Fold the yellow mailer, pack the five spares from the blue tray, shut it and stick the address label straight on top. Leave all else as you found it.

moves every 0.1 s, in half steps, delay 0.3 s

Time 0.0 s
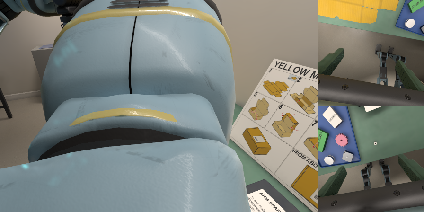C526 R497564315500600499525499403110e489519239 L444543398500600501526501403110e375491431

hold
B500501500
B500503500
B501505500
B501508501
B501512501
B501515501
B502517501
B502519501
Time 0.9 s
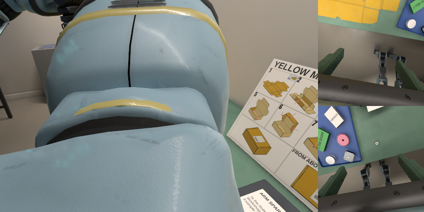C526 R497564317500600499526499403110e489519241 L444543400500600501526501404110e375491433

B502521501
B502524502
B502526502
B503528502
B503530502
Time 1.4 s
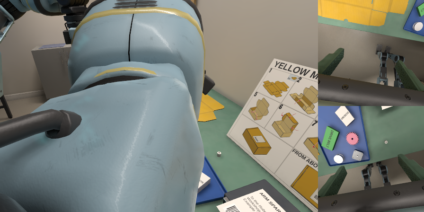C526 R495564326500600499526499403110e487519251 L442543408500600501527501404110e373491443

B503532502
B503534502
B503535502
B504536502
B504537503
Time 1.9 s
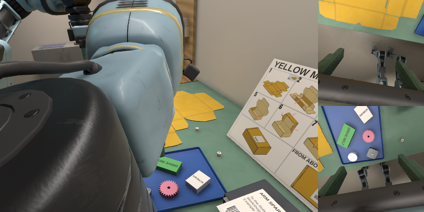C526 R492564344500600499527499404110e485519268 L438543426500600501527501404110e369491459

B504538503
B503539502
B503539502
B504539503
B504539503
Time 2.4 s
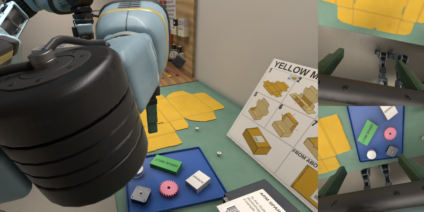C526 R489564365500600499528499404110e482519289 L434543446500600501528501404110e364491478

B504539502
B504539502
B503539503
B503538503
B504537502
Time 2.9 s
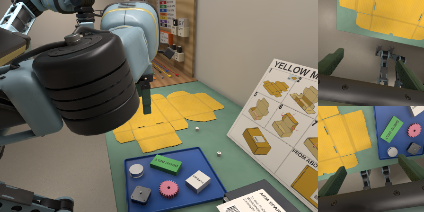C526 R484564387500600499528499404110e478519311 L429543468500600501529501404110e359491500

B504535502
B503534502
B503533502
B503531502
B503529502
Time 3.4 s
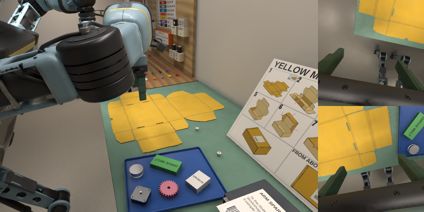C526 R480564407500600499529499404110e475519333 L424543487500600501530500405110e353491520

B502527502
B502525502
B502523502
B502520501
B502518501
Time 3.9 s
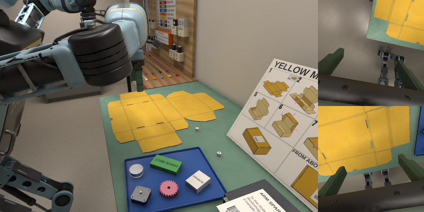C526 R476564426500600499530499405110e472519350 L419543506500600501531500405110e349491536

B502515501
B501513501
B501510501
B501507500
B500504500
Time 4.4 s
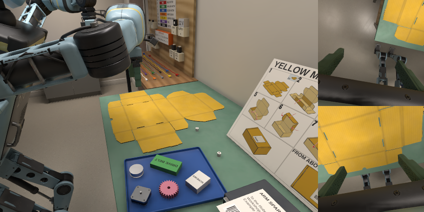C526 R474564437500600499531499405110e470519361 L417543517500600501531500405110e346491547

hold
hold
hold
hold
hold
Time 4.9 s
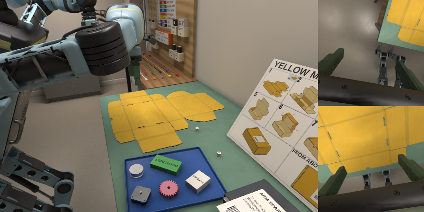C526 R473564441500600499531499405110e469519365 L416543520500600501531500405110e345491550

hold
R504502497500500500460
R525508482502500501460
R551516463502500501460
R576524445504500500460
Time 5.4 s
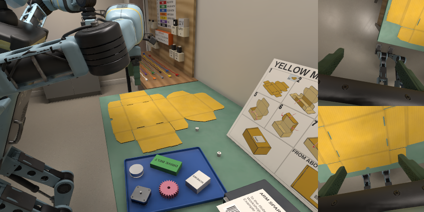C526 R473564441500600499531499405110e469519364 L416543520500600501531501405110e345491550

R592530435506500501460
R597532431505500503460
R597532431504500500460
R596536432504500500469
R593542438504500500500
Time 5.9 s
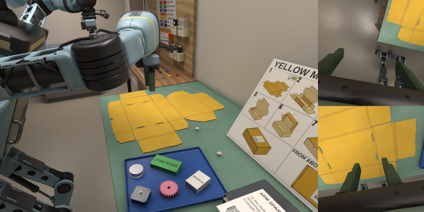C526 R491570428499600503531503405038e470524354 L416543520500600501531500405110e345491550

R579566455
R562586476503500499500
R541584494
R523564503
R509534505
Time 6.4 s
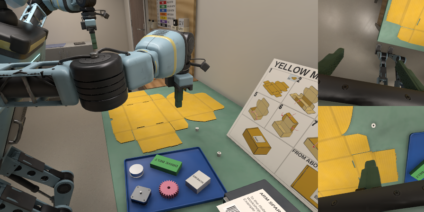C526 R515584412497600506531507405000e470531347 L416543520500600501531501405110e345491550

R501512503
hold
R499500502
hold
hold
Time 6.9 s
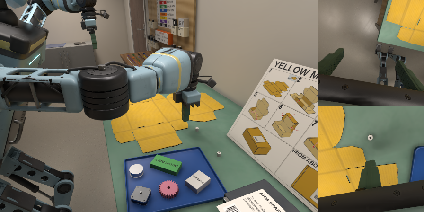C526 R519596412498600507531507405000e470538350 L416543520500600501531501405110e345491550

L504500502499500497500
L506502505499502493500
L512504508500504491500e490504502
Re501492503 L515504510499504488500e487500500
L519502512499504484500e483506502
L521502516499506479500e479512505
L525502517500508478500e478514504
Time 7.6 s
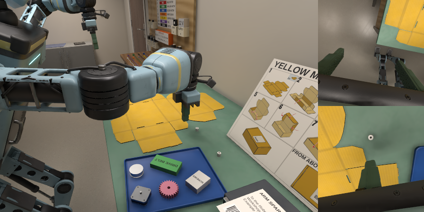C526 R519596412498600507531507405000e470538350 L417543521505600500530499405110e344492551

L528502519501510476500e478514504
L532500521500510473500e476520508
L535496520502512470500e473522509
L536496521504514466500e471526508
L541492521506516463500e471528508
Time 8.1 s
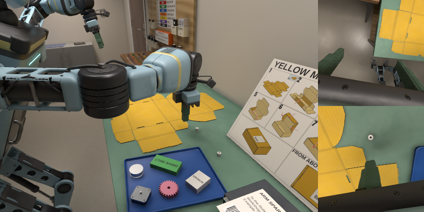C526 R519596412498600507531507405000e470537350 L423544525523597499523494403110e338495551

L542488519507518461500e471532508
L541484517510520460500e473536509
L543480513511522456500e475540509
L544474507513524453500e478540509
L543470500516526452500e481546510
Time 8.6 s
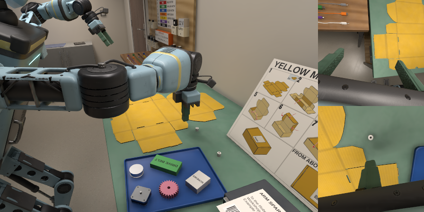C526 R519596412498600507531507405000e470537350 L435542532556583497504494400110e331502554

L540464492519528449500e486550511
L538460484521530446500e491550509
L533454472522530444500e495550509
L529446461526530441500e503554511
L523440451528532438500e512558511
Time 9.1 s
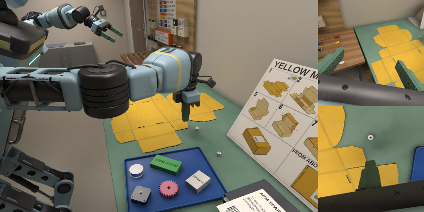C526 R519596412498600507531507405000e470537350 L447534532585551489480513403110e326513556

L515436445531532435500e517556511
L507430438537530429500e527554509
L499428432540528422500e537558510
L494432429544526419500
L488438428547520418500
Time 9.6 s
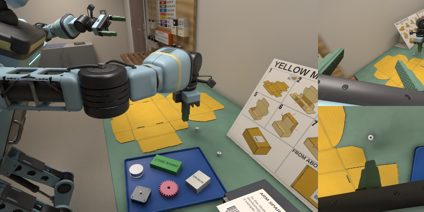C526 R519596412498600507531507405000e470537350 L453518519595503469472554420110e327528559

L484452426548516421500
L483468428548514424500e567536501
L482478426548512424500e571522498
L481492420548510426500e573522495
L481508418548510428500e574520491
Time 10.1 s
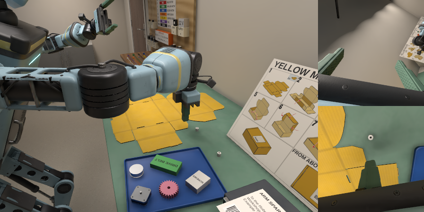C526 R519596412498600507531507405000e470537350 L450502499570459441515589456110e341543561

L481520416548512428500e575512489
L482532414548514430500e577504486
L482544412548516430500e576498483
L483556415549518431500e575494480
L483566419548520433500e572488479
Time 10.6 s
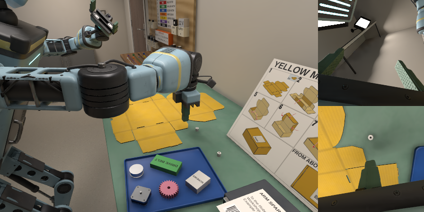C526 R519596412498600507531507405000e470537350 L445503476531457415572569491110e361549559

L487576426547522434500e572482474
L489582434548524437500e568476472
L495588445549526440500e565472470
L500590457548528442500e561470469
L504590466548530446500e558466467
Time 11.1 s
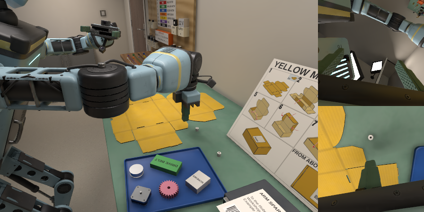C526 R519595412498600507531507405000e470537350 L441520454495493400599514495110e382547553

L509588478548532451500e553464467
L516584490547532452500e550462465
L520578501548530455500
L524568510546530459500
L527560516546530463500
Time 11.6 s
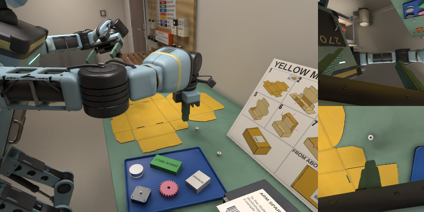C526 R519596412498600507531507405000e470537350 L443544444478544413589472463110e398539545

L532552521544528467500
L534544526542526470500
L532536530541524474500
L532526530539522477500
L532518530535520480500
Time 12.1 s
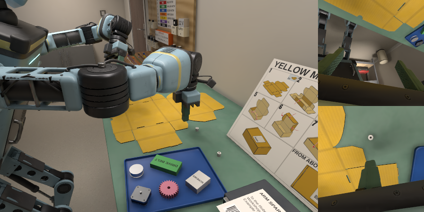C526 R519596412498600507531507405000e470537350 L450562447481583447561468428110e409530535

L530512529532518483500
L528508528528516485500
L524504524524514488500
L521502520523510490500
L517498515518508491500
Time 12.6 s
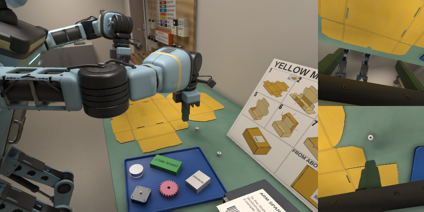C526 R519596412498600507531507405000e470537350 L459568455492598481541485410110e415522527

L513498514513506493500
L508500511509504496500
L504500505505502498500
hold
hold
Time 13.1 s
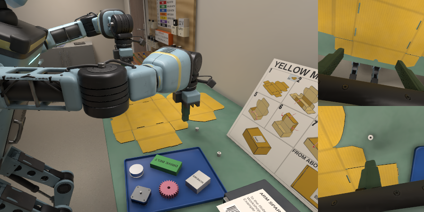C526 R519596412498600507531507405000e470537350 L463568460499600498532498405110e417518523

hold
R501518498 L511532501500500500475
R500536496 L521568502
R501548494 L530592502
R500546496 L533598501501500498500e514544487
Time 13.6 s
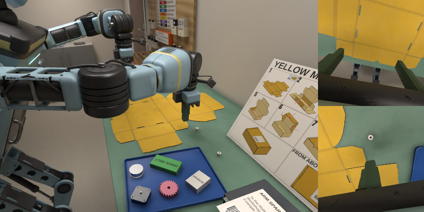C526 R519596412498600507531507405000e470537350 L464568460500600500532500405110e417517522

R499536497 L526604502
R498522499 L517602502
R500516500 L509588500
R499516502 L503570499
R499514502 L500550500
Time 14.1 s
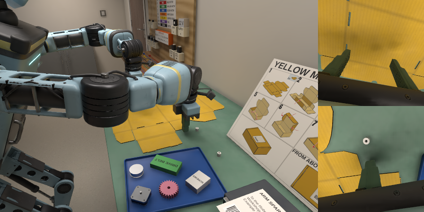C526 R519607411498600507531507405000e469542350 L472594461500600500531500405085e421529519

R500512500 L497532501
R500512500 L499522502
R500512500499500502500
hold
hold
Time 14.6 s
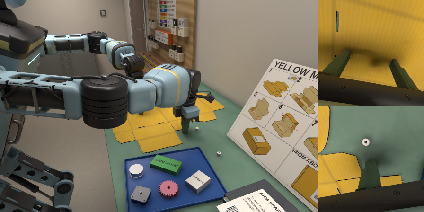C526 R519609411499600507531507405000e469544350 L472607461502600499531499405085e421538518

R496508512
R493504521
R492504529
R493502526
R495498518
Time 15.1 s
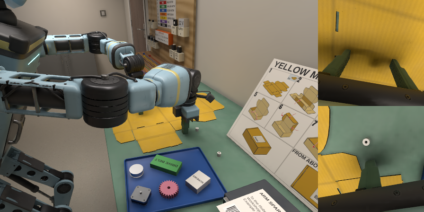C526 R519609412498600506531506405000e469544351 L472607461502600499531498405085e421538519

R498492512
R498486512
R497482514
R497476514
R496472516
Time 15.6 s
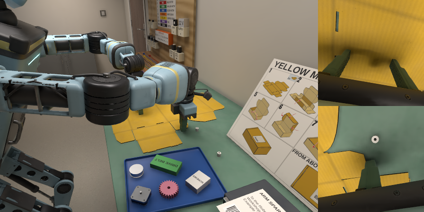C526 R518608415498600505531506405000e470544354 L472607461502600499531498405085e421538519

R494468520
R493466523
R492468528
R492472529
R488476537
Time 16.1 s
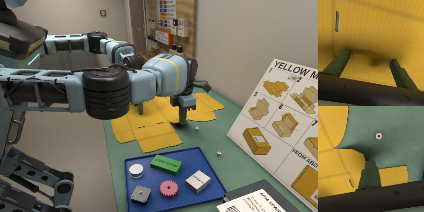C526 R517601417498600506531506405000e470540354 L472607461502600499532498405085e421538519

R485480546
R483494554507498504500
R482508556511498506500
R483522554513500505500
R485536551512500506500
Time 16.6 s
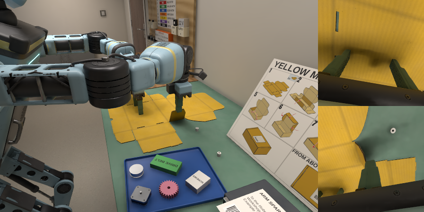C526 R514592427498600507531507405000e470536359 L472607461502600499532498405085e421538519

R487544543516500508500
R491534538521500507500
R495538527524500506500
R496540521526500507500
R498536512521500507500
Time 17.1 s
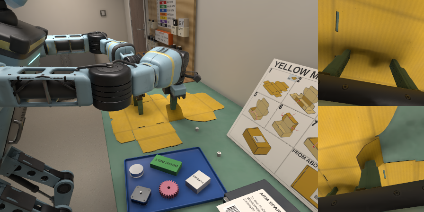C526 R509598440493598521530522407000e470541365 L472607461502600499532498405085e421538519

R502530505515500506500
R504518502
R504508500502500501500
hold
hold
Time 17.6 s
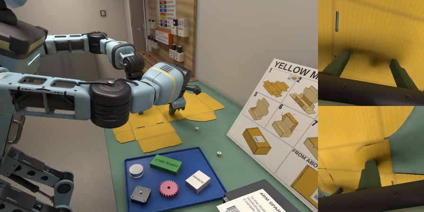C526 R508606444487591539528541413000e469550362 L472607461502600499532498405085e421538519

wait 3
R503500499498500499500
R503480495492500498500
R506456488487500495500
R508438480480500494500
R504436471476500494500
R470448462477500493500
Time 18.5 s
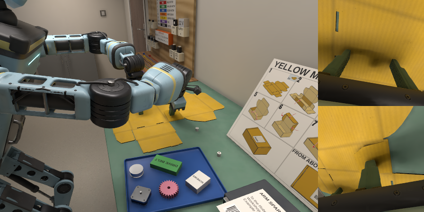C526 R508605443488592536529538412000e469549362 L472607461502600499532498405085e421538519

R434466453480500494500e502464440
R420484441484500496500e497474424
R420498429488500498500e493486418
R424514420492500498500
R431524412494498499500
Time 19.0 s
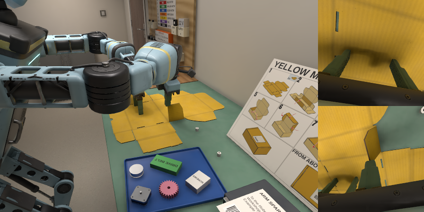C526 R502590434495598518530519407000e470538355 L472607461502600499532498405085e421538518

R432528409495498502500
R432530409495500502500
R435536412496500500500
R439542417496500500500
R460554443e471512451
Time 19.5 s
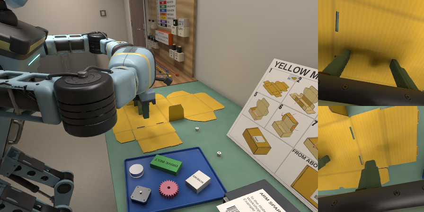C526 R481593412498599510531510406000e466537331 L472607461502600499532498405085e421538519

R483562476497500501500
R497554496
R501536503
R501520503
hold
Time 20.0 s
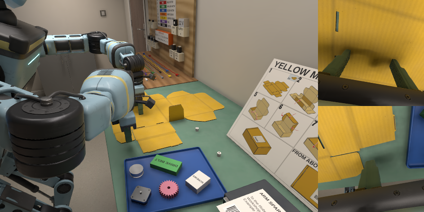C526 R468605395498600507531507405000e458541315 L472607461502600499532498405085e421538519

hold
R498506512
R495504522
R493502530
R495502527
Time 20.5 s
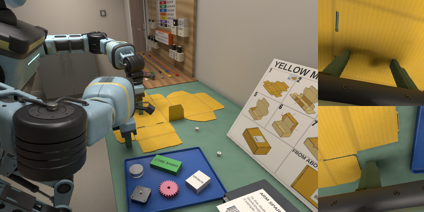C526 R468609395498600507531507405000e458543316 L472607461502600499532498405085e421538518

R498498517
R500492513
R500486513
R500480513
R500476513
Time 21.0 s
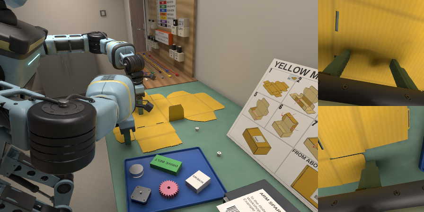C526 R466609399498600505531506405000e460543320 L472607461502600499531498405084e421538519

R500472513
R500468518
R498466521
R496466525
R494470529
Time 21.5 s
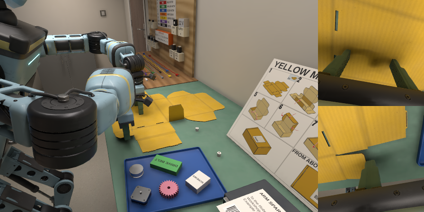C526 R466604400498600505531506405000e461541320 L473607461502600499531498405084e421538519

R491474538502500501500
R490480546e517488536
R486492553508500502500e515494537
R484506557512500504500
R485520555513500505500
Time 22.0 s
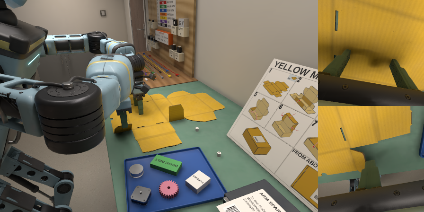C526 R464594406498600506531506405000e464538326 L473607461502600499531498405084e421538519

R488534550513500505500
R489540544517498506500
R491534538521500507500
R494536529525500508500
R496538521525500508500
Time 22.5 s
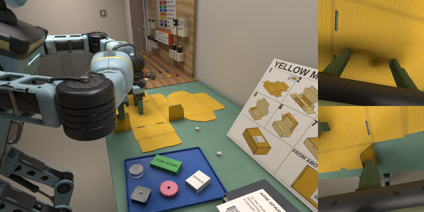C526 R460594419495599514531515406000e467540334 L473607461502600499531498405084e421538519

R498536512521500507500
R501530507516500504500
R502516501508500502500
R503506499
hold
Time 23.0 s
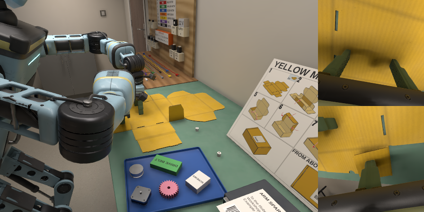C526 R457605427488593535529537412000e464550331 L473607461502600499531498405084e421538519

hold
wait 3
R503498499
R503478495492500498500
R506456488484500496500
R508440480479500493500e515448519
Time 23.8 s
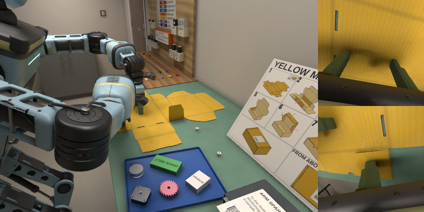C526 R457606427488591539529541413000e463551329 L473607461502600499531498405084e421538519

R517434475477500493500e514442516
R554446487477500493500e515450528
R591464498480500494500
R602486481484500496500
R596502450488500498500
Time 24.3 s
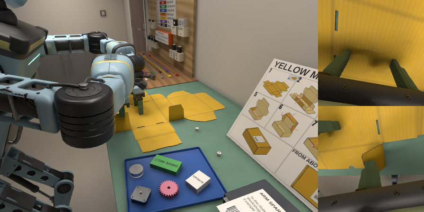C526 R461593423493597523530524408000e466541332 L473607461502600499531498405084e421538519

R582516423490500497500
R572524409495500497500
R565528405495500497500
R564528407495500497500e477500448
R563534409495500497500
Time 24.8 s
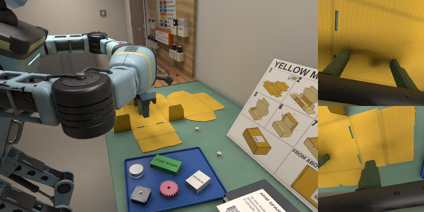C526 R485591411496599511531512406000e466537332 L473607461502600499531498405084e421538519

R559540416
R538554448498500499500
R516560481498500499500
R505552498
R501534503
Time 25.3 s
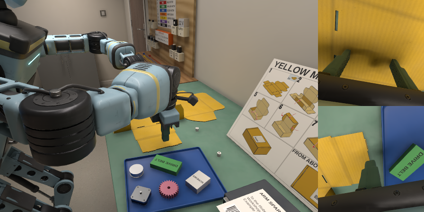C526 R501601387497600508531508405000e460539319 L473607461502600499531498405084e421538519

R501516503
hold
hold
R497506505500502500500
R494504511
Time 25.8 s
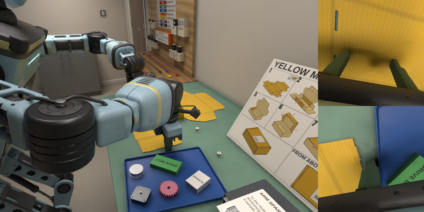C526 R502609386498600507531507405000e460543319 L473607461502600499531498405084e421538518

R494504517
R493502521
R495498518
R500492509
R498486508
R498480508
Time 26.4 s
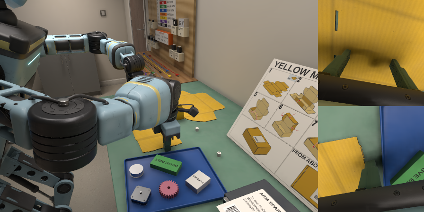C526 R501609388498600506531506405000e461543321 L473607461502600499531498405084e421538519

R499476511
R498472512
R495468518
R493464521e505482507
R492466529e509480514
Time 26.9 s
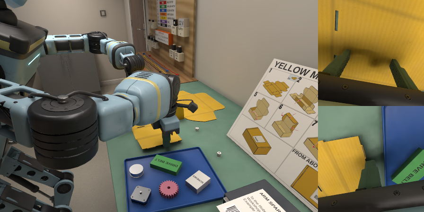C526 R501606389499600506530506405000e461542321 L473607461502600499531498405084e421538519

R491472536
R486474545
R484476553
R482476561505500503500
R481474562509500505500
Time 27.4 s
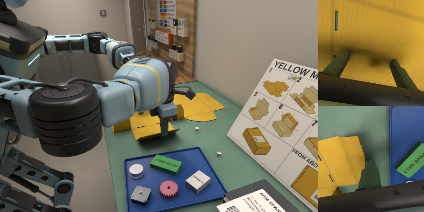C526 R499596394499600506530506405000e463537323 L473607461502600499531498405084e421538519

R481470562512500504500
R482468561513500505500
R484474557513500505500
R486482553513500505500
R490490542
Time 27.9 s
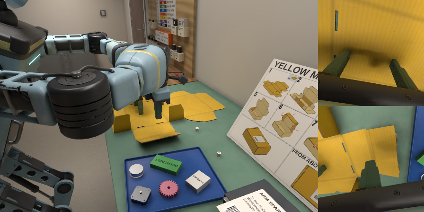C526 R494588409497599511530512405000e466535332 L473607461502600499531498405084e421538519

R493490526
R503480499
R512468472
R518458453498500499500e489472465
R517452450492500498500
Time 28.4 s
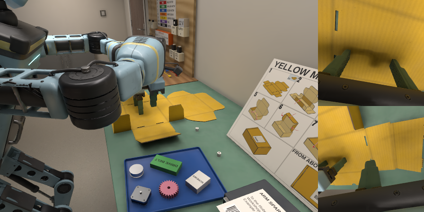C526 R490583421494598519529520407000e468535338 L473607461502600499531498405084e421538519

R503444486486500497500
R488448532480500494540 L497514501503500504460
R473472574479498493540 L497482501503500504460
R461504592480500494540 L501448512503500504460
R451530594486500497540 L515434544500500500460
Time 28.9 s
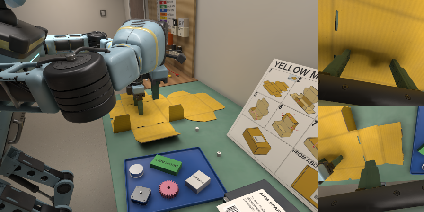C526 R493571413496599514530515406000e467528334 L473607461502600499531498405084e421538519

R448552588494500499540 L526454581498500499460
R455576574500500500540 L534478603496500500463
R465588554500500500527e500536543 L538494610496500500500
R481592528 L537502611496500500500
R494584511 L537502611496502498500
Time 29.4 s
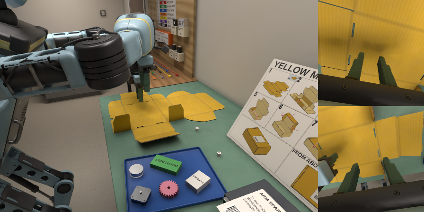C526 R482573435500600500530500405058e470525359 L475597470501600499531499405023e418533523

R500552500 L537504611495502497500
L535514602495500497500
L523540568
L511564531
R500502500 L503558506e506520492
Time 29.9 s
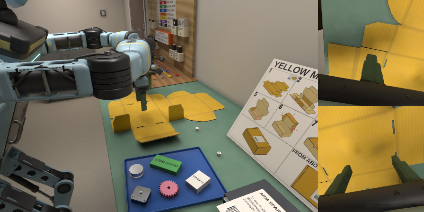C526 R477594443500600499530500405085e470535366 L486596501502600494530494405000e412535531

R501506498 L502536496
R501530494 L505514487
R504558488 L507506479
R504566488 L509506469
R505554491 L510508467
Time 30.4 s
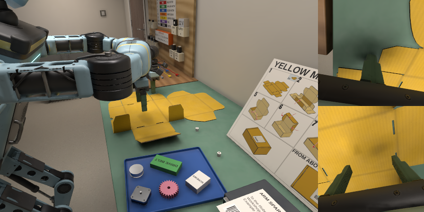C526 R477594442500600500530500405085e470535366 L489608510502600494530493405000e413540530

R503540495 L504508484
R503530499 L498510499
R502516501
hold
hold
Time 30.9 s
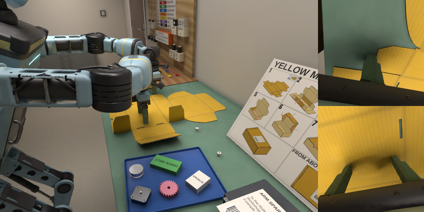C526 R478607440500600500531500405085e470543364 L491608507502600495531494405000e415540528

L499506502499502502500
L501504503
L504504497
L506502489
L507498486
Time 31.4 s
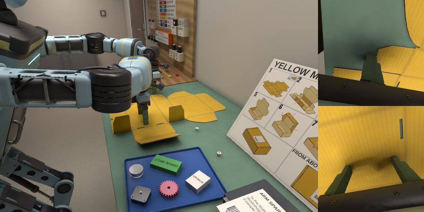C526 R478608440500600499530499405085e470543365 L491608507503600494529493405000e415540528

L506492488
L504486488
L502482488
L503478486
L504474484
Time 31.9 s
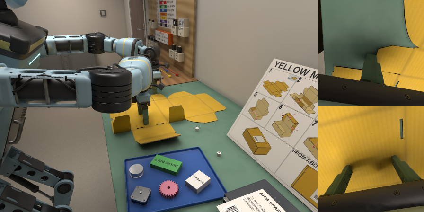C526 R478608440500600499530499405085e470543364 L491607506502600495530494405000e416540527

L506470480
L506466476497502501500
L508466472
L508470471
L511476461
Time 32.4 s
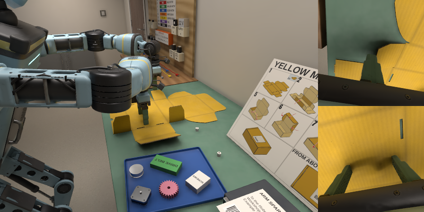C526 R478608440500600499530499405085e470543364 L492599504503600495530494405000e416537527

L516480452
L518492444494500499500
L519508442488500496500
L518522444487500495500
L518536448486502497500
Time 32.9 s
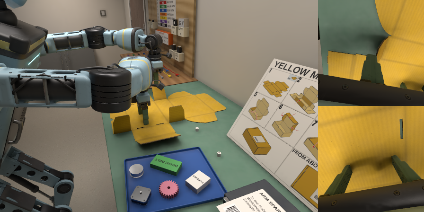C526 R478608440500600499530499405085e470543364 L494591495502600493530493405000e419533522

L516546456482502495500
L514536460479500493500
L508538471477498493500
L507540477475500492500
L506536488479500493500
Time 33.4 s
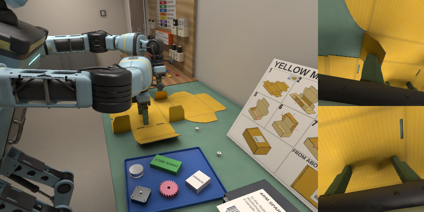C526 R478608440500600499530499405085e470543365 L499597482507598479528478407000e422537518

L505530496484500496500
L503518499
L502508501498500499500
hold
hold
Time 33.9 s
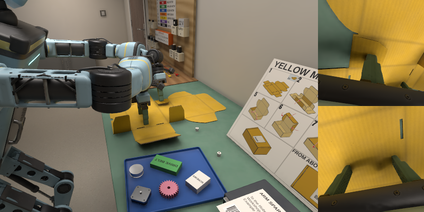C526 R478608440500600499530499405085e470543365 L500605477512592462527460413000e419547520

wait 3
L501502503502500501500
L499482506507500504500
L497456514515500506500
L495436522521500507500
L486434527525500508500
L456448515523500507500
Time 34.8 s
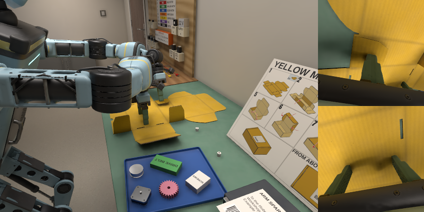C526 R478608440500600499530499405085e470543365 L500604478512592463527461412000e419546520

L425466502519500507500e468458549
L405484500515500506500e458468559
L396496509512500504500e448478565
L390512522509500505500
L390520531506500505500
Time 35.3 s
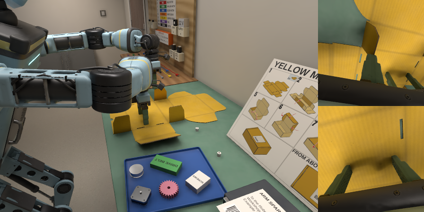C526 R478608440500600499530499405085e470543365 L490589482506598482529481406000e417533526

L390528533504500505500
L392530534503500504500
L395532533503500504500
L398538533504500505500
L425550524e446514531
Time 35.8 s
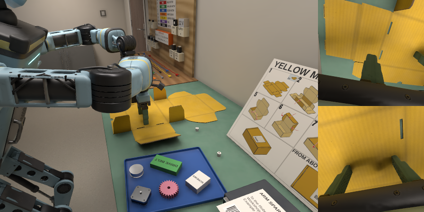C526 R478608440500600499530499405085e470543365 L461591488504599491529490405000e400531544

L463562510
L490556502
L500540500
L503522499
hold
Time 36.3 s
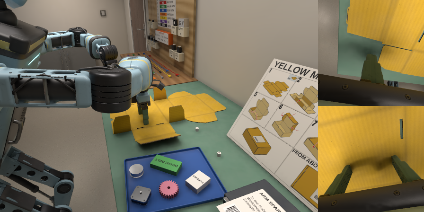C526 R478608440500600499530499405085e470543364 L439601494503600493530493405000e384535553

L503510499500502500500
hold
hold
L505508494
L510504485
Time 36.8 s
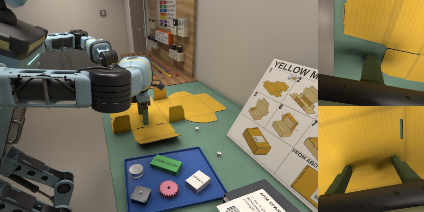C526 R478608440500600499530499405085e470543365 L438608494502600494530493405000e385537553

L515502476
L514502473
L510500480
L506494488
L506488492
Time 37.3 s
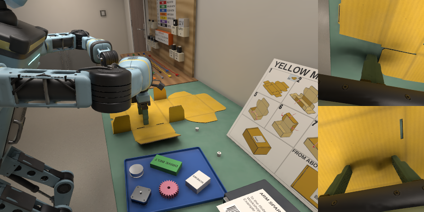C526 R478608440500600499530499405085e470543364 L439608493502600494529494405000e387538552

L505484494
L506480492
R498516499502500501500 L507474490
L509468487
L508464484e510476494
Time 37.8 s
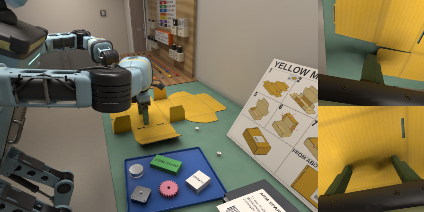C526 R478608440500600499530499405085e470543365 L440606490502600494529494405000e389537551

L510466480e514478491
L512468477
L514470469
L517474459
L519486451496500498500
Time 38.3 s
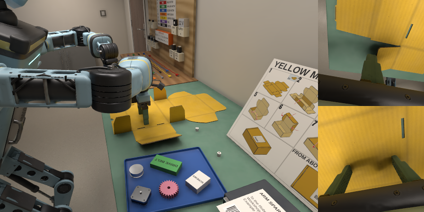C526 R478608440501600499530499405085e470543364 L441597487502600494529494404000e391532550

L521500446491500495500
L521516446487500495500
L519520449487500495500
L517522455485500494500
L514530460480500494500
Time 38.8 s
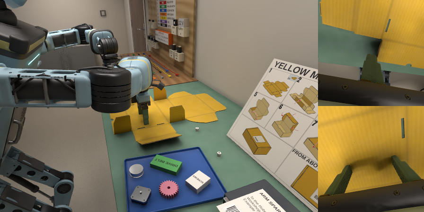C526 R478608440501600499530499405085e470543364 L445592476503600491529490405000e399531545

L512538468477500493500e490532506
L507540477475500492500e479534514
L504538484477500493500
L502534492480500494500
L504522497488500496500
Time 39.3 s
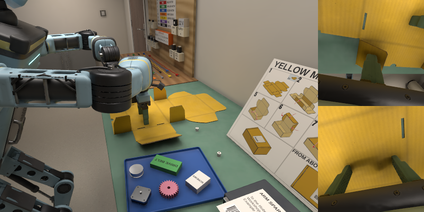C526 R478608440501600499530499405085e470543364 L448598465507597477528476407000e401538542

hold
hold
hold
hold
hold
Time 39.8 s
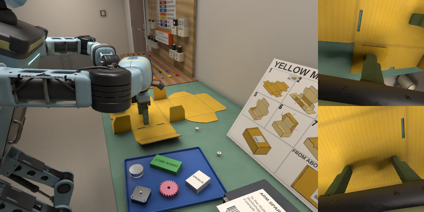C526 R478608440501600499530499405085e470543364 L449605462512591461526459412000e396545545

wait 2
L500490504505500503500
L499466511512500504500
L498444517518500505500
L495432527523500507500
L521438538525500508500
L564456547523500507500e534454473
L576476566517500506500e524470479
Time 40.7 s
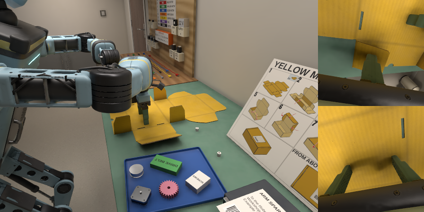C526 R478608440501600499530499405085e470543364 L448598464510594468527467410000e398540545

L558494588513500505500e496488503
L532508604510500503500e476498519
L510520611505500503500
L500526613505500503500
L498528614
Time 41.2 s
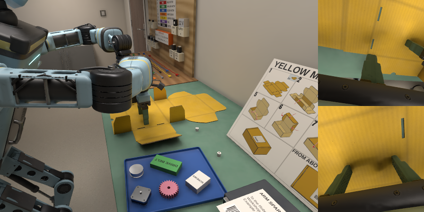C526 R478608440501600499530499405085e470543365 L460588477505599485529485405000e402530541

L497530611504500500500
L498536609504500500500
L499548580504500500500e477510513
L500560538
L503556508502500501500
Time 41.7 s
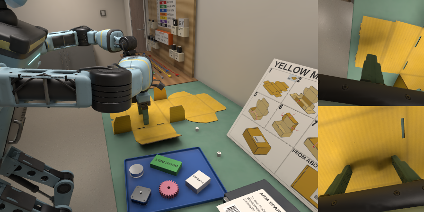C526 R478608440501600499530499405085e470543364 L462595511503600491529491405000e391533550

L501540498
L502522496
hold
hold
L502506492
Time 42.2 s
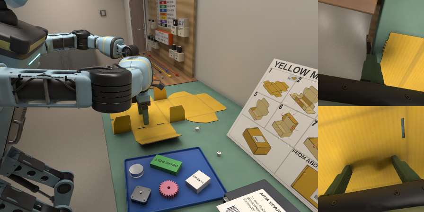C526 R478608440501600499530499405085e470543364 L462608522502600493529493404000e389538551

L503504486
L507504479
L507502477
L506498480
L504494488
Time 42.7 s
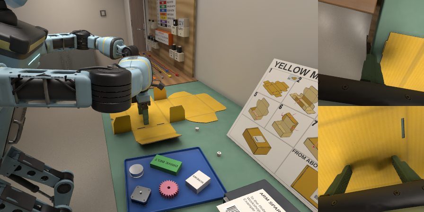C526 R478608440501600499530499405085e470543364 L462608521503600494529494405000e389538551

L504486493
L504480493
L505476491
L506472488
L506466483498500499500
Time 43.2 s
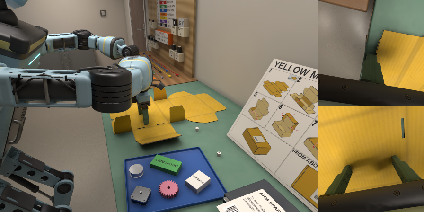C526 R478608440501600499530499405085e470543364 L462606518502600494529494405000e390537550

L509462478
L510466472
L514470464
L516474456498500499500
L519476447
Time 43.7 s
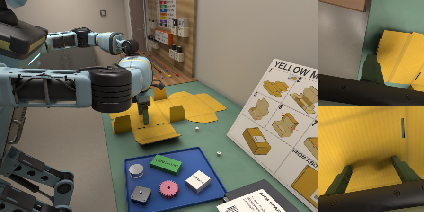C526 R478608440501600499530499405085e470543364 L463598516502600495529494405000e391534550

L521476441495500497500
L523474438490502497500e529486479
L523472438488500496500
L521468439487500495500
L519474442487500495500
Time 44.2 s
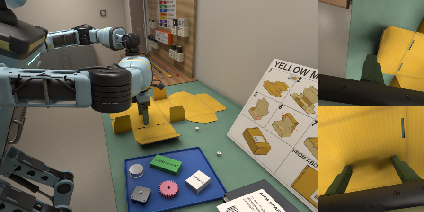C526 R478608440501600499530499405085e470543364 L466590505503600493530493405000e397531546

L518480448488500496500
L514488460492500498500
L511490474
L502482501
L492468528
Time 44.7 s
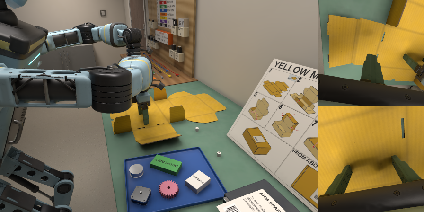C526 R478608440501600499530499405085e470543364 L471583489506598482529481406000e403529541

L486456549504500502500
L486450549508500502500
L497444510515500506500
L515446463521500507500e545450451
L544474433523500503500e568460425
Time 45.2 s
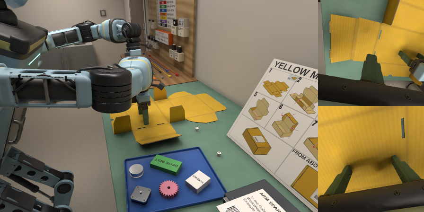C526 R478608440501600499530499405085e470543364 L471575492506598482529481406000e401527542

L568506434521500499500e574482414
L592530475513500493500e557506428
L612538519504500484500
L620544542501498480500
L619544544501500480500
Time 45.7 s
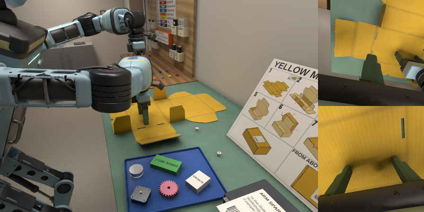C526 R478608440501600499530499405085e470543365 L478567483503600499529498404000e413518529

L601558535500500482500
L574572527501500485500
L541576517
L512570506
L501564503
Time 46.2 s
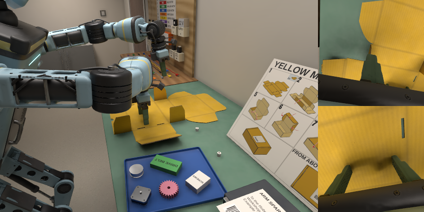C526 R478608440501600499530499405085e470543364 L507578490518598501530496405000e423526513

L498554504
L499532502
L500512500
hold
hold
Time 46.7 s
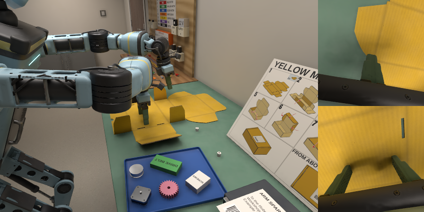C526 R478608440501600499530499405085e470543364 L512595492521598502529495404000e425536510

hold
hold
hold
L504502502
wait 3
R498522499496500500500 L489500494
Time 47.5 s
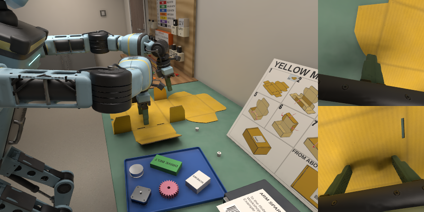C526 R478608440501600499530499405085e470543364 L512597493521598502529495405000e425537511

R499528497490500497500 L478500491
R500530496490500497500 L480494494
R500530496 L488488498
L487480495
L480476494
L472472492
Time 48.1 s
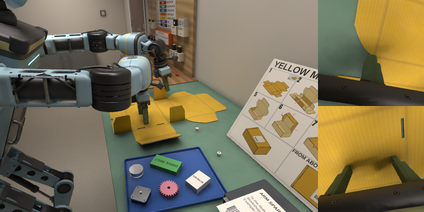C526 R478608440502600498530497405085e470543366 L508596491522598502529495405000e423536515

L466474491
L461480489
L457486487
L454494485e478484529
L452502484
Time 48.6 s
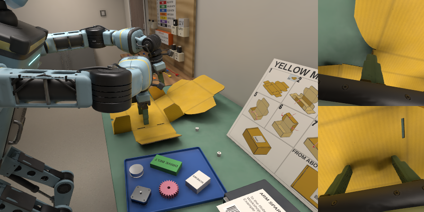C526 R478608440501600499530498405085e470543365 L502590489522597502529495405000e420531521

L454510485
L457516487
L463520490
L468522492
L474522493
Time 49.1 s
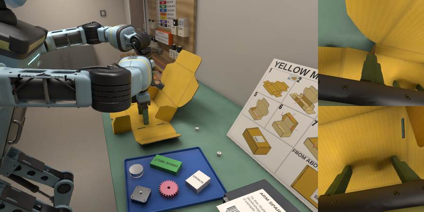C526 R478608440501600499531498405085e470543365 L490587485523597502529495405000e414528529

L478518495
L480516494
L480514494
L480516494
L486514497
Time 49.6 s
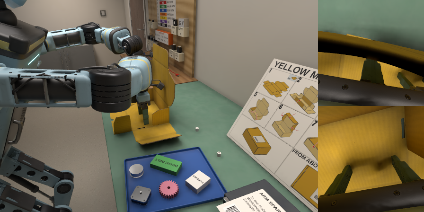C526 R478608440501600499531499405085e470543365 L481590483522598501529495405000e411529533

L494496499501500503500
L500472500501496503540
L495450497498482499540
L478446495496464498540
L456460489493440496540e486470511
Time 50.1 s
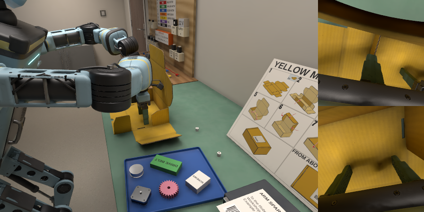C526 R478608440501600499531499405085e470543365 L477590481522597502529495405000e409528535

L439480482490424493540e486478511
L436494480487418491540e485486512
L439500482483416489539e487498511
Re498504517 L444506482481416488500e489504512
L446508483480416487500
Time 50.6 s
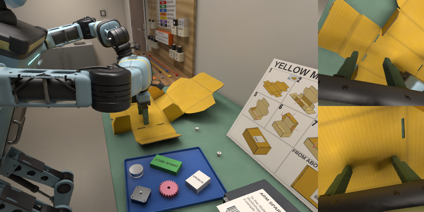C526 R478608440501600499531498405085e470543365 L467579478524597506565488425061e407522537

L450514483481418485500
L450528483481420488500
L465540489485440490500
L482554495492466494500
L496556500496486498500
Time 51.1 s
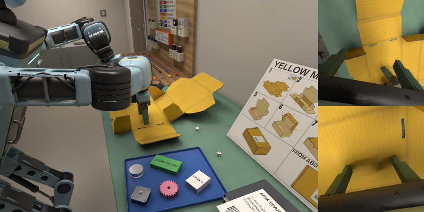C526 R478608440501600499531498405085e470542365 L451580473529595508596471496100e404523540

L502548501
L505530503e503510499
hold
L504502502
hold
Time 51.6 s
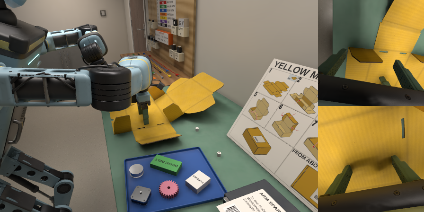C526 R478608440501600499531499405085e470542365 L446593471531595510590467527100e405531539

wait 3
L504502502
hold
hold
L512502502500498500500
L520502501
L520494501
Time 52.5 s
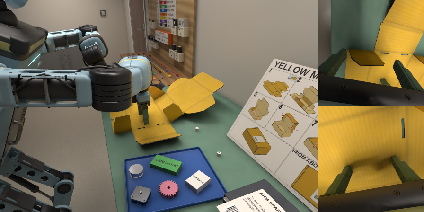C526 R478608440501600499531498405085e470542365 L446594471531595510591467527100e405531539

L516486504
L520478506
L527474509
L535474511
L542476515
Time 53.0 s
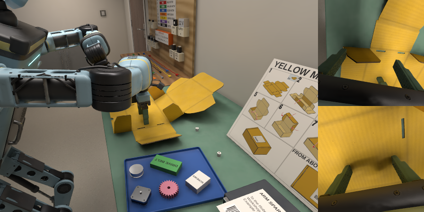C526 R478608440501600499531498405085e470542365 L449592472531595510590468528100e406530538

L548480516
L552488518499500497485
L548498516
L542508515501500498475e505498494
L534516513
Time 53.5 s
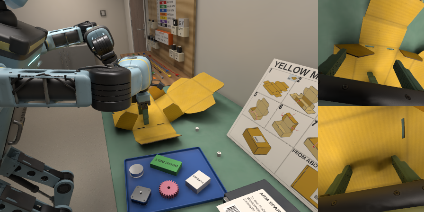C526 R478608440502600499530498405085e470542365 L457584474530595510591469528100e406527538

L530520511502500496484
L524524510
L522524509
L522524509
L523522507
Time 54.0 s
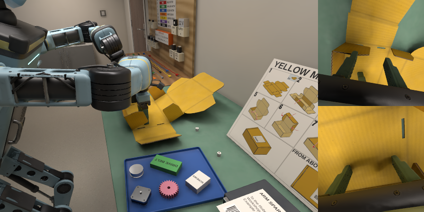C526 R478608440501600499530499405085e470542365 L465585476530595510591469528056e407527536

L520522506
R500528496489500499500 L514522503
L508520502
R498524495489500499460 L506518501
R501494489489500499460
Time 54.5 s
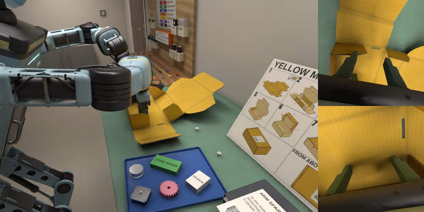C526 R478608440501600499530499405085e470542365 L471587478531595510590468528055e409528535

R503456481489500499460
R507412481495500497460
R508392484496500498460
R526396484501500498463
R549414487505500496500
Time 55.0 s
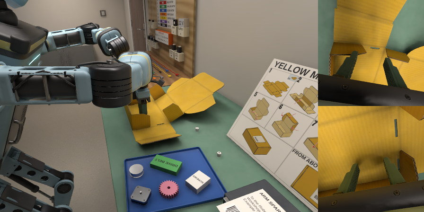C526 R478605439501600496530495405052e470540365 L472588478530595510591468528056e409529535

R580446489506500492500
R607476494511500488500
R618492498514500487500
R618496498514500487500
R612500497514500487500
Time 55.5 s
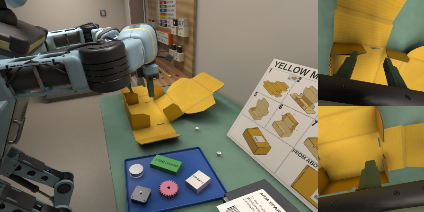C526 R492580435507600499530497405000e470528360 L472588478530595510591468528055e409529535

R598510497511502488500
R557534498506502492500
R518554500
R500554500
R498542499
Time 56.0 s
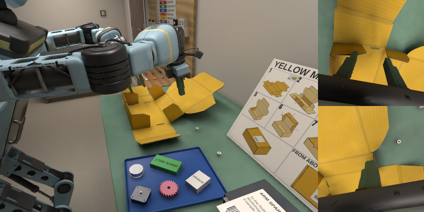C526 R520580434517598510529505404000e470529362 L472588478530595510591468528055e409529535

R500524500
hold
hold
hold
hold
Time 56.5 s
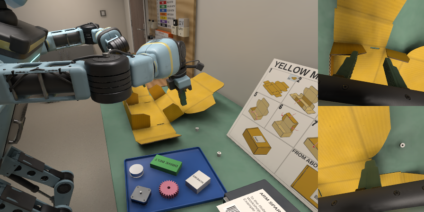C526 R521590434518598511529505405000e470535362 L472588478530595510591468528055e409529535

R502504501
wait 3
R499514497 L500520500
R496524495500502500500 L500522500
R483510494 L502524501
R471486492
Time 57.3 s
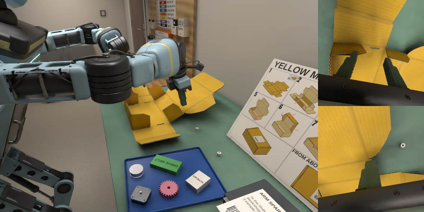C526 R520590434518598511529505405000e470535362 L472588478530595510591468528055e409529535

R463480490e500480466
R457486487
R455494486
R457500487
R459508488
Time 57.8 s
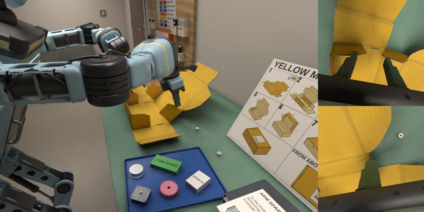C526 R513590431519598511529505404000e470534356 L472588478530595510591468527055e409529535

R461512489
R463516490
R469518491
R474514493 L502522501499498497500
R479510493
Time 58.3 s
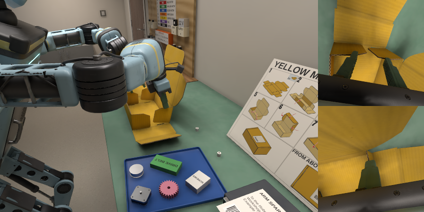C526 R501590428519598511529505404000e470533348 L472588478530595510591468527055e409529535

R479510493
R480512494 L502522501500500500500
R484512496 L502526501496498512500
R488514496 L502530501493496523500
R492514498 L502532501489498530500
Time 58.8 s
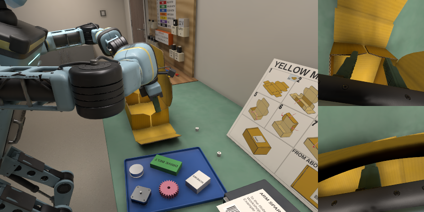C526 R495592426519598511529505404000e469534344 L472588478530595510591468528055e409529535

R496514500499500502500 L500532500487498534500
L500530500491498527500
R498506499498500504520 L501526498496500516500
R499480493
R504450484502500505495 L500524500498500504500
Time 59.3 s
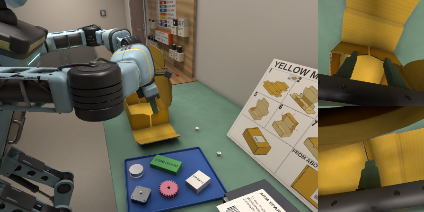C526 R492593425520597511528506404000e469535343 L473590479507600502595493531055e413531531

R509442448507498513500 L498524499
R509456412513496523500
R510478390518496530500
R511498384520496531500e451512391
R517524389521496524500
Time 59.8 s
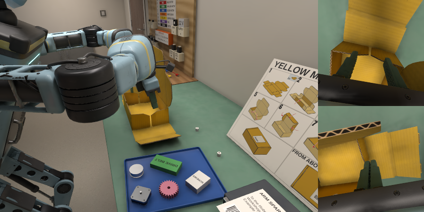C526 R492583417513598514529510405000e468532337 L473591479501600500595499531055e414532529

R522548401522498518500
R523574422523500512500
R519590447523500507500
R509584478518500505500
R503566504510500503500
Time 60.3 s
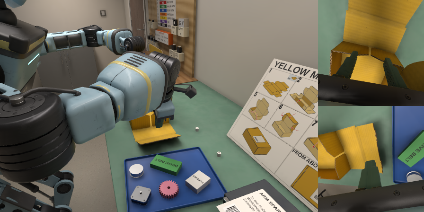C526 R496588388490593534526536410000e455537310 L473591479501600501595499531055e414532529

R501536512504500502500
R502512505502500501500
hold
hold
R491494536504500502500e509494509
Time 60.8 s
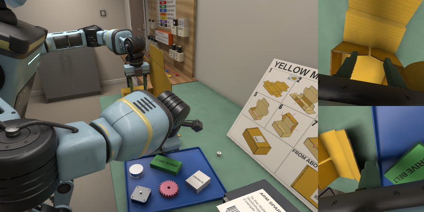C526 R497605384487588545525547415000e450545305 L473591479501600501595499531055e414532529

R478484568505500503500
R481472567504500502500
R488464550
R490460540
R491460538502500501530
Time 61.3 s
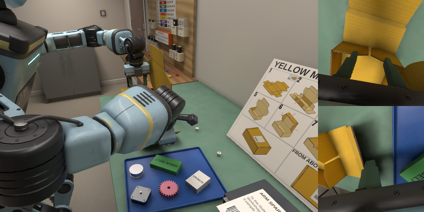C526 R493602393486587547525549417000e452544307 L473591479501600501595499531055e414532529

R493464530
R495474522500500500540
R495482522500500500540
R495486527500500500540
R492488537500500500531
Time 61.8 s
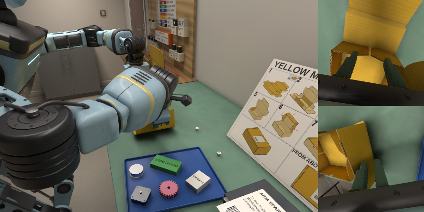C526 R491591402486587548524550417022e456542312 L473591479501600501595499531055e414532529

R489488548
R483486563e523492539
R480484573e528486550
R482498570501498503500
R488516559505498503500
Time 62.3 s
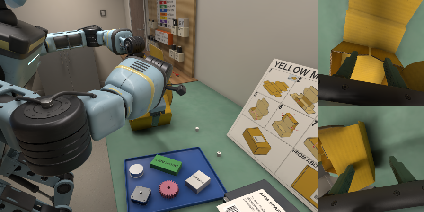C526 R488587412487587548524550417075e459541317 L473591479501600501595498531055e414532530

R490518546
R492512537504502500493
R500512518503506490500
R507514499497512480493
R509518496489512474500
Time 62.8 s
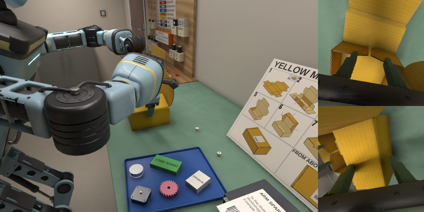C526 R483588428485585550524552418074e464541328 L473591478501600500595498531056e414532530

R507520499482510473495
R506522501480510474500
R507526504478510473494
R508526502479508471500
R508530502481506472495
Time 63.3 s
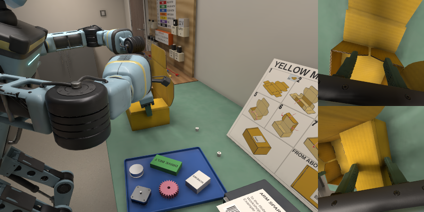C526 R484590429505589545526542413056e465539329 L473591478502600500595498531056e414532530

R510530498479504471500e511492540
R509530500479504471497
R512528499483504471500
R511528501488502471500
R509524500492502476500
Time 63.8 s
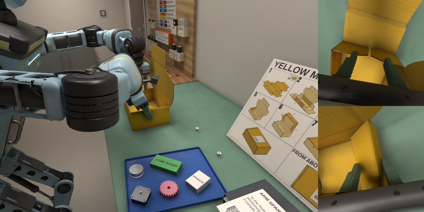C526 R485597428533591527528518406046e468537337 L473591478502600500595498531056e414532530

R509518500493502483493
R509512496496500491500
R508510493499500497493
R507508486
R507506486499500502493
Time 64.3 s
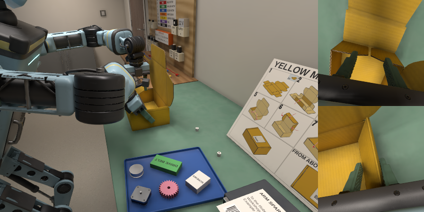C526 R487602428554582516528501404037e469539345 L473591478502600500595498531056e414532530

R508506484 L497526501500500504500
R500502504500500500493 L503502499500500500500
R499500506
R499500506500500500493
hold
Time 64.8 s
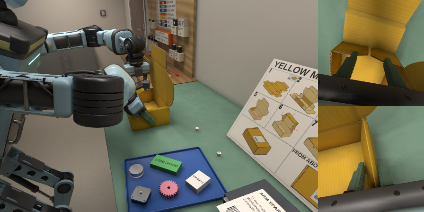C526 R488603426555582517529501404026e469539343 L473591478502600500595498531055e414532530

R502500501500500500493
hold
hold
R499500502500500500494
R499500502500500500494
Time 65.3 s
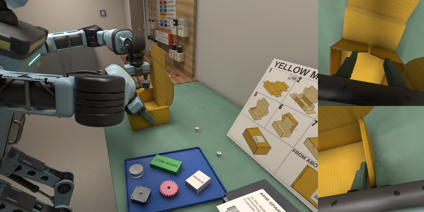C526 R488603427555582517528500404016e469539344 L473590478502600500595498531056e414532530

hold
hold
R500500500500500500495
hold
hold
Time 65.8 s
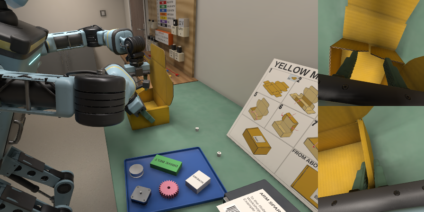C526 R488603427555582516528500404013e469539344 L473590478502600500595498531056e414532529

hold
R501502503501500498497
R501502503501500498497
R499500502502500501497
R500500500
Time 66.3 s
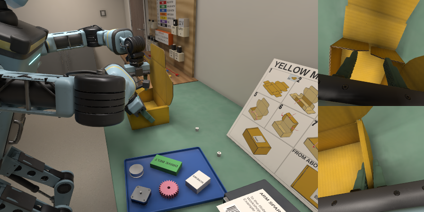C526 R488603427555582516528500404010e469539344 L473590478502600500595498531056e414532529

R500500500500500500497
hold
hold
hold
hold
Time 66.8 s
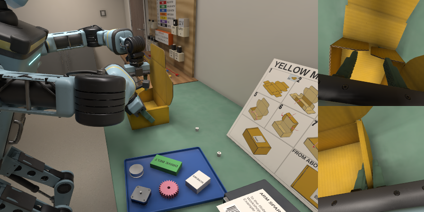C526 R488603427555582516529500404009e469539344 L473590478502600500595498531056e414532530

R501502498
R502504496502498501500
hold
R502506496
hold
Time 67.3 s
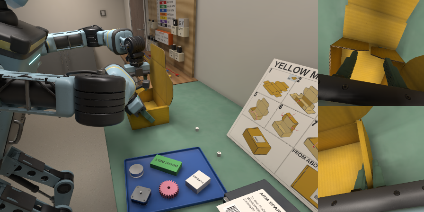C526 R488603427555582516529500404009e469539344 L473590478502600500595498531056e414532529

hold
hold
R500514500
R499522502500500500500
R499532502498500499500
R500540500496500500500
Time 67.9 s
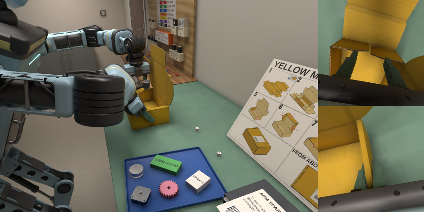C526 R488603427555582517529500404009e469539343 L473590478502600500595498531056e414532529

R500548500493500501500
R499552497491500500500
R499552497487500500507
R499550497482500500500
R500548496479502496507
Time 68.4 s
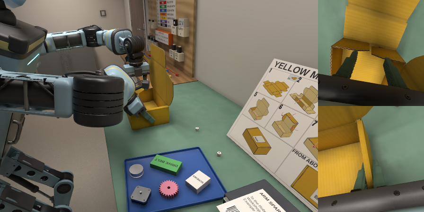C526 R489603427557581516529498404009e469540344 L473590478502600500595498531056e414532529

R502544496480504494500
R502542496480504492507
R502542496480506492507
R502542496483506494507
R501542498485506494523
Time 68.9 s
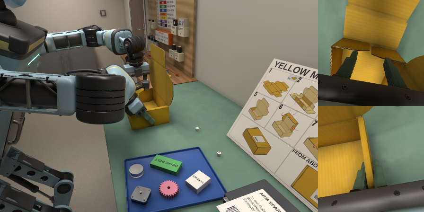C526 R488604426556582512531492405012e469540346 L473590478502600500595498531056e414532529

hold
hold
hold
R504538502496506491504 L504498505500500500497
R504532502500506491500 L502472510
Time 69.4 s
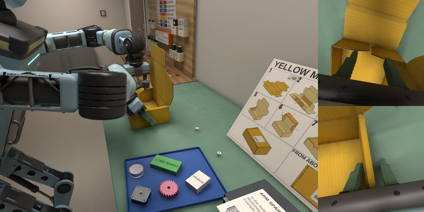C526 R488605426556583507532486406036e470539349 L473590478502600500595498531056e414532529

R503526504504504493504 L498446517498506499497
R503514504510504494500 L492446532496532495500
R504504505515506497500 L486460545493560492497
R503494504515504497500 L482480547491574491500
R504490502513502496500 L481496544492576489497
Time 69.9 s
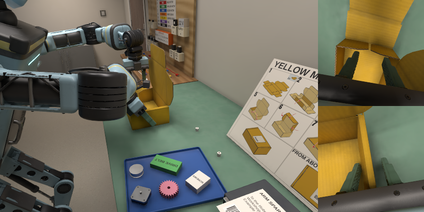C526 R488605426554583509532490406044e470539348 L472583480503600500596497526050e413529531

R504488500509502496500 L482504543492578489500
L481502544492578489497e450510540
L480506544492578489500e449510537
L480506544493578487497e455514531
L476508546491578486500e453518530
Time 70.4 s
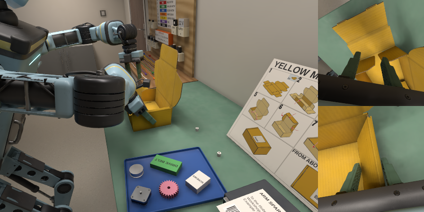C526 R488602427555582518530501404044e469539343 L468579493510599489590486459041e400530543

L474512554489574487497e446520531
L472528567484558487500e442526529
L472546576480538487497e433532529
L476572564478518491500e442538522
L486586540479504493497
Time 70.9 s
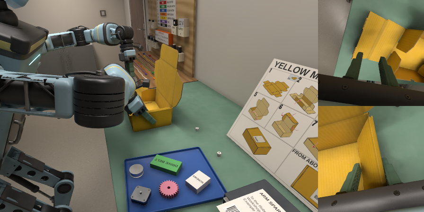C526 R488602427555582518529501404044e469540343 L462581505510597476545474414035e387534552

L495580513485500494500
L503560495490500497497
L502532492
L500512496498500499497
hold
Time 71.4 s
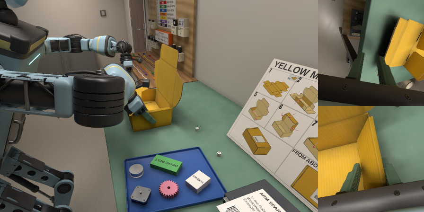C526 R488602427555581517529501404044e469539343 L457599519513590458527456414029e374544557

L500500500500500500497
hold
L500500500500500500497
L500500500
L500500500500500500497
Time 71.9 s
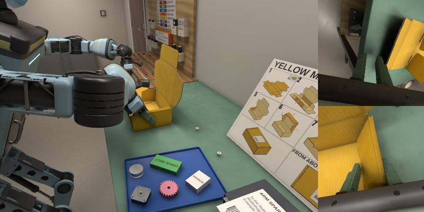C526 R488602427555581518529501404044e469539343 L457603518514589456526454415020e374546557

hold
L500500500500500500497
hold
L500500500500500500497
hold
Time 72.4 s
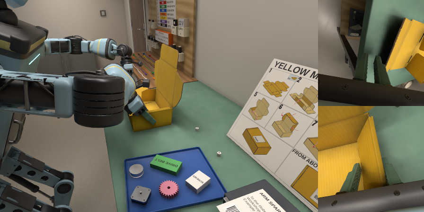C526 R488602427555581518529501404044e469539343 L457603518514589456526454415011e374546557

R500502500500500500497 L500502500500500500497
R504502497500500500496
R508504493500500500496
R510506489
R506506488499500502493
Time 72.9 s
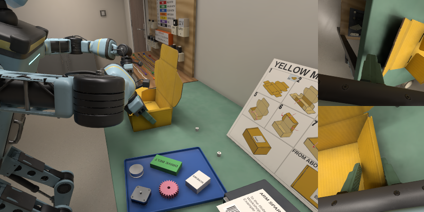C526 R488602427555581518529501404042e469539343 L457603518514589456526454415000e374546557

R505506487
R505506487498500499493
R504506488
R503508490497502501493
hold
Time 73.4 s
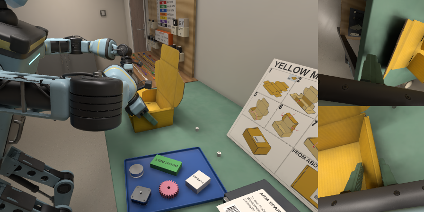C526 R490602424555582518530501405031e468539340 L457603518514589456526454415000e374546557

hold
R502510496497500501493
hold
hold
R501508498 L502500501
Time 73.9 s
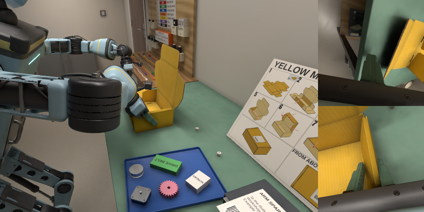C526 R490603423555581518530501404028e468539339 L457603518514589456526454415000e374546557

R501508498499500502493
R500508500500500500490
R499506502498500499490
R499506502497500501490
R501504503499500502490
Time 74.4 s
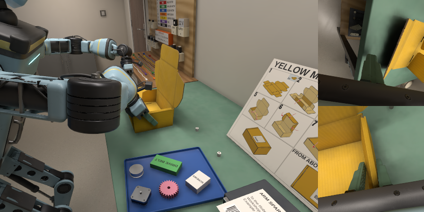C526 R491603423555581518530501405021e468539338 L457603518514589456526454415000e374546557

R501504503499500502492
R500504500500500500493
R500504500500500500494
R499504502500500500495
hold
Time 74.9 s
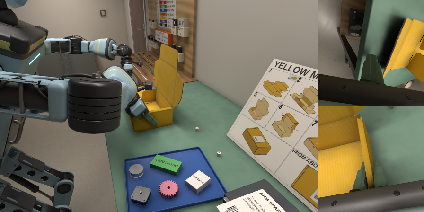C526 R491603423555582518530501405010e468540339 L458603518514589456526454415000e374546557

R499508502500500500497
R499516502
R499526502497500501500
R500536500496500500500
R500544500496500500500
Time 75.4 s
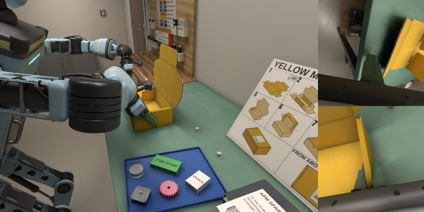C526 R491603423555581517530500404009e468540339 L457603518514589456526454415000e374546557

R500550500494500499507
R499552497489502499500
R501548498486502497507
R502544496483502494500
R502542496481502493500
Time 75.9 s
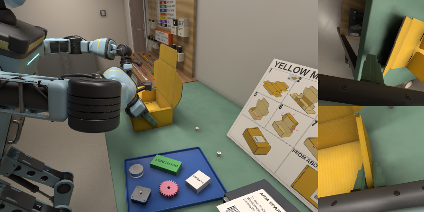C526 R491604423556582516530498405010e468540340 L457603518514589456526454415000e374546556

R502542496480504492507
R502542496478506491507
R502542496480506492507
R502542496483506494507
R502542496488506494507
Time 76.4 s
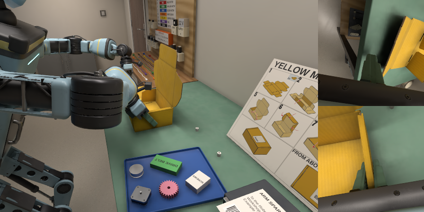C526 R491604422556582512532492406012e469540342 L457603518514589456526454415000e374546556

R501542498488508494507
hold
R501540498489506494507
L504502502
hold
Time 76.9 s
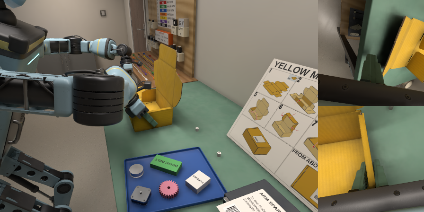C526 R491604422557582509532488406014e469539344 L457603518514589456526454415000e374546557

hold
R501540498489506494507
R501540498489506494510 L504502502500500500540
R503536499494506495507 L503484504500500500540
R501528503500504496500 L503454504500500500540
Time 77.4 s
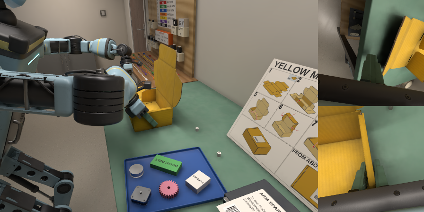C526 R491605422557582508531488406015e469539344 L457603518514589456526454415000e374546557

R503516504507504495504 L505426498501492503540
R503504504513504496506 L510410489503482506540
R503494504517504498500e496498482 L519426472507464513540e522460498
R503486504515502497500 L528462449510444519534
R503482504511502497500 L531488435513432523500
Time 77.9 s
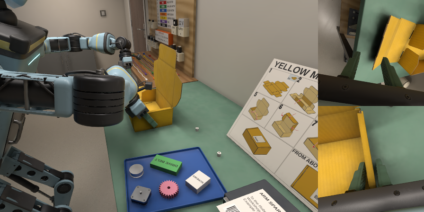C526 R490605422555583509531490406022e469539343 L457593518515589456528454416045e373543557

R503488506505500498500 L530496432516426522500
R504496509 L530498432516424522500
R503500506 L531500431515422523500
R501500503 L533498427515418523500e591470437
L532496424515416523500
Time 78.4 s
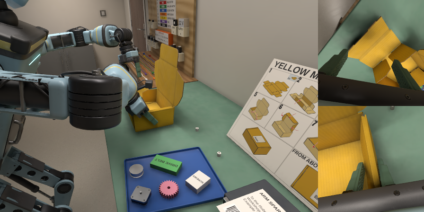C526 R491602424555582517530500405028e468538339 L465582502518595476578472444094e385535553

L530498425515420523500
L522508435512432520500
L519516451509448514500
L508524475505472507500
L502526492
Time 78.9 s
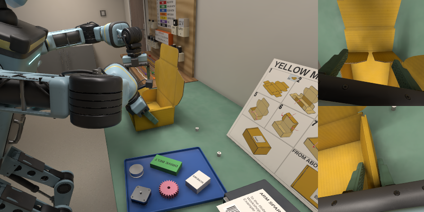C526 R491602424555582518530500405028e468538340 L473582482504600497599496512094e409528535

L500516500
hold
hold
hold
hold
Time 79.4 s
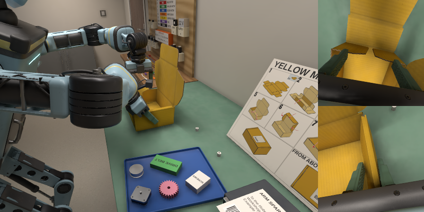C526 R491602424555582518530500405028e468538340 L475587477500600500595500530094e416530527

hold
L496500498
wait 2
L500500500500500500503
L505506498500498500500
L511510497
L508514497
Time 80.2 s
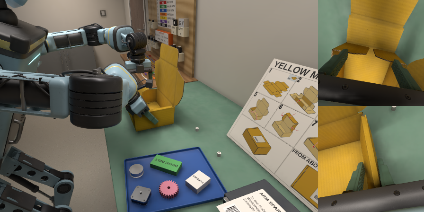C526 R491602424555582518530500405028e468538340 L475586477500600500595500530094e416530527

L503514499500500500495
L500512500
L500510500498500499485
L498512499
R499500502 L498512499499500502490
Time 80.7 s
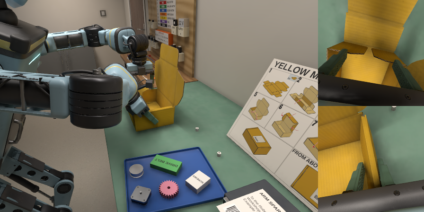C526 R491602424555582518530500405028e468538340 L476589476500600500595500531097e416531526

L498514499
L497512501502500501491
L497514501
L497514501499500502500
L498514499499500502493
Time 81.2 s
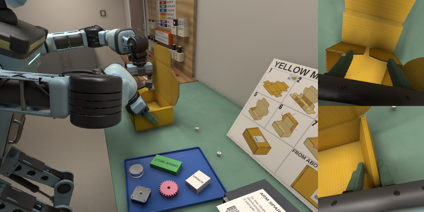C526 R491602424555582517530500405028e468538340 L476590476500600500595500531072e416532526

hold
hold
hold
hold
hold
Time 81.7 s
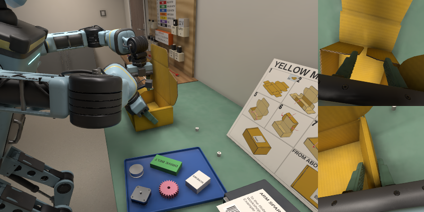C526 R491602424555582518530500405029e468538340 L477590476502600501595498531056e416532526

R503502504500496500500 L496498500
R504502509500492500512 L494484499498500504510
R502502510 L489478494499498502500
R497502510500500500518 L486482493499496502529
R497502505 L489490494499496502500
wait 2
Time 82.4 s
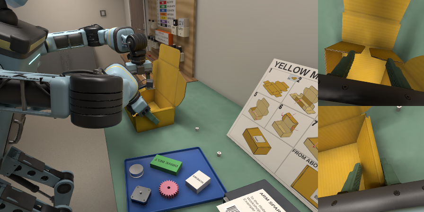C526 R491602426554582520533501406048e468538340 L475587476500600500595500532073e416531527

L502502501500500500512
hold
L500502500
hold
hold
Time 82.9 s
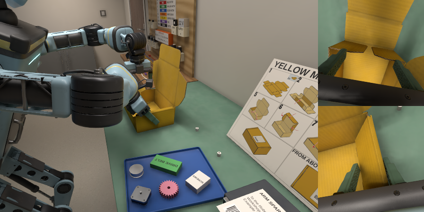C526 R491602427554582520533501406051e468538341 L474587475500600500594500533100e416530527

L498506499500496500504
L496512498500494500500
L496514498
L498514499
L500512500
L499512502500500500488
L499514502
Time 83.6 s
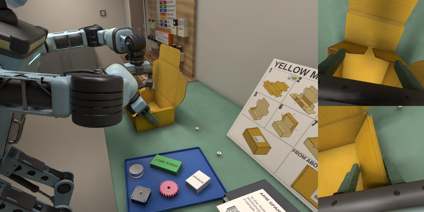C526 R491602427554582520533501406051e468538341 L473589475500600500593500536104e416531527

L499516502501500503479
R502500501500500500497 L500514500
R502500501500500500509 L498514499499500502490
hold
L497514501499502502490
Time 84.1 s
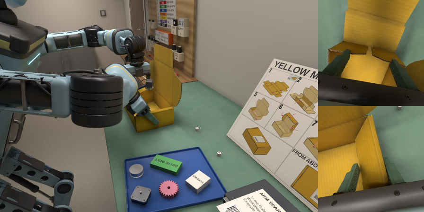C526 R491602426554582519533501406051e468538341 L474590475501600500593499536082e416532527

hold
L495514497
L495514497500500504500
hold
hold
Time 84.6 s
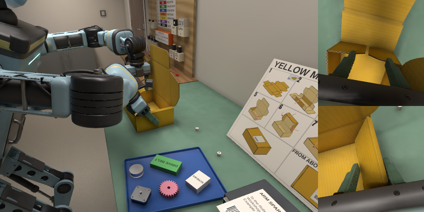C526 R491602427554582520533501406050e468538341 L474590475502600500593498536063e415532527

R502500501498494499500
R504500500498490499493
R506502497500494500500
R505504494
R505504491500500500494
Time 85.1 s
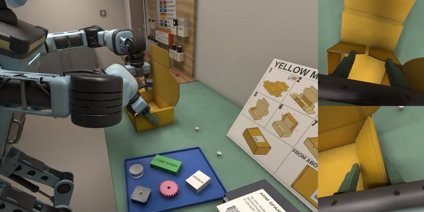C526 R491602427554582521536500407050e468538341 L474590475501600500593499536063e416532527

R506504489
R506504488500500500493
R506504488
R506504489500500500493
R504502493
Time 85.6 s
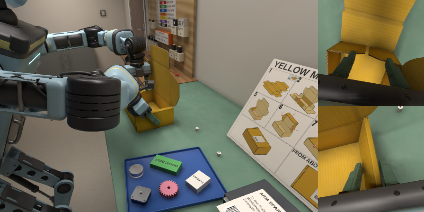C526 R492603425553582522537501407031e468538338 L474590475501600500593499536063e416532527

R503502495498500499493
R502504496
R501504498500500500493
hold
R502502496500502500496
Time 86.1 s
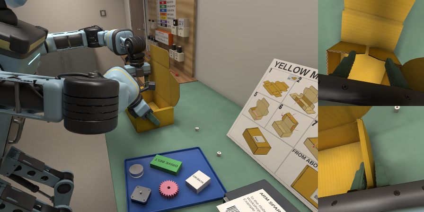C526 R493603423553582522538501407017e467538336 L474590475501600500593499536063e416532527

hold
R503502499500500500500
L496514500
R501502498500500500497
hold
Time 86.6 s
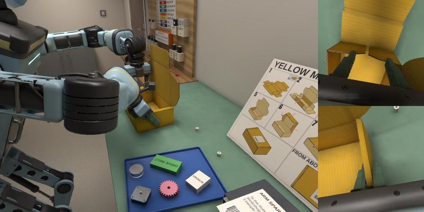C526 R493603423554582522537500407009e467539336 L474590475501600500593499536063e416532527

hold
R501510503
R501518503500500500500
R501528503498500499500
R499536502496500498500
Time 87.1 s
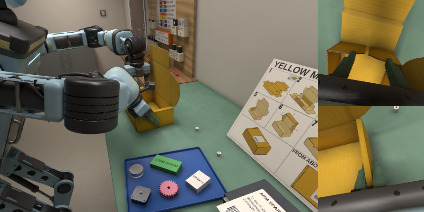C526 R493603423554582521537499407009e467539336 L474590475501600500593499536063e416532527

R500544500494500499500
R500548500492500498500
R500550500488502498500
R501548498484502496507
R501548498480502494500
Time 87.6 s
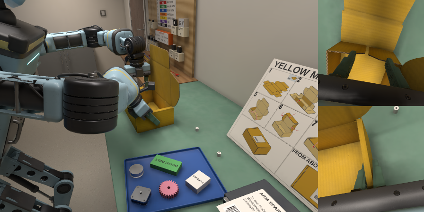C526 R493603423555581521538498407009e467539337 L474590475502600500593498536063e416532527

R501546498480502494507
R501544498480504494507
R501544498481504493507
R501542498483506494507
R501542498487506495507
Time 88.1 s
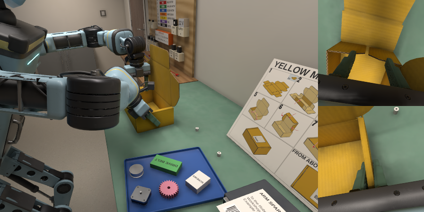C526 R493604422556581516539492408012e468538339 L474590475502600500593498536063e416532527

R500542500489506494507
hold
R502542501491504495507
hold
R502542501491504495507
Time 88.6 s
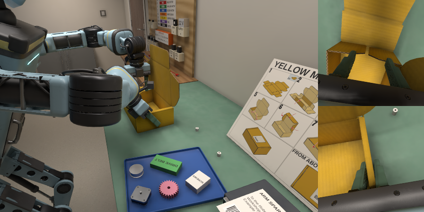C526 R493604422557581513539487409015e468538341 L474590475502600500593498536063e416532527

R502542501491504495521
hold
hold
R503536504
R503534504497504492504
R503530504501504494500
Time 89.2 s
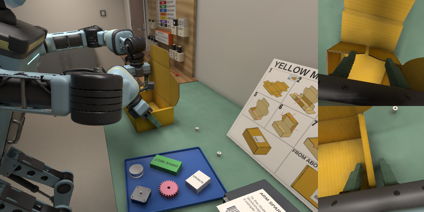C526 R493605422556582511539486409036e469538342 L474590475502600500593498536063e416532527

R502522505505504494504
R503512506513504496500
R503502508519504498500
R502492505516504499500
R503484504514502498500
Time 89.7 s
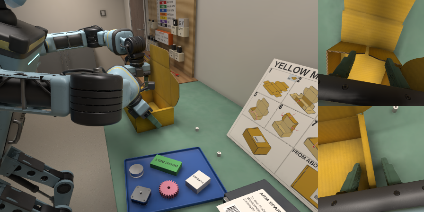C526 R493605422555583512539487409044e469538342 L474590475501600500593499536063e416532527

R504486502
R502494501503500499500
hold
hold
hold
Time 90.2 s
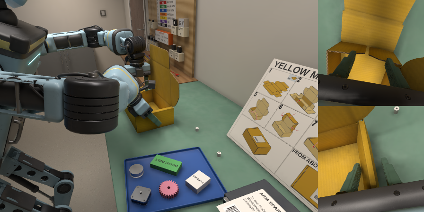C526 R493602423553582521537500407044e467538336 L474590475501600500593499536063e416532527

hold
hold
R503504499
hold
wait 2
R501506498500500500493
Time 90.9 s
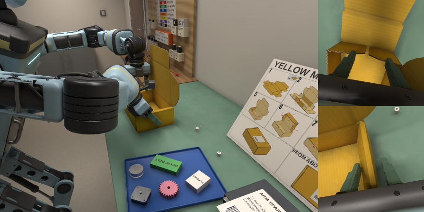C526 R493602423553582522537500407044e467538336 L474590475501600500593499536063e416532527

hold
R503506499500500500493
R502506501
R502506501500500500493
hold
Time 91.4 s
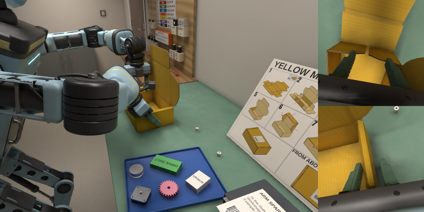C526 R493603423553582522537500407031e467539336 L474590475501600500593499536063e416532527

R500504500500500500493
hold
R501502498500500500493
hold
R500502500500500500497
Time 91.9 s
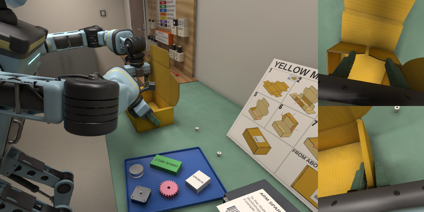C526 R493603423554581522537501407017e467539336 L474590475501600500593499536063e416532527

hold
R502502501500500500497
hold
R501502498492500498500
R502502496483500494500
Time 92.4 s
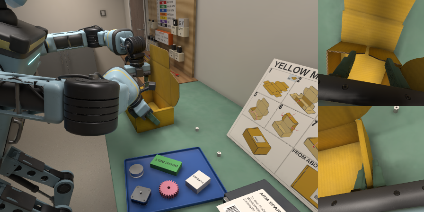C526 R493603423554582521537500407009e467539336 L474590475501600500593499536063e416532527

R503504495475500492500
R504508493472502490508
R505512491466502487500
R506512492466504487508
R505516494472504490508
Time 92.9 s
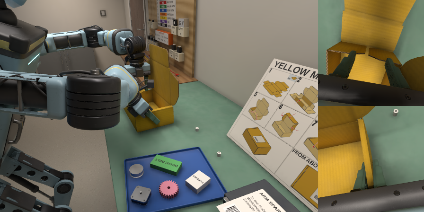C526 R493602423556581516539492408010e468538339 L474590475501600500593499536063e416532527

R505522496479504493508
R505528496482504495508
R504536497488504498508
R504542497
R504544497494502499508
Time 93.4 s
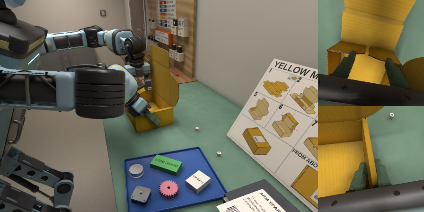C526 R493603421562579504537475411021e469537346 L474590475501600500593499536063e416532527

R504544497
hold
hold
R504542500495502497509
R504544500
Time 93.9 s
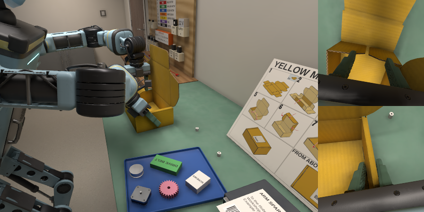C526 R493604421561579502537474411024e470537347 L474590475502600500593498536062e416532527

R504544500496502495509
R504546500
R506542501498500495509
hold
hold
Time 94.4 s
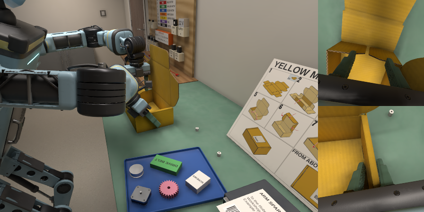C526 R493605421560580500537473411026e470537348 L474590475501600500593499536063e416532527

R505536503501500494512
R505532503505500496518
R505520503513500497500
R505510507520500501500e497504476
R506500505524500501500 Le500498500
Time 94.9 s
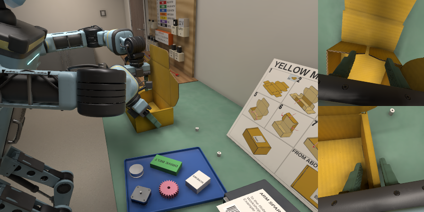C526 R493605421560580500537473411042e470538348 L474590475501600500593499536063e416532527

R507490504526500502500
R505488503527500505500
R500486504524500506500
R500490504
hold
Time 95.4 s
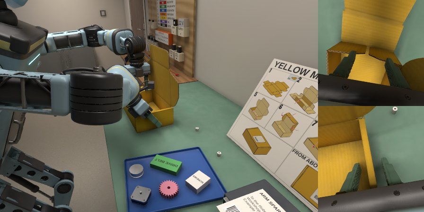C526 R493604422556582513537489408044e469537341 L474590475501600500593499536062e416531527

hold
hold
R500502500502500501500 L497486505499502502460
L493458514499508502460
L486444527496532495460
R500500500 L480456539493558492460
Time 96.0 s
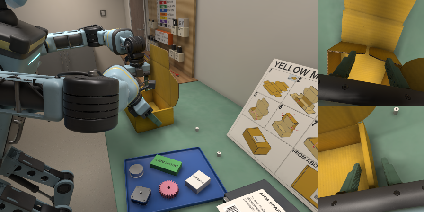C526 R493602423554582521537500407044e467538336 L474590475501600500593499536062e416531527

L477476544492572489500
L478492543493576487500
L480500539491576486500
L478502538491578486500
L475502539493578487500e451508538
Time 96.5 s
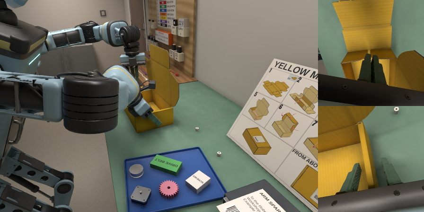C526 R493602423553582522537501407044e467538336 L470580483506600496600494499000e407528537

L475502539493576487500
L475504543491576486500
L472512551489574487500
L467530564485556485500
L465550572481534485500
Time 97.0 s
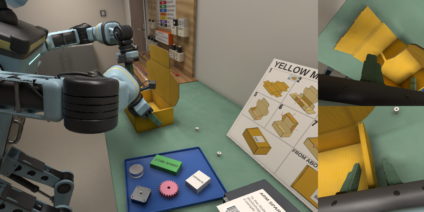C526 R493602423553582522537501407044e467538336 L464579493512598485577481439000e393531548

L471572560479516489500
L485586537480504492500
L496580512483500494500e478530504
L501560494488500496500
L502532492
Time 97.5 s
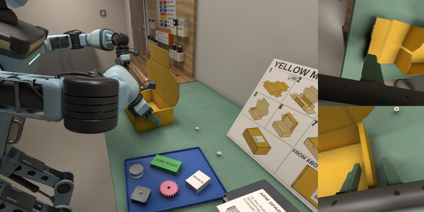C526 R493602423553582522537501407044e467538336 L455590511515592464535461414000e374540557

hold
hold
hold
R501510498498500499500
R501518498496500498500 L503500495
R502522496495500497500 L514492469496500498500
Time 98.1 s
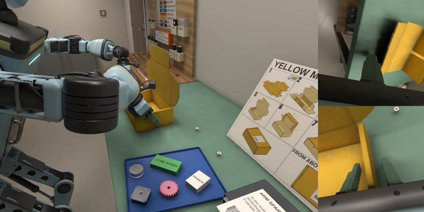C526 R493602423553582522537501407044e467538336 L455603512517588456533453418000e372545557

R502520496 L525484443495500497500
R502520496497500501500 L525474443496500498500
L521464455
L519456463
L517456464500500500530
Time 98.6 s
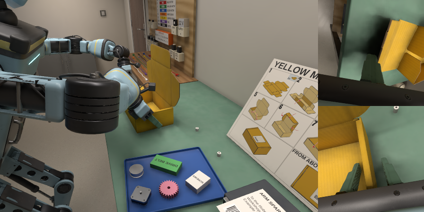C526 R493604422555581520537498407044e467539337 L458601505518587454533451419000e375546556

L513464471
L511474479500500500540
L510482480500500500540
L513486475498500499540e517488493
L517488466498500499529
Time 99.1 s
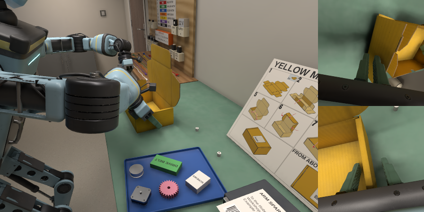C526 R493605422553583519538498407044e468539337 L462590495518587454532450419018e382543554

L520488456
L528484442
L531484431
L530498434
L524514445498500499500
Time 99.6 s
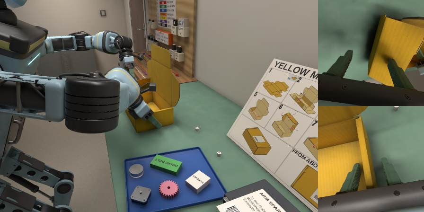C526 R493605422553583519538497407044e468539337 L465586487519586453532450420075e388541551

R503516499500500496500 L520518456496500498500
L517512468497498496493
L509512487505494491500
L503514506515488485493
L502516510523488485500e501478503
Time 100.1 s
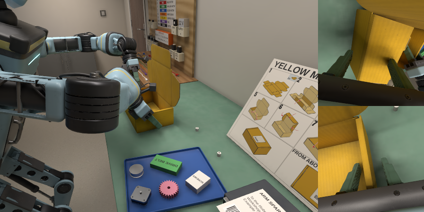C526 R493605422553582519538497407044e468539337 L472586471519586452532448421075e399542544

L504518505530490491495
L508520502533490492500
L509522505536492492493
L505524507537494490500
L505528507534494491496
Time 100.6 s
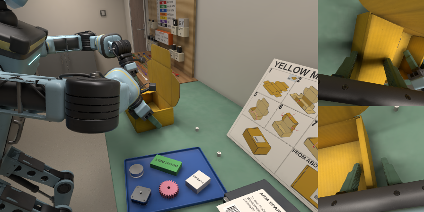C526 R493605422553583519538497407044e468539337 L473589469532589467534457416057e401539543

L507526508534494491500
L506524510535496489500
L507524508532498485500
L507526508529498483497
L508522506523498487500
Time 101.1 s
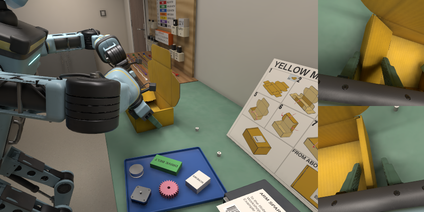C526 R493605422553582519538497407044e468539337 L474595471541591496537480409046e409536536

L506514505516500490496
L503510508
L498508512503500499493
L496506516
L497504519500498500493
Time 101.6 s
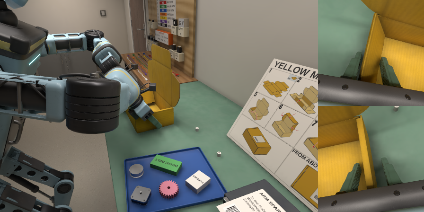C526 R493605422553583519538497407044e468539337 L475600472553582521537499407039e414537529

L498504517
L498504517502498501493
hold
L503504513503498499493
hold
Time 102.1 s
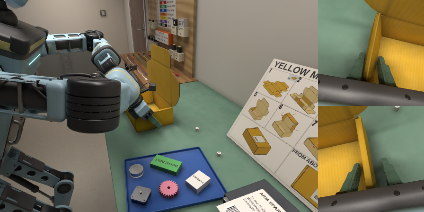C526 R493605423553582519538497407044e468539338 L474601474554582520537499407027e413538531

L503504508503500499493
hold
L503502506504498502495
hold
L504502502503498499496
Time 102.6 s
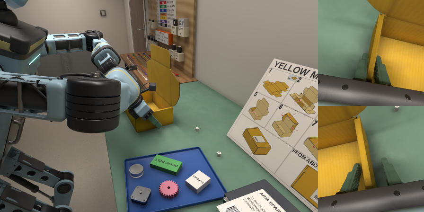C526 R493605423553582519537497407044e468539338 L474602475554582520537498407014e412538532

hold
L504502502
hold
L504502502504498500497
hold
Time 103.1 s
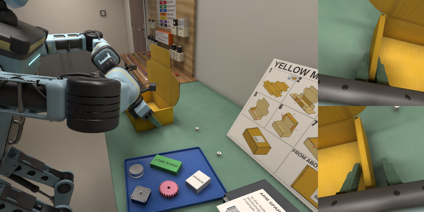C526 R493605423553582519537497407044e468539338 L474602476553582520537498407009e411538532

hold
hold
hold
hold
L503502504512498504500
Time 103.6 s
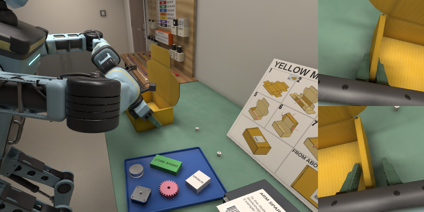C526 R493605423553582519537497407044e468539338 L474602476553582520537499407008e412538532

L501500507523498507500
L500504509528496510500
L501510512532496512509
L500514513537496515500
L500516513537494515509
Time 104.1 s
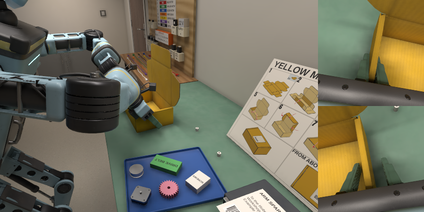C526 R493605422553582519538497407044e468539338 L474601476552582523536504407010e413536531

L499522511528494510509
L500528509522494509509
L501534507516496508509
L501542507512496506509
L499548506509496505509
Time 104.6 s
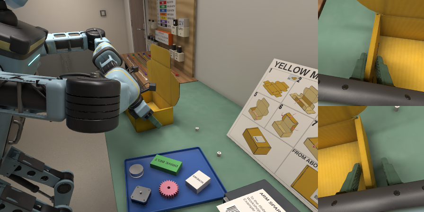C526 R493605423553582519538497407044e468539338 L474602477548580538535522409021e418535524

L502550505505498503509
L502548505505498503509
L504544505505500498509
hold
hold
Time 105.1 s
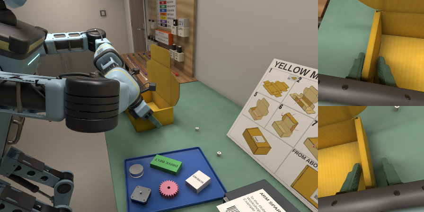C526 R493605423553582519537497407044e468539338 L473604477543579542535528411029e420536521

hold
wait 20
L505536503503500495511
L505530503499500493515
L505522498491500491500
R505514496 L506512497483502489500
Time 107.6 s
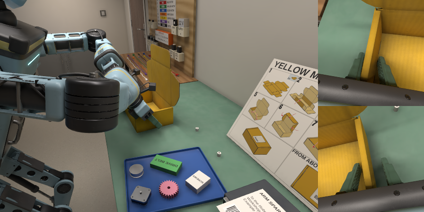C526 R493605423553582519537497407044e468539338 L473604477543580542535528411029e420536521

R504508497504500497500 L507502495478502486500
R503498499 L506494497476502485500
R502490501505498498500 L505488498476502485500
R501484503 L504486497477502488500
R499488502 L502490496
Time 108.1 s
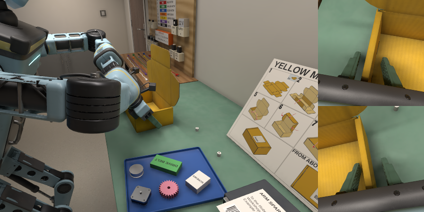C526 R493605423553583519537497407044e468539338 L473604476546582536537519409044e417536525

R499498502503500499500 L499498497495500497500
hold
R500502500
hold
L500502500
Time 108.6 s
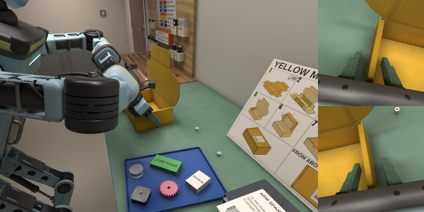C526 R493602423554582522538500407044e467538336 L474600476553582521538500407044e412537532

hold
R499500502 L500504500
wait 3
R484472492494500511500 L481466493496500512500
R468442483491500522500 L462430487490498524500
R459420474490500528500 L445410498482490531500e475440526
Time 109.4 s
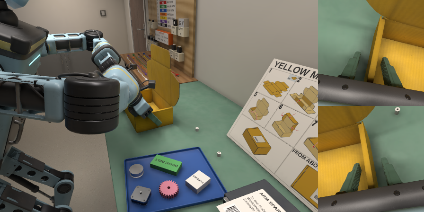C526 R493602423554581522538500407044e467538336 L474601476553582521538500407044e412537532

R458418465485500533500 L432412519475480532500
R468422445483500536500 L422432550467464528500
R479434428484500539500 L417460578461450523500
R485448434487500534500 L417468590460442520500
R490464450490500524500 L417468590460442520500
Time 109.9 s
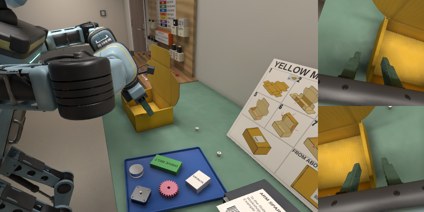C526 R485586418537592515538500407044e466527333 L463583476535593513545496411044e407526537

R497482471495500513500 L418468588460442520500
R499496488 L420468589460440520500
L420466589460442520500
L424466587463444519500
L439472570469454516500
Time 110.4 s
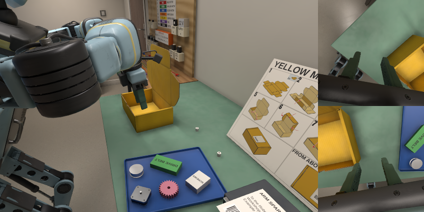C526 R482574404513599506538500407044e462522324 L444574497517598492580482443044e375528557

L456480549478466511500
L477490527489482508500
hold
L502502501500500500500
hold
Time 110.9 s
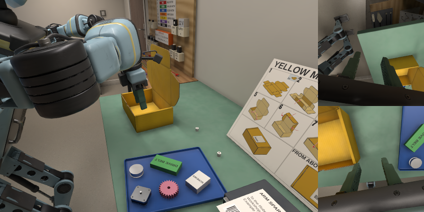C526 R482574403512599506538501407044e462522324 L424566520512593465599486496044e345530562

hold
hold
L500500500
L500498500
hold
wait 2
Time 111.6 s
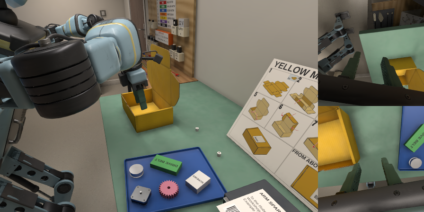C526 R482574403512599506538500407044e462522324 L423565521512593464599487499044e343531561

B500498500
B501491500
B501483500
B502476500
B502473500
B502475500
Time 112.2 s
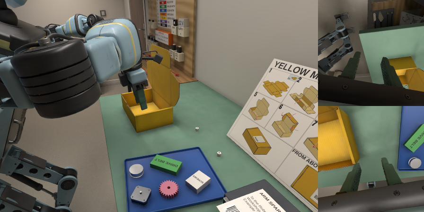C526 R482574403513599505538500407044e463522323 L423565521512593464599487499044e344530560

L499500502 B501482500
B501491500
hold
hold
hold
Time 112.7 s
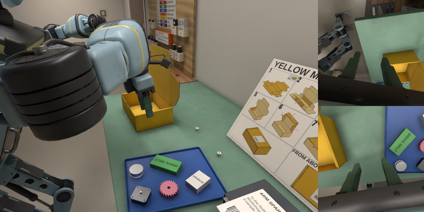C526 R487574390512599506538501407044e467522311 L428565508512593464599487499044e349530548

hold
hold
hold
hold
R508506471501506498521
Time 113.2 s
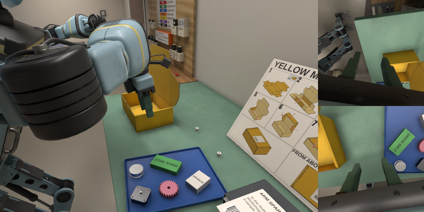C526 R487574390512599506538500407044e468522311 L429565508512593464599487499044e349530548

R519514438501510498500
R526522410500514496500
R532524395500518496500
R533526389500520496500
R533526389501520494500e439512426
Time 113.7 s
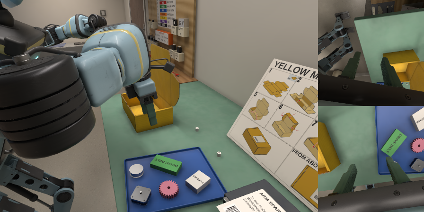C526 R489576384513599505534501406063e465523305 L429565508512593464599487499044e349530548

R532530390501518494500
R532536399500516496500
R520546436499512497500
R508548475
R503532495
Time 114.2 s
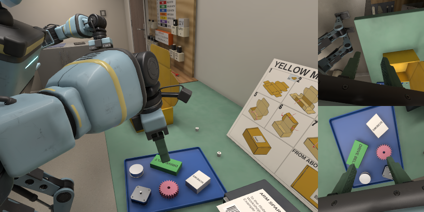C526 R499584351520598504516501401065e450528284 L429565508512593464599487499044e349530548

hold
hold
hold
hold
hold
hold
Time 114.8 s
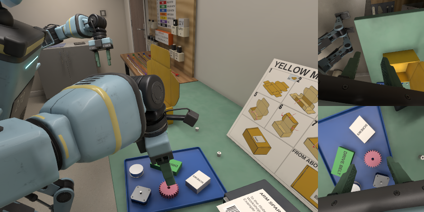C526 R501592345520598503512500401065e446532281 L429565508512593464599487499044e349530548

hold
R500528500
R499554497
R499558497
R500546500
R500536500
R500528500
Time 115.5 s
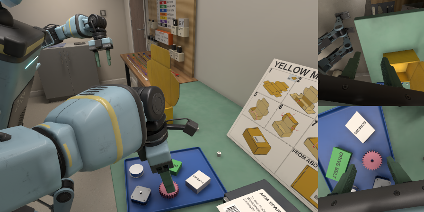C526 R500598345520598502512500401065e446533281 L429565508512593464599487499044e349530548

R500516500
hold
hold
R500498500500500500462
hold
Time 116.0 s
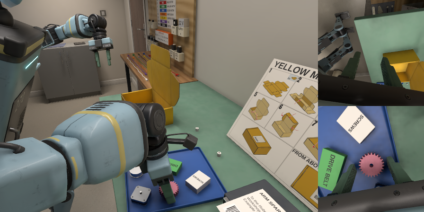C526 R500607345520598503512500401065e447536281 L429565508512593464599487499044e349530548

hold
hold
R500496500
R500478500
R500458500
R500444500
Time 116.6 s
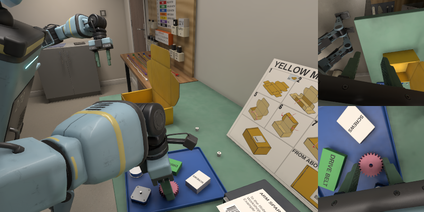C526 R500607345520598503512500401048e447536281 L429565508512593464599487499044e349530548

R500444500
R499466502e497484496
R500488500
hold
hold
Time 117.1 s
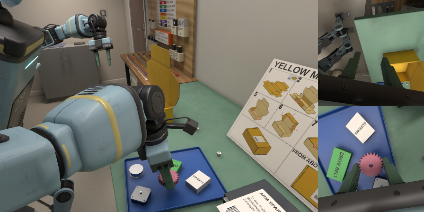C526 R501596345521598503512500401048e446533280 L429565508512593464599487499044e349530548

hold
hold
R499464511
R494432529500498500500
R487440568500496500500
R482468605500492500500
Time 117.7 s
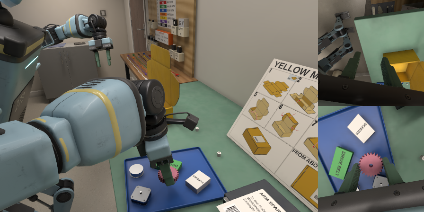C526 R501594345520598502512500401048e446532280 L429565508512593464599487499044e349530548

R479484624500490500500e569480576
R478488626500490500500e569478590
R478488626500492500500e563482596
R479490627502492501500e557490599
R482494626502490501500e549490609
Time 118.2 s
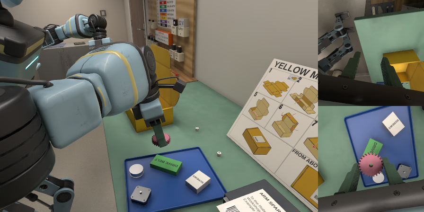C526 R496582369521598503518500402048e457527292 L429565508511593464599487499044e349530548

R483500624500490500500e542494614
R486496628503492499500e532490616
R487502626502492501500
R488500627501490498500
R487504626501490498500
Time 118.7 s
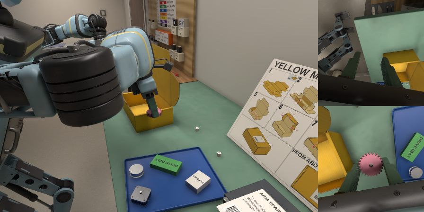C526 R491580404520598505526499403048e472524321 L429565508511593464599487499044e349530548

R488502627502490501500
R488504622502490501500
R492526602501492498500
R498552578
R505578543
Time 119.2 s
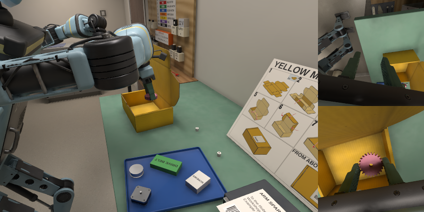C526 R488581435519598507533500406048e475524354 L429565508512593464599487499044e349530548

R511590514
R512580499
R507558499500498500500
R504542500
R502532501500500500511
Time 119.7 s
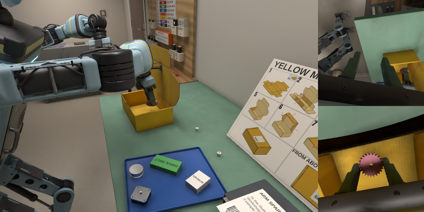C526 R488598453519598507537500407048e471533372 L429565508512593464599487499044e349530548

R502518501
hold
R501500498
hold
hold
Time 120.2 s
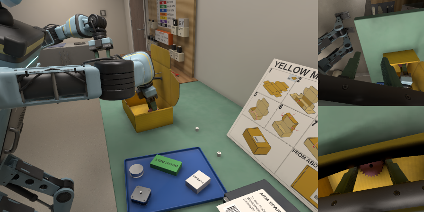C526 R489607453519598508537500407059e471539373 L429565508512593464599487499044e349530548

hold
R498474499
R496444498
R494418499
R492408494
R501412471499498502500
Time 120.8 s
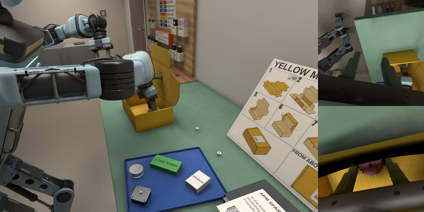C526 R489605453519598508537500407059e471538373 L429565508512593464599487499044e349530548

R511428445498494504500
R524458411498492504500
R532484386498490504500e518486392
R536498374497490505500
R537498377495490506500
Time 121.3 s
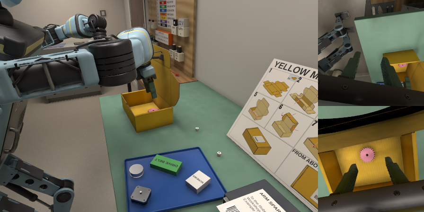C526 R489583447518598508539500408059e473526365 L429565508512593464599487499044e349530548

R537498377495490506500
R538500375495490504500
R538502375497490505500
R538502375497490505500e474502406
R541506377495488504500e473500418
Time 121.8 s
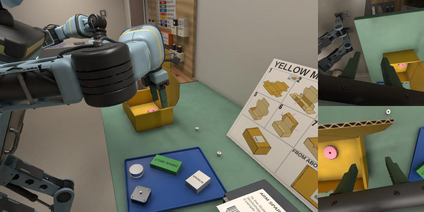C526 R497580418514599507547499412059e475525335 L429565508512593464599487499044e349531548

R542510380495488504500e471508426
R545512379495490506500e468510432
R545514379497490505500e470508441
R544518381497490505500e470508449
R540524388495490504500
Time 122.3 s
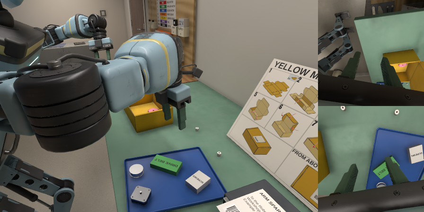C526 R509582380508600505557499418059e468527310 L429565508512593464599487499044e349531548

R527536426
R512548468497498501500
R504534493
hold
hold
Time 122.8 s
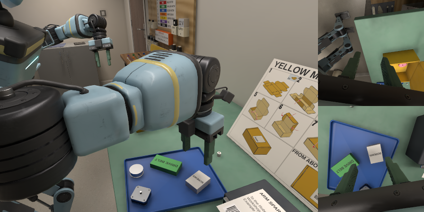C526 R519588351503600503563500423059e461530297 L429565508512593464599487499044e349531548

R500500500
hold
hold
R501528498
R501556498500502500500
R503558499
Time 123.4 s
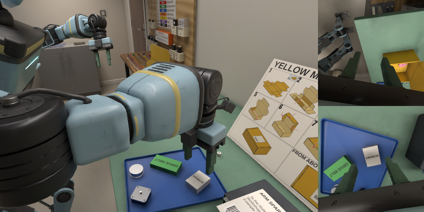C526 R520592350503600502564500423059e461532297 L429565508512593464599487499044e349531548

R502546501
R500536500
R501528498
R501516498
hold
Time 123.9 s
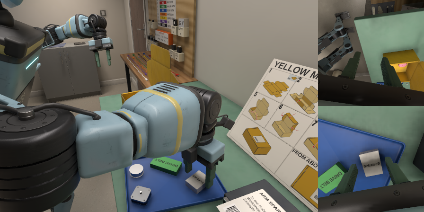C526 R520604350503600502563500422059e462536298 L429565508512593464599487499044e349531548

hold
R497498501500500500462
hold
R500500500
hold
hold
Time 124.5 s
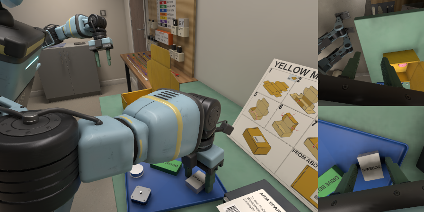C526 R520607350503600502563500422058e462538298 L429565508512593464599487499044e349531548

hold
R500496500
R500478500
R500458500
R500444500
R500444500e497474496
R500462500
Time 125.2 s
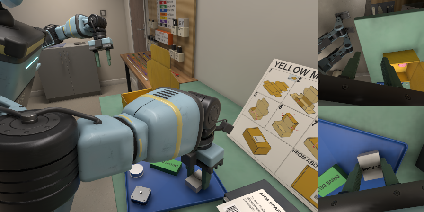C526 R520606350503600502563500422039e462537298 L429565508512593464599487499044e349531548

hold
hold
hold
hold
hold
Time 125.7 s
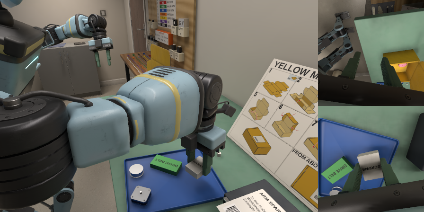C526 R520594350503600502563500422039e461533297 L429565508512593464599487499044e349530548

R495464509
R489432526500502500500
R472438562500506500500
R453468595500508500500
R447484612500510500500e526486545
R446486614501510503500e530484556
R446486614501510503500e531486566
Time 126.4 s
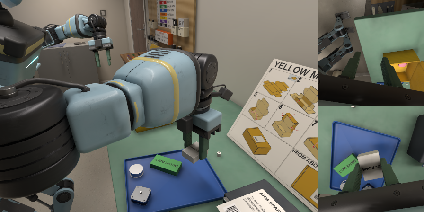C526 R518585354503600502562500421039e462529299 L429565508512593464599487499044e349530548

R445490616500510500500e530492572
R445494616500510500500e528492577
R446496614502510501500e526494585
R447500615502510501500e521496590
R449502616502510501500e517498599
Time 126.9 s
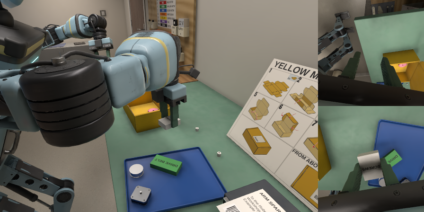C526 R502581387503600501554499416039e470526316 L429565508512593464599487499044e349531548

R448498617502510501500e509492604
R446502616500510500500
R447502615500510500500
R451506612502508501500
R458528593502508501500
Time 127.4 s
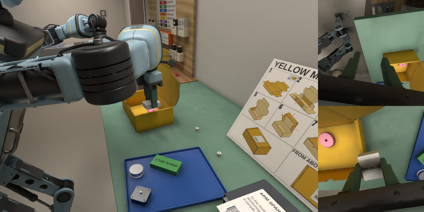C526 R488580419503600501545500411039e475524342 L429565508512593464599487499044e349530548

R468552571501506498500
R482576538
R496588512
R503578499
R501558498
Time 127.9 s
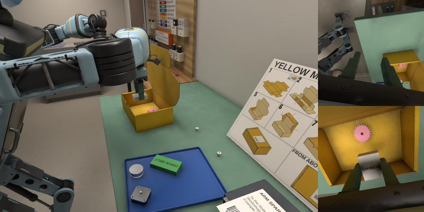C526 R476585444503600501538500408039e472528368 L429565508512593464599487499044e349530548

R500542500
R500532500500500500511
R500518500
hold
hold
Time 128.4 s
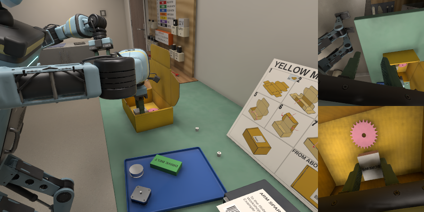C526 R475605447504600501538500407039e472538370 L429565508512593464599487499044e349530548

hold
hold
R498474499
R496448498
R495424497
R494414495500502500513e503446490
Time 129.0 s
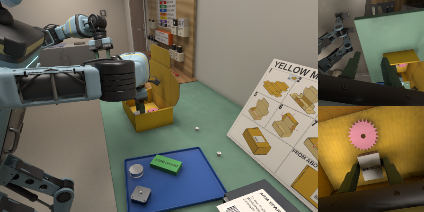C526 R475607447503600501538500407050e472539371 L429565508512593464599487499044e349530548

R498412483500506500500
R505424464498510499500
R518450430498520499500
R529480400499530497500
R536494386501536498500
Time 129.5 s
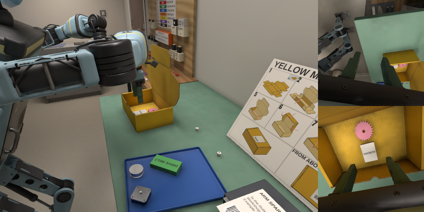C526 R474588446504600502536500407063e473527368 L429565508512593464599487499044e349530548

R537498384499536497500
R536498386499536497500
R536498386499536497500e488492397
R537500384497536496500
R536500383497536496500
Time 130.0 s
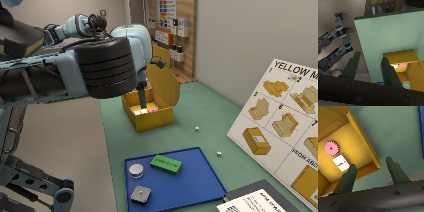C526 R483581417507600500506499400063e475523343 L429565508512593464599487499044e349530548

R536506386499536497500
R540512388500534496500
R541524391499534497500e464512421
R539534399499532497500e465512432
R527544435499520497500
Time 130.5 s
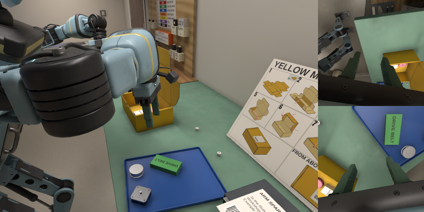C526 R493581385510599497472500404063e470524315 L429565508512593464599487499044e349530548

R511548474498508499500
R503532495
R500510500
hold
hold
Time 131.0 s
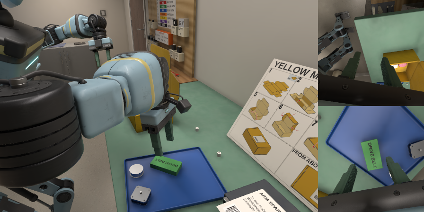C526 R499592367510599494454499411063e463528300 L429565508512593464599487499044e349531548

R501528498500502500500
R503554495
R503558495
R501546498
R500536500
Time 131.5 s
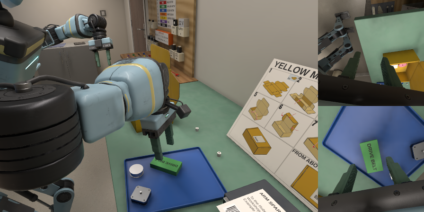C526 R499596367510599494453499412063e463530300 L429565508512593464599487499044e349531548

R500528500
R500516500
hold
R500500500
R500500500500500500462
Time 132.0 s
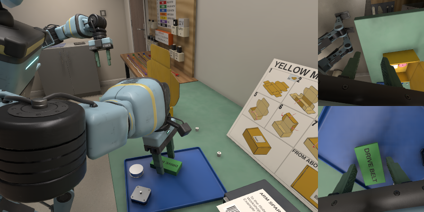C526 R500607367510599494453499412063e464535301 L429565508512593464599487499044e349531548

hold
hold
hold
hold
hold
R500488500
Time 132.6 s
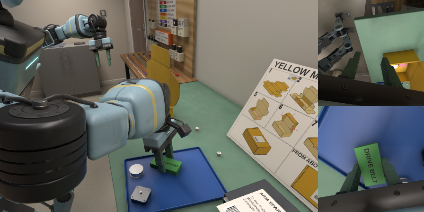C526 R500607367510599494453500412043e464535301 L429565508512593464599487499044e349531548

R500466500
R500448500
R497442501e497470496
R497454501
R500478500
hold
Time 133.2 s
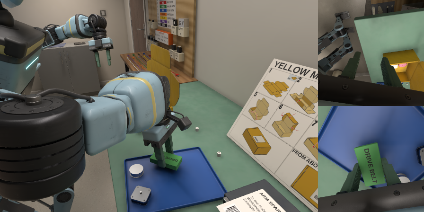C526 R500602367511599494453500412043e463533300 L429565508512593464599487499044e349531548

hold
hold
R498464508
R493430521501496498500
R481436558500484500500
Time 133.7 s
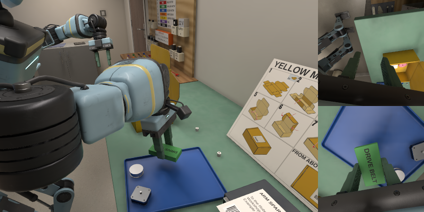C526 R500594367510599494453500412043e463530300 L429565508512593464599487499044e349531548

R469462594499474502500
R466478613500472500500e538480583
R466484618500470500500e535480593
R469490617500470500500e532488600
R469498617502470501500e525496599
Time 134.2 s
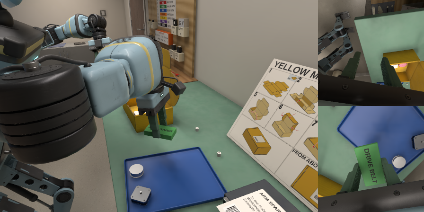C526 R497583376511599495460500408043e467525308 L429565508512593464599487499044e349530548

R471500618502470501500
R472500619501470498500
R471502618501470498500
R471502618502468501500
R471500618502468501500
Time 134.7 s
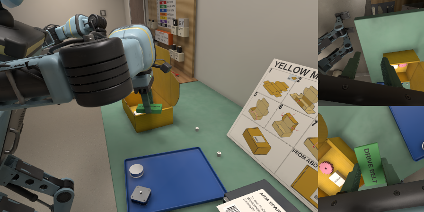C526 R487580411512599498491499400043e475522335 L429565508512593464599487499044e349531548

R471500618501470498500
R472502619501470498500
R472508614500470500500
R481532589503478499500
R492560559503486499500
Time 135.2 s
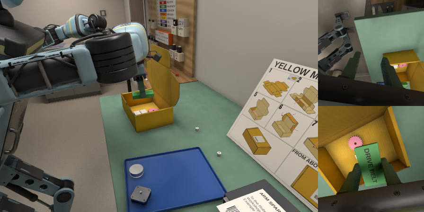C526 R479581443512599502520499402043e473524365 L429565508512593464599487499044e349531548

R503582529
R509588509
R508574502
R506552501
R504538500
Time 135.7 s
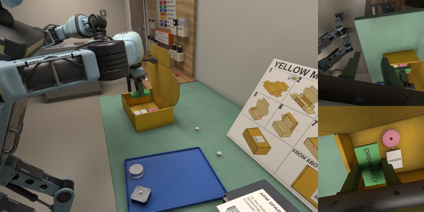C526 R475592464511599504537500407043e466531385 L429565508512593464599487499044e349531548

R504530500500500500511
R503516499
hold
hold
R500500500
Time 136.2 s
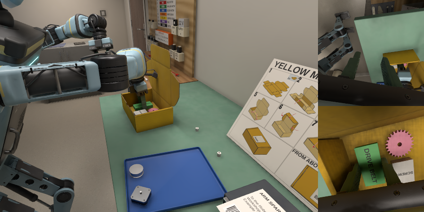C526 R476607465511599504537500407044e465539386 L429565508512593464599487499044e349531548

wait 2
R498474499
R496446498
R495422497e505450496
R492412494500500500504
R493410478
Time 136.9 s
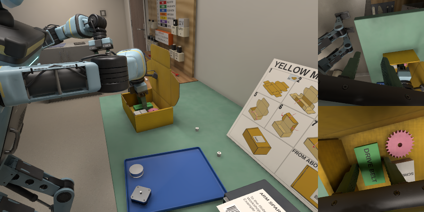C526 R476605465511599504537500407054e465539386 L429565508512593464599487499044e349531548

R494424454500502500500
R499454419501506498500
R502484388499508497500
R502498375499510497500
R500500374499510497500
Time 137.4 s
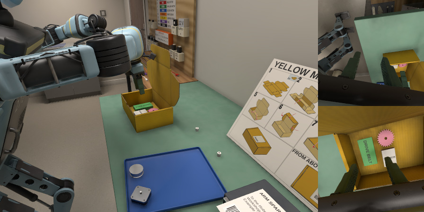C526 R475585461512599505537500407058e468525379 L429565508512593464599487499044e349530548

R500500374501510498500
R502500375501510498500e502492379
R503500373499510497500e492494376
R501502372498508499500e482500378
R502502375499508497500e472504375
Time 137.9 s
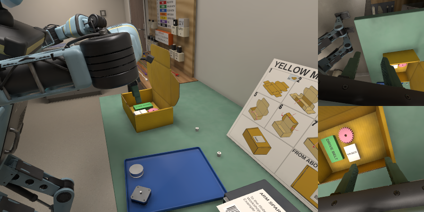C526 R475580427515599505528500404058e475522348 L429565508512593464599487499044e349530548

R503502373499510497500e461508376
R505508372498510499500e450512379
R509514374499510497500e437516377
R512524378499510497500e429524389
R511530387499508497500e425526401
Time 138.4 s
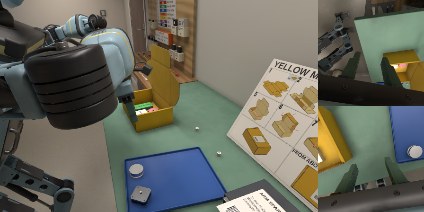C526 R475580396518598504521500402058e469522313 L429565508512593464599487499044e349531548

R507544425498506499500
R503550468
R503532495
R501512498500500500500
hold
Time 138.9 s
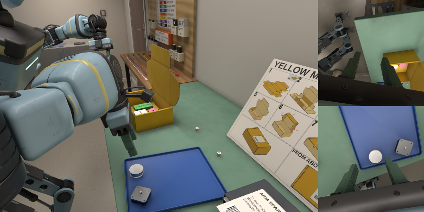C526 R478588363520598503512500401058e452529286 L428565508511593464599487499044e349531548

hold
R500528500
R503556499
R502558496
R501546498
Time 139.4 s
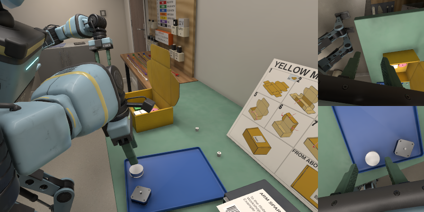C526 R478592362520598502512500401058e451530285 L429565508512593464599487499044e349531548

R500536500
R500528500
R498516499
hold
hold
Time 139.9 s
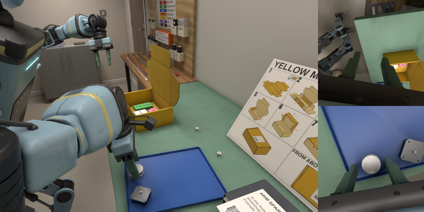C526 R478604362520598502512500401058e452535286 L429565508512593464599487499044e349531548

R500500500500500500462
hold
hold
hold
R500496500
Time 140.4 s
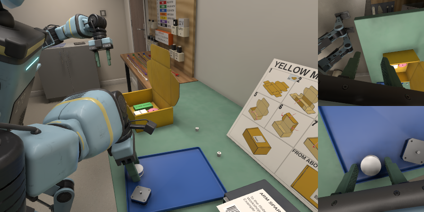C526 R478607362520598502512500401049e452536286 L429565508512593464599487499044e349531548

R500478500e498488499
R500456500e496478495
R500444500e496474495
R500444500
R500464500
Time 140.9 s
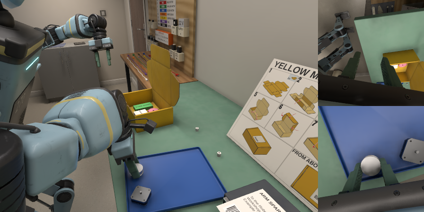C526 R478606362520598502512500401038e452535286 L429565508512593464599487499044e349531548

R500488500
hold
hold
R502464510
R502430526500498500500
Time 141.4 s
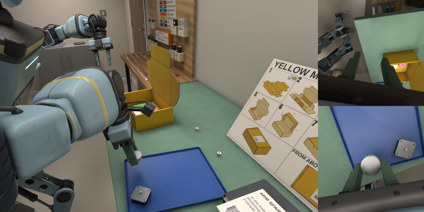C526 R478594361520598502512500401037e451531285 L429565508512593464599487499044e349531548

R505436564500494500500
R511460600500490500500
R516478621500488500500e574474610
R519486625500488500500e565480615
R522492622503488499500e551484614
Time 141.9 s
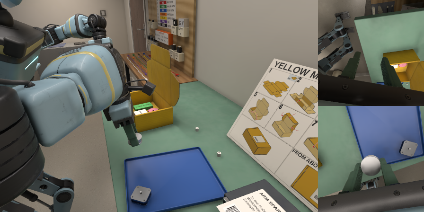C526 R479583371521598503515500401037e456527290 L428565508512593464599487499044e349530548

R525498621503488499500
R527500622500486500500
R529502623500486500500
R529502623503488499500
R528506616503488499500
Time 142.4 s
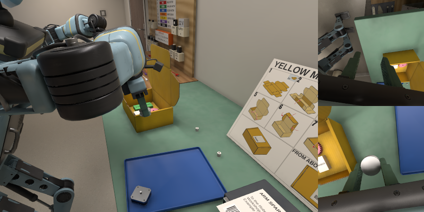C526 R485580405520598505526500404037e472522321 L429565508512593464599487499044e349530548

R526530594501490498500
R522558570501494498500
R517580536
R514588512
R509576500
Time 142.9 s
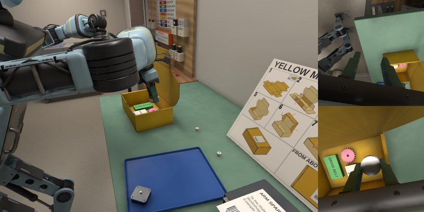C526 R491583433519598507536500407037e475525352 L429565508512593464599487499044e349530548

R505556498
R504540500
R504532500500500500511
R503518499
hold
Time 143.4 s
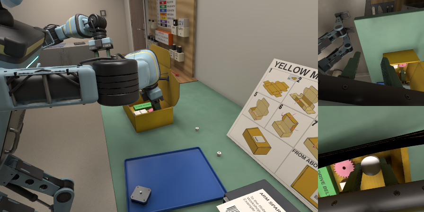C526 R494604438519598508537500407037e475536358 L429565508512593464599487499044e349530548

hold
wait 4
R501500498
hold
hold
hold
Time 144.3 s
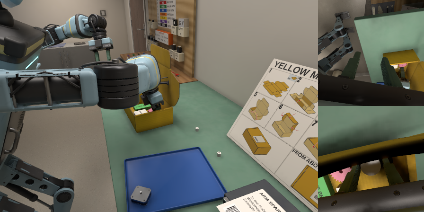C526 R495607438519598508537500407048e475538359 L429565508512593464599487499044e349530548

R498476499e501480494
R496448498e502464492
R495424497
R491416495500500500510
R491414482500502500500
R490422463499508502500
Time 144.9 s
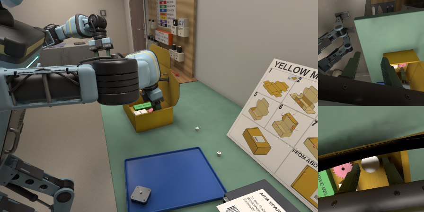C526 R495603438519598508537500407048e475534358 L429565508512593464599487499044e349530548

R488450428500516504500
R486480396499522506500
R487496381501524507500
R486498380501526507500e486494392
R486498380498526508500
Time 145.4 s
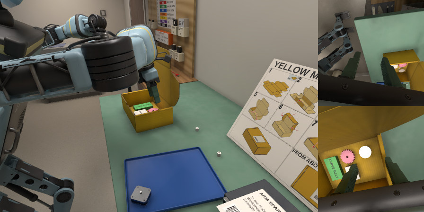C526 R492581429519598507531500405058e475524348 L429565508512593464599487499044e349530548

R486500380498526508500
R487504378498526508500
R488506379499526506500
R490508380499526506500
R490510380498526508500e439510401
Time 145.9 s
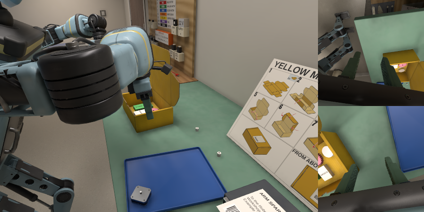C526 R488580396514599503508502400058e471523318 L429565508512593464599487499044e349530548

R492512381498526508500e432510406
R492514381499528506500e427514415
R491518383499526506500e421520421
R491524392499524506500e426520435
R495538427500516504500
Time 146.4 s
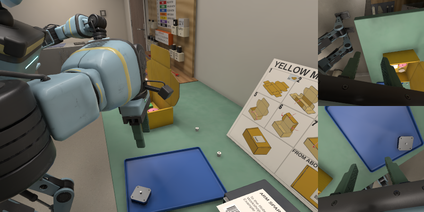C526 R485582363508600500483501401058e455526290 L429565508512593464599487499044e349530548

R500546470
R501532494497502501500
hold
R500500500500500500500
R500500500
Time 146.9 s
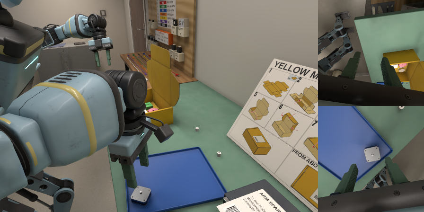C526 R483591341504600500466501406058e440531276 L429565508512593464599487499044e349530548

R500506500
R502528496
R501552494
R500556496
R501546498
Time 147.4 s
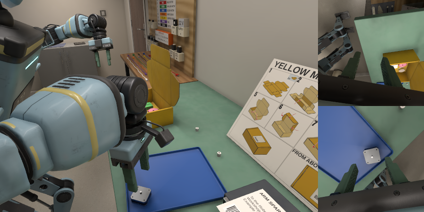C526 R483593341503600499466500406058e440532276 L429565508512593464599487499044e349530548

R500536500
R500528500
R500514500
hold
hold
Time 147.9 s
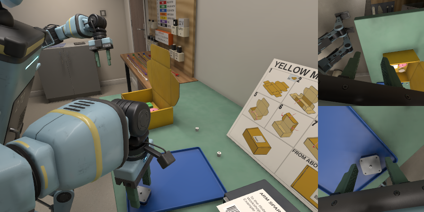C526 R483605340503600499466500406058e441535277 L429565508512593464599487499044e349530548

R500500500500498500464
hold
R500500500500500500500
hold
hold
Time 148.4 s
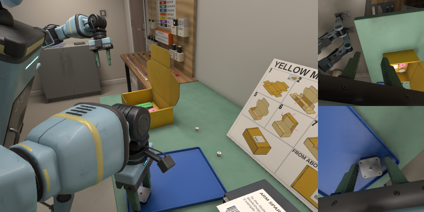C526 R483607340503600499466500406057e441535277 L429565508512593464599487499044e349530548

hold
R500488500
R500468500
R500450500
R500440500
R500450500
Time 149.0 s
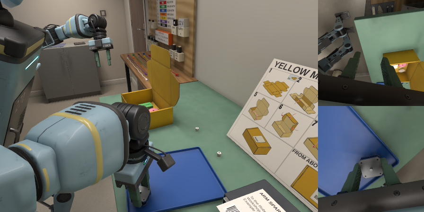C526 R483605340503600499466500406041e441535277 L429565508512593464599487499044e349530548

R500476500
hold
hold
R499464511500498500500e507484504
R497432528500494500500
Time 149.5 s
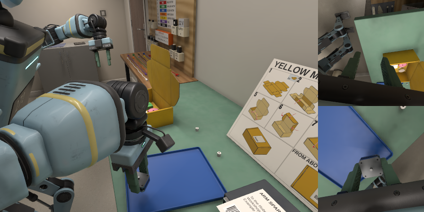C526 R483594340503600499466500406041e440533276 L429565508512593464599487499044e349530548

R497438566500486500500
R496468604500476500500
R496482624500472500500
R495486628500472500500e581478591
R494488625500472500500e573474599
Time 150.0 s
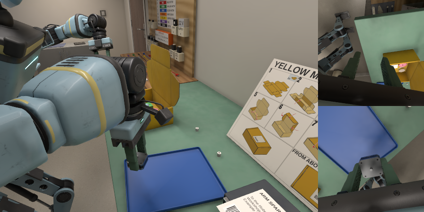C526 R483584350504600499474500404041e444529279 L428565508512593464599487499044e349530548

R494488625500472500500
R496492626502470501500
R497498627502470501500
R498500625503472499500
R498500625501472498500e528496616
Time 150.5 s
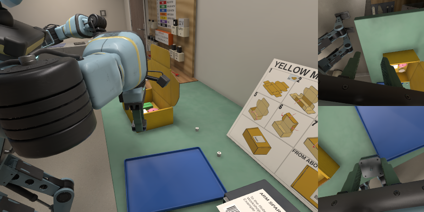C526 R482581381504600499498499400041e466524306 L429565508512593464599487499044e349530548

R498502625500472500500e518492622
R499506623500474500500
R499528603503478499500
R500554574503482499500
R503578538
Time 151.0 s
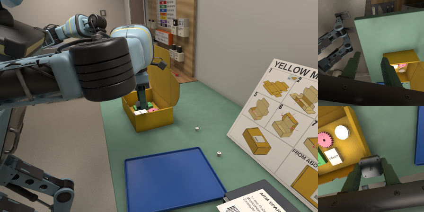C526 R481581419503600500527499404041e475523338 L429565508512593464599487499044e349531548

R503588511
R502578496
R502556496
R501540498
R500532500500500500511
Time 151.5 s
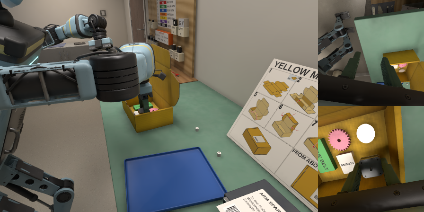C526 R481599433503600501537500407041e475532356 L429565508512593464599487499044e349530548

R501518498
R501506498
hold
hold
hold
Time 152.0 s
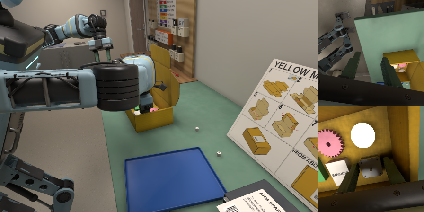C526 R481607432503600501537500407052e475538356 L429565508512593464599487499044e349530548

R500474500 L517496498497496501496
R500446500 L534494495496494503500
R500424500 L548492494495490502500
R499412497500500500488 L558490492492488503500
R501406489502510505500e499446484 L561488491492488503500
R507410479506522514500 L561490491492488503500
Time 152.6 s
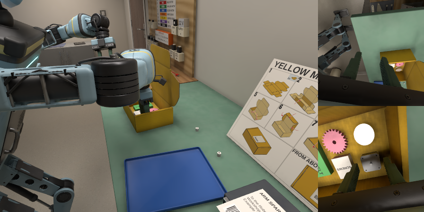C526 R481600432503600502537500407052e475535355 L434564507512592463599488502040e353530548

R511424461510542528500 L563490492492488503500
R515440445516558540500 L564488490494488503500
R520448440518566543500 L564488490494488503500
R522448444518568543500 L561488491492486503500
R532438465517568545500 L560488493492486503500
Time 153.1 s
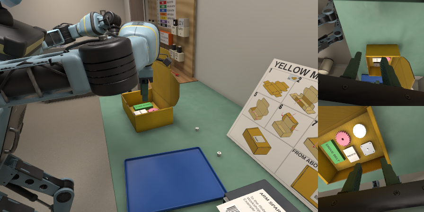C526 R482577426490599508513510401040e475524348 L450561505514589457599492514040e368530547

R544426489517566545500 L562488494493488501500e547490484
R555416515518564543500 L563490492493488501500
R566408534517562540500 L563490492492488503500
R570402543516560540500e503474533 L563488492492488503500
R569404540516558538500e503470533 L560488493494488503500
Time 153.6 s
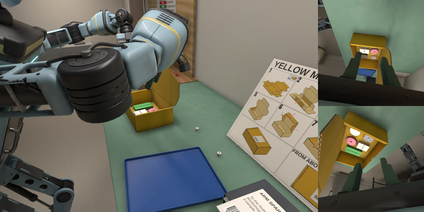C526 R492559417466585540446517418040e474527329 L467558503516586452596496526040e382528543

R558424532514550530500 L548490494495490502500
R542444524510536521500 L535492493496492500500
R520474513505518512500 L517500498
R506490505
hold
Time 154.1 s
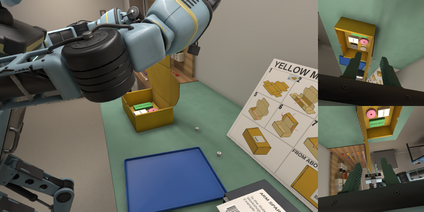C526 R509536427469566568409501458040e474521335 L482555500519583448593501536040e396527536

hold
R493516514500500500490 L504518488500500500490
R484530530 L510536476
R481540542 L514550469
R480540544 L513554466
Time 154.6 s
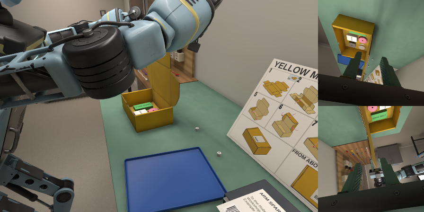C526 R511533428470564571407499463040e475520337 L484555500520583447593501537040e398527535

R479538541500502500500 L512552468
R482532536 L509542473
R490520520 L506524485
hold
R500498500 L500500500
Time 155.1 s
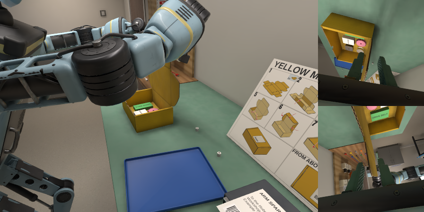C526 R505544439471564571407498463030e475525340 L487568492519583447593502537030e400532534

R500498500500500500470 L498500499500500500470
hold
hold
hold
hold
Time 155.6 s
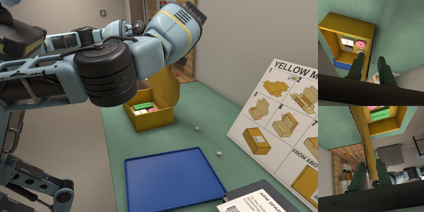C526 R504545441471564571407498463016e475526341 L488570490519583447593502537023e401534533

hold
hold
hold
R494500499506496485500
R490502497511498470500
R486504493517498455500e494500438
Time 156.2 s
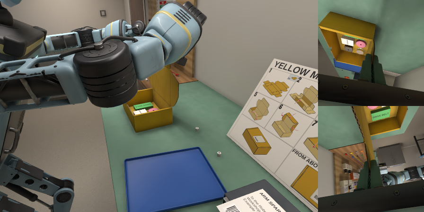C526 R505545441472564571407499464002e475526340 L488570490519583447593501536002e401534533

R484504492520498443500 Le500496500
R484508492523498438500
R486510493523498433500
R488512492523498433500
R490512493523498438500
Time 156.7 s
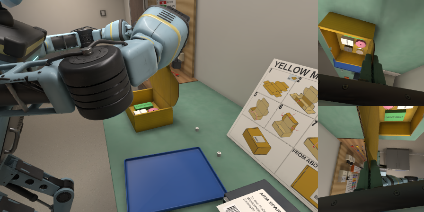C526 R502546440492561579412532467002e474526328 L488570490520583448593500536002e401534534

R492512494520498443500e487516464
R493512496519498451500e491540475
R495510497517500455500e490582484
R497512496518500453500e486602488
R498512495520500448500e478608491
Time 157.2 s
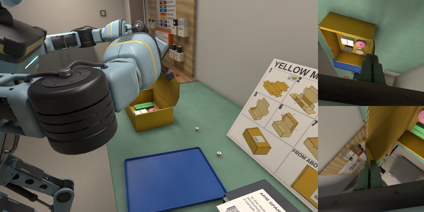C526 R498549439521537590446582479002e470530314 L488570490520583448593500537002e401533534

R500514496522500444500
R501514498523500442500
R501514498524500440500
R503516499525502439500
R505516498525502439500
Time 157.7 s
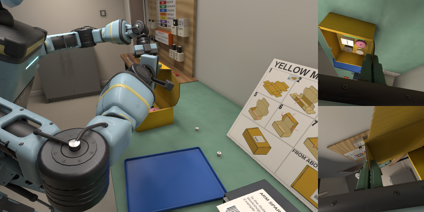C526 R497552438531508595489599496002e465557311 L488570490520583448593500537002e401534534

R507514499523502442500
R507510499521502450500
R504506500516502461500
R504502500512502472500e500506518
R503500499508502484500
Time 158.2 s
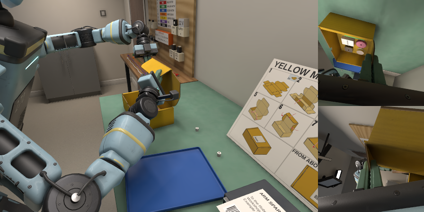C526 R498557438525474593538591515002e454583318 L488570490520583448593501537002e401533534

hold
R499492497496502516500e505490487
R497486496489500539500e508476471
R497478494481500558500e508474468
R496476495475500570500e506484480
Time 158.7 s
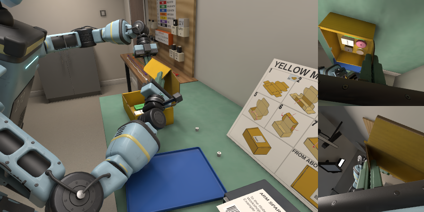C526 R499558439517459590561576523002e453585322 L488570490520583447593501536002e401533533

R496476495472500576500e510488498
R497478496474500577500e518482514
R501478498474502572500e531462518
R503480499476502564533e536454521 L500500504
R503486499481502549500e531460518
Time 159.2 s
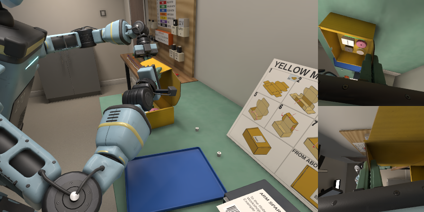C526 R497554438531493595512599504002e456579316 L488570490520582447593501537002e401534534

R498492499489500535500
R495490484493500521500
R488484462495500509500
R485480434494500508500
R489478413490502515500
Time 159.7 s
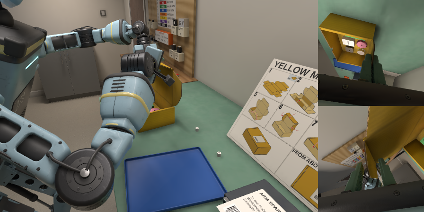C526 R498550438527526593463592485032e464569321 L488570490519583447593502537002e401534533

R510492424478504534500
R536514451466506552500
R552526473459508562500
R554528478456510563500
R550526477458510559500
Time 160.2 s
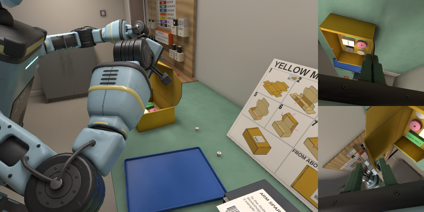C526 R497546421522540589446581477035e462561309 L488570490520583447593501537002e401534534

R548524477459510558500
R540526483463508553500
R532530490468506544500
R521526495478504529500
hold
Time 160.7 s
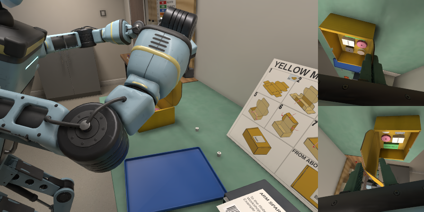C526 R511553414495577564411526462035e472547324 L488570490520583447593501537002e401534534

R501502498497502501500
R500500500
R502500501500500500495
R500510509
R497526519
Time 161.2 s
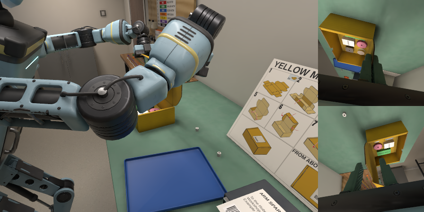C526 R515557412478583551407498463035e475541335 L488570490520583447593501537002e401534534

R494542529
R496550534499498502500
R495550536
R495546531
R496530521
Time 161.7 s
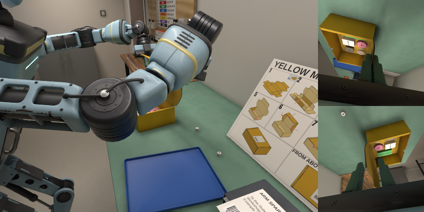C526 R515562416478583551407498463030e475543337 L488570490520583447593501537002e401534534

R498512508500500500500
hold
R500500500500500500470
hold
hold
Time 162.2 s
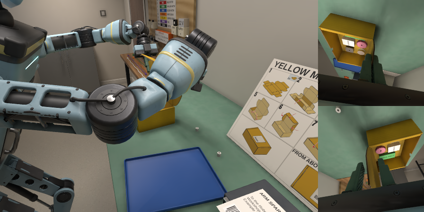C526 R514572423477583551408497462030e475548342 L488570490520583447593501537002e401534534

hold
hold
hold
R496498498500512500500 L500500500501488503500
R491498495500524500500 L500500500500472504500
R487498495500538500500 L494502495501458503500
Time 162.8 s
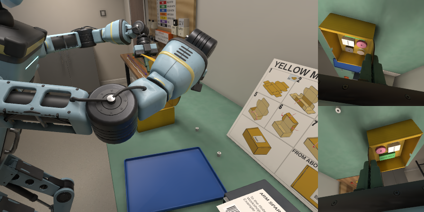C526 R514572422476583551408497462002e475548342 L488570490520583447593501537002e401534534

R483498498499550497500 L487502491503448504500
R479498498499558497500 L482502486503440504500e462478521
R477498501498564499500 L483504485504436505500e469474516
R478498504497566501500 L486504484503434506500e486474506
R478498507497566501500 L487504482503434506500e505474496
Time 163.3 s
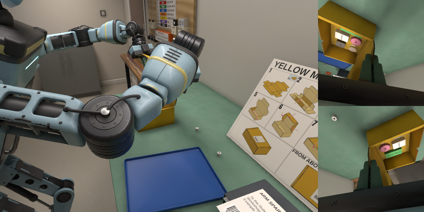C526 R511572422491583555401497489002e473551332 L487570489534583455578502562002e394532538

R481498510497564501500 L492504480504434505500
R483500511498564499500 L495504479504432505500
R484500514497566501500 L498504478504432505500
R485500517497568501500 L499504479504432505500
R486500518497566501500 L503504481504436505500
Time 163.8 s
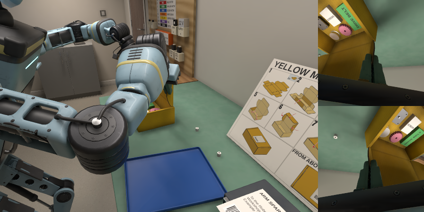C526 R505571423525584548412498548002e472552326 L483569484553583483529502596002e391526539

R489500517497560501500 L505502482504440505500e564480450
R493500514499548502500 L505502487504450505500e557484451
R494502511499538502500e503488547 L506502489504460505500e544490459
R491506504505524491500e503482513 L497508492508476493500e525496477
R484512496510510476500e500498482 L485514494514490478500
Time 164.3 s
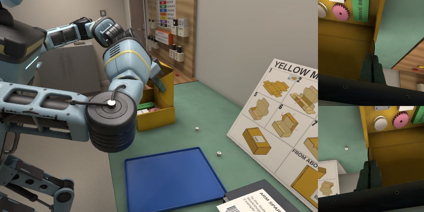C526 R500571428548584524455500590002e474550341 L483569478552584516469502595002e405521529

R479516489513502466500e499508468 L478518495518498469500
R479518489515502467500e498502470 L478520495518498469500
R482520491515502467500e500490473 L481524497518498469500
R482522491516502465500e502484483 L481526497519498467500
R484520492514502469500e503482495 L483524498517496471500
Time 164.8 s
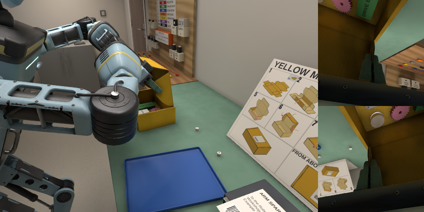C526 R497573428565573520472499596002e474549343 L481571475561573530452504588002e410522525

R487516495510500476500e504470505 L488520498514496478500
R487514500510500480500e509434522 L491518500512496481500e520508479
R488512498508500484500e508402540 L493518501511496483500e522498475
R492506498505500491500e504424531 L496512503509498491500e516496481
Re500468513
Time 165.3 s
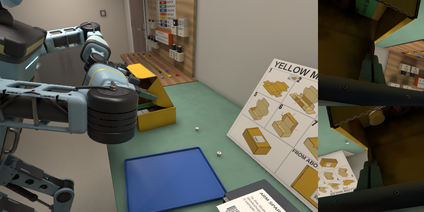C526 R493578426583550527472495596002e475545340 L477576473578550537453507588002e413528524

R498498499
hold
L500504504504496502526
hold
hold
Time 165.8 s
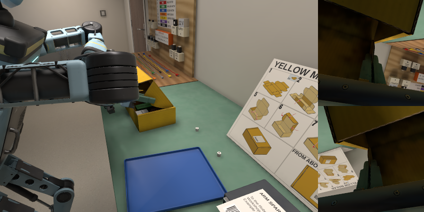C526 R491580426588539528472494596002e476530346 L475578472583539539455509589002e415527521

hold
L498500499
L481502493497500510500
L459502483493500519500
L441502479491504527500
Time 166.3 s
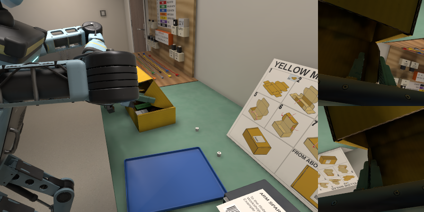C526 R491580426587540528472494596002e476530346 L475579473582539541453507588028e415527521

L431504485490510533500e475486523
L444504521491524534500e426472565
L462504559493540530500e367468600
L472504580494550529500
L478500577496552525540
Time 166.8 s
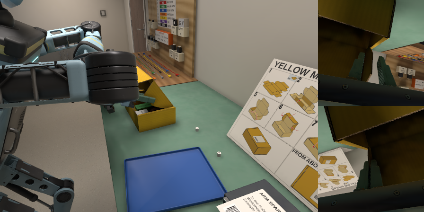C526 R491580426587540528472494596002e476530346 L465580469576554536454504589028e412526523

R497502501504500497500e497482514 L494486555496550521540e371482541
R497506501504502493500e496466529 L507474535496546521540e417470518
R498506499505502491500e495460536 L514466525496544521540e452472506
R499508497505502491500e495464536 L520462517498546521526e484482501
R498506499504502493500e492468537 L530448507499548520500
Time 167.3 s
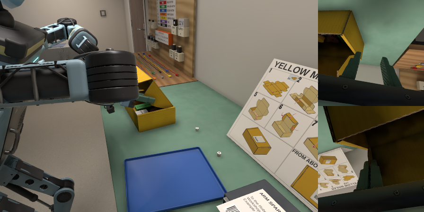C526 R491580426588539528472494596002e476529347 L457579487566575503497499600050e374520545

R498506499504500493500e491470536 L535440498498550521500e535482489
R498506499505500491500e490474537 L539438482497556523500e565484479
R498508499505500491500 L543440461497564528500
R500504500503500495500e493486526 L543450430497566528500
Re494486520 L538470400496562525500
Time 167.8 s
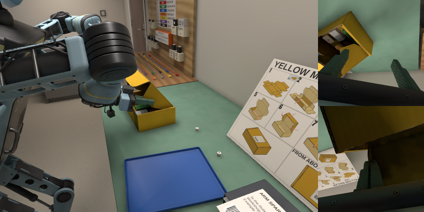C526 R491582425590532528473493596002e474519357 L463568491550584480534503594090e372514544

L534484387497556523500
R501502498501500498500 L534488387499554524490
L527496404499544520500
L517510428498530512500
L506526454499516506500
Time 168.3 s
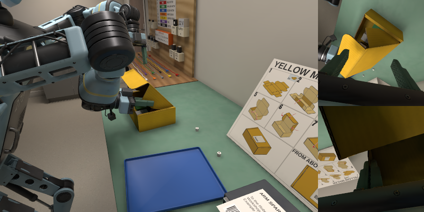C526 R490583425592527529472492596002e472516362 L473555474510591460577518561090e402509528

L498538470
L495542479500502500500
R500500500502500501526 L494536486
L496524491
hold
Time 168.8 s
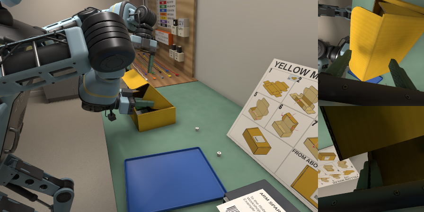C526 R491583425592526529472493596002e472516362 L478558453485591461589530535080e419512513

hold
hold
hold
hold
hold
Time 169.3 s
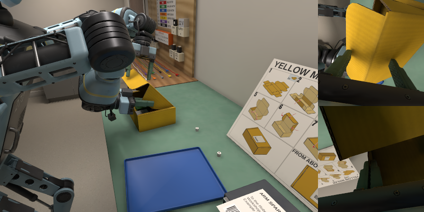C526 R491583425592526529472493596003e472516362 L477565450485591461589530535080e419515513

hold
R488500496498500504500
R472502490496500512500
R456502481493500519500e498484490 Le500502500
R442504477490500524500e497482487 Le498490499
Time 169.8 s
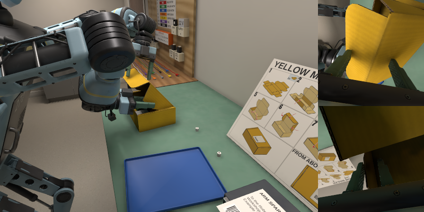C526 R490583425592527529472492596028e472516362 L477565450485591461589530535080e419514513

R449502464488498532500e502474456
R468498445488494541500e499460410
R492498428488492550500e490450362
R511496418489490553540e475450327
R531486424491488552540e460474320
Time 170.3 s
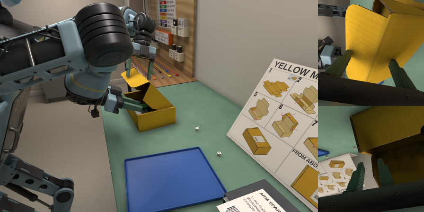C526 R478583418583549527472494596028e472512357 L477565450485591461589530535080e419513513

R543480434493488548540e458512338
R566470464495490536530e469518403
R590462499497494523500
R602458526496496516500
R601462536497496514500
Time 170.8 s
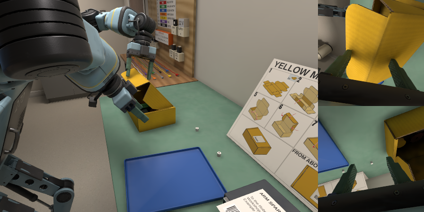C526 R485580398549583527467488594071e465505315 L477565450485591461589530535080e419513513

R584482555496494521500
R558504580493492530500
R537518594494492533500
R528520589495492531500
R525520583494494529500
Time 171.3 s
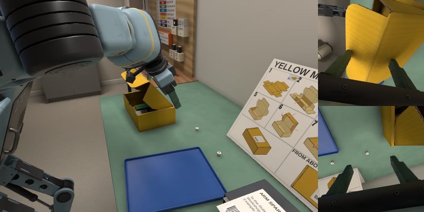C526 R509572409531592526465485593080e467506320 L477565450485591461589530535080e419513513

R512520590496494525500
R495524601496496521500
R474526606499498511500
R456528603
R459550571
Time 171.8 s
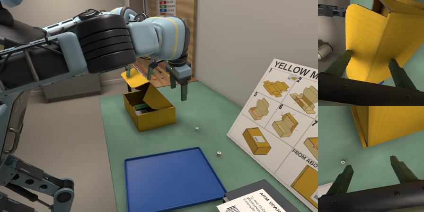C526 R515578434502597522464480591080e474516352 L477565450485591461589530535080e419513513

R470576536500500500500e493528530
R482568509e500520509
R489538499e502510492
R495514497e504508493
R496506498
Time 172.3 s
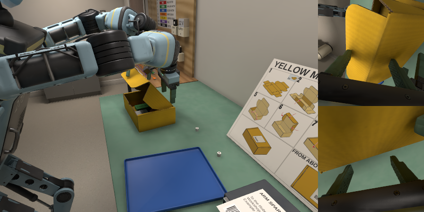C526 R505592453498598522464479591080e470524374 L477565450485591461589530535080e419513513

hold
hold
R498500499500502500500 L494510499505500491496
L486518497507502481492
R498500499 L486522497511502474500
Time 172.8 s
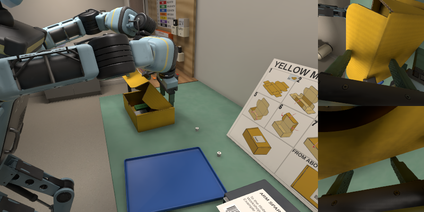C526 R504595453498598522463479591080e471526373 L477565450485591461589530535080e419513513

L489522499514500469495
L496522500514500464500
L499522502515500463493
L503522504515500463500
L503520504515500463492
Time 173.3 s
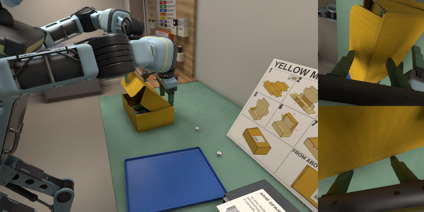C526 R504595453499598522464479591080e471526373 L474569449506595469593506536068e414511517

L505518503514498464500
L505516503515498467497
L505514503513500471500e499486493
L505512503512500472500e500490496
L504510502507500481500e501498498
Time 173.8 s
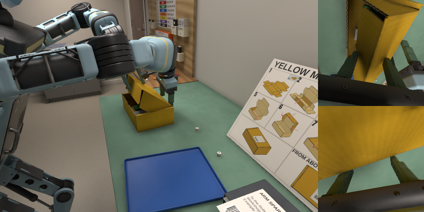C526 R504594453499598522464479591080e471526373 L475574449538590482589469535051e409506520

L502510501503500490500
L499514502505500491500
L497518501506500489497
L496522500505498491508
L494524499502498496500
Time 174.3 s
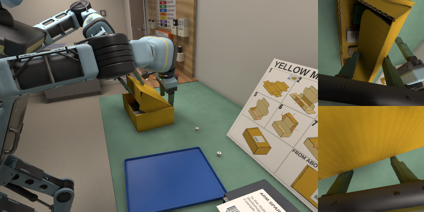C526 R504595453499598522464479591080e471526373 L475576449554583487582451531051e409504520

L494524499498500504500
L492524498496500512517
L488528496495498513500
L485530494495498513514e506504497
L479530493493500521500
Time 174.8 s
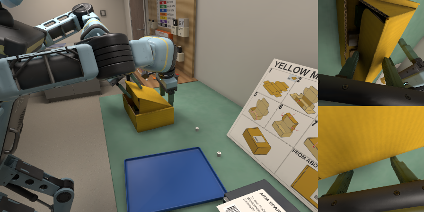C526 R504595453499598522464479591080e471526373 L472581448558581488579447530057e410507520

L475536492491500531508
L477542493489500535500
L482544495489500530500
L493526496492500520500
L496520498495500513500
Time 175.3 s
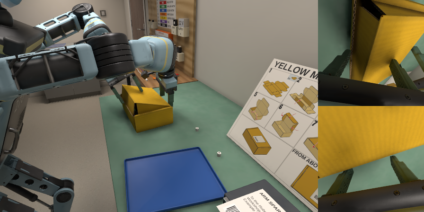C526 R504594452499598522464479591080e471526373 L469584447545588484586462534084e411507520

L499516497498500508500
L498518499
hold
hold
R502502501
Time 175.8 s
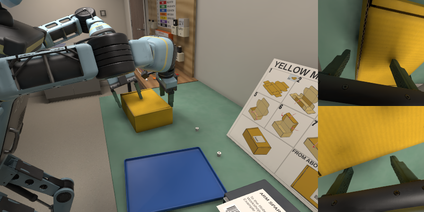C526 R504594453499598522464479591080e471526373 L467591446531593479591477535085e412511520

hold
R502502501
R504502502
hold
R502502501
hold
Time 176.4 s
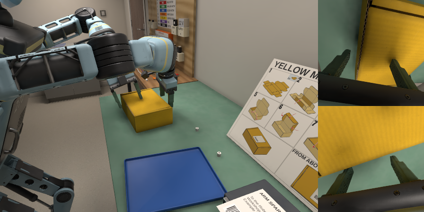C526 R504595453499598522464479591080e471526373 L467591446532592479590476535085e412511520

hold
R502466501 L497486501498502508500e496488500
R501434498501500498460 L499458506499508506460e487478504
R498426470506506497460 L501444528504530505460e471480521
R490440436511514497460 L499450554510552503460e461508541
R491456408513522496471 L502458566512564502471e464544549
R490468393517526493500 L502466575515570501500e466546543
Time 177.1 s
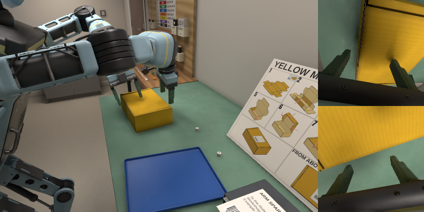C526 R504590453499598522464479591080e471522372 L467589447530593479591478534085e411509520

R486478383519528494500 L503472581515574501500e471524530
R483478376521530495500 L502470582516576499500e477504518
R486480375521530495500 L502468582516578499500e480494512
R490486376519528494500 L503470585518578500500
R499490376522528493492 L505472577516568499500
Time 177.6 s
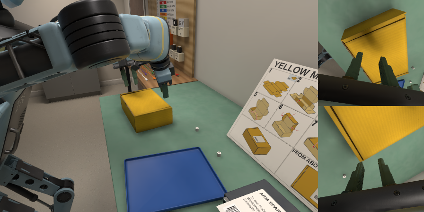C526 R501576428511593535481468593031e472509337 L468576466517596478594477474035e401515531

R509498374523528494500 L503478560512552499500
R514504372524526497500e420550375 L501488537507534499500
R518506374524526497500e410566383 L502496514504516500500
R520510375525526495500
R523512372525526495500
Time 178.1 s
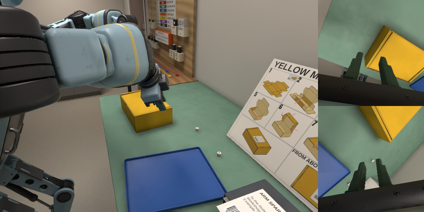C526 R500572394528583548504449586023e458513297 L468568487506599485559485421035e397515533

R523510372525526495500
R521508373525526495500
R521508373525526495500
R521508371525526495500e408544473
R521508371525526495500e417546482
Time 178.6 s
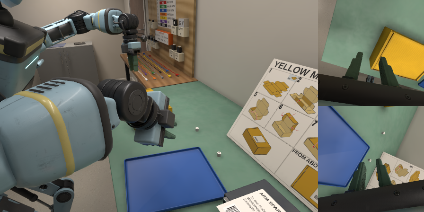C526 R505574360544568558520429568023e430531270 L468568489505599487553486416035e397514533

R521508371525526495500e429546490
R525518378525524495500e446532495
R529534387524524497500e471518499
R533546418517518498500e502504501
R531552466508508497500e526492502 L502500501
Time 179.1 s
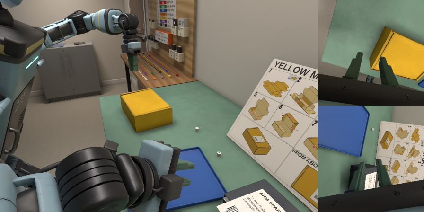C526 R511576325562551560531415542023e406544263 L468568489505599487553486416035e397514533

R522544498501502498500e532490503
R510522503
hold
hold
hold
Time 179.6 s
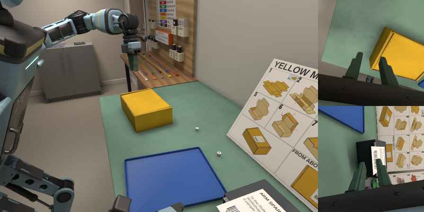C526 R518587308570542558533409526023e406545263 L469568489505599487553487416035e397514533

hold
hold
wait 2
R512504506
R527508509e536484505
R535506511e544476507
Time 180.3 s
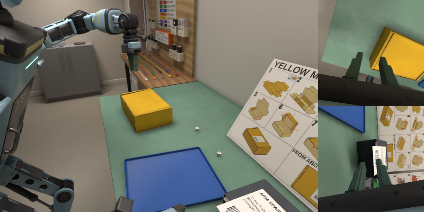C526 R519588308570542557533409527023e407545263 L469568489505599487553486416035e398514533

R537506512e549476510
R534504513
R527504509
R516500504
hold
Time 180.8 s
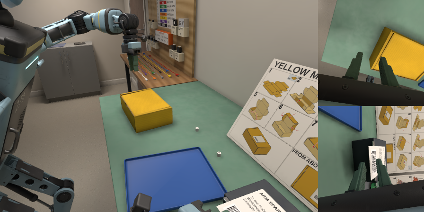C526 R526590311570542557533409527023e416540265 L469568489505599487553487416035e398514533

R500500500
R500500500500500500478
hold
hold
R503498504
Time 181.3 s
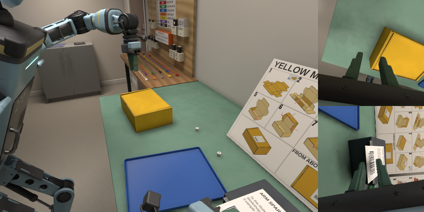C526 R529590312570542557533409527023e420538266 L469568489505599487553486416035e398514533

hold
hold
R499514502498500504500
R497502501503500499500
R494486499506498492500e488504496
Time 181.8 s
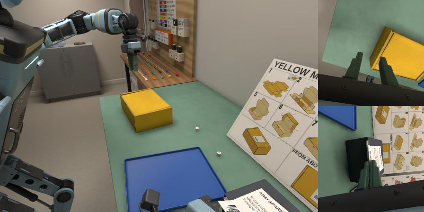C526 R529588312571540557531408525000e419539266 L468568489505599487553486416035e398514533

R486464497513498484500e477508493
R479450493516498479500e464512491
R474452489515500481500e455518490
R478458491513500484500e465514493
R487478495
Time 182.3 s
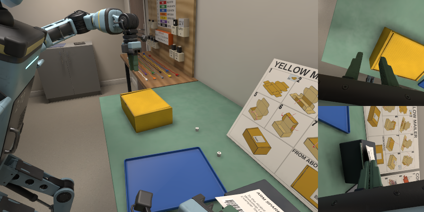C526 R527583311574529560523404518000e416540265 L469568489505599487553486416035e397514533

hold
R499500502
R500500500
R498500504
R489498521
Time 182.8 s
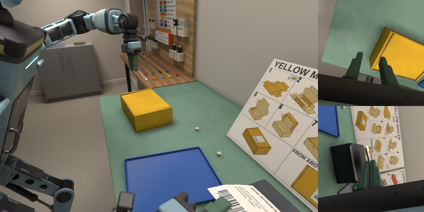C526 R523576310576518562514402511000e409543263 L469568489505599487553486416035e397514533

R477498544501500498500
R465498572
R457496592503498499500 L498500499
R452496601
R452496597
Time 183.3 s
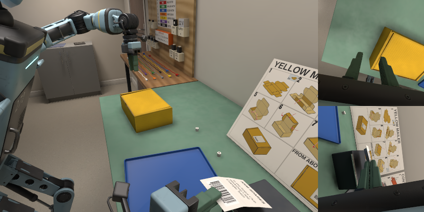C526 R520576317577517562513401511000e407543263 L469568489505599487553487416035e398514533

R466498570
R480500539501498498500
R487500525
R488500523
R487500525
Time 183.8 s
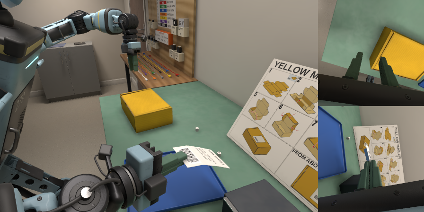C526 R509574340576516563512401510000e403550264 L468568489505599487553486416035e397514533

R487500525e505494498
R490500524
R487498529e519478498
R477496553e537460499
R464494583501498498500e565442504
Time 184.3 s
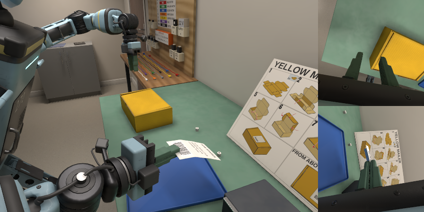C526 R506575345576516563512401510000e403553264 L468568489505599487553487416035e397514533

R460494599e595430516
R465496603501498498500e616432533
R476500607e631444556
R489500609503498499500e634468576
R489502618e628498589
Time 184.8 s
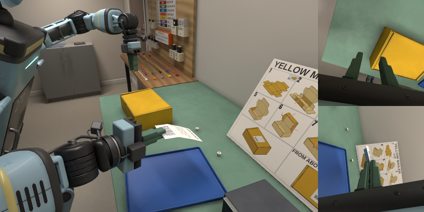C526 R497573365575515564511401510000e418540265 L468568489505599487553487416035e397514533

R484500622e614524597
R471500622501500498500e602534607
R456500619501498498500e591530624
R444502613e578530628
R435502604501498498500e563532631
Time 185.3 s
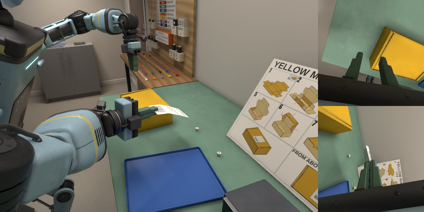C526 R493573396575513565510401509000e452535286 L468568489505599487553487416035e397514533

R436502597e546534632
R444502595e531534631
R453504591503500499500e520532618
R464510583e508528606
R478518569e500524583
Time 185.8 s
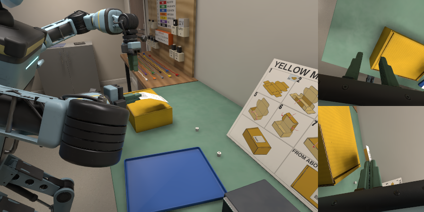C526 R477574426574511566508401508000e472544321 L468568489505599487553487416035e397514533

R488524554e496522559
R494518533500498500500
R498508512
hold
hold
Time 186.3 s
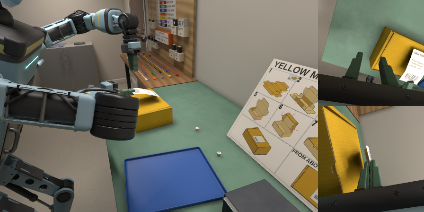C526 R470578445574510567508401507000e474551347 L468568489505599487553487416035e397514533

hold
hold
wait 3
R497512496 L516504477502504501500
R495524493500502500500 L533510449506508501500
R495530493 L548514424508510502500
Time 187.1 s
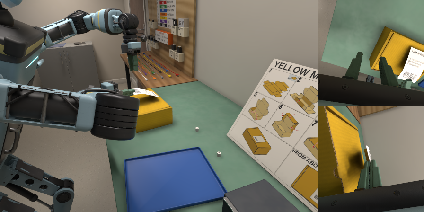C526 R470578445574510567508401507000e474552349 L468568489505599487553486416035e397514533

R496528498 L557514412510512503500e579494426
R498524499 L559516409510514503500e582494412
R496518498 L557518408511512501500e576500406
R498510499 L555526411511512501500e568510404
L550540420508512502500e559522409
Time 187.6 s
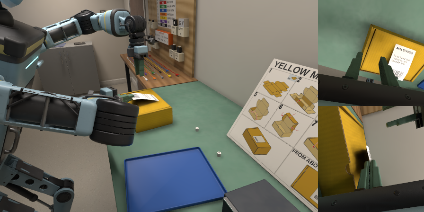C526 R469584444574510566508401507000e472556349 L478570474502600492547492412035e412514521

L531558453e536530444
L510568485503502499500
L500556500
L499540502
L500526500
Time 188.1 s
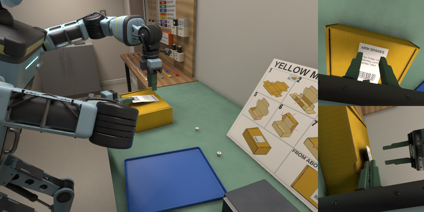C526 R468587444574510566508401507000e472558349 L491580452499600500538500407035e429518498

L500518500
L499516502
L499516502
hold
hold
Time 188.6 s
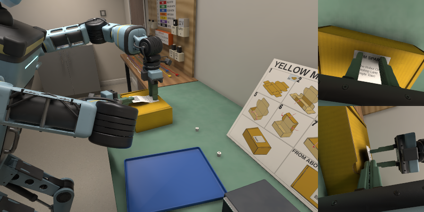C526 R468587444574510566508401507000e472558349 L491589452501600500538500407035e429522498

R498500499498500499513
hold
L500516500501500503500
hold
R491504495
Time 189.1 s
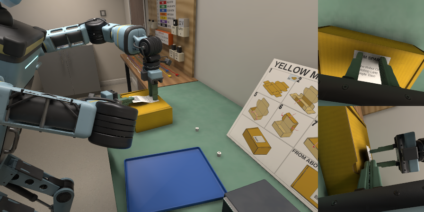C526 R468587444574510566508401506006e472558349 L491589452501600500538499407035e429522498

R474502489
R462496478e500506504
R465480468e502496496
R486458457e508476471 L497508501
R518438444500498500500e514448433 L496494500
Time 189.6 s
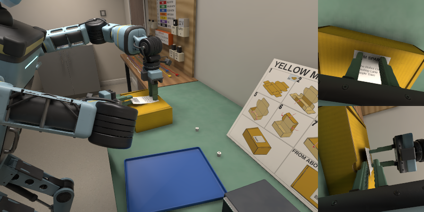C526 R466586443574510566507401507013e472559349 L491589452501600499538499407035e429522498

R542442432500492500540e509432387 L481486493
R554460422501484498540e491424347 L454482481
R559478416501476498540e463426323 L449494481
R562486415500474500530e436436323 L470514489
R562488415500474500500e415452339 L490522497
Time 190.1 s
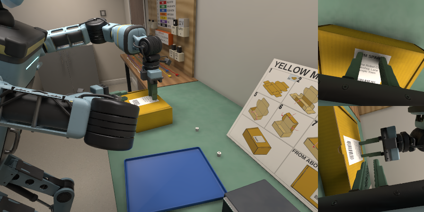C526 R466575430572511568508401507016e474549335 L489588451500600500538500407035e429521499

R562486415500474500500 L498518499
R553490424500476500500
R540494440497482501500 L499510502
R526498462497488501500 L497504501
R512500486 L496492500
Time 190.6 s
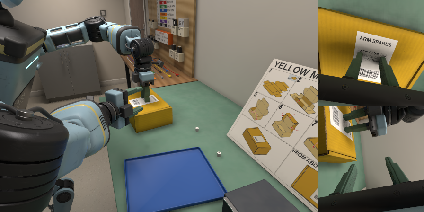C526 R481570409557509582505400508060e456534290 L482589449500600500538500407035e427520502

R504502497 L480486492
L456484481
L449498481
R499500502 L470514489
L490522497
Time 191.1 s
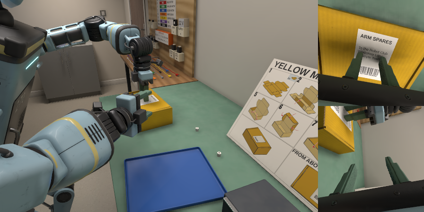C526 R488569398547510588505401509060e445535280 L482588448500600500538500407035e427519503

L498518499
L500510500
hold
hold
hold
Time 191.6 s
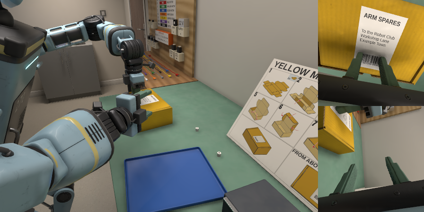C526 R488569398547510588505401509060e445535280 L473589445500600500538500407035e426519505

L497470505501498503500e496478503
L493432519499496502540e480458517
L480422552495488497540
L459440587490480497540
L452450606488476498529
L452456610487474500500e402492593
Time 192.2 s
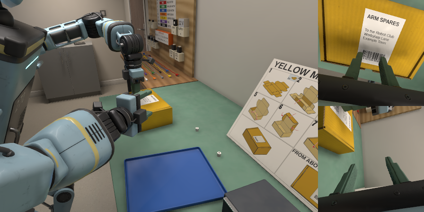C526 R489569398547510588505401509060e445535280 L473582447500600499539499408037e424515507

L453458608487474500500e400496581
L455460605489476499500e398504571
L462468586491480500500e414506552
L474476563494486499500
L488488532497492501500
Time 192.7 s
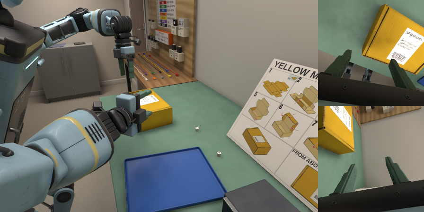C526 R488569398547510588505401509060e445535280 L461568474504599488558488419080e399511531

hold
L500500500500500500500
hold
hold
hold
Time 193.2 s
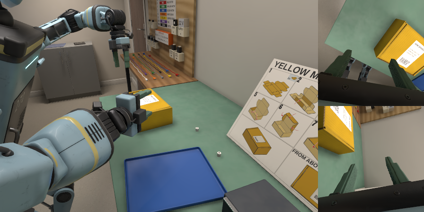C526 R488569398547510588505401509060e445535280 L455563489506598484567484427080e386513539

hold
hold
hold
hold
hold
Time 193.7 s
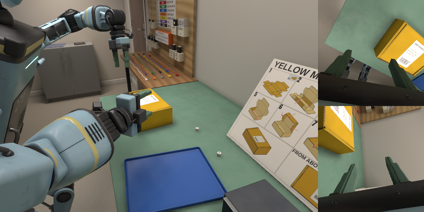C526 R488569398547510588505401509060e445535280 L455563489506598484567484427080e385513539

hold
hold
hold
hold
hold
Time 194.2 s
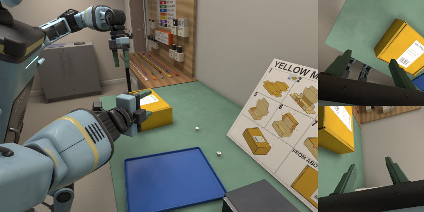C526 R488569398547510588505401509060e445535280 L455563489506598484567484427080e386513539

done
